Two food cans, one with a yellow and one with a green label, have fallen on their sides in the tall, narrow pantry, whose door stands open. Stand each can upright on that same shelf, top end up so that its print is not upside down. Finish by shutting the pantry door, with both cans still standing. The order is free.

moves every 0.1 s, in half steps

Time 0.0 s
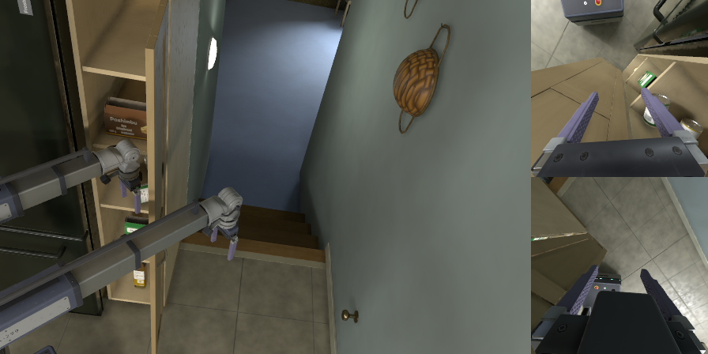C543 R512812480500600500567500425080e493749464 L429812520500600500433500575080e410749504

R498498499 L498498499
R498500499 L498500499
R498510499e500512500 L500510500e500512500
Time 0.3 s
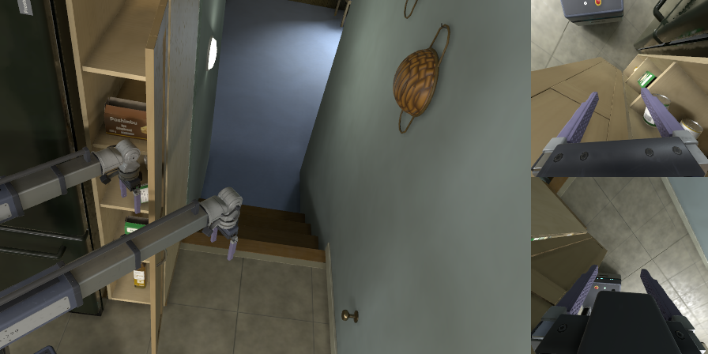C543 R512812480500600500567500425080e493749464 L429812520500600500433500575080e410749504

R500522500e500524500 L501522498e500524500
R500534500e500536500 L501534498e500536500
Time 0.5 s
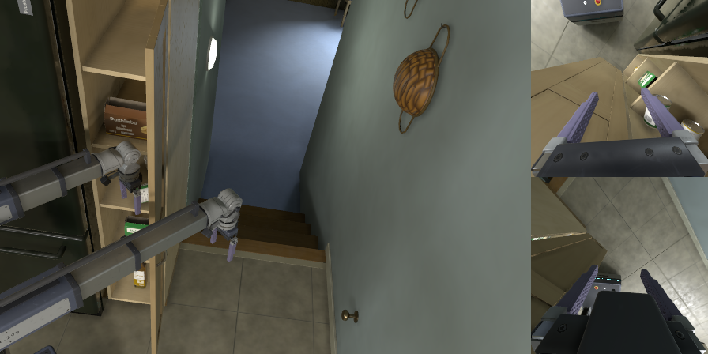C543 R512813480500600500567500425080e493751464 L429813520500600500433500575080e410751504

R500544500e500542500 L498544499e500542500
R498552499e500546500 L498552499e500546500
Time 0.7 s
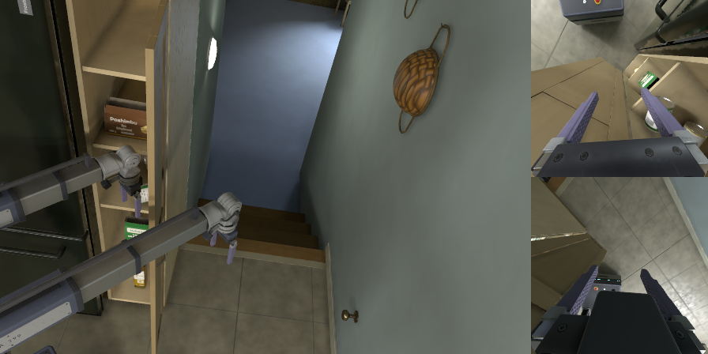C543 R512819481500600500567500425080e493756464 L429818520500600500433500575080e410756504

R498556499e500546500 L498556499e500546500
R499556497e500544500 L500556500e500544500
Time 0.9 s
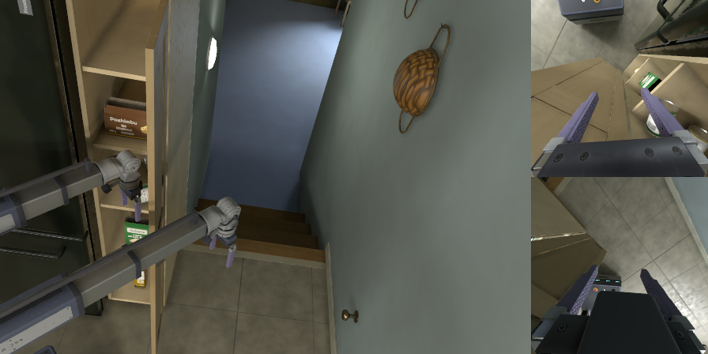C543 R512824481500600500567500425080e493761464 L429824520500600500433500575080e410761504

R499554497e500544500 L500554500e500544500
R500556500e500544500 L498556499e500544500
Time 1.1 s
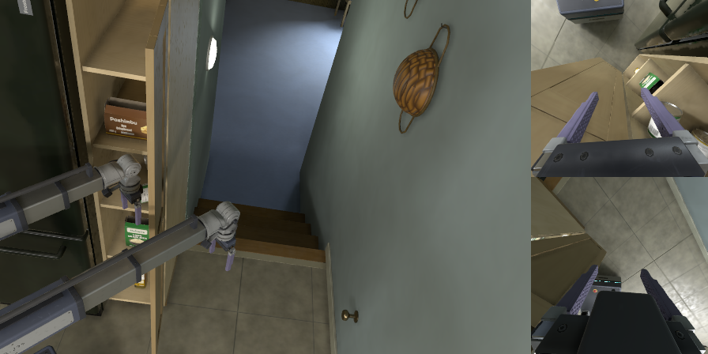C543 R512829480500600500567500425080e493766464 L429829520500600500433500575080e410766504

R500556500e500546500 L499556497e498546499
R498558499e500544500 L499558497e500544500
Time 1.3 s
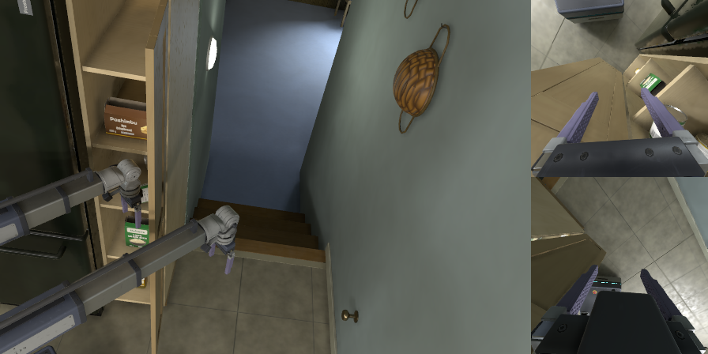C543 R512834481500600500567500425080e493771464 L429834520500600500433500575080e410771504

R498556499e498546499 L500556500e500546500
R498556499e500546500 L500558500e500546500
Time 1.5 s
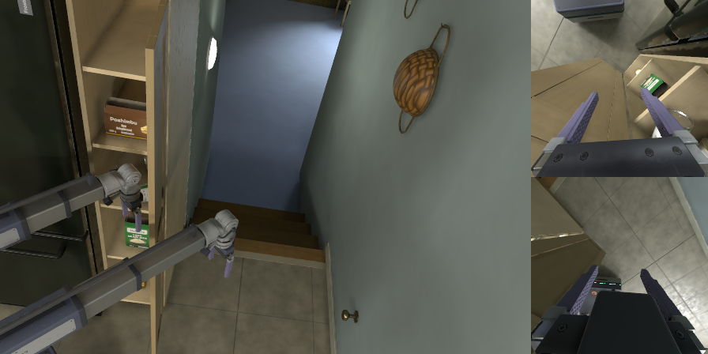C543 R512839481500600500567500425080e493776464 L429839520500600500433500575080e410776504

R500558500e500546500 L498558499e500546500
R501556498e500544500 L498556499e498544499
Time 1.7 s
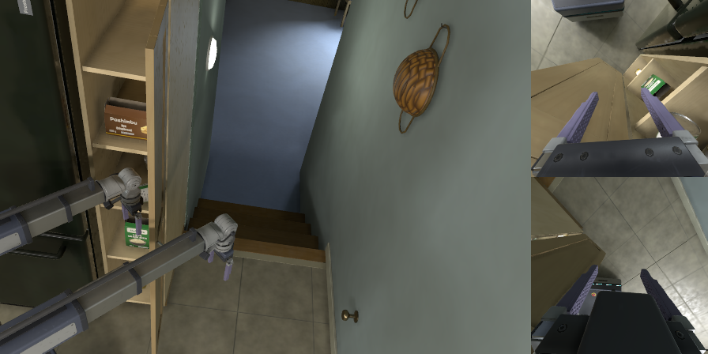C543 R512844481500600500567500425080e493781464 L429844520500600500433500575080e410781504

R501554498e500544500 L498554499e500544500
R498556499e500544500 L500556500e500544500
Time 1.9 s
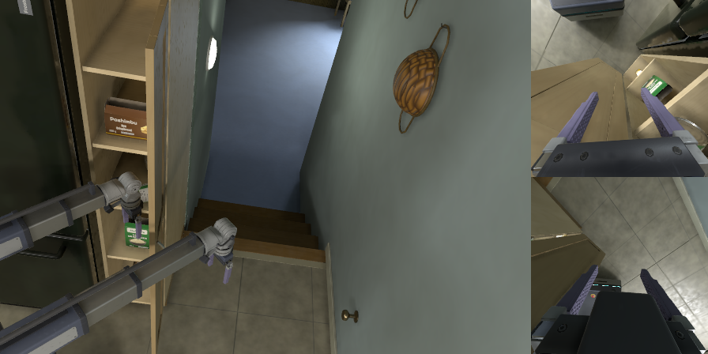C543 R512849480500600500567500425080e493786464 L429849520500600500433500575080e410786504

R498552499e500546500 L501552498e500546500
R498544499e500546500 L501544498e500546500
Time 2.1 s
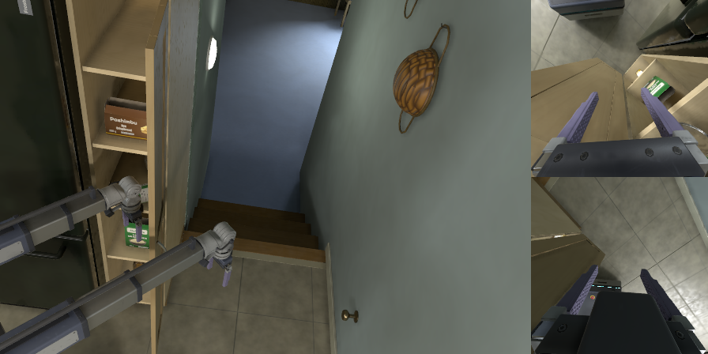C543 R512852481500600500567500425080e493791464 L429852520500600500433500575080e410791504

R500530500e500532500 L498530499e500532500
L498512499
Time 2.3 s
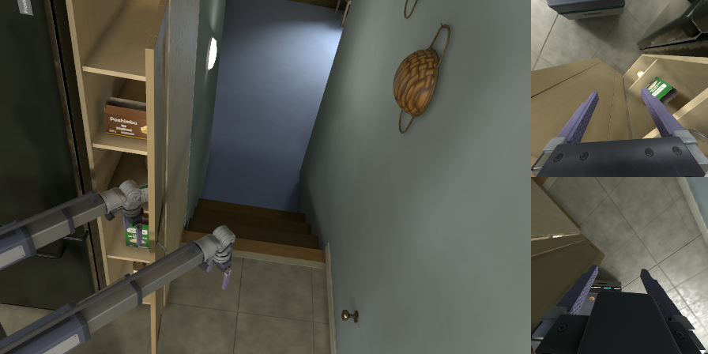C543 R512857481500600500567500425080e493795464 L429857520500600500433500575080e410795504

R498498499
hold
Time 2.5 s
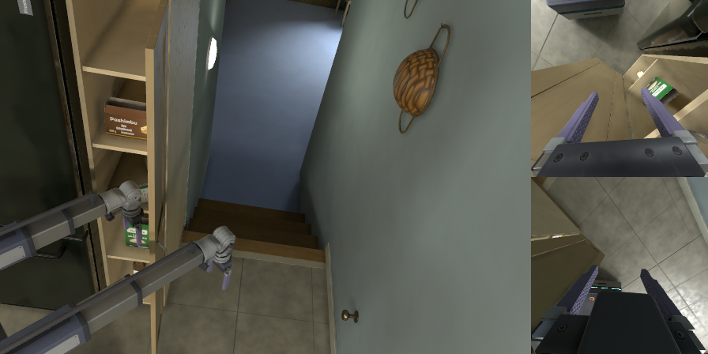C543 R512858481500600500567500425080e493795464 L429858520500600500433500575080e410795504

hold
hold
L486496510512506496500
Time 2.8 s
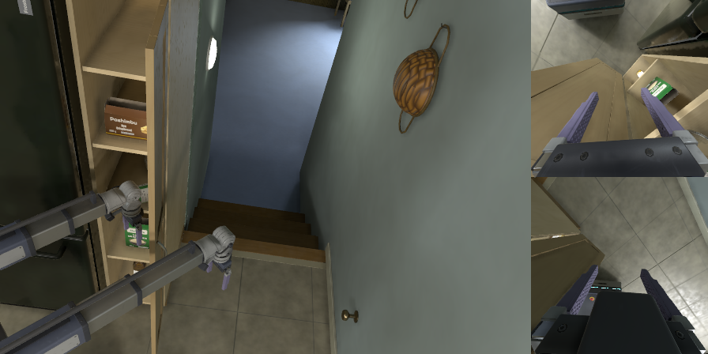C543 R512858481500600500567500425080e493795464 L429858520500600500433500575080e410795504

L475494523525514490500
L487486531536520481500
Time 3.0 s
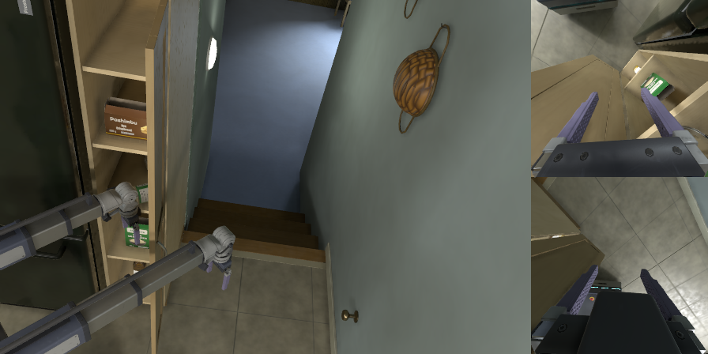C543 R512858481500600500567500425080e493795464 L427858523503600508437496578080e406795501

L513476536542526477500
L529464538547530474500
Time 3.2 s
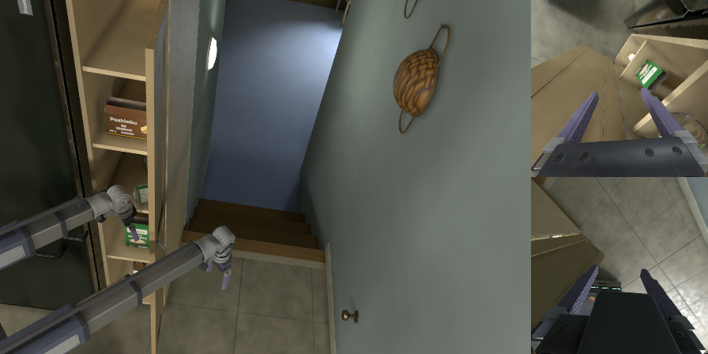C543 R512858481500600500567500425080e493795464 L427856525511598519442491581080e401795496

L533452537549532475500
L533440533553532476500
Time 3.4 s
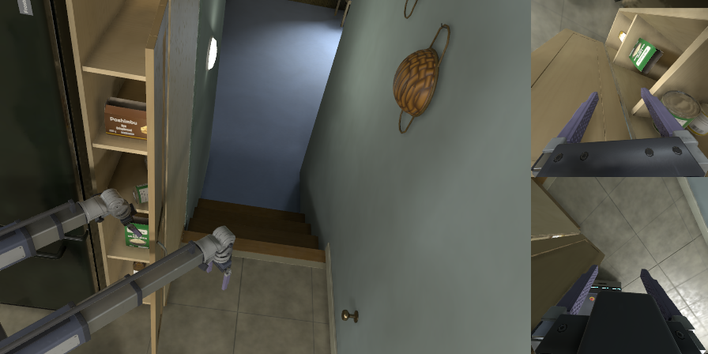C543 R512858481500600500567500425080e493795464 L431851531525589537452479585080e396795491

L528430533554530481500
L518424551556526486500
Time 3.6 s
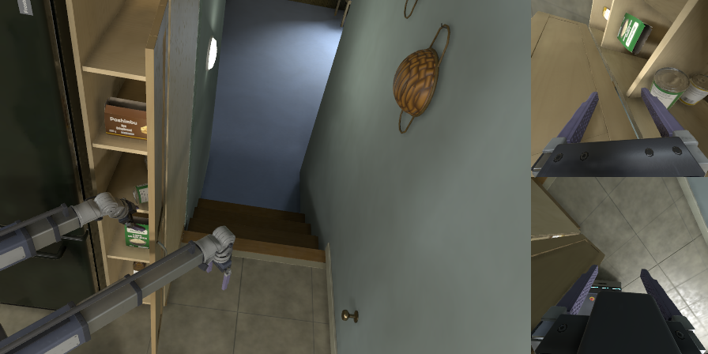C543 R512858481500600500567500425080e493795464 L435845534536579550460465585080e393795486

L507424570553520489500
L492438582541510493500
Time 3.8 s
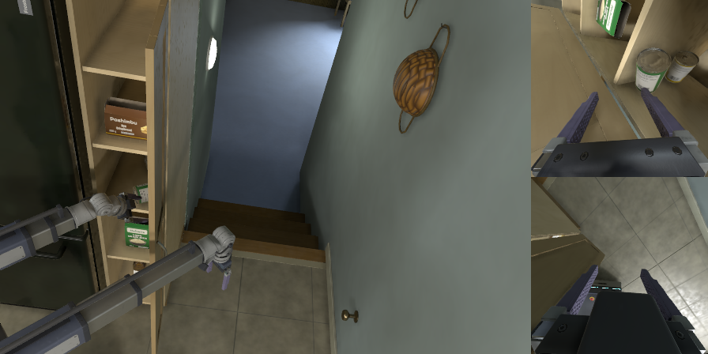C543 R512858481500600500567500425080e493795464 L436837541544567560464451580080e390795486

L478460579526500499500
L465484562512494502500
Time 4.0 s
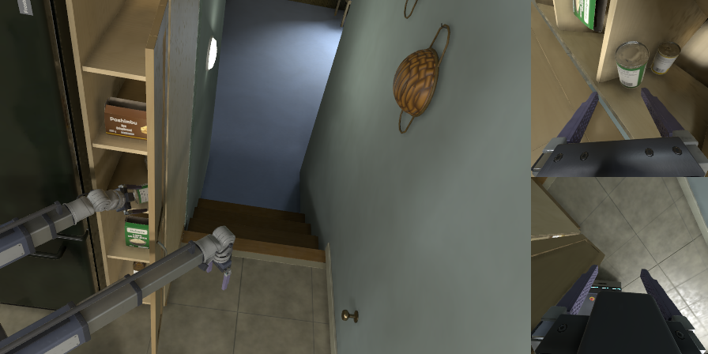C543 R512858481500600500567500425080e493795464 L434833550545560566465444575080e388795490

L460498541502492505500
L472500520
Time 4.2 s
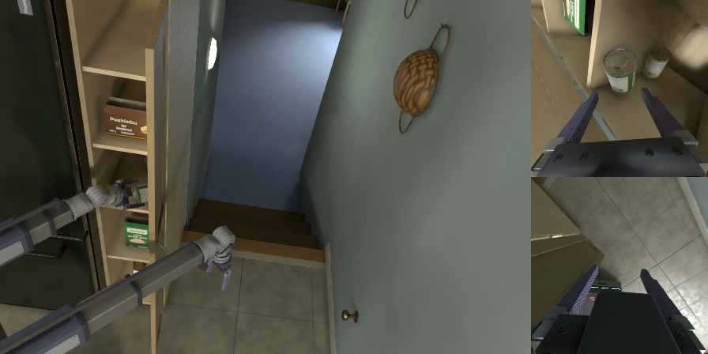C543 R512858481500600500567500425080e493795464 L430833554542560568464442573080e386795493

L487498506499496502500
hold
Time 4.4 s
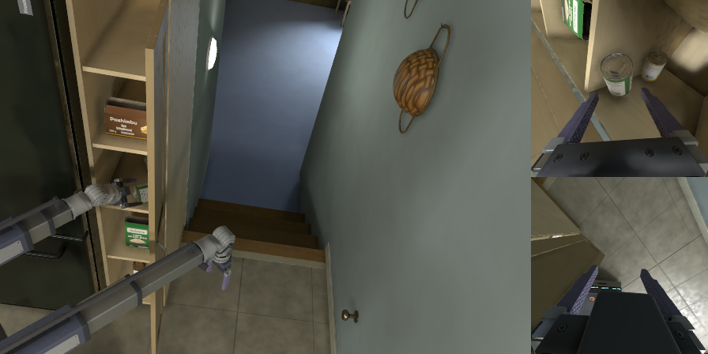C543 R512858481500600500567500425080e493795464 L428833555541560569463442573080e385795494

L501498498
L501498498500500500500
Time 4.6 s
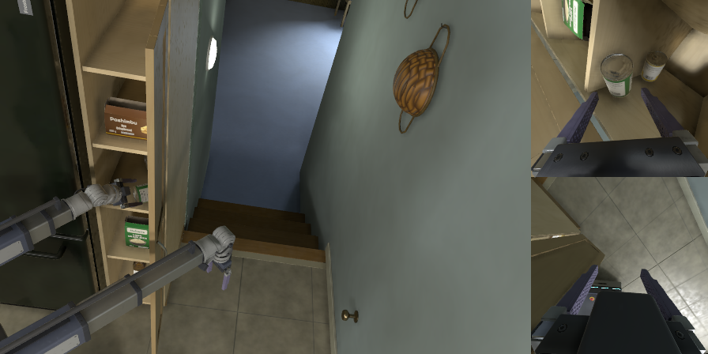C543 R512858481500600500567500425080e493795464 L428833555540560569463442572080e386795494

hold
hold
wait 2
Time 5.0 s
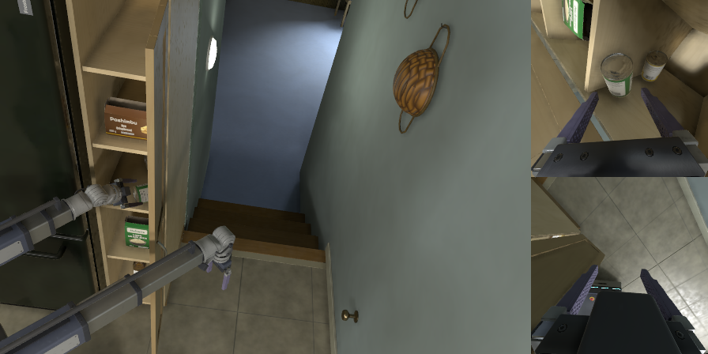C543 R512858481500600500567500425080e493795464 L428833555540560569463442572080e386795494

L502510513489498496500
L504524529477498492500
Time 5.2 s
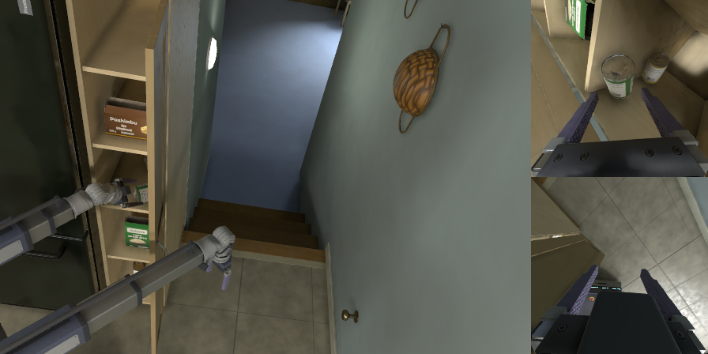C543 R512858481500600500567500425080e493795464 L428834556541562567462444574080e386795495

L512534545467498490500
L517538547461496490500
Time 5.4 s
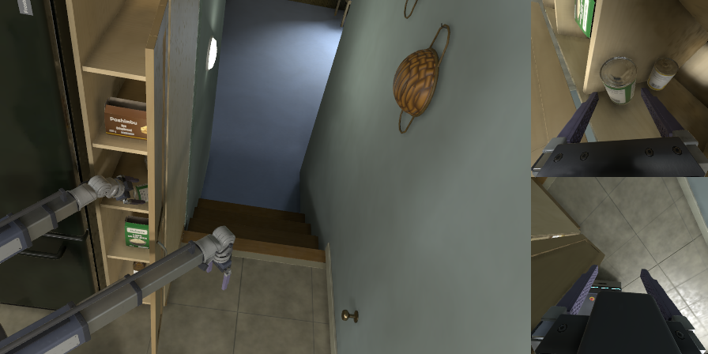C543 R512858481500600500567500425080e493795464 L429838561542568560460454579080e387795504

L524540545462496495500
L525538537465496502500
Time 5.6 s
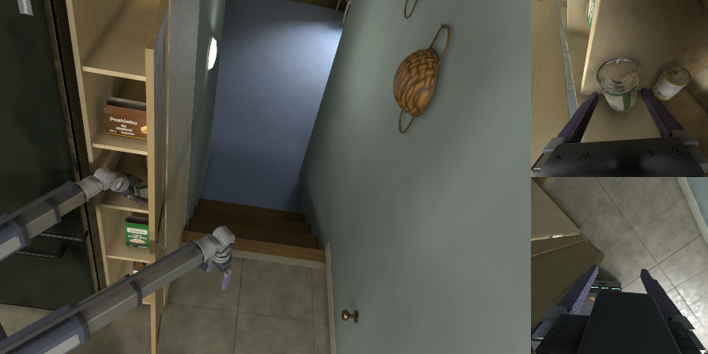C543 R512858481500600500567500425080e493795464 L433843567543576549457470585080e390795514

L520534526471494509500
L515528516477494511500
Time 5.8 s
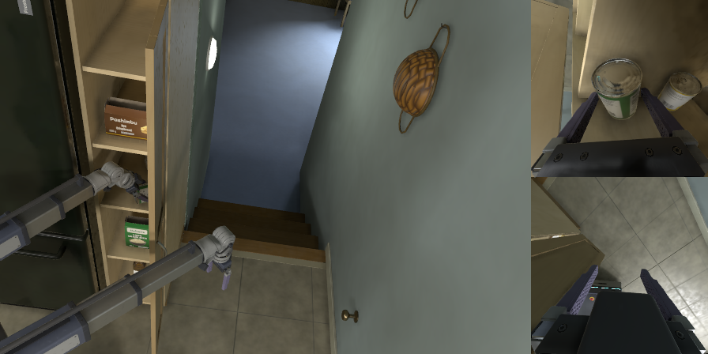C543 R512858481500600500567500425080e493795464 L434846569540581543456475587080e394795522

L509520510483496511500
L506514506488498509500
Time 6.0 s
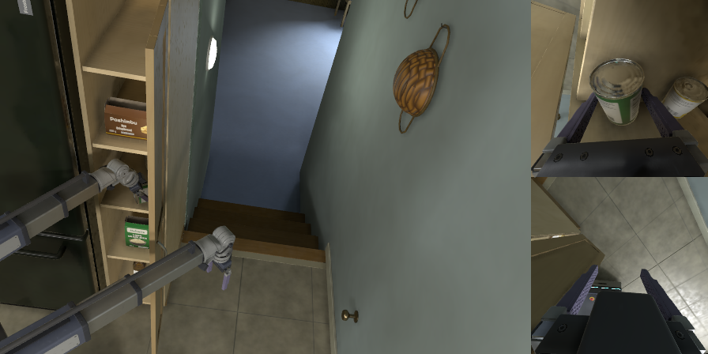C543 R512858481500600500567500425080e493795464 L436849570535586538456480587080e398795526

L503510503491498507500
L502508501492498506500
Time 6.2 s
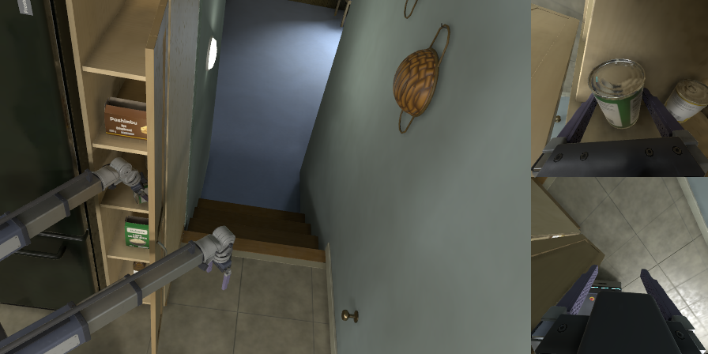C543 R512858481500600500567500425080e493795464 L436850571533588535456481588080e400795528

L502508501494498506500
L501506503494500506460
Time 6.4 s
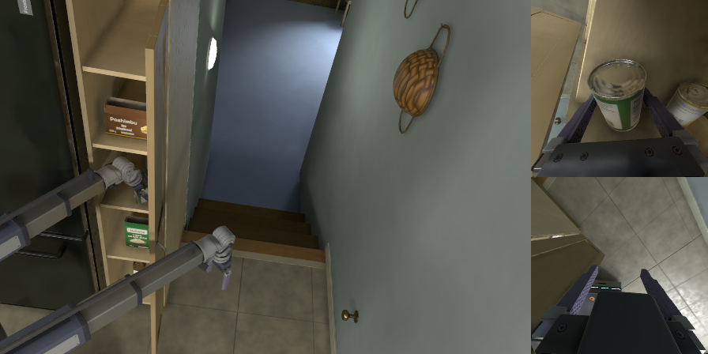C543 R512858481500600500567500425080e493795464 L437851571531589533456483588080e401795530

L499504502496500505460
L498500499497500501460
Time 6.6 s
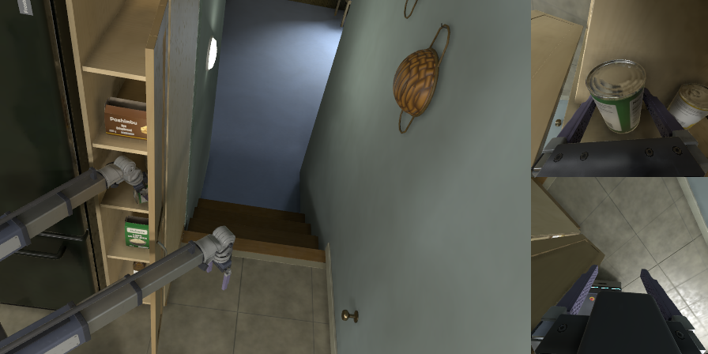C543 R512858481500600500567500425080e493795464 L436852571529590532456483588080e402795531

hold
hold
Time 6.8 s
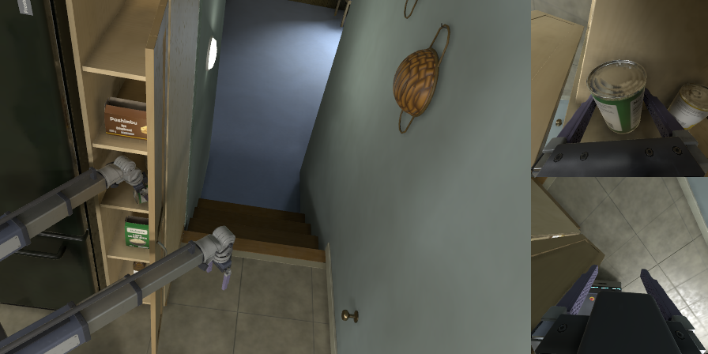C543 R512858481500600500567500425080e493795464 L436852571530590531456484588080e402795531

L500496500
hold
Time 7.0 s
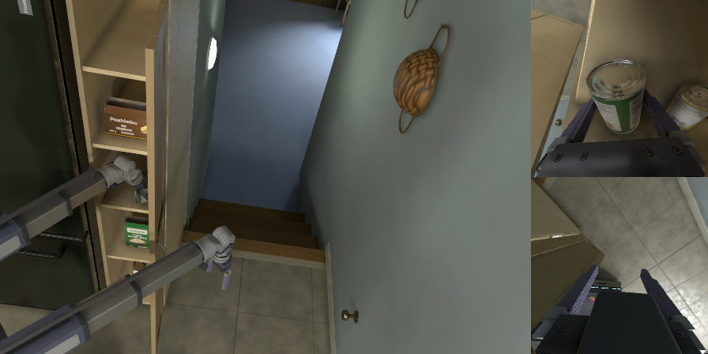C543 R512858481500600500567500425080e493795464 L436852571530590532456484588074e402795531

L500498500500500500490
L500496500500500500490
L500496500500500500490
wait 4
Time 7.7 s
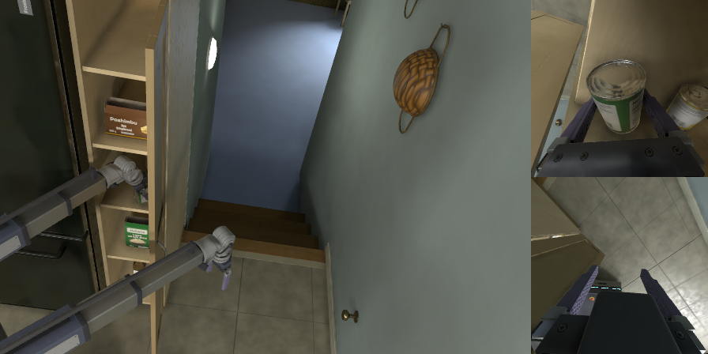C543 R512858481500600500567500425080e493795464 L437852571530590531456484588074e402795531

L502486501509500493500
L499476502517500487500
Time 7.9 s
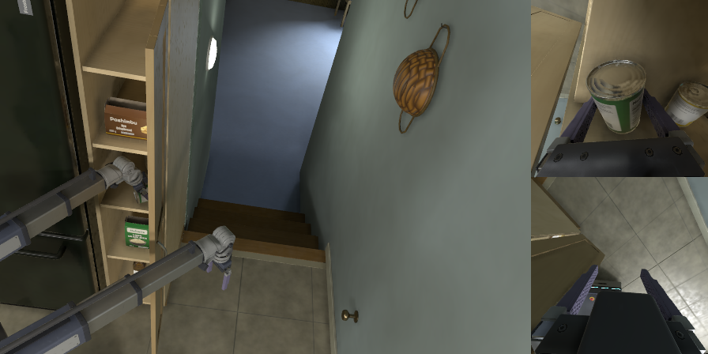C543 R512858481500600500567500425080e493795464 L437850571533588535455482588074e402795530

L480468495525500490500
L464466487530504498500
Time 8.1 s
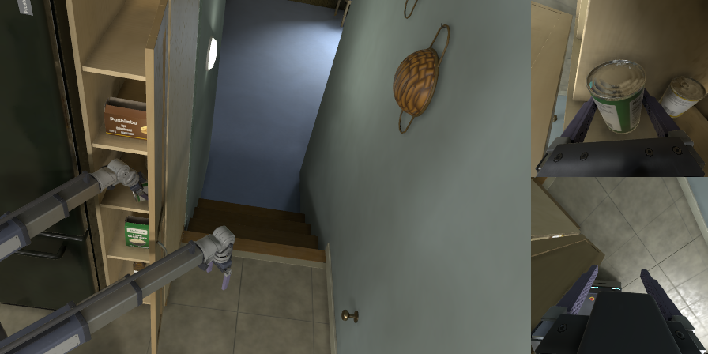C543 R512858481500600500567500425080e493795464 L434847571535583543455475586074e398795526

L466464477536512511500
L476464472543520524500
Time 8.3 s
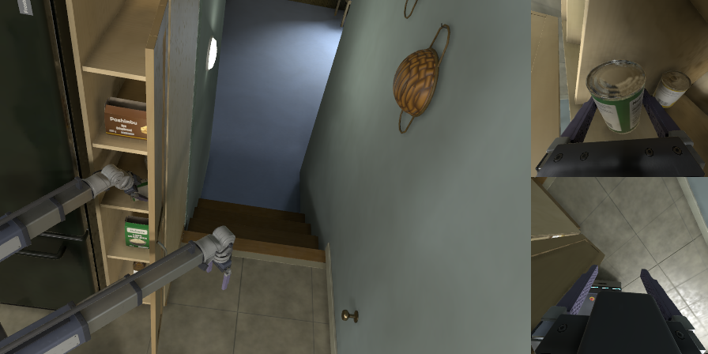C543 R512858481500600500567500425080e493795464 L431844569533578553462460583074e394795518

L488462481544524532500
L496460492543526534500
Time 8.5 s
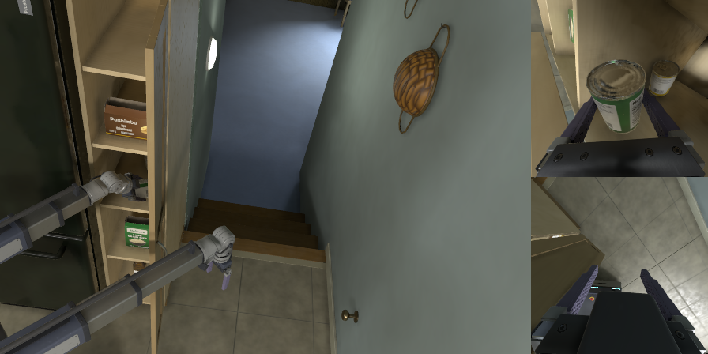C543 R512858481500600500567500425080e493795464 L430841567529573562475443578074e395795510

L501456503543528534500
L502452507542526536500
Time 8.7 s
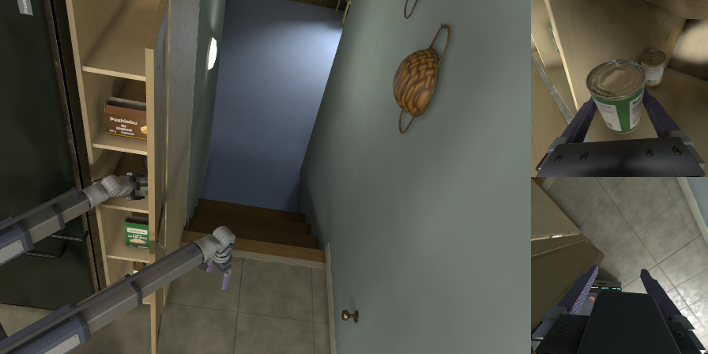C543 R512858481500600500567500425080e493795464 L430836568527566570491429570074e396795506

L502448511542526536500
L502446513542524538500
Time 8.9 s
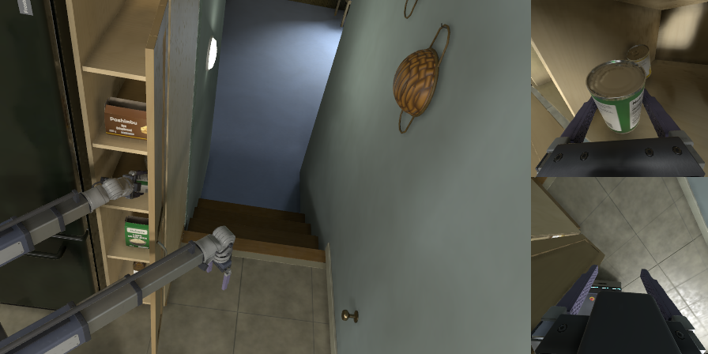C543 R512858481500600500567500425080e493795464 L431831569526558577507419558074e397795503

L499446515541524540500
L497446514539522539500
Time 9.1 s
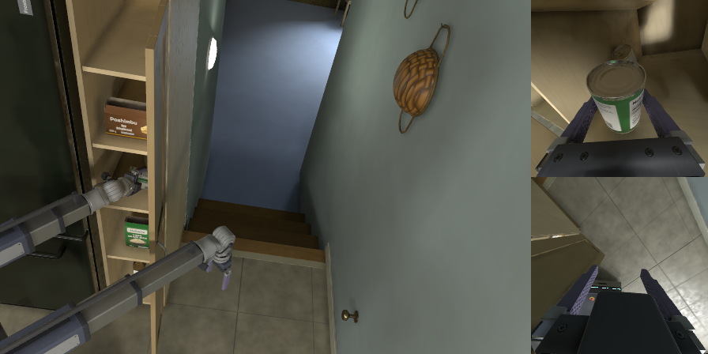C543 R512858481500600500567500425080e493795464 L431828570525552582520414548074e397795501

L495448513536520536500
L496454511532516535500
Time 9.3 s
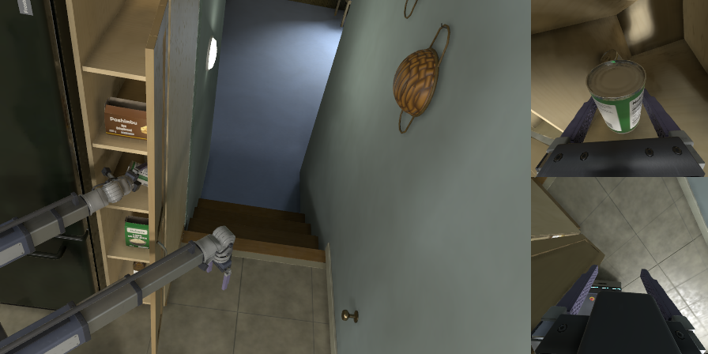C543 R512858481500600500567500425080e493795464 L430822572525542587539413531074e397795500

L497462509525512532500
L497470508520510526500
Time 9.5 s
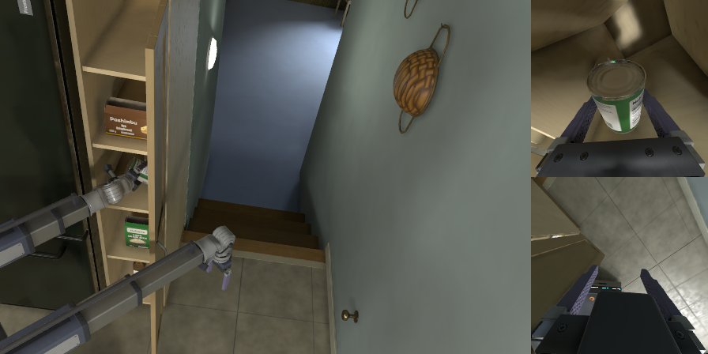C543 R512858481500600500567500425080e493795464 L430818574524537590550416521074e397795500

L497480503512506515500
hold
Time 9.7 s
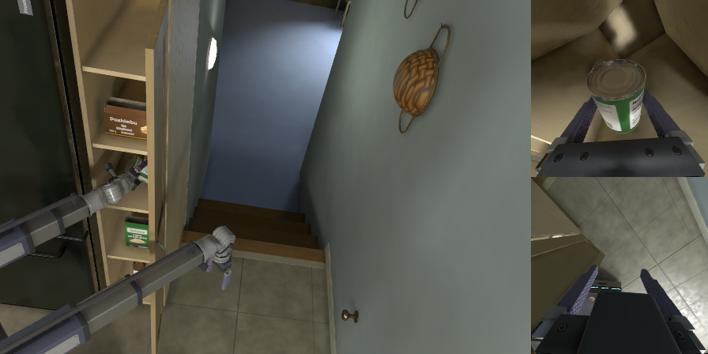C543 R512858481500600500567500425080e493795464 L430817574524535591554417517074e397795500

hold
hold
R501500498 L498500499
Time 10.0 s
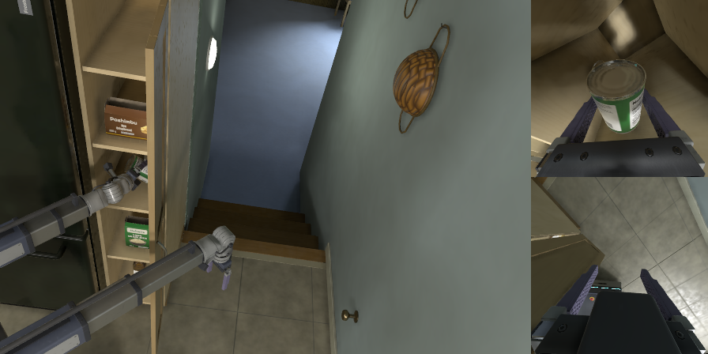C543 R512858481500600500567500425080e493795464 L430817574524535591554417517074e397795499

R501512498e500516500 L498512499e500516500
R499530497e500532500 L498528499e500532500
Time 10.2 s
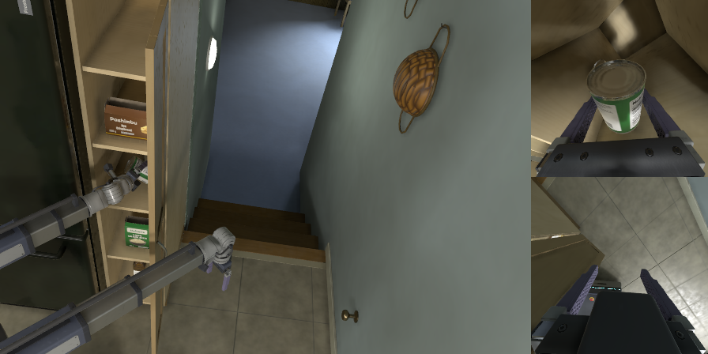C543 R512860481500600500567500425080e494796464 L430819574524535591554417518074e397796500

R498546499e498542499 L499544497e502542501
R498554499e500546500 L499554497e501546503
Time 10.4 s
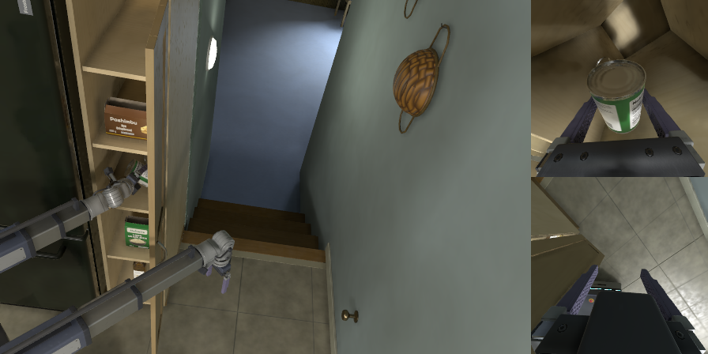C543 R512865481500600500567500425080e493801464 L430824574524535590554418518074e397801500

R498556499e500546500 L501554498e501546503
R498556499e500544500 L498550499e501544503
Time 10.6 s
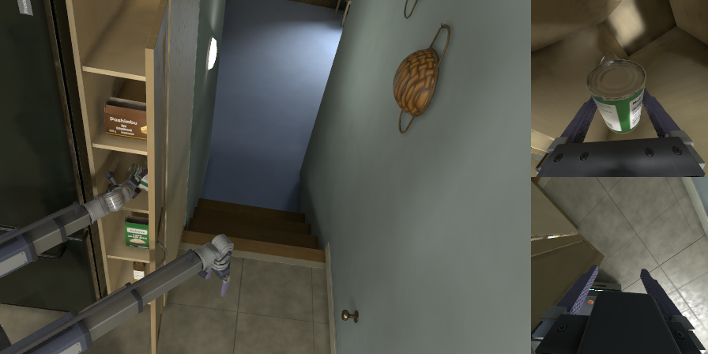C543 R512870481500600500567500425080e493806464 L430830574524536590554418519074e397806500

R500554500e500546500 L499546497e500546500
R501554498e500546500 L499544497e500546500
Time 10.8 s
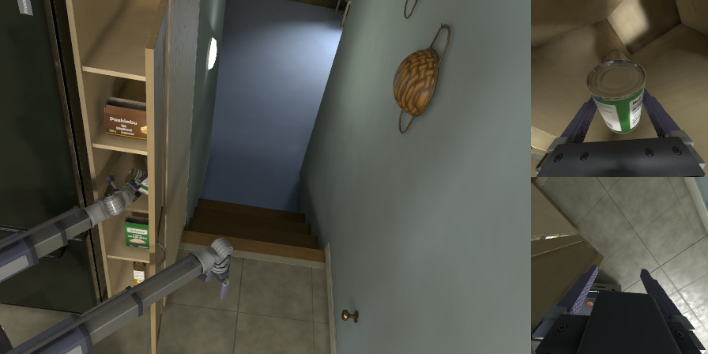C543 R512874481500600500567500425080e493811464 L430834574524536590554418519074e397811500

R499548497e500546500 L499538497e501546498
R499532497e500536500 L498524499e499536497
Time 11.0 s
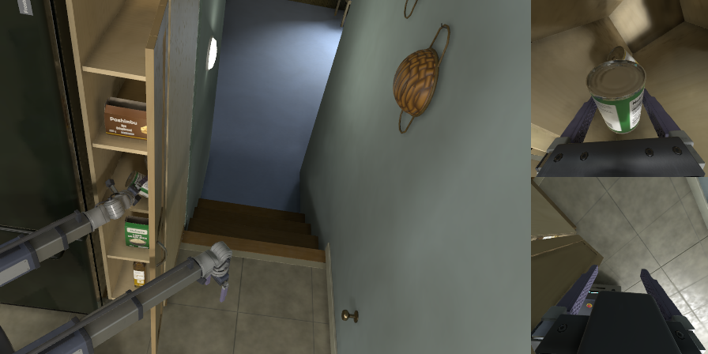C543 R512880480500600500567500425080e493816464 L430839574524535591554418518074e397816500

hold
hold
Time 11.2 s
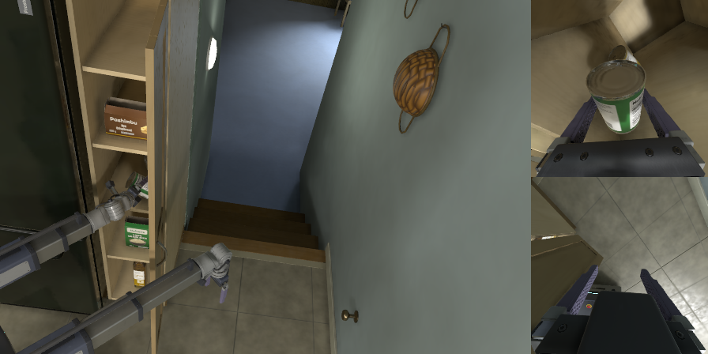C543 R512881480500600500567500425080e493818464 L430840574524535591553417518074e397818500

L499494497
hold
hold
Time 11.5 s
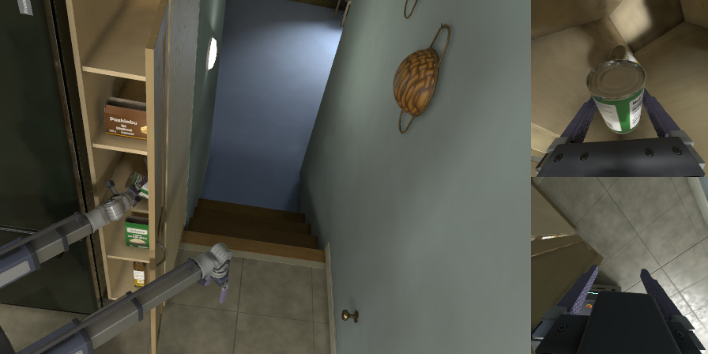C543 R512881480500600500567500425080e493818464 L430840574524535591554417518074e397818500

L497490501506504513500
L492484504512506526500
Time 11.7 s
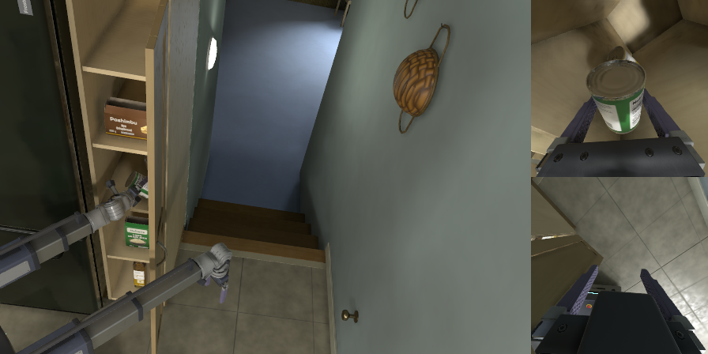C543 R512881480500600500567500425080e493818464 L430839574524534591556419516074e397818500

L487482506515506535500
L480484508517506542500
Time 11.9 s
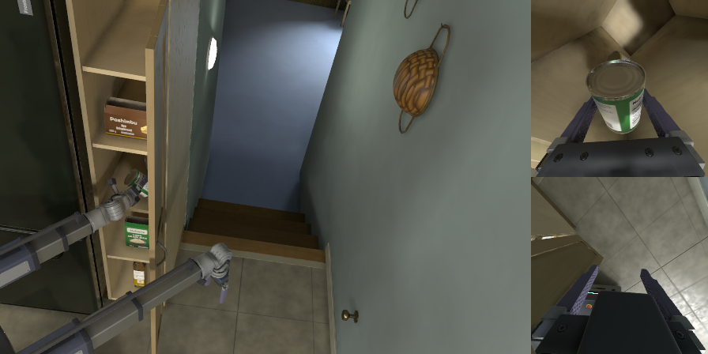C543 R512881480500600500567500425080e493818464 L428838575521531593569429509074e397818500

L474486508516504550500
L468490508514502556500
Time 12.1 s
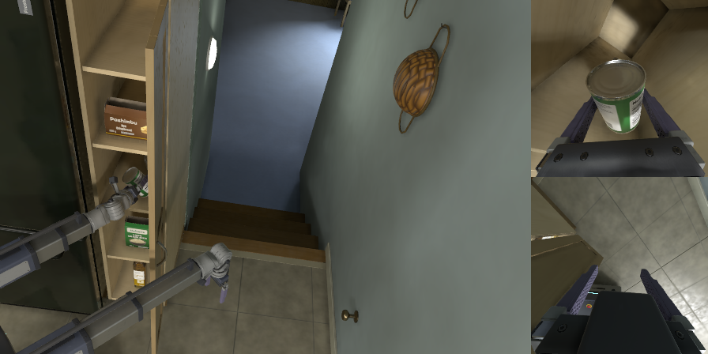C543 R512881480500600500567500425080e493818464 L425837576516530594582443504074e397818500

L464492506510502556500
L462494506508500556500
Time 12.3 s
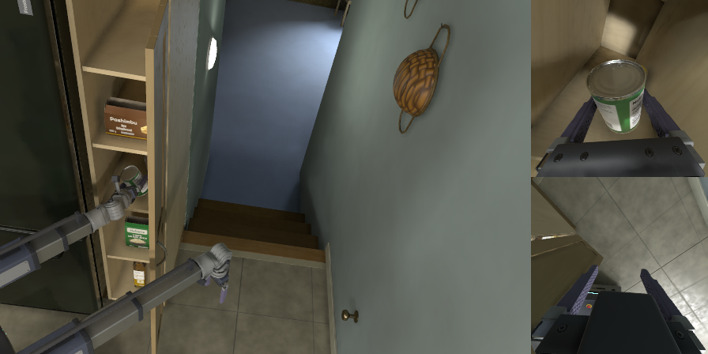C543 R512881480500600500567500425080e493818464 L423837577512530595590457502074e397818500

L460496505505500553500
L461500503502498547500
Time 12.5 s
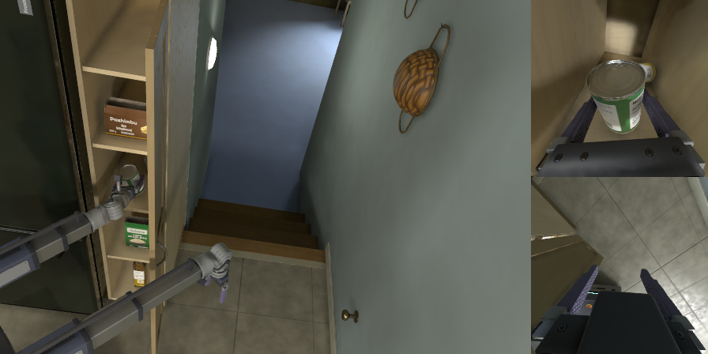C543 R512881480500600500567500425080e493818464 L417837578505530595598480502074e397818500

L457504502497498539500
L459510502493496531500
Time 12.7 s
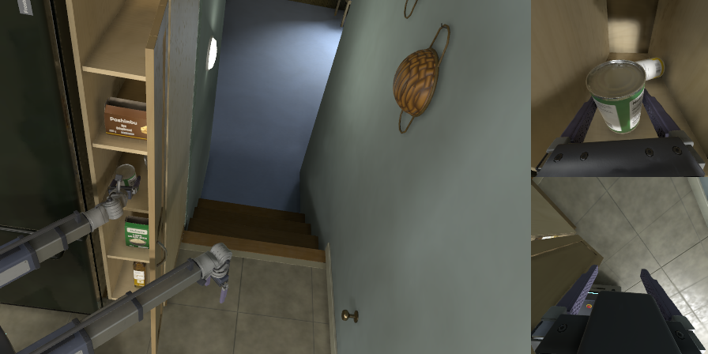C543 R512881480500600500567500425080e493818464 L413838578499531595600493503074e396818501

L468518501489496519500
L481524500486498510500
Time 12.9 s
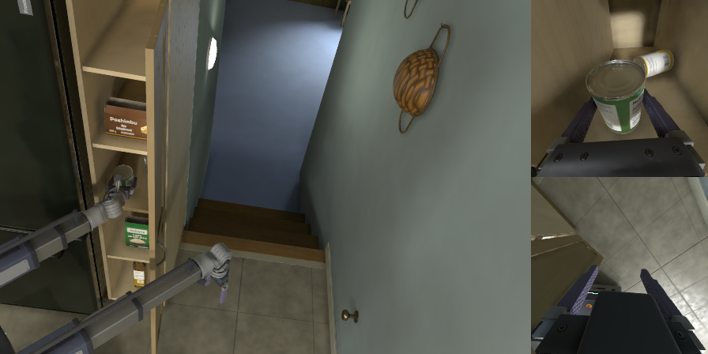C543 R512881480500600500567500425080e493818464 L410839579496534594600499504074e395818502

L492514497
hold
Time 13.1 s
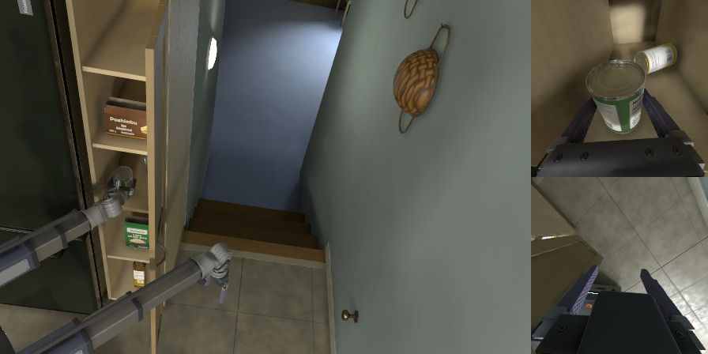C543 R512881480500600500567500425080e493818464 L410842579496538593600501504074e395818502

L499498497
hold
L498498499500500500500
L498502499498500499500
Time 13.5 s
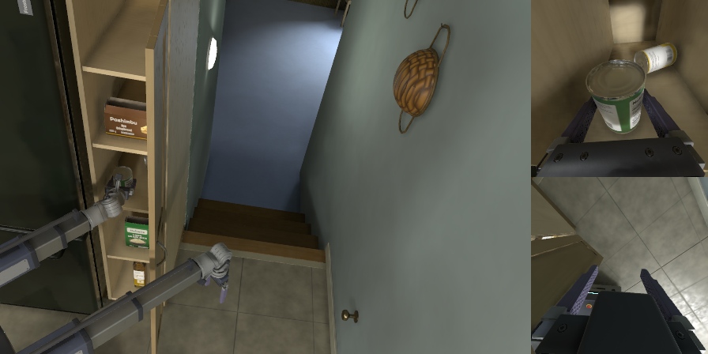C543 R512881480500600500567500425080e493818464 L410842579496538592600501504074e395818502

L498506499496500499500
L499508497494500500500
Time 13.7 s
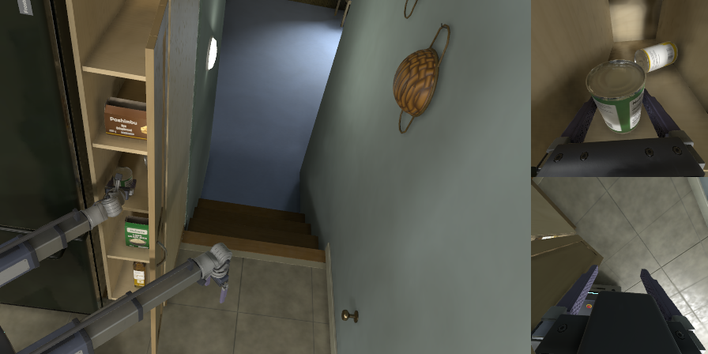C543 R512881480500600500567500425080e493818464 L409843579496540592600500504074e395818503

L499510497494500500500
L501510498494500500500
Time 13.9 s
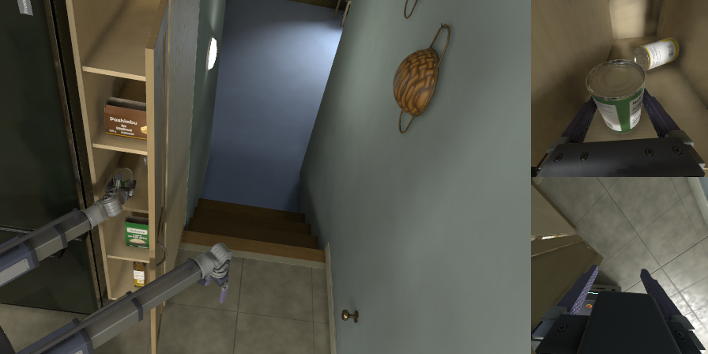C543 R512881480500600500567500425080e493818464 L409844579496541591600501504074e395818503

L499496497500500500500
hold
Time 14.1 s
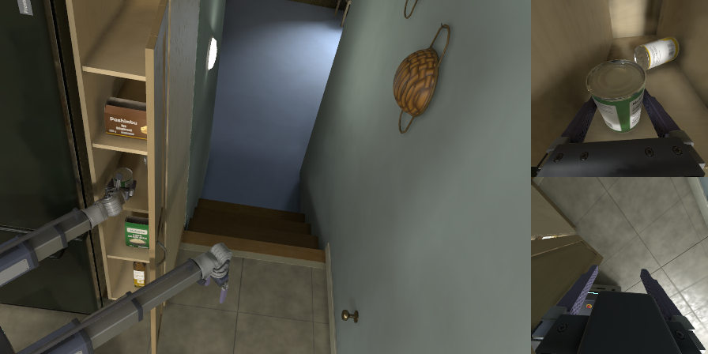C543 R512880480500600500567500425080e493818464 L409844578496542591600501504074e395818503

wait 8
L499496497500500500510
L500498500
hold
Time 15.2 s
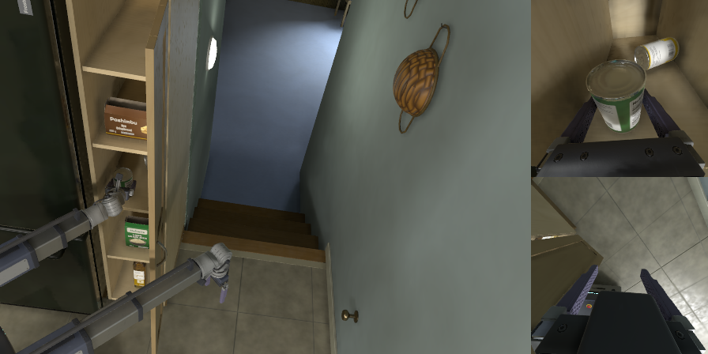C543 R512881480500600500567500425080e493818464 L409844578496542591600501504074e395818503

hold
hold
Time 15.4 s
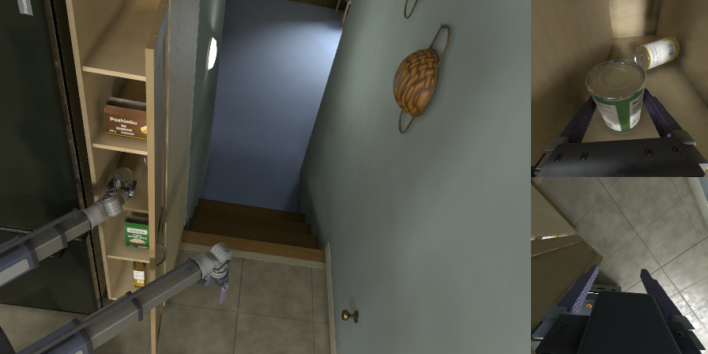C543 R512881480500600500567500425080e493818464 L409844578496542591600501504080e395818503

hold
hold
L498496493
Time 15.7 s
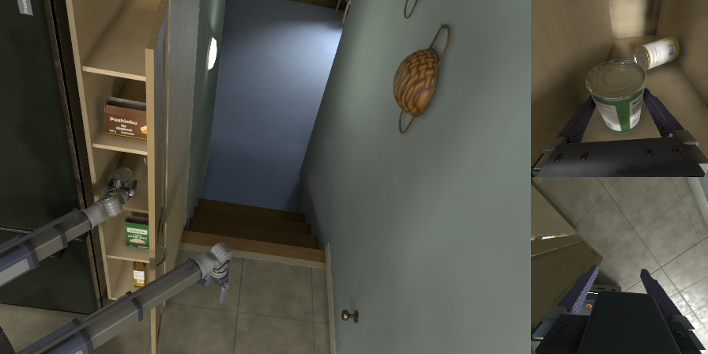C543 R512881480500600500567500425080e493818464 L409844579496542591600501504080e395818503

L499496485
L502496477501500498500
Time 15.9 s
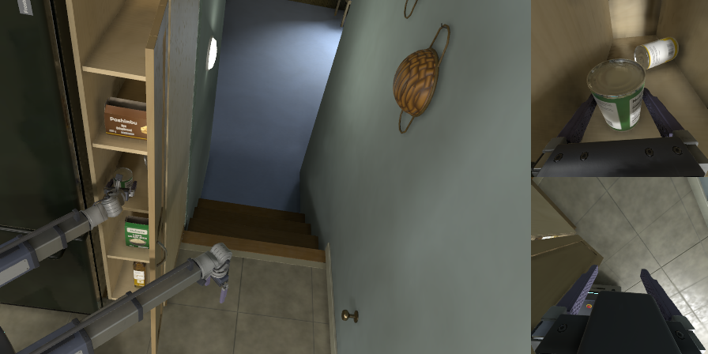C543 R512881480500600500567500425080e493818464 L409844578496541591600501504080e395818502

L501496473
L502496465
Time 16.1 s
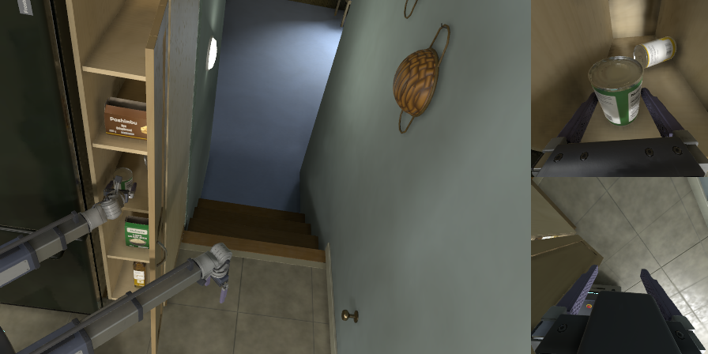C543 R512881480500600500567500425080e493818464 L410844574496541591600500504080e394818500

L501498456
L501498449
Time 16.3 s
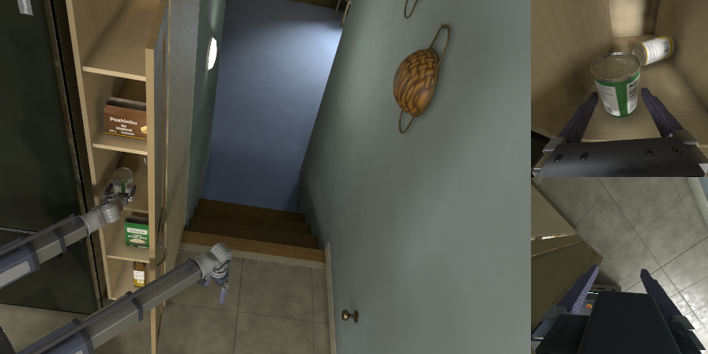C543 R512881480500600500567500425080e493818464 L410844570496541591600501504080e394818496

L502498446
L503498456
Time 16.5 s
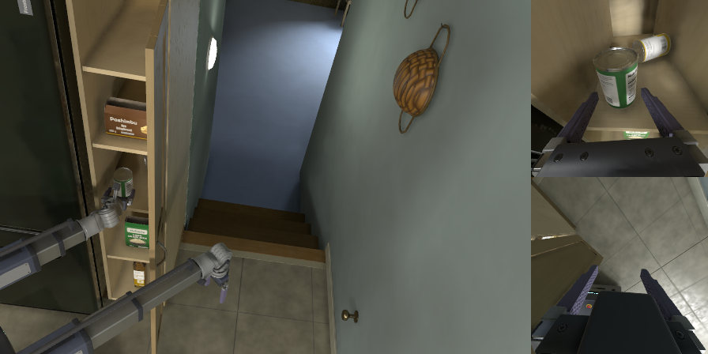C543 R512881480500600500567500425080e493818464 L410844564496541591600500504080e394818490

L501498479
hold
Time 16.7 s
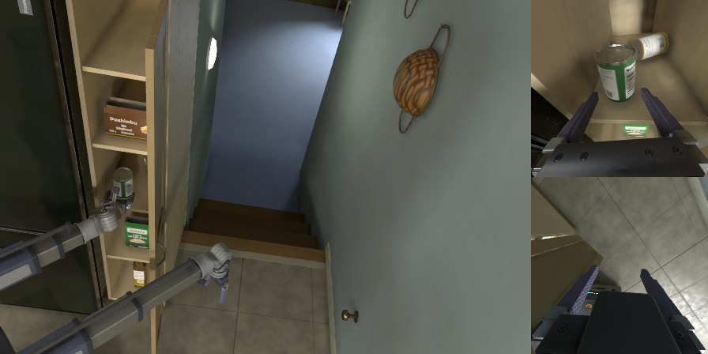C543 R512881480500600500567500425080e493818464 L410844562496541591600500504080e394818488

hold
L498498499
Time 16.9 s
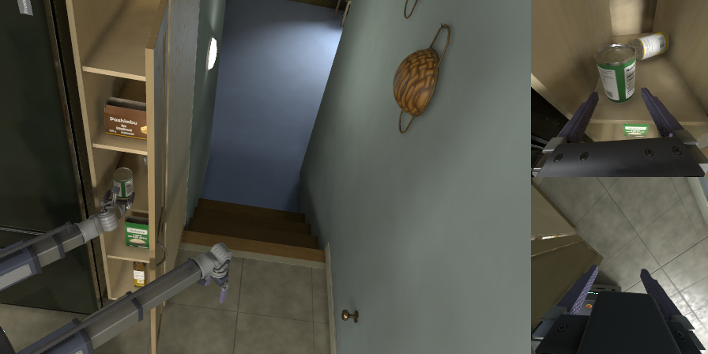C543 R512881480500600500567500425080e493818464 L410844562496541591600500504080e394818488

hold
R500492500 L498492499
R500478500e500482500 L498478499e500482500
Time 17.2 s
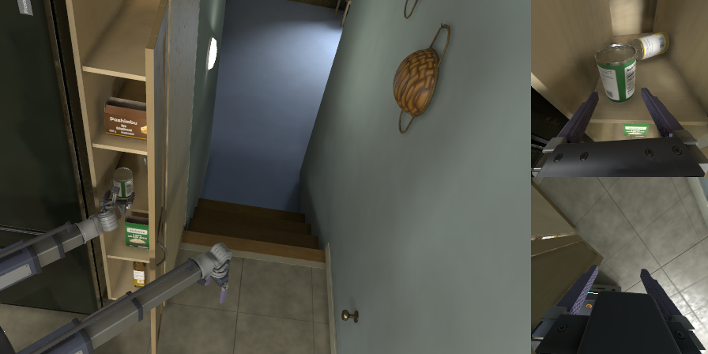C543 R512880480500600500567500425080e493817464 L410844562496541591600500504080e394817488

R498462499e500466500 L498462499e500466500
R498448499e500458500 L500448500e501458498
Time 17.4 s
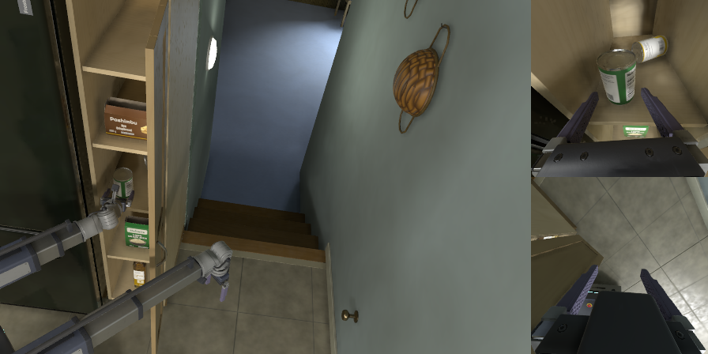C543 R512877480500600500567500425080e493814464 L410840562496541591600500504080e394814488

R498440499e500454500 L500440500e501454498
R500438500e500454500 L500440500e499454496
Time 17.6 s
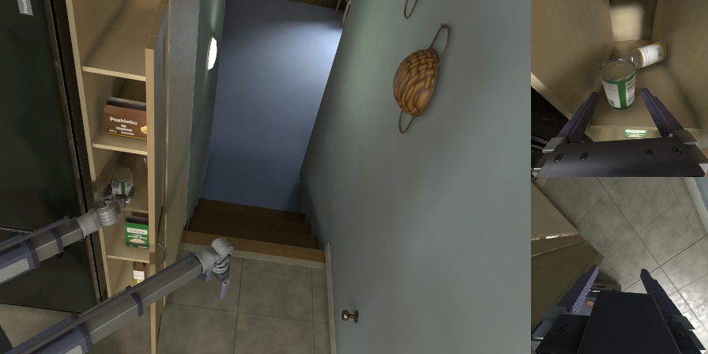C543 R512872480500600500567500425080e493809464 L410834562496540591600501504080e394809488

R500440500e500454500 L499446497e499454497
R501452498e500456500 L499458497e499456502
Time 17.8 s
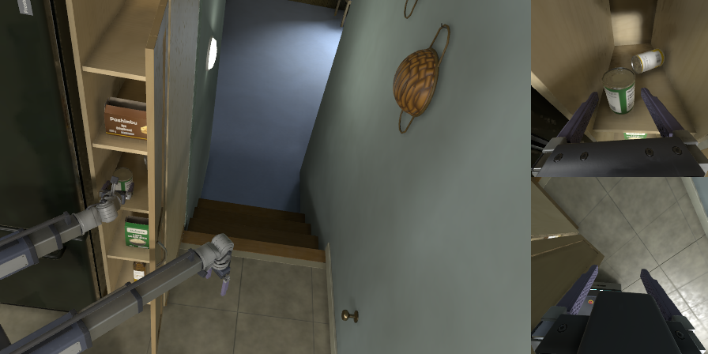C543 R512867481500600500567500425080e493804464 L410829562496540592600500504080e394804488

R499468497e500470500 L498476499e499470502
hold
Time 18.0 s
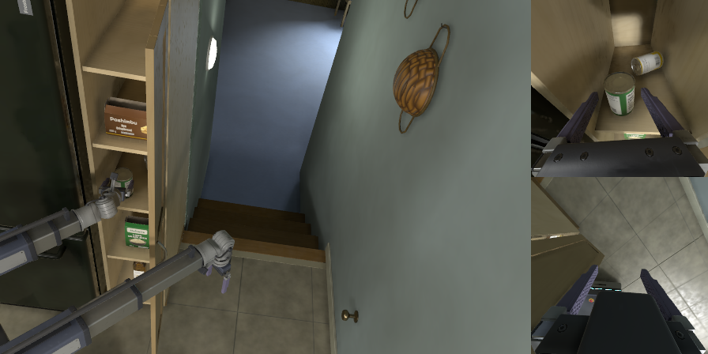C543 R512863480500600500567500425080e493800464 L410826562496541591600500504080e394800488

L500500500
R500500500
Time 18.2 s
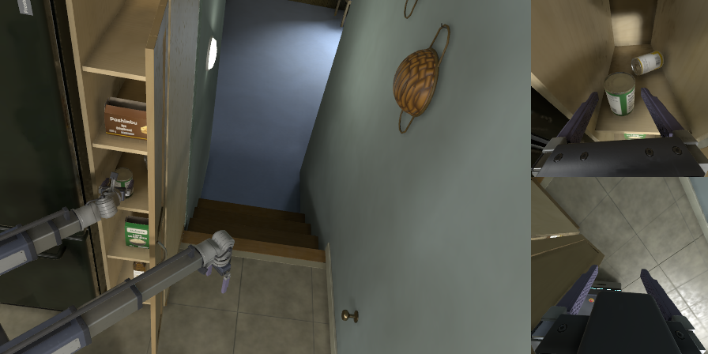C543 R512863480500600500567500425080e493800464 L410826562496541591600500504080e394800488

hold
L499498497
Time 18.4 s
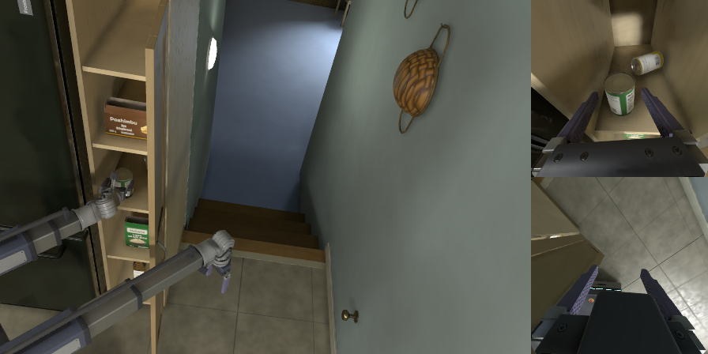C543 R512863480500600500567500425080e493800464 L410826562496541591600500504080e394800488

L507502481498498493500
L517508464496494482500
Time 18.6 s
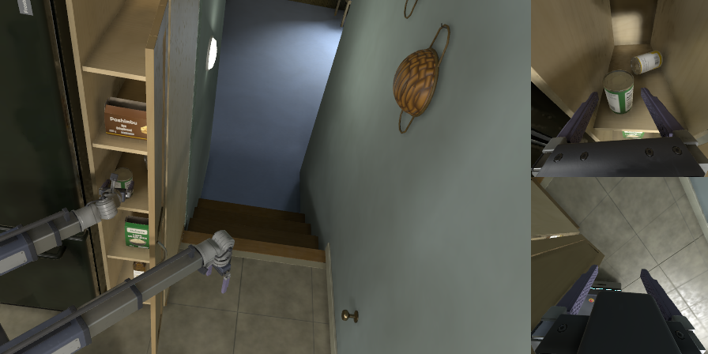C543 R512863480500600500567500425080e493800464 L411827559497542591600497505080e394800487

L528514468494490468500
L539518486492484457500
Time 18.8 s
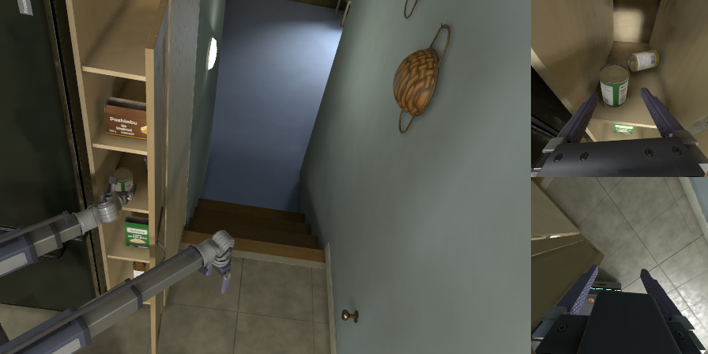C543 R512863480500600500567500425080e493800464 L415829556498545589598484510080e395800485

L543522509488480449500
L546524521487478447500
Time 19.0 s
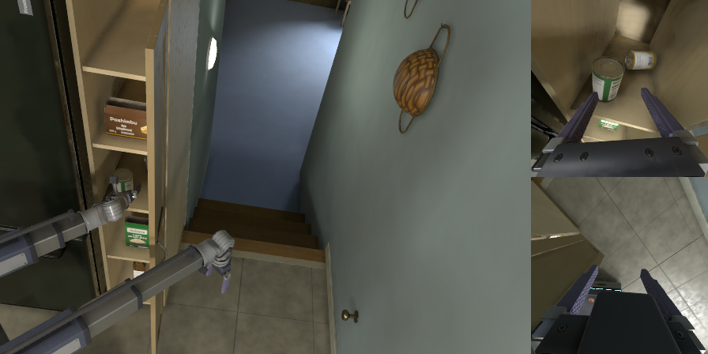C543 R512863480500600500567500425080e493800464 L419831558500549587592466518080e399800486

L545522529486476444500
L544520532488474445500
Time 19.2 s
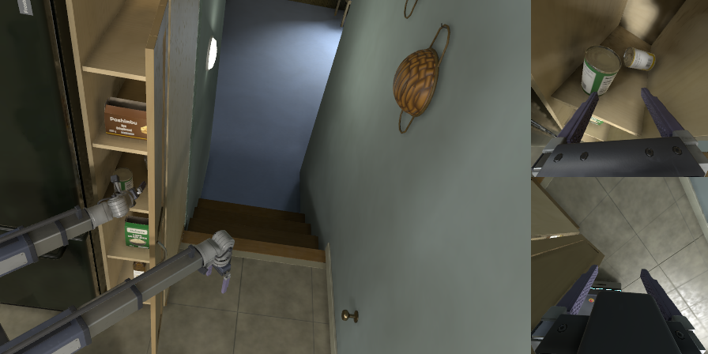C543 R512863480500600500567500425080e493800464 L424834561503553585582450529080e402800491

L539516539487472447500
L534514548489470447500
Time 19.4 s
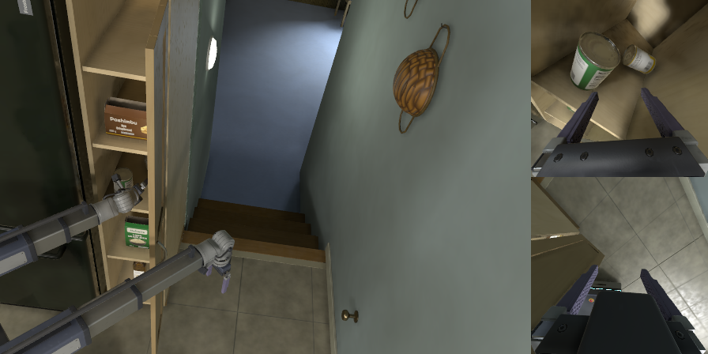C543 R512863480500600500567500425080e493800464 L429835566505556583567437539080e406800496

L525510560490468450500
L516508574492464451500
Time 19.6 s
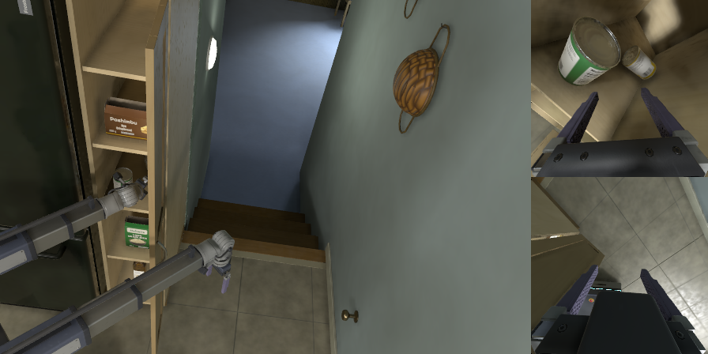C543 R512863480500600500567500425080e493800464 L431836570505558582554429546080e409800503

L507506587494460451500
L501504598495460454500
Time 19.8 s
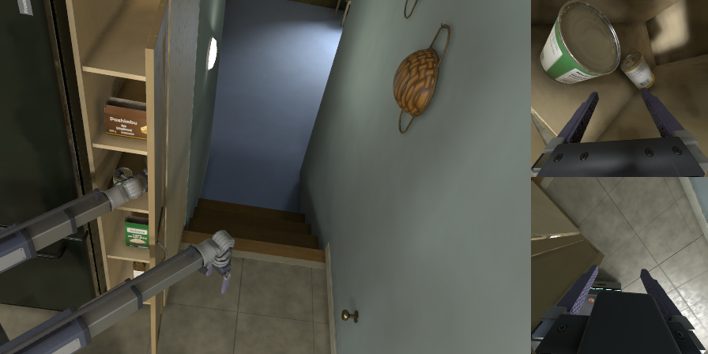C543 R512863480500600500567500425080e493800464 L432838582503559580527422556080e411800512

L498502601496460456500
L496502601498460459500
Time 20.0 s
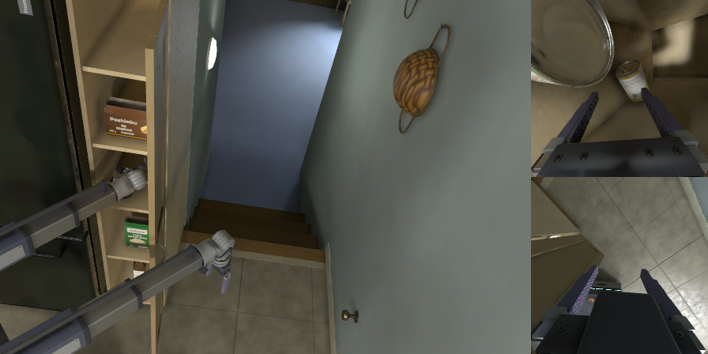C543 R512863480500600500567500425080e493800464 L432838593501560580506420560080e413800522

L503500586499466461500
L511502572498472465500
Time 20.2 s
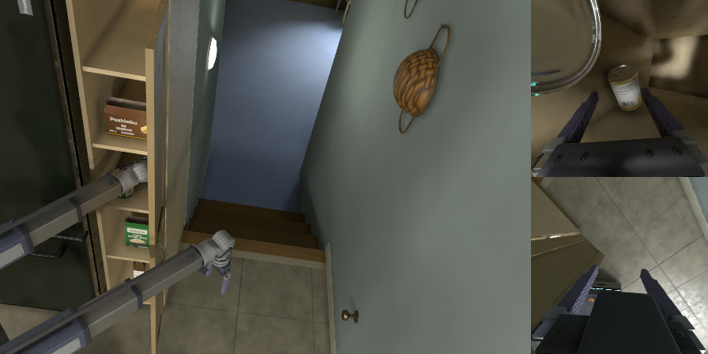C543 R512863480500600500567500425080e493800464 L432839602500561579488421560080e416800532

L517502555497478471500
L522502540498484476500
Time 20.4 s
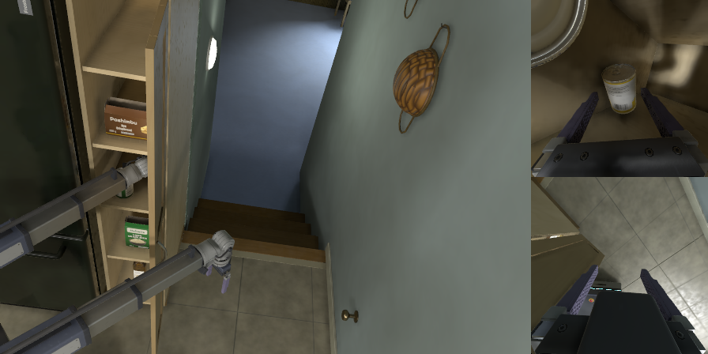C543 R512863480500600500567500425080e493800464 L434839608500562579475424560080e418800538

L516500521499492485500
L506498506
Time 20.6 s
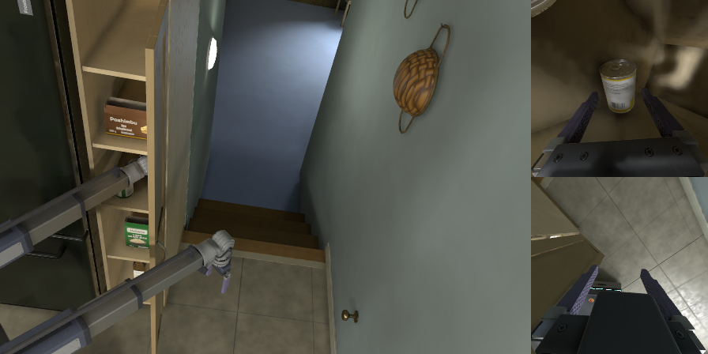C543 R512863480500600500567500425080e493800464 L436840610501562578470425560080e419800541

hold
hold
L501508515494500498500
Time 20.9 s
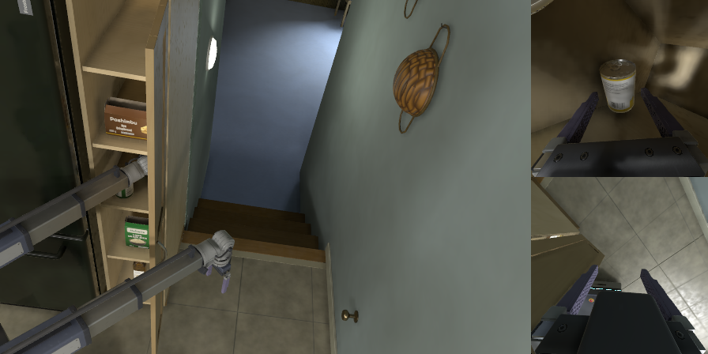C543 R512863480500600500567500425080e493800464 L436839610501562578471425560080e419800541

L504518531487502493500
L502524537483500494500
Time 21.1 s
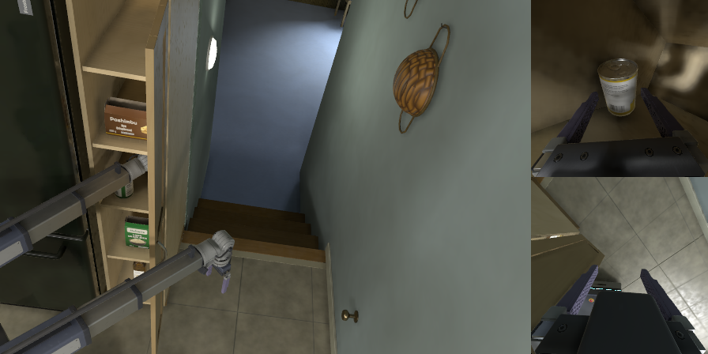C543 R512863480500600500567500425080e493800464 L437842614503567575469430564080e419800546

L500522530484498497500
L501516522488498498500
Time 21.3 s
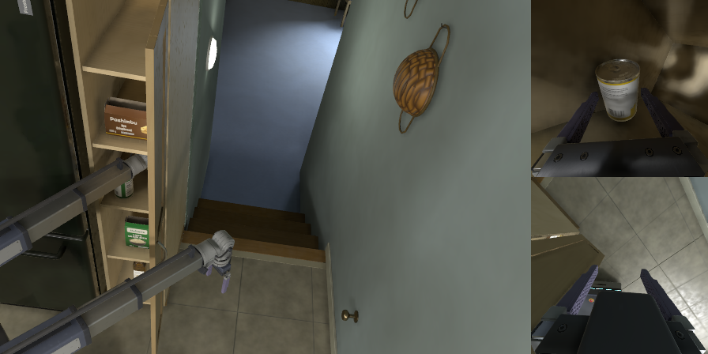C543 R512863480500600500567500425080e493800464 L437845617503571571468434567080e419800552

L499512515491498497500
L499510510492498497500
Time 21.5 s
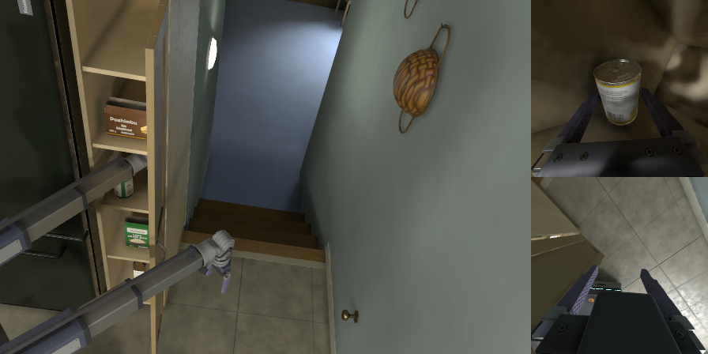C543 R512863480500600500567500425080e493800464 L437846619503573568466436569080e420800555

L499508508492498499500
L502508507494498500500
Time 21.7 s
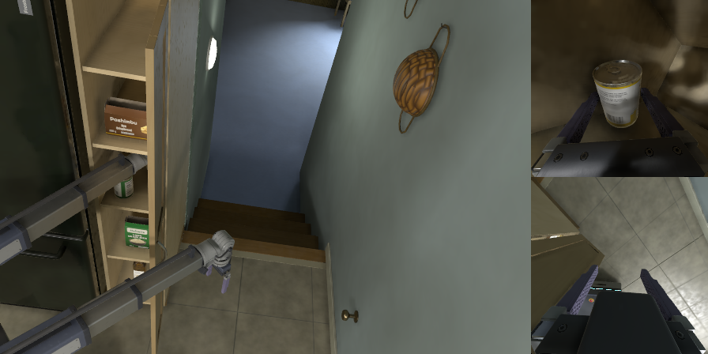C543 R512863480500600500567500425080e493800464 L437847620502575566466438571080e420800557

L500506506494498498500
L499504504496500499500
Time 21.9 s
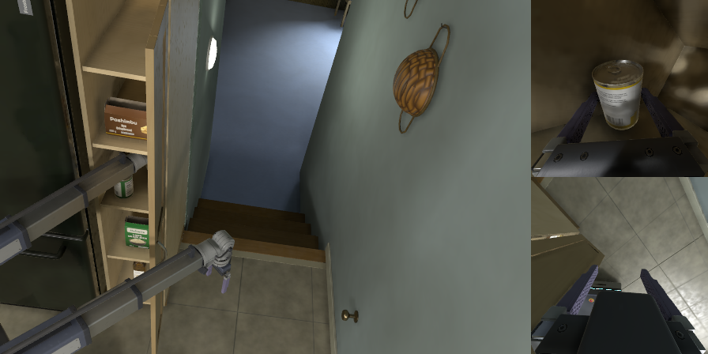C543 R512863480500600500567500425080e493800464 L437848620503576565465440572080e420800559

L499500502498500499500
hold
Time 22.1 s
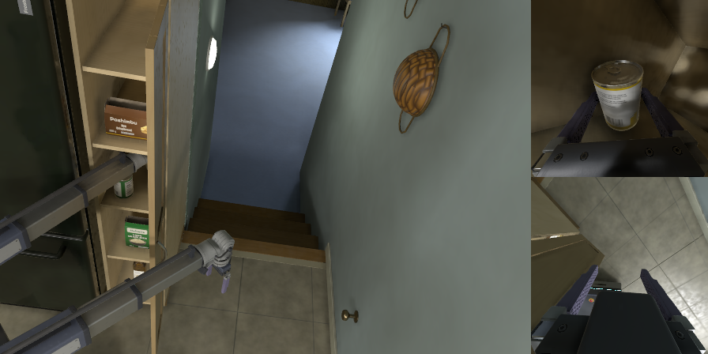C543 R512863480500600500567500425080e493800464 L437848620503577564465441573080e420800560

L500498500500500500460
L500498500500500500460
L500498500500500500460
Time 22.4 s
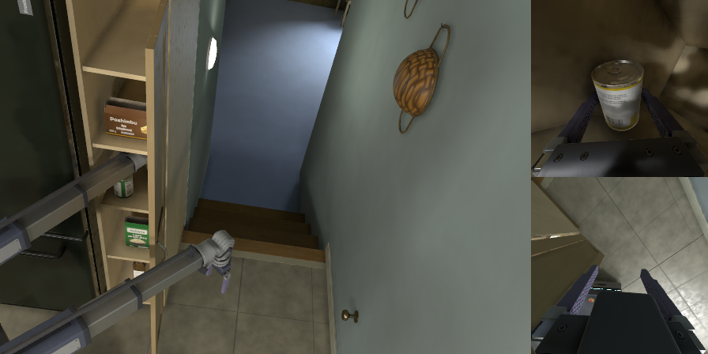C543 R512863480500600500567500425080e493800464 L437848620503577564465441573079e420800560

hold
L501496498502500501460
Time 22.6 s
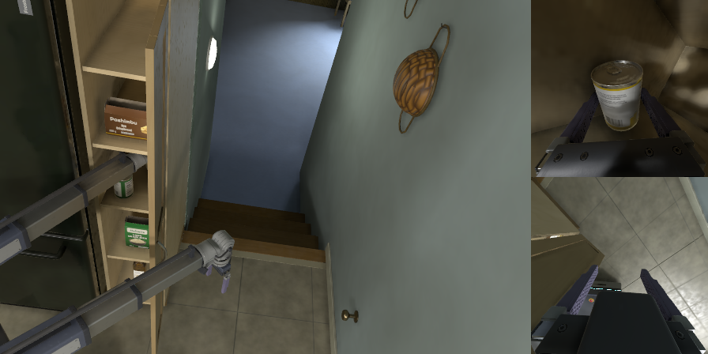C543 R512863480500600500567500425080e493800464 L437848621503577564465440572075e420800560

L501498498500500500490
L501498498500500500490
L501498498500500500490
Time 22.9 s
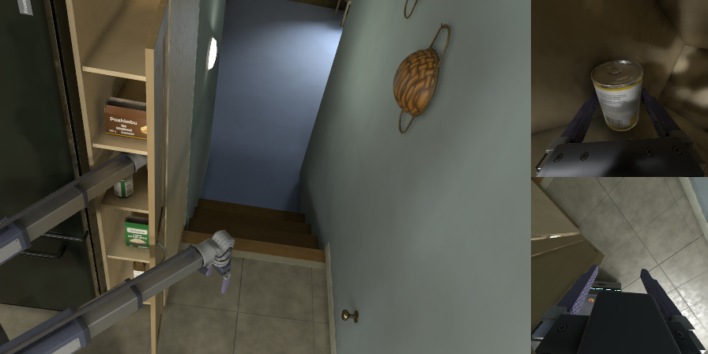C543 R512863480500600500567500425080e493800464 L437848620502577564465440572075e420800560

hold
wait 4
L500482500511500498500
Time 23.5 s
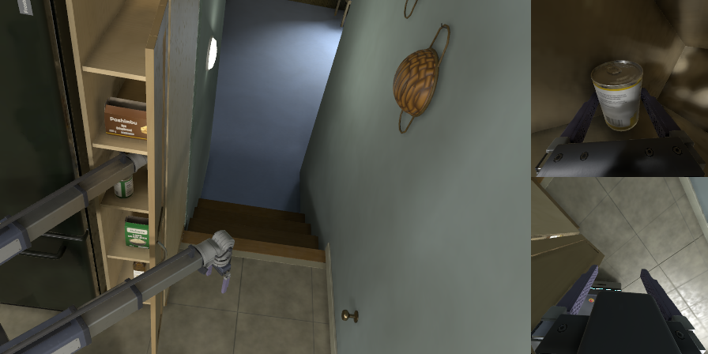C543 R512863480500600500567500425080e493800464 L437848621502576565465440572075e420800560

L497466501522500499500
L479452493528504512500
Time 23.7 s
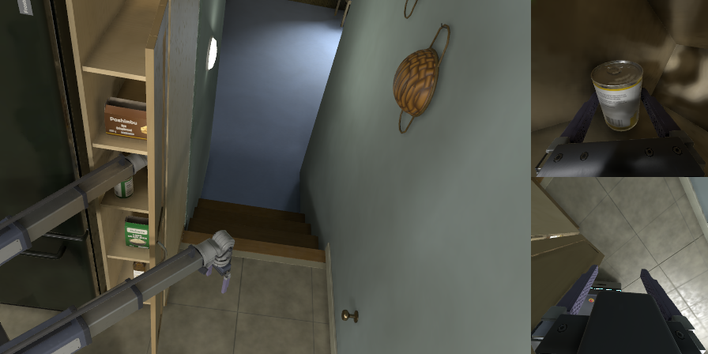C543 R512863480500600500567500425080e493800464 L437845621502570571466434566075e420800557

L463444478531508526500
L466438465532516537500
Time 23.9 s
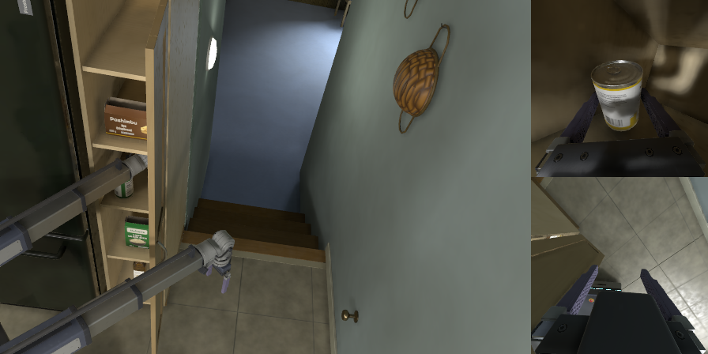C543 R512863480500600500567500425080e493800464 L432839618498562579476423559075e419800551

L478434454531522543500
L490432445533528546500
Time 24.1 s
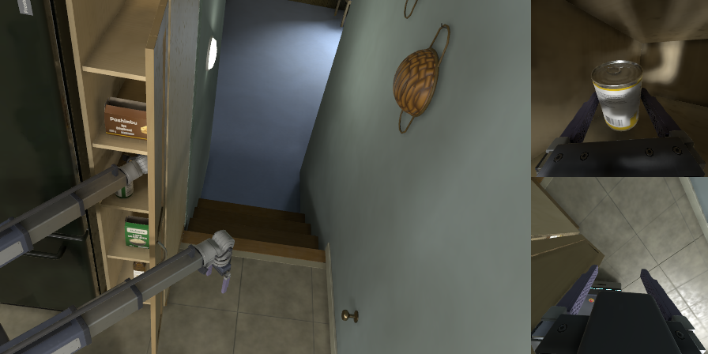C543 R512863480500600500567500425080e493800464 L431833613496552586495414551075e417800543

L496432439532530547500
L499434438529528549500
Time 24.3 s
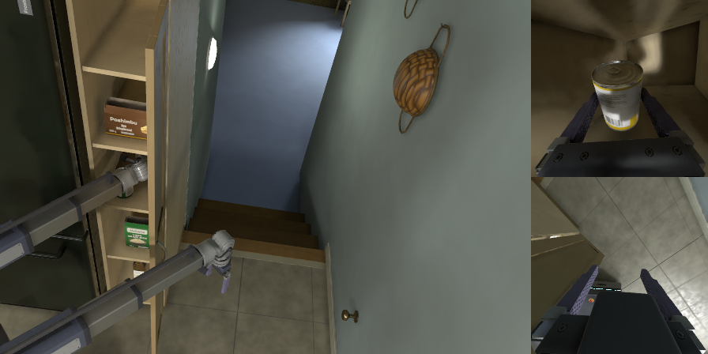C543 R512863480500600500567500425080e493800464 L430828609497544590511411544075e416800533

L500438434527526550500
L497444425526526554500
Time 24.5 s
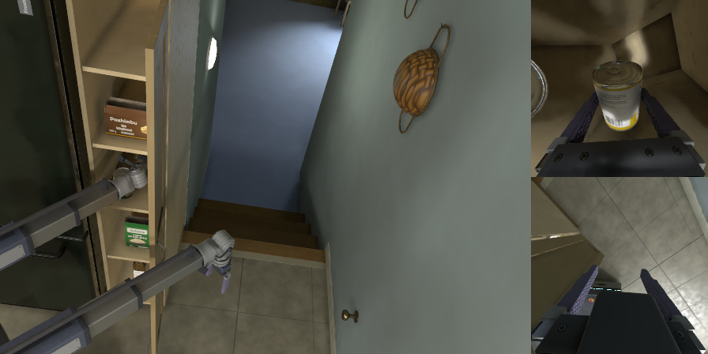C543 R512863480500600500567500425080e493800464 L431822602499534594531411533075e414800525

L496452416521526554500
L497464412517526555500
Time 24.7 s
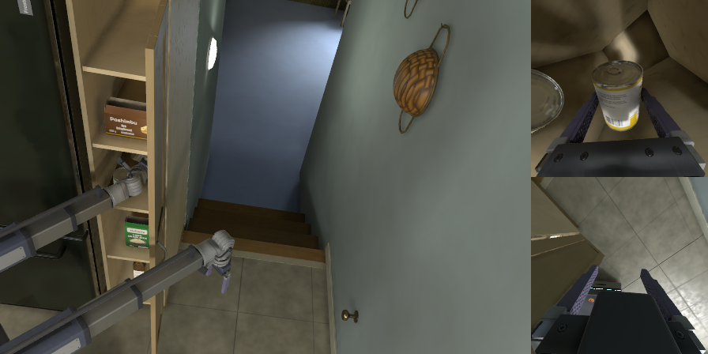C543 R512863480500600500567500425080e493800464 L430817591503526597556419520075e411800515

L499474413512526555500
L501484430510524556500
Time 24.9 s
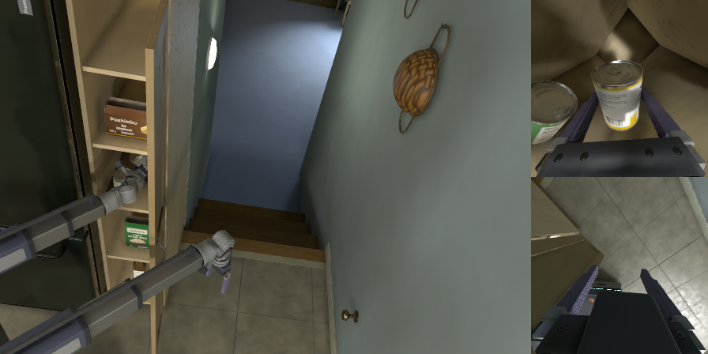C543 R512863480500600500567500425080e493800464 L430815584506523597569428513075e408800506

L504492448506522560500
L506498466504520561500
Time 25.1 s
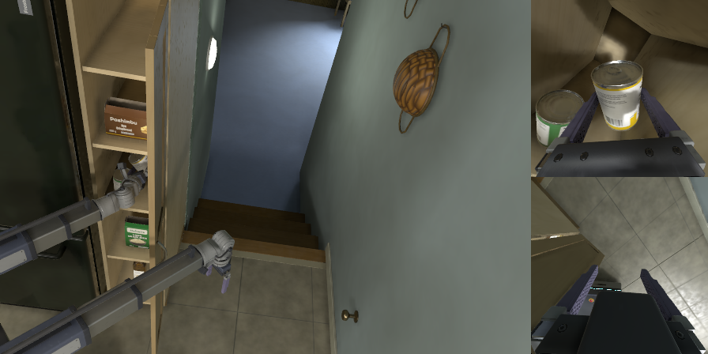C543 R512863480500600500567500425080e493800464 L431815578509522597583445505075e406800501

L508502477503518558500
L508504488503516556500
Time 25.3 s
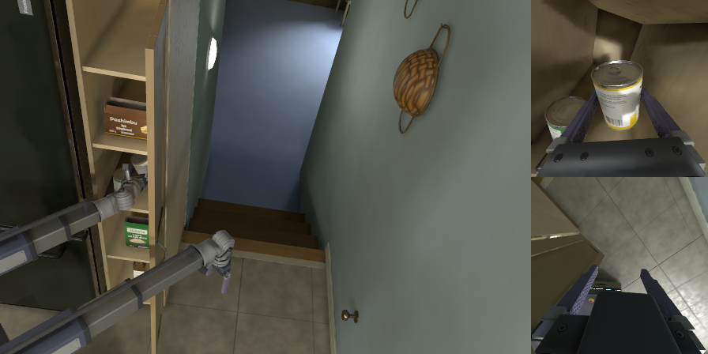C543 R512863480500600500567500425080e493800464 L432815576511524597595469497075e406800499

L510504495501514551500
L518506502502512543500
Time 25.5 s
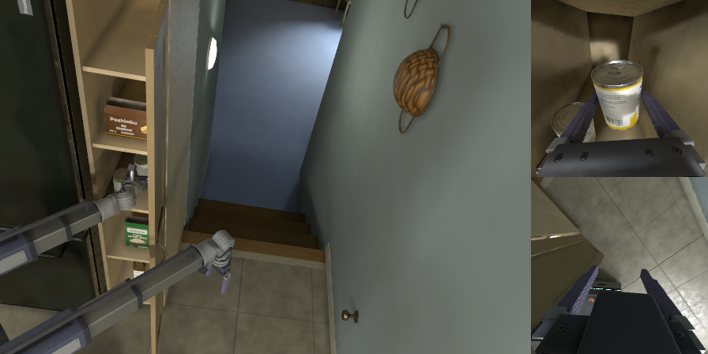C543 R512863480500600500567500425080e493800464 L433816576511525596599487492075e407800499

L524506504501510534500
L516502502499506521500
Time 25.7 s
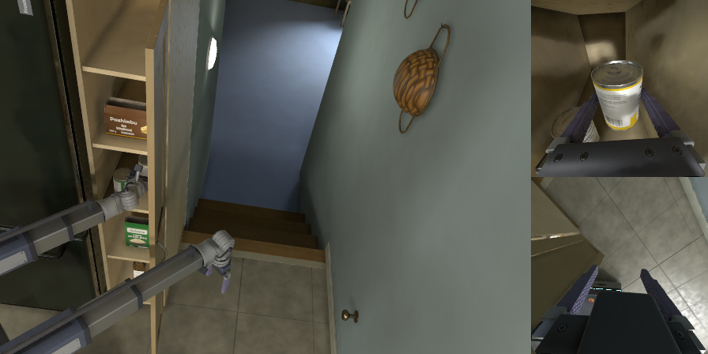C543 R512863480500600500567500425080e493800464 L436817576511527596599498489075e409800500

L504498499
hold
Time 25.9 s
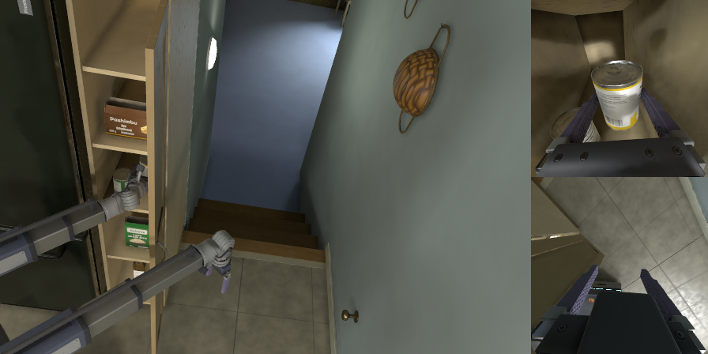C543 R512863480500600500567500425080e493800464 L436818576511527596599500488075e410800500

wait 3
L499494497502500501500
hold
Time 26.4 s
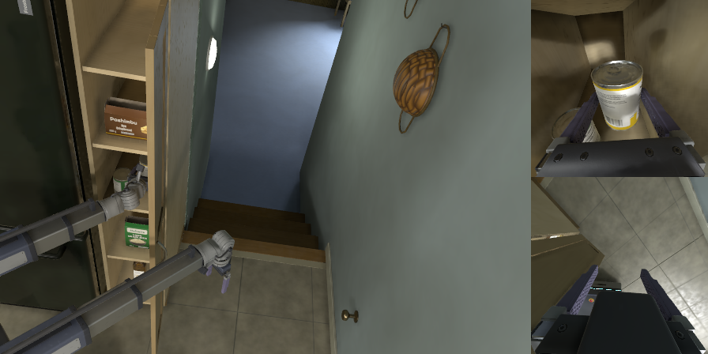C543 R512863480500600500567500425080e493800464 L436817576511527596599500488075e410800500

hold
hold
R498502499 L498500499
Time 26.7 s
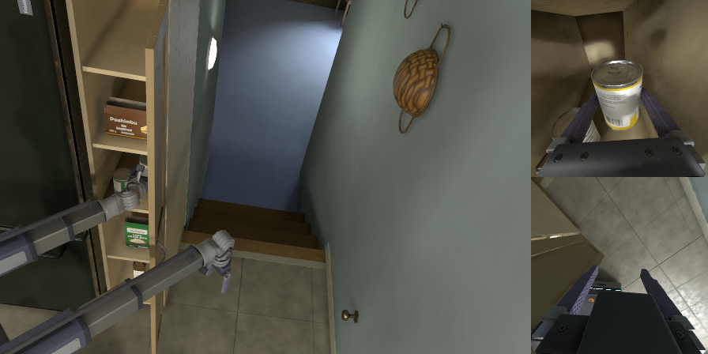C543 R512863480500600500567500425080e493800464 L436817576511527596599500488075e410800500

R498512499e500516500 L498510499e498516499
R500530500e500530500 L498526499e498530499
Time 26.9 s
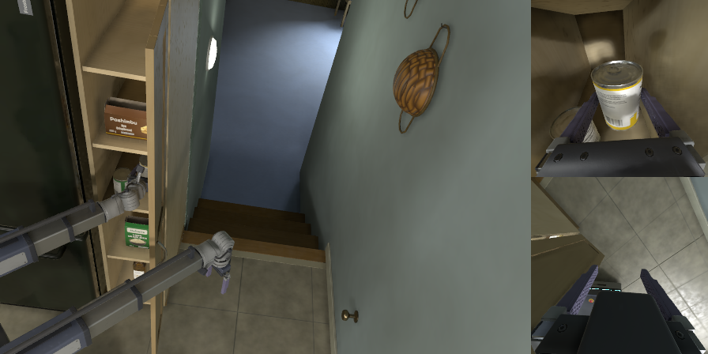C543 R512865480500600500567500425080e493801464 L436819576511527596599500488075e410801500

R500544500e500542500 L499542497e498542499
R499556497e500546500 L499554497e499546502
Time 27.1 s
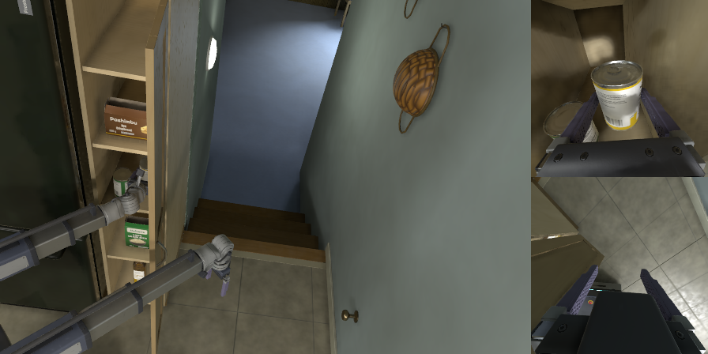C543 R512869481500600500567500425080e493806464 L436823576511527596599500488075e410806500

R499556497e500546500 L499554497e499546502
R498556499e500546500 L498550499e499546502
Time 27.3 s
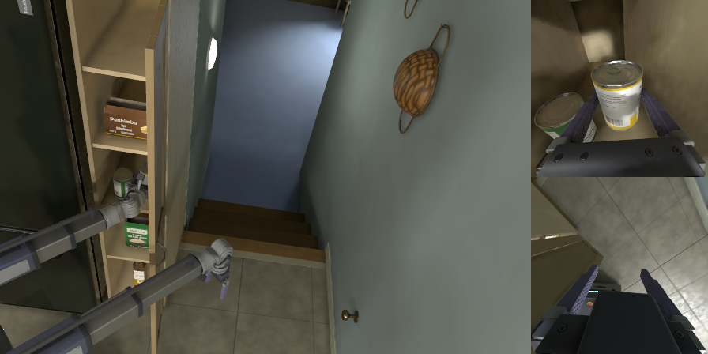C543 R512875480500600500567500425080e493811464 L436831576511528595599500488075e410811500

R500554500e500546500 L499546497e498546499
R498554499e500546500 L499544497e498546499
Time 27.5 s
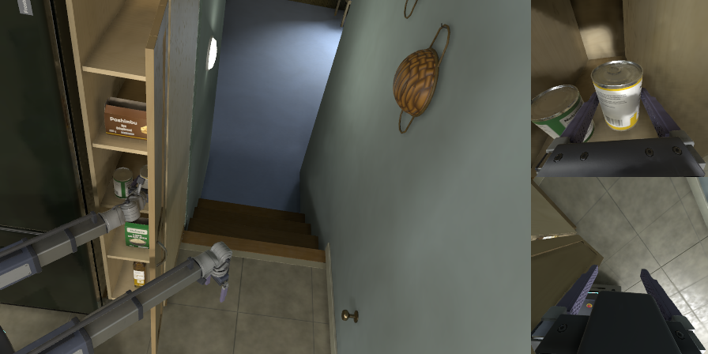C543 R512880481500600500567500425080e493816464 L436836576511528595599500488075e410816500

R499546497e500544500 L499536497e499544497
R499530497e500534500 L498522499e499534497
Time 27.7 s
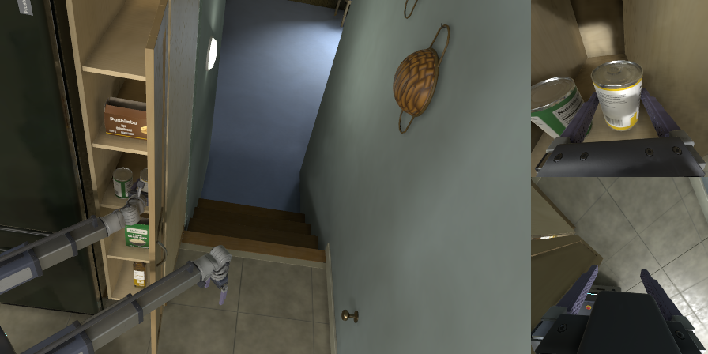C543 R512885480500600500567500425080e493821464 L436840576511527596599500488075e410821500

hold
L499494497
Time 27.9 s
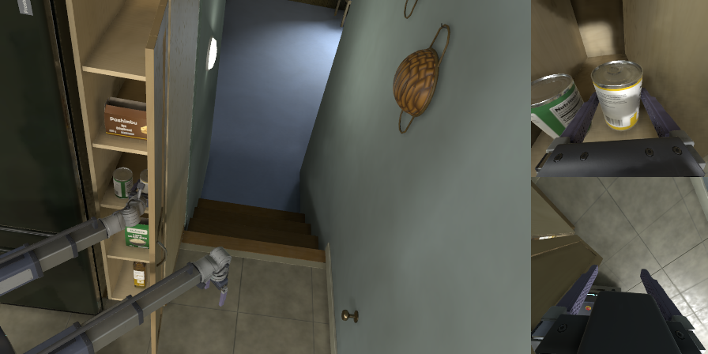C543 R512886480500600500567500425080e493823464 L436840576511527596599500488075e410823500

hold
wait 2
L501498498
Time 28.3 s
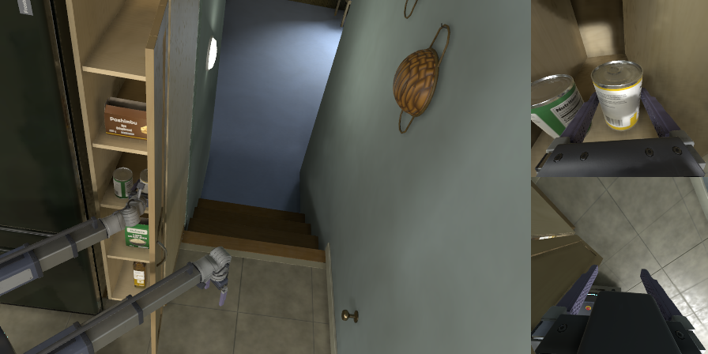C543 R512886480500600500567500425080e493823464 L436840576511527596599500488075e410823500

L501502498498500499500
L500508500496500501500
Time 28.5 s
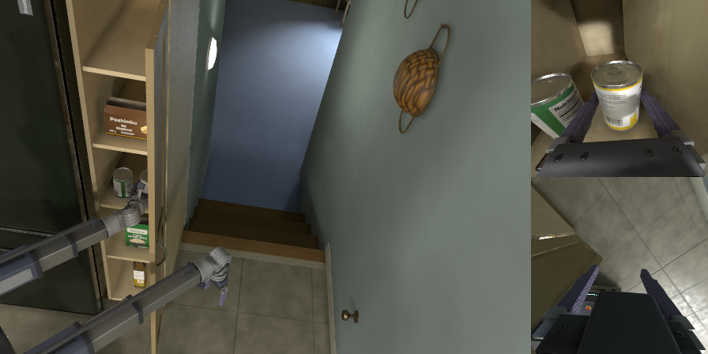C543 R512886480500600500567500425080e493823464 L436841576511528595599500488075e410823500

L500510500494500500500
L501510498494502500500
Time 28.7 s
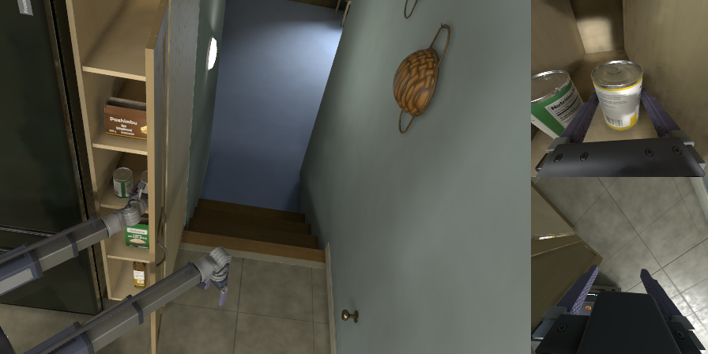C543 R512886480500600500567500425080e493823464 L436842576511530595599500488075e410823501

L499508497494500500500
L498496499502500501500
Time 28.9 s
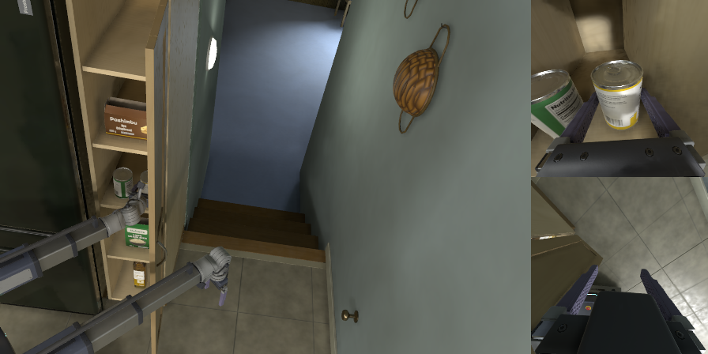C543 R512885480500600500567500425080e493823464 L436842576512531594599499488075e410823501

hold
hold
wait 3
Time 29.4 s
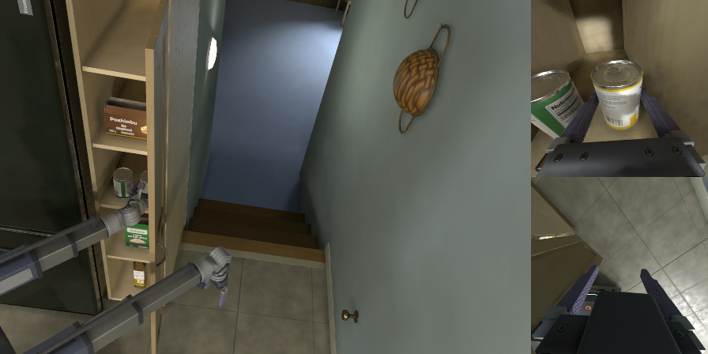C543 R512886480500600500567500425080e493823464 L436842576512530595599500488075e410823501

L500496500500500500510
hold
hold
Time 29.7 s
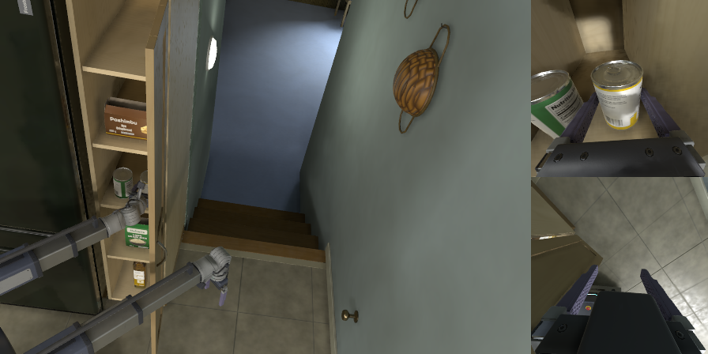C543 R512886480500600500567500425080e493823464 L436842576512531594599499488076e410823501

hold
L499496497
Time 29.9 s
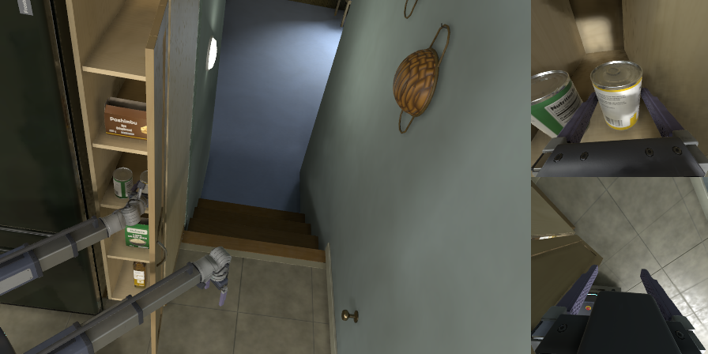C543 R512886480500600500567500425080e493823464 L436842576512530595599500488080e410823501

L498496487
L495498477
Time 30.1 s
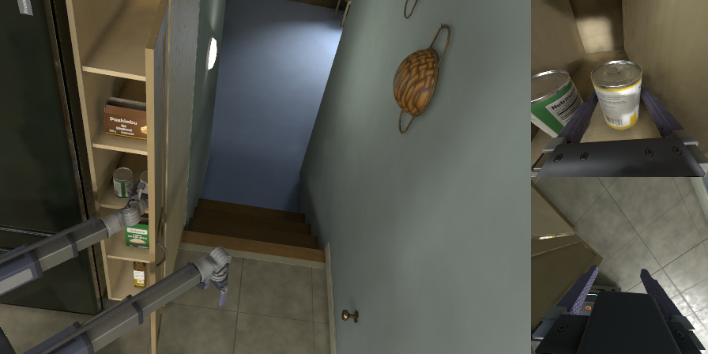C543 R512886480500600500567500425080e493823464 L436842576512530595599500488080e410823500

L494498468
L495498460
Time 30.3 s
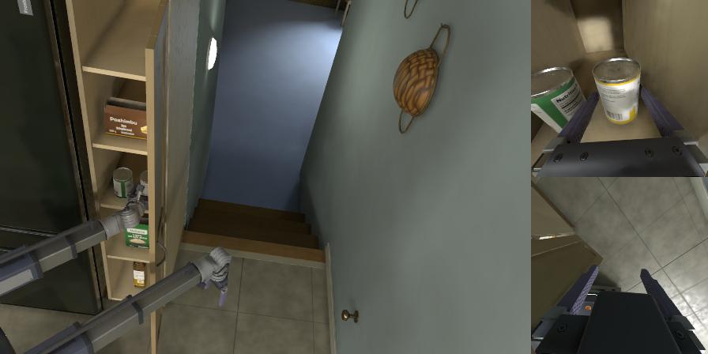C543 R512886480500600500567500425080e493823464 L436842572512530595599500488080e409823497

L493496447
L486500431500498500500
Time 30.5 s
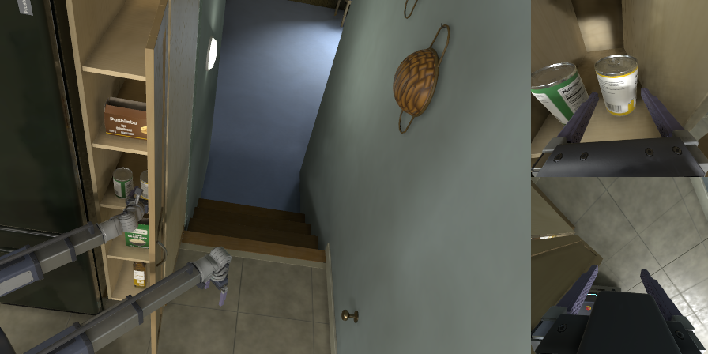C543 R512886480500600500567500425080e493823464 L435842567512530595599500488080e408823492

L467512420494492500500
L443528416485484499500
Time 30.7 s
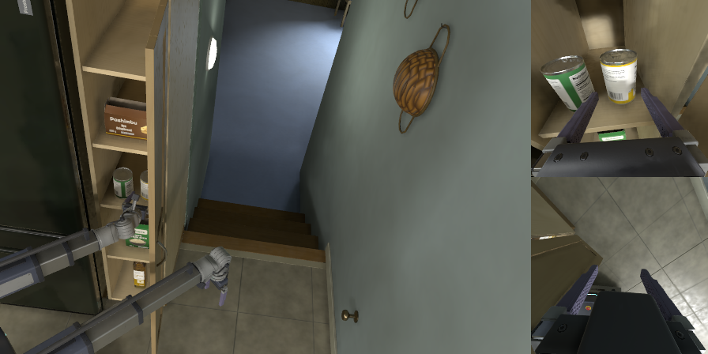C543 R512886480500600500567500425080e493823464 L432843559509532594600499490080e406823485

L423546418476476502500
R497498503502498501500 L413560422469470504500
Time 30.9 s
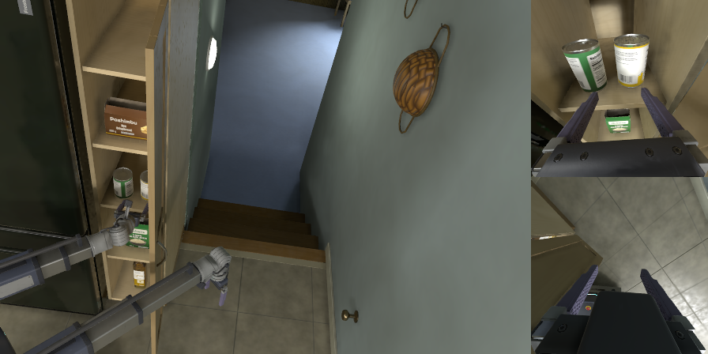C543 R512886480500600500567500425080e493823464 L425848550502539592600499498080e403823479

R482496515507490509500 L410568424464468504500
R466494530516480521500 L410568419462470506500
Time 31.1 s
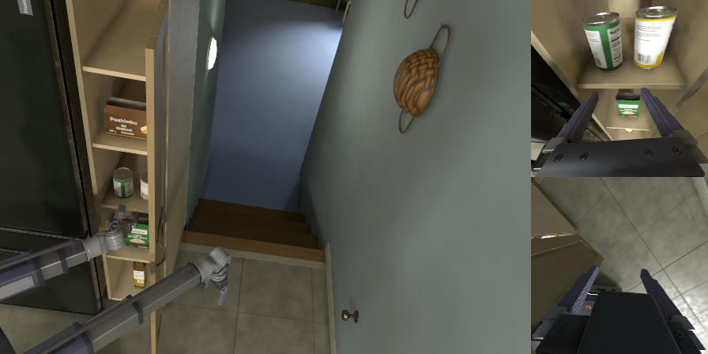C543 R511886482497600502569503427080e493823464 L415854542491550586600501510080e400823475

R450488546524470528500 L409566415461470509500
R443480554531462532500 L408558412460470511500
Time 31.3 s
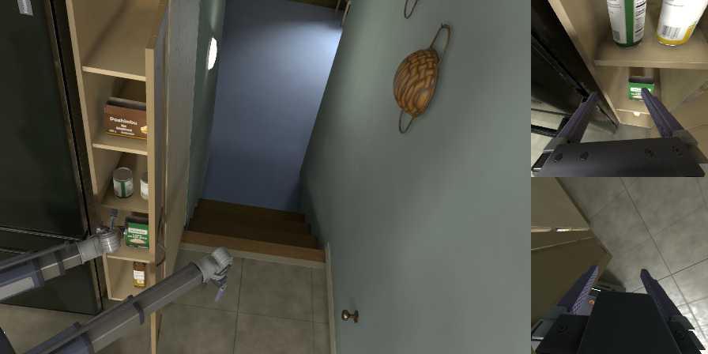C543 R506885486487599510575516436080e495823464 L406861533481561577598506520080e396823472

R439472559535460532500 L406548413463470514500
R439462557540460531500 L399536413464472517500
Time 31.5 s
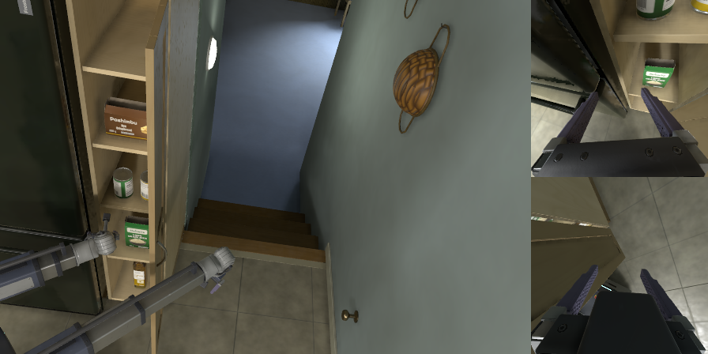C543 R501883491477596516580528447080e497823464 L398865526473568568596512526080e393823470

R438452554545460529500 L393524418467472520500
R438446550546460527500 L391514419469472523500
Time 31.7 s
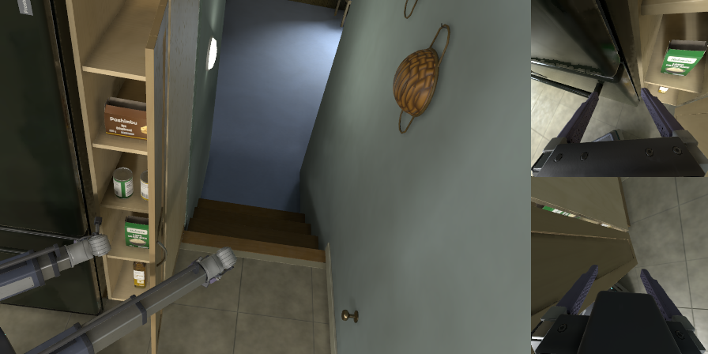C543 R493878498461587528582547469080e498823464 L385869515459574554590524535080e389823468

R433448540541468521500 L396502429473474522500
R426456529533476516500 L403494438477476522500
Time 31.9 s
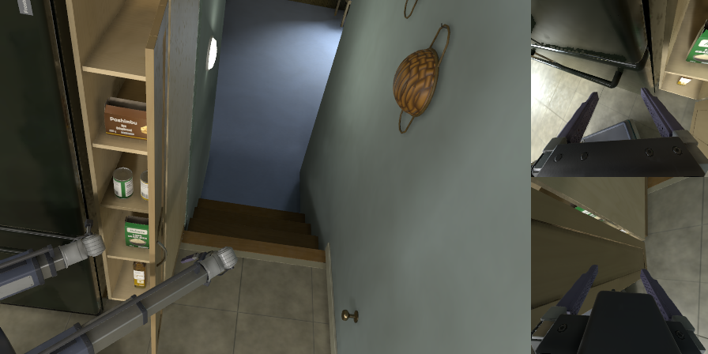C543 R486873503450579535581557487080e498823465 L374870508449575542585535540080e385823467

R427472514520486509500 L418488450483480519500
R437486505 L434486459488482517500
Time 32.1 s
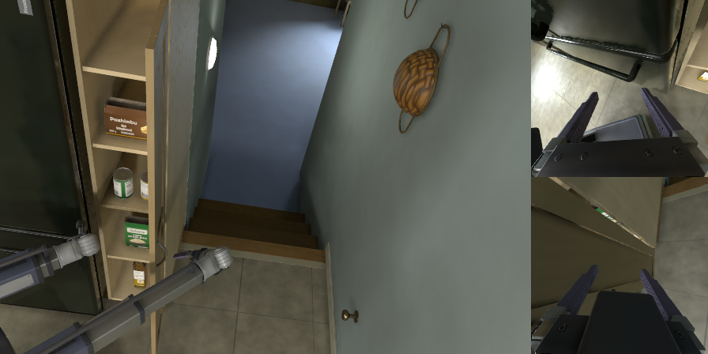C543 R478869505445574538580560497080e494823464 L365869502441574533579543544080e381823466

R464494500 L462490476
R487496500 L486494491497496503500
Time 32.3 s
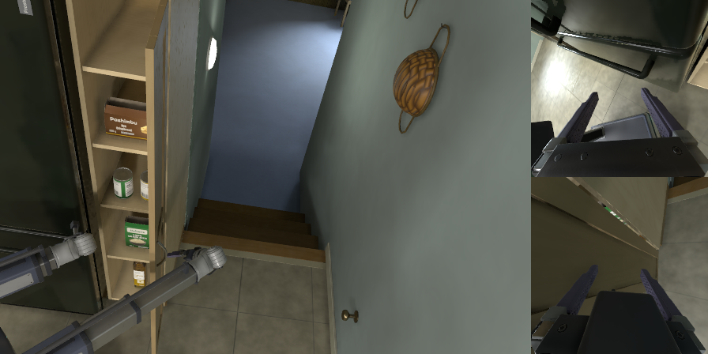C543 R473869505445574539579561498080e490823464 L360868499437572529575547546080e379823466

R500498500 L500498500
hold
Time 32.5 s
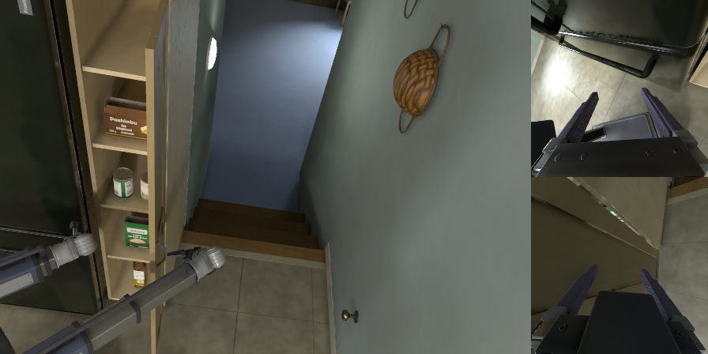C543 R473869505445573539579561498080e490823464 L360868499436572528575548546080e379823466

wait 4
L500498500
hold
hold
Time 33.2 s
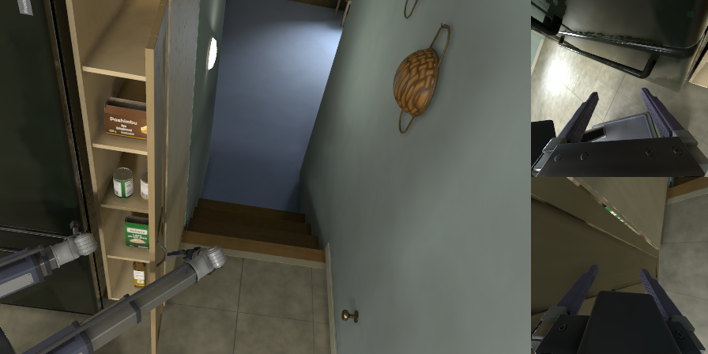C543 R474869505445574539579561498080e490823464 L360868499436572528575548546080e379823467

R485496499
R471496498 L500498500
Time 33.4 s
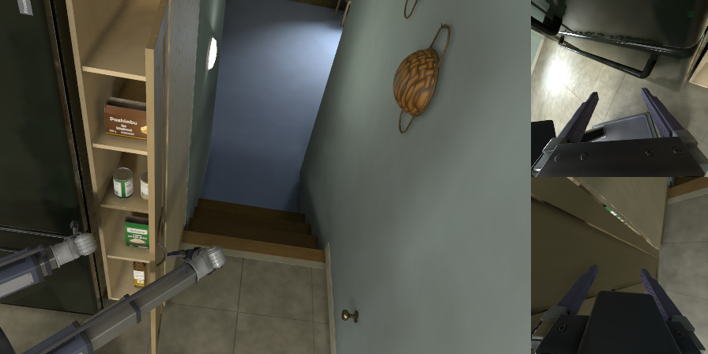C543 R473869505444573539579561498080e489823464 L360868499436572528575548546080e379823467

R465496498
R465498498500498500500
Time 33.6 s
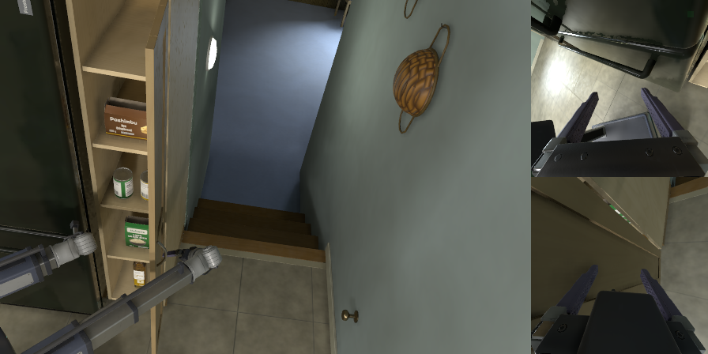C543 R469869505445574539579561498080e485823463 L360868499437572528575548546080e379823467

R464498500500496500500
R460498500500496500500
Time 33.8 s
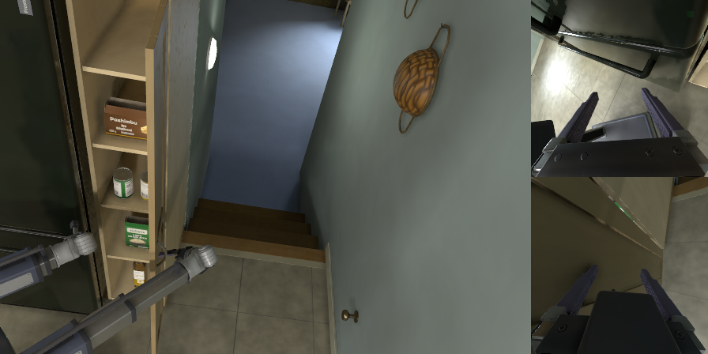C543 R465869505444574538579561498079e482823463 L360868499437572528575548546080e379823467

R448498503500494500500
R436498507500494500500
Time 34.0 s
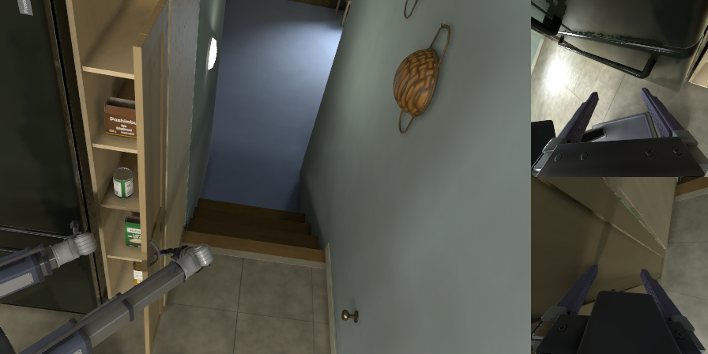C543 R461869505443573537579561500080e478823464 L360868499437572528575548546080e379823467

R430498511
R430498518
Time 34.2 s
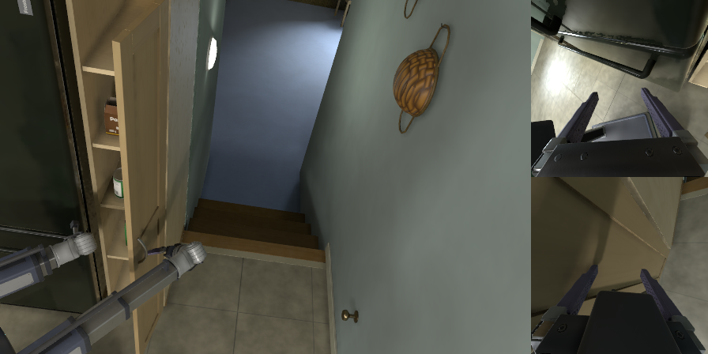C543 R453869507443574537579561501080e472823465 L360868499437572528575548546080e379823467

R432498525
R436498530502500501500
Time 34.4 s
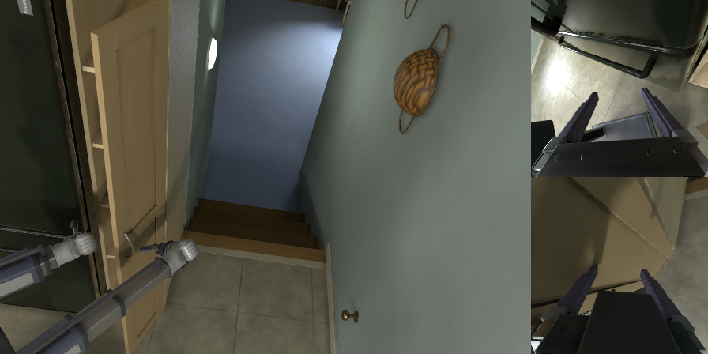C543 R446869509443574536579561501080e466823467 L360868499437572528575548546080e379823467

R440498536502504501500
R442498543500506500500
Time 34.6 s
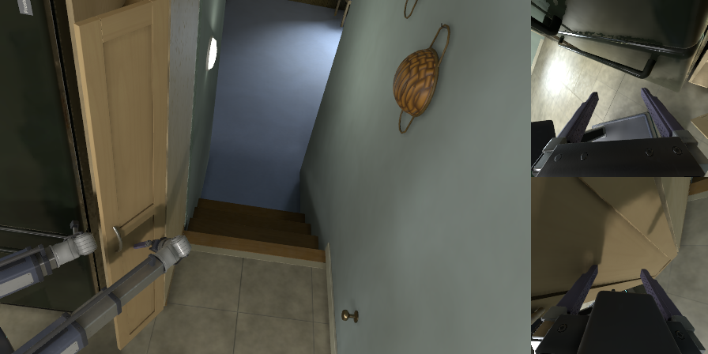C543 R440869513443573538579561500080e460823469 L360868499437572528575548546080e379823467

R447498549500508500500
R452498553500512500500
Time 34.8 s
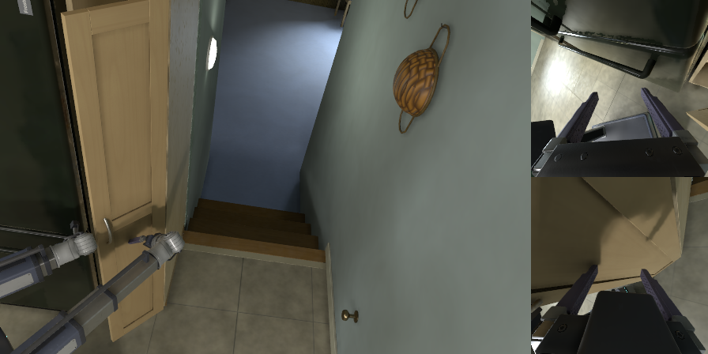C543 R434869518444573539579561498080e455823473 L360868499436572528575548546080e379823467

R456498557500514500500
R461498561500516500500
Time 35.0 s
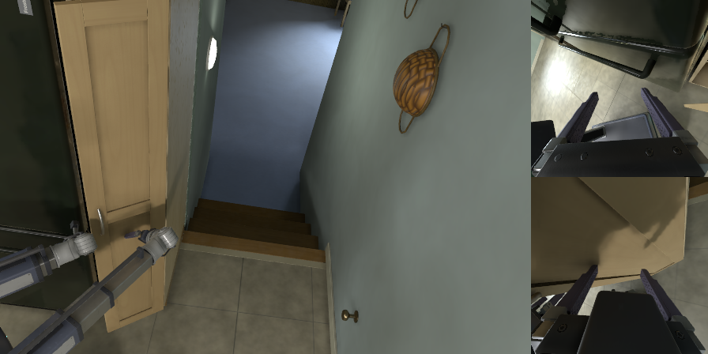C543 R430869524446573542579561494080e450823477 L360868499436572528575548546080e379823467

R468498559500518500500
R474498556500518500500
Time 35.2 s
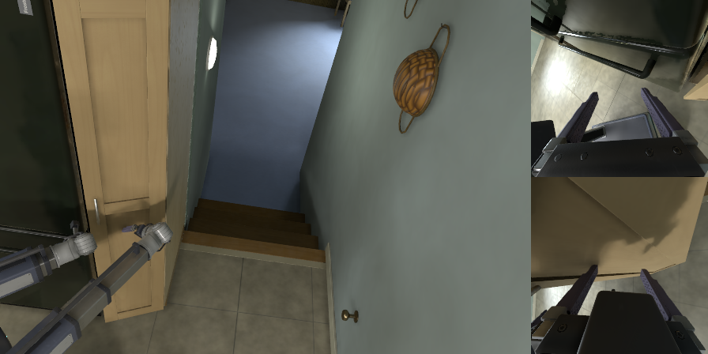C543 R426869530449573545578561488080e445823480 L360868499436572528575548546080e379823467

R482498545502514501500
R490496535502512501500
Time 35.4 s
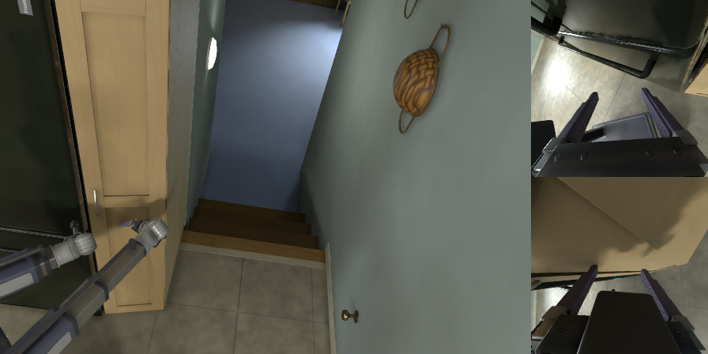C543 R424869534451574547578561485080e442823484 L360868499436572528575548546080e379823467

R493496525502510501500
R495498520500508500500
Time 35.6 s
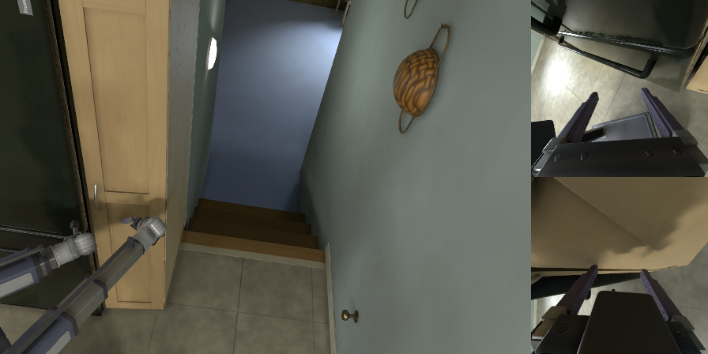C543 R423869538453573550577561482080e441823485 L360868499436572528575548546080e379823467

R497498516500506500500
R495498515500506500500
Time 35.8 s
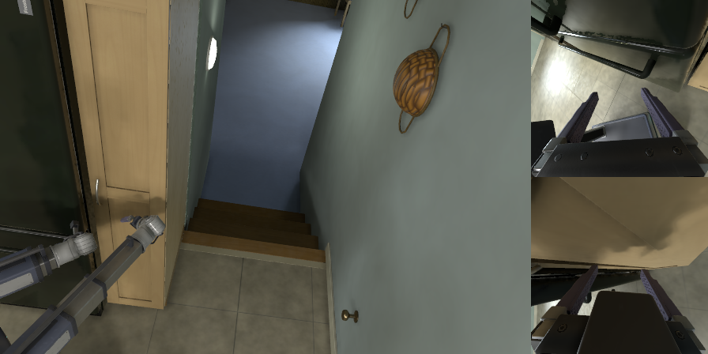C543 R423869540454573550576561480080e440823486 L360868499436572528575548546080e379823467

R497498509
hold
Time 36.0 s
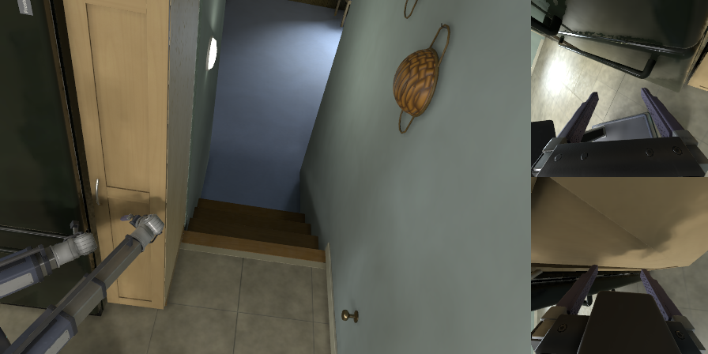C543 R422869541455573551576561478080e439823487 L360868499436572528575548546080e379823467

hold
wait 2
R499498472
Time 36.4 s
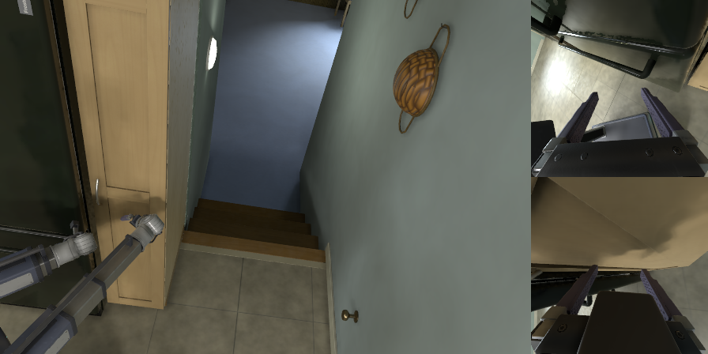C543 R422869541455573551576561478080e439823487 L360868499436572528575548546080e379823467

R497498442
R496498422
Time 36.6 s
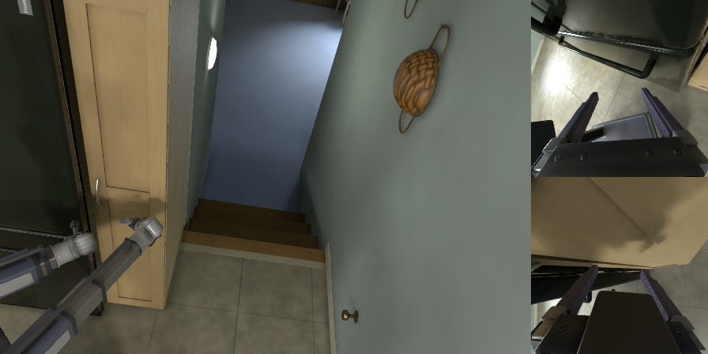C543 R422869538455573551576561478080e439823481 L360868499436572528575548546080e379823467

R497498418
R496498427
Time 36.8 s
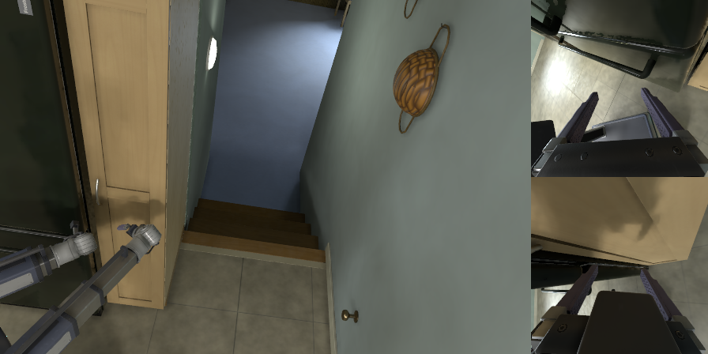C543 R422869527455573551576561478080e438823473 L360868499436572528575548546080e379823467

R496498439
R498498465
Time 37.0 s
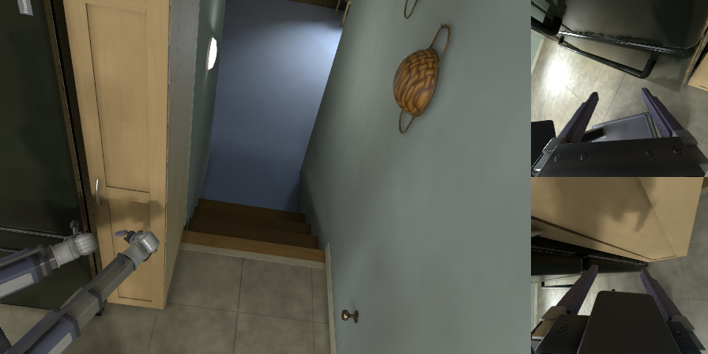C543 R421869521455573552576561478080e437823467 L360868499436572528575548546080e379823467

hold
hold
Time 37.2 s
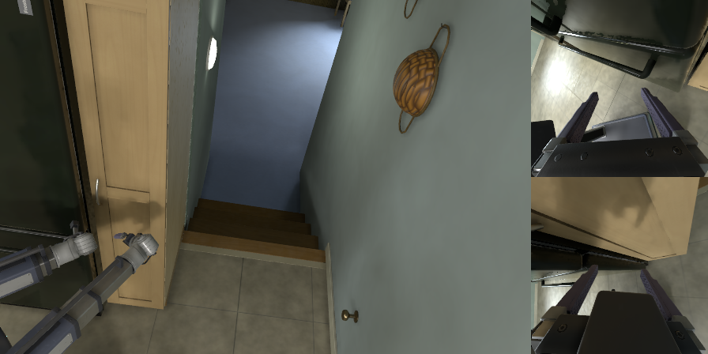C543 R421869519455573552576562478080e437823465 L360868499436572528575548546080e379823467

hold
hold
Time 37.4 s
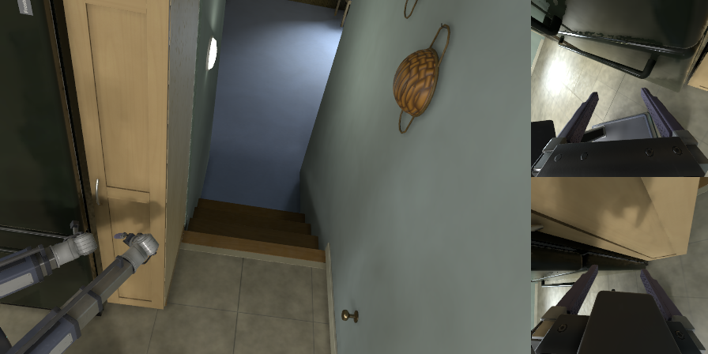C543 R421869519455573551576562478080e437823465 L360868499436572528575548546080e379823467

hold
hold
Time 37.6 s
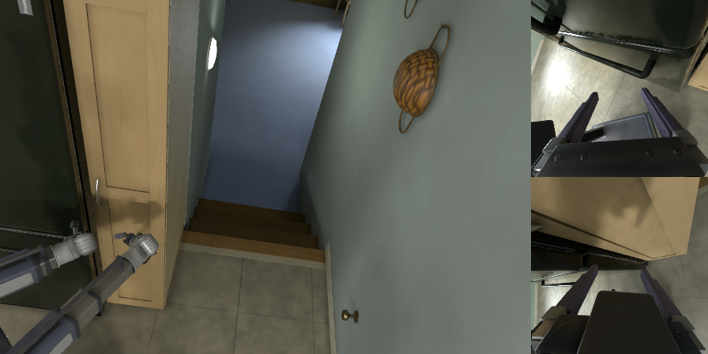C543 R421869519455573551576562478080e437823465 L360868499436572528575548546080e379823467

R501498498
hold
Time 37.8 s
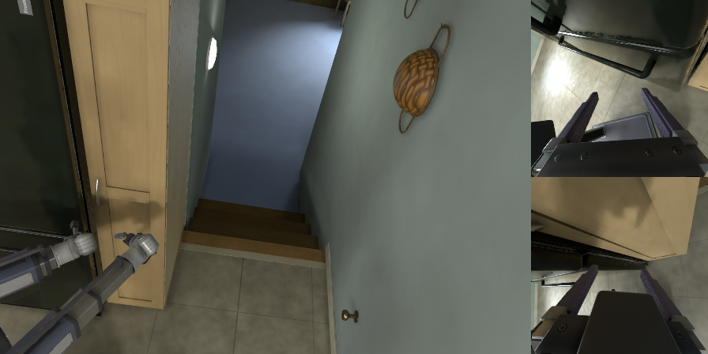C543 R421869519455573551576561478080e437823465 L360868499436572528575548546080e379823467

hold
hold
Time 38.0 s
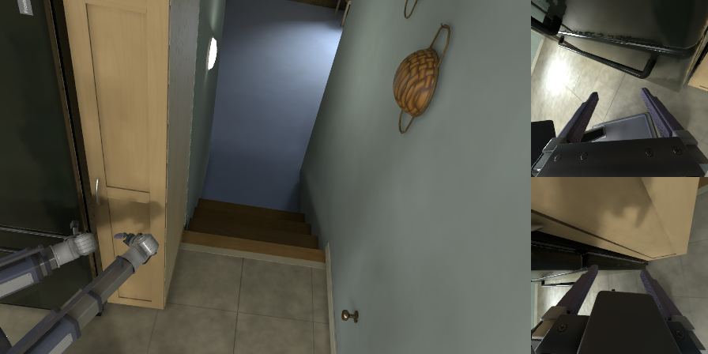C543 R421869519455573551576561478080e437823465 L360868499436572528575548546080e379823467

done
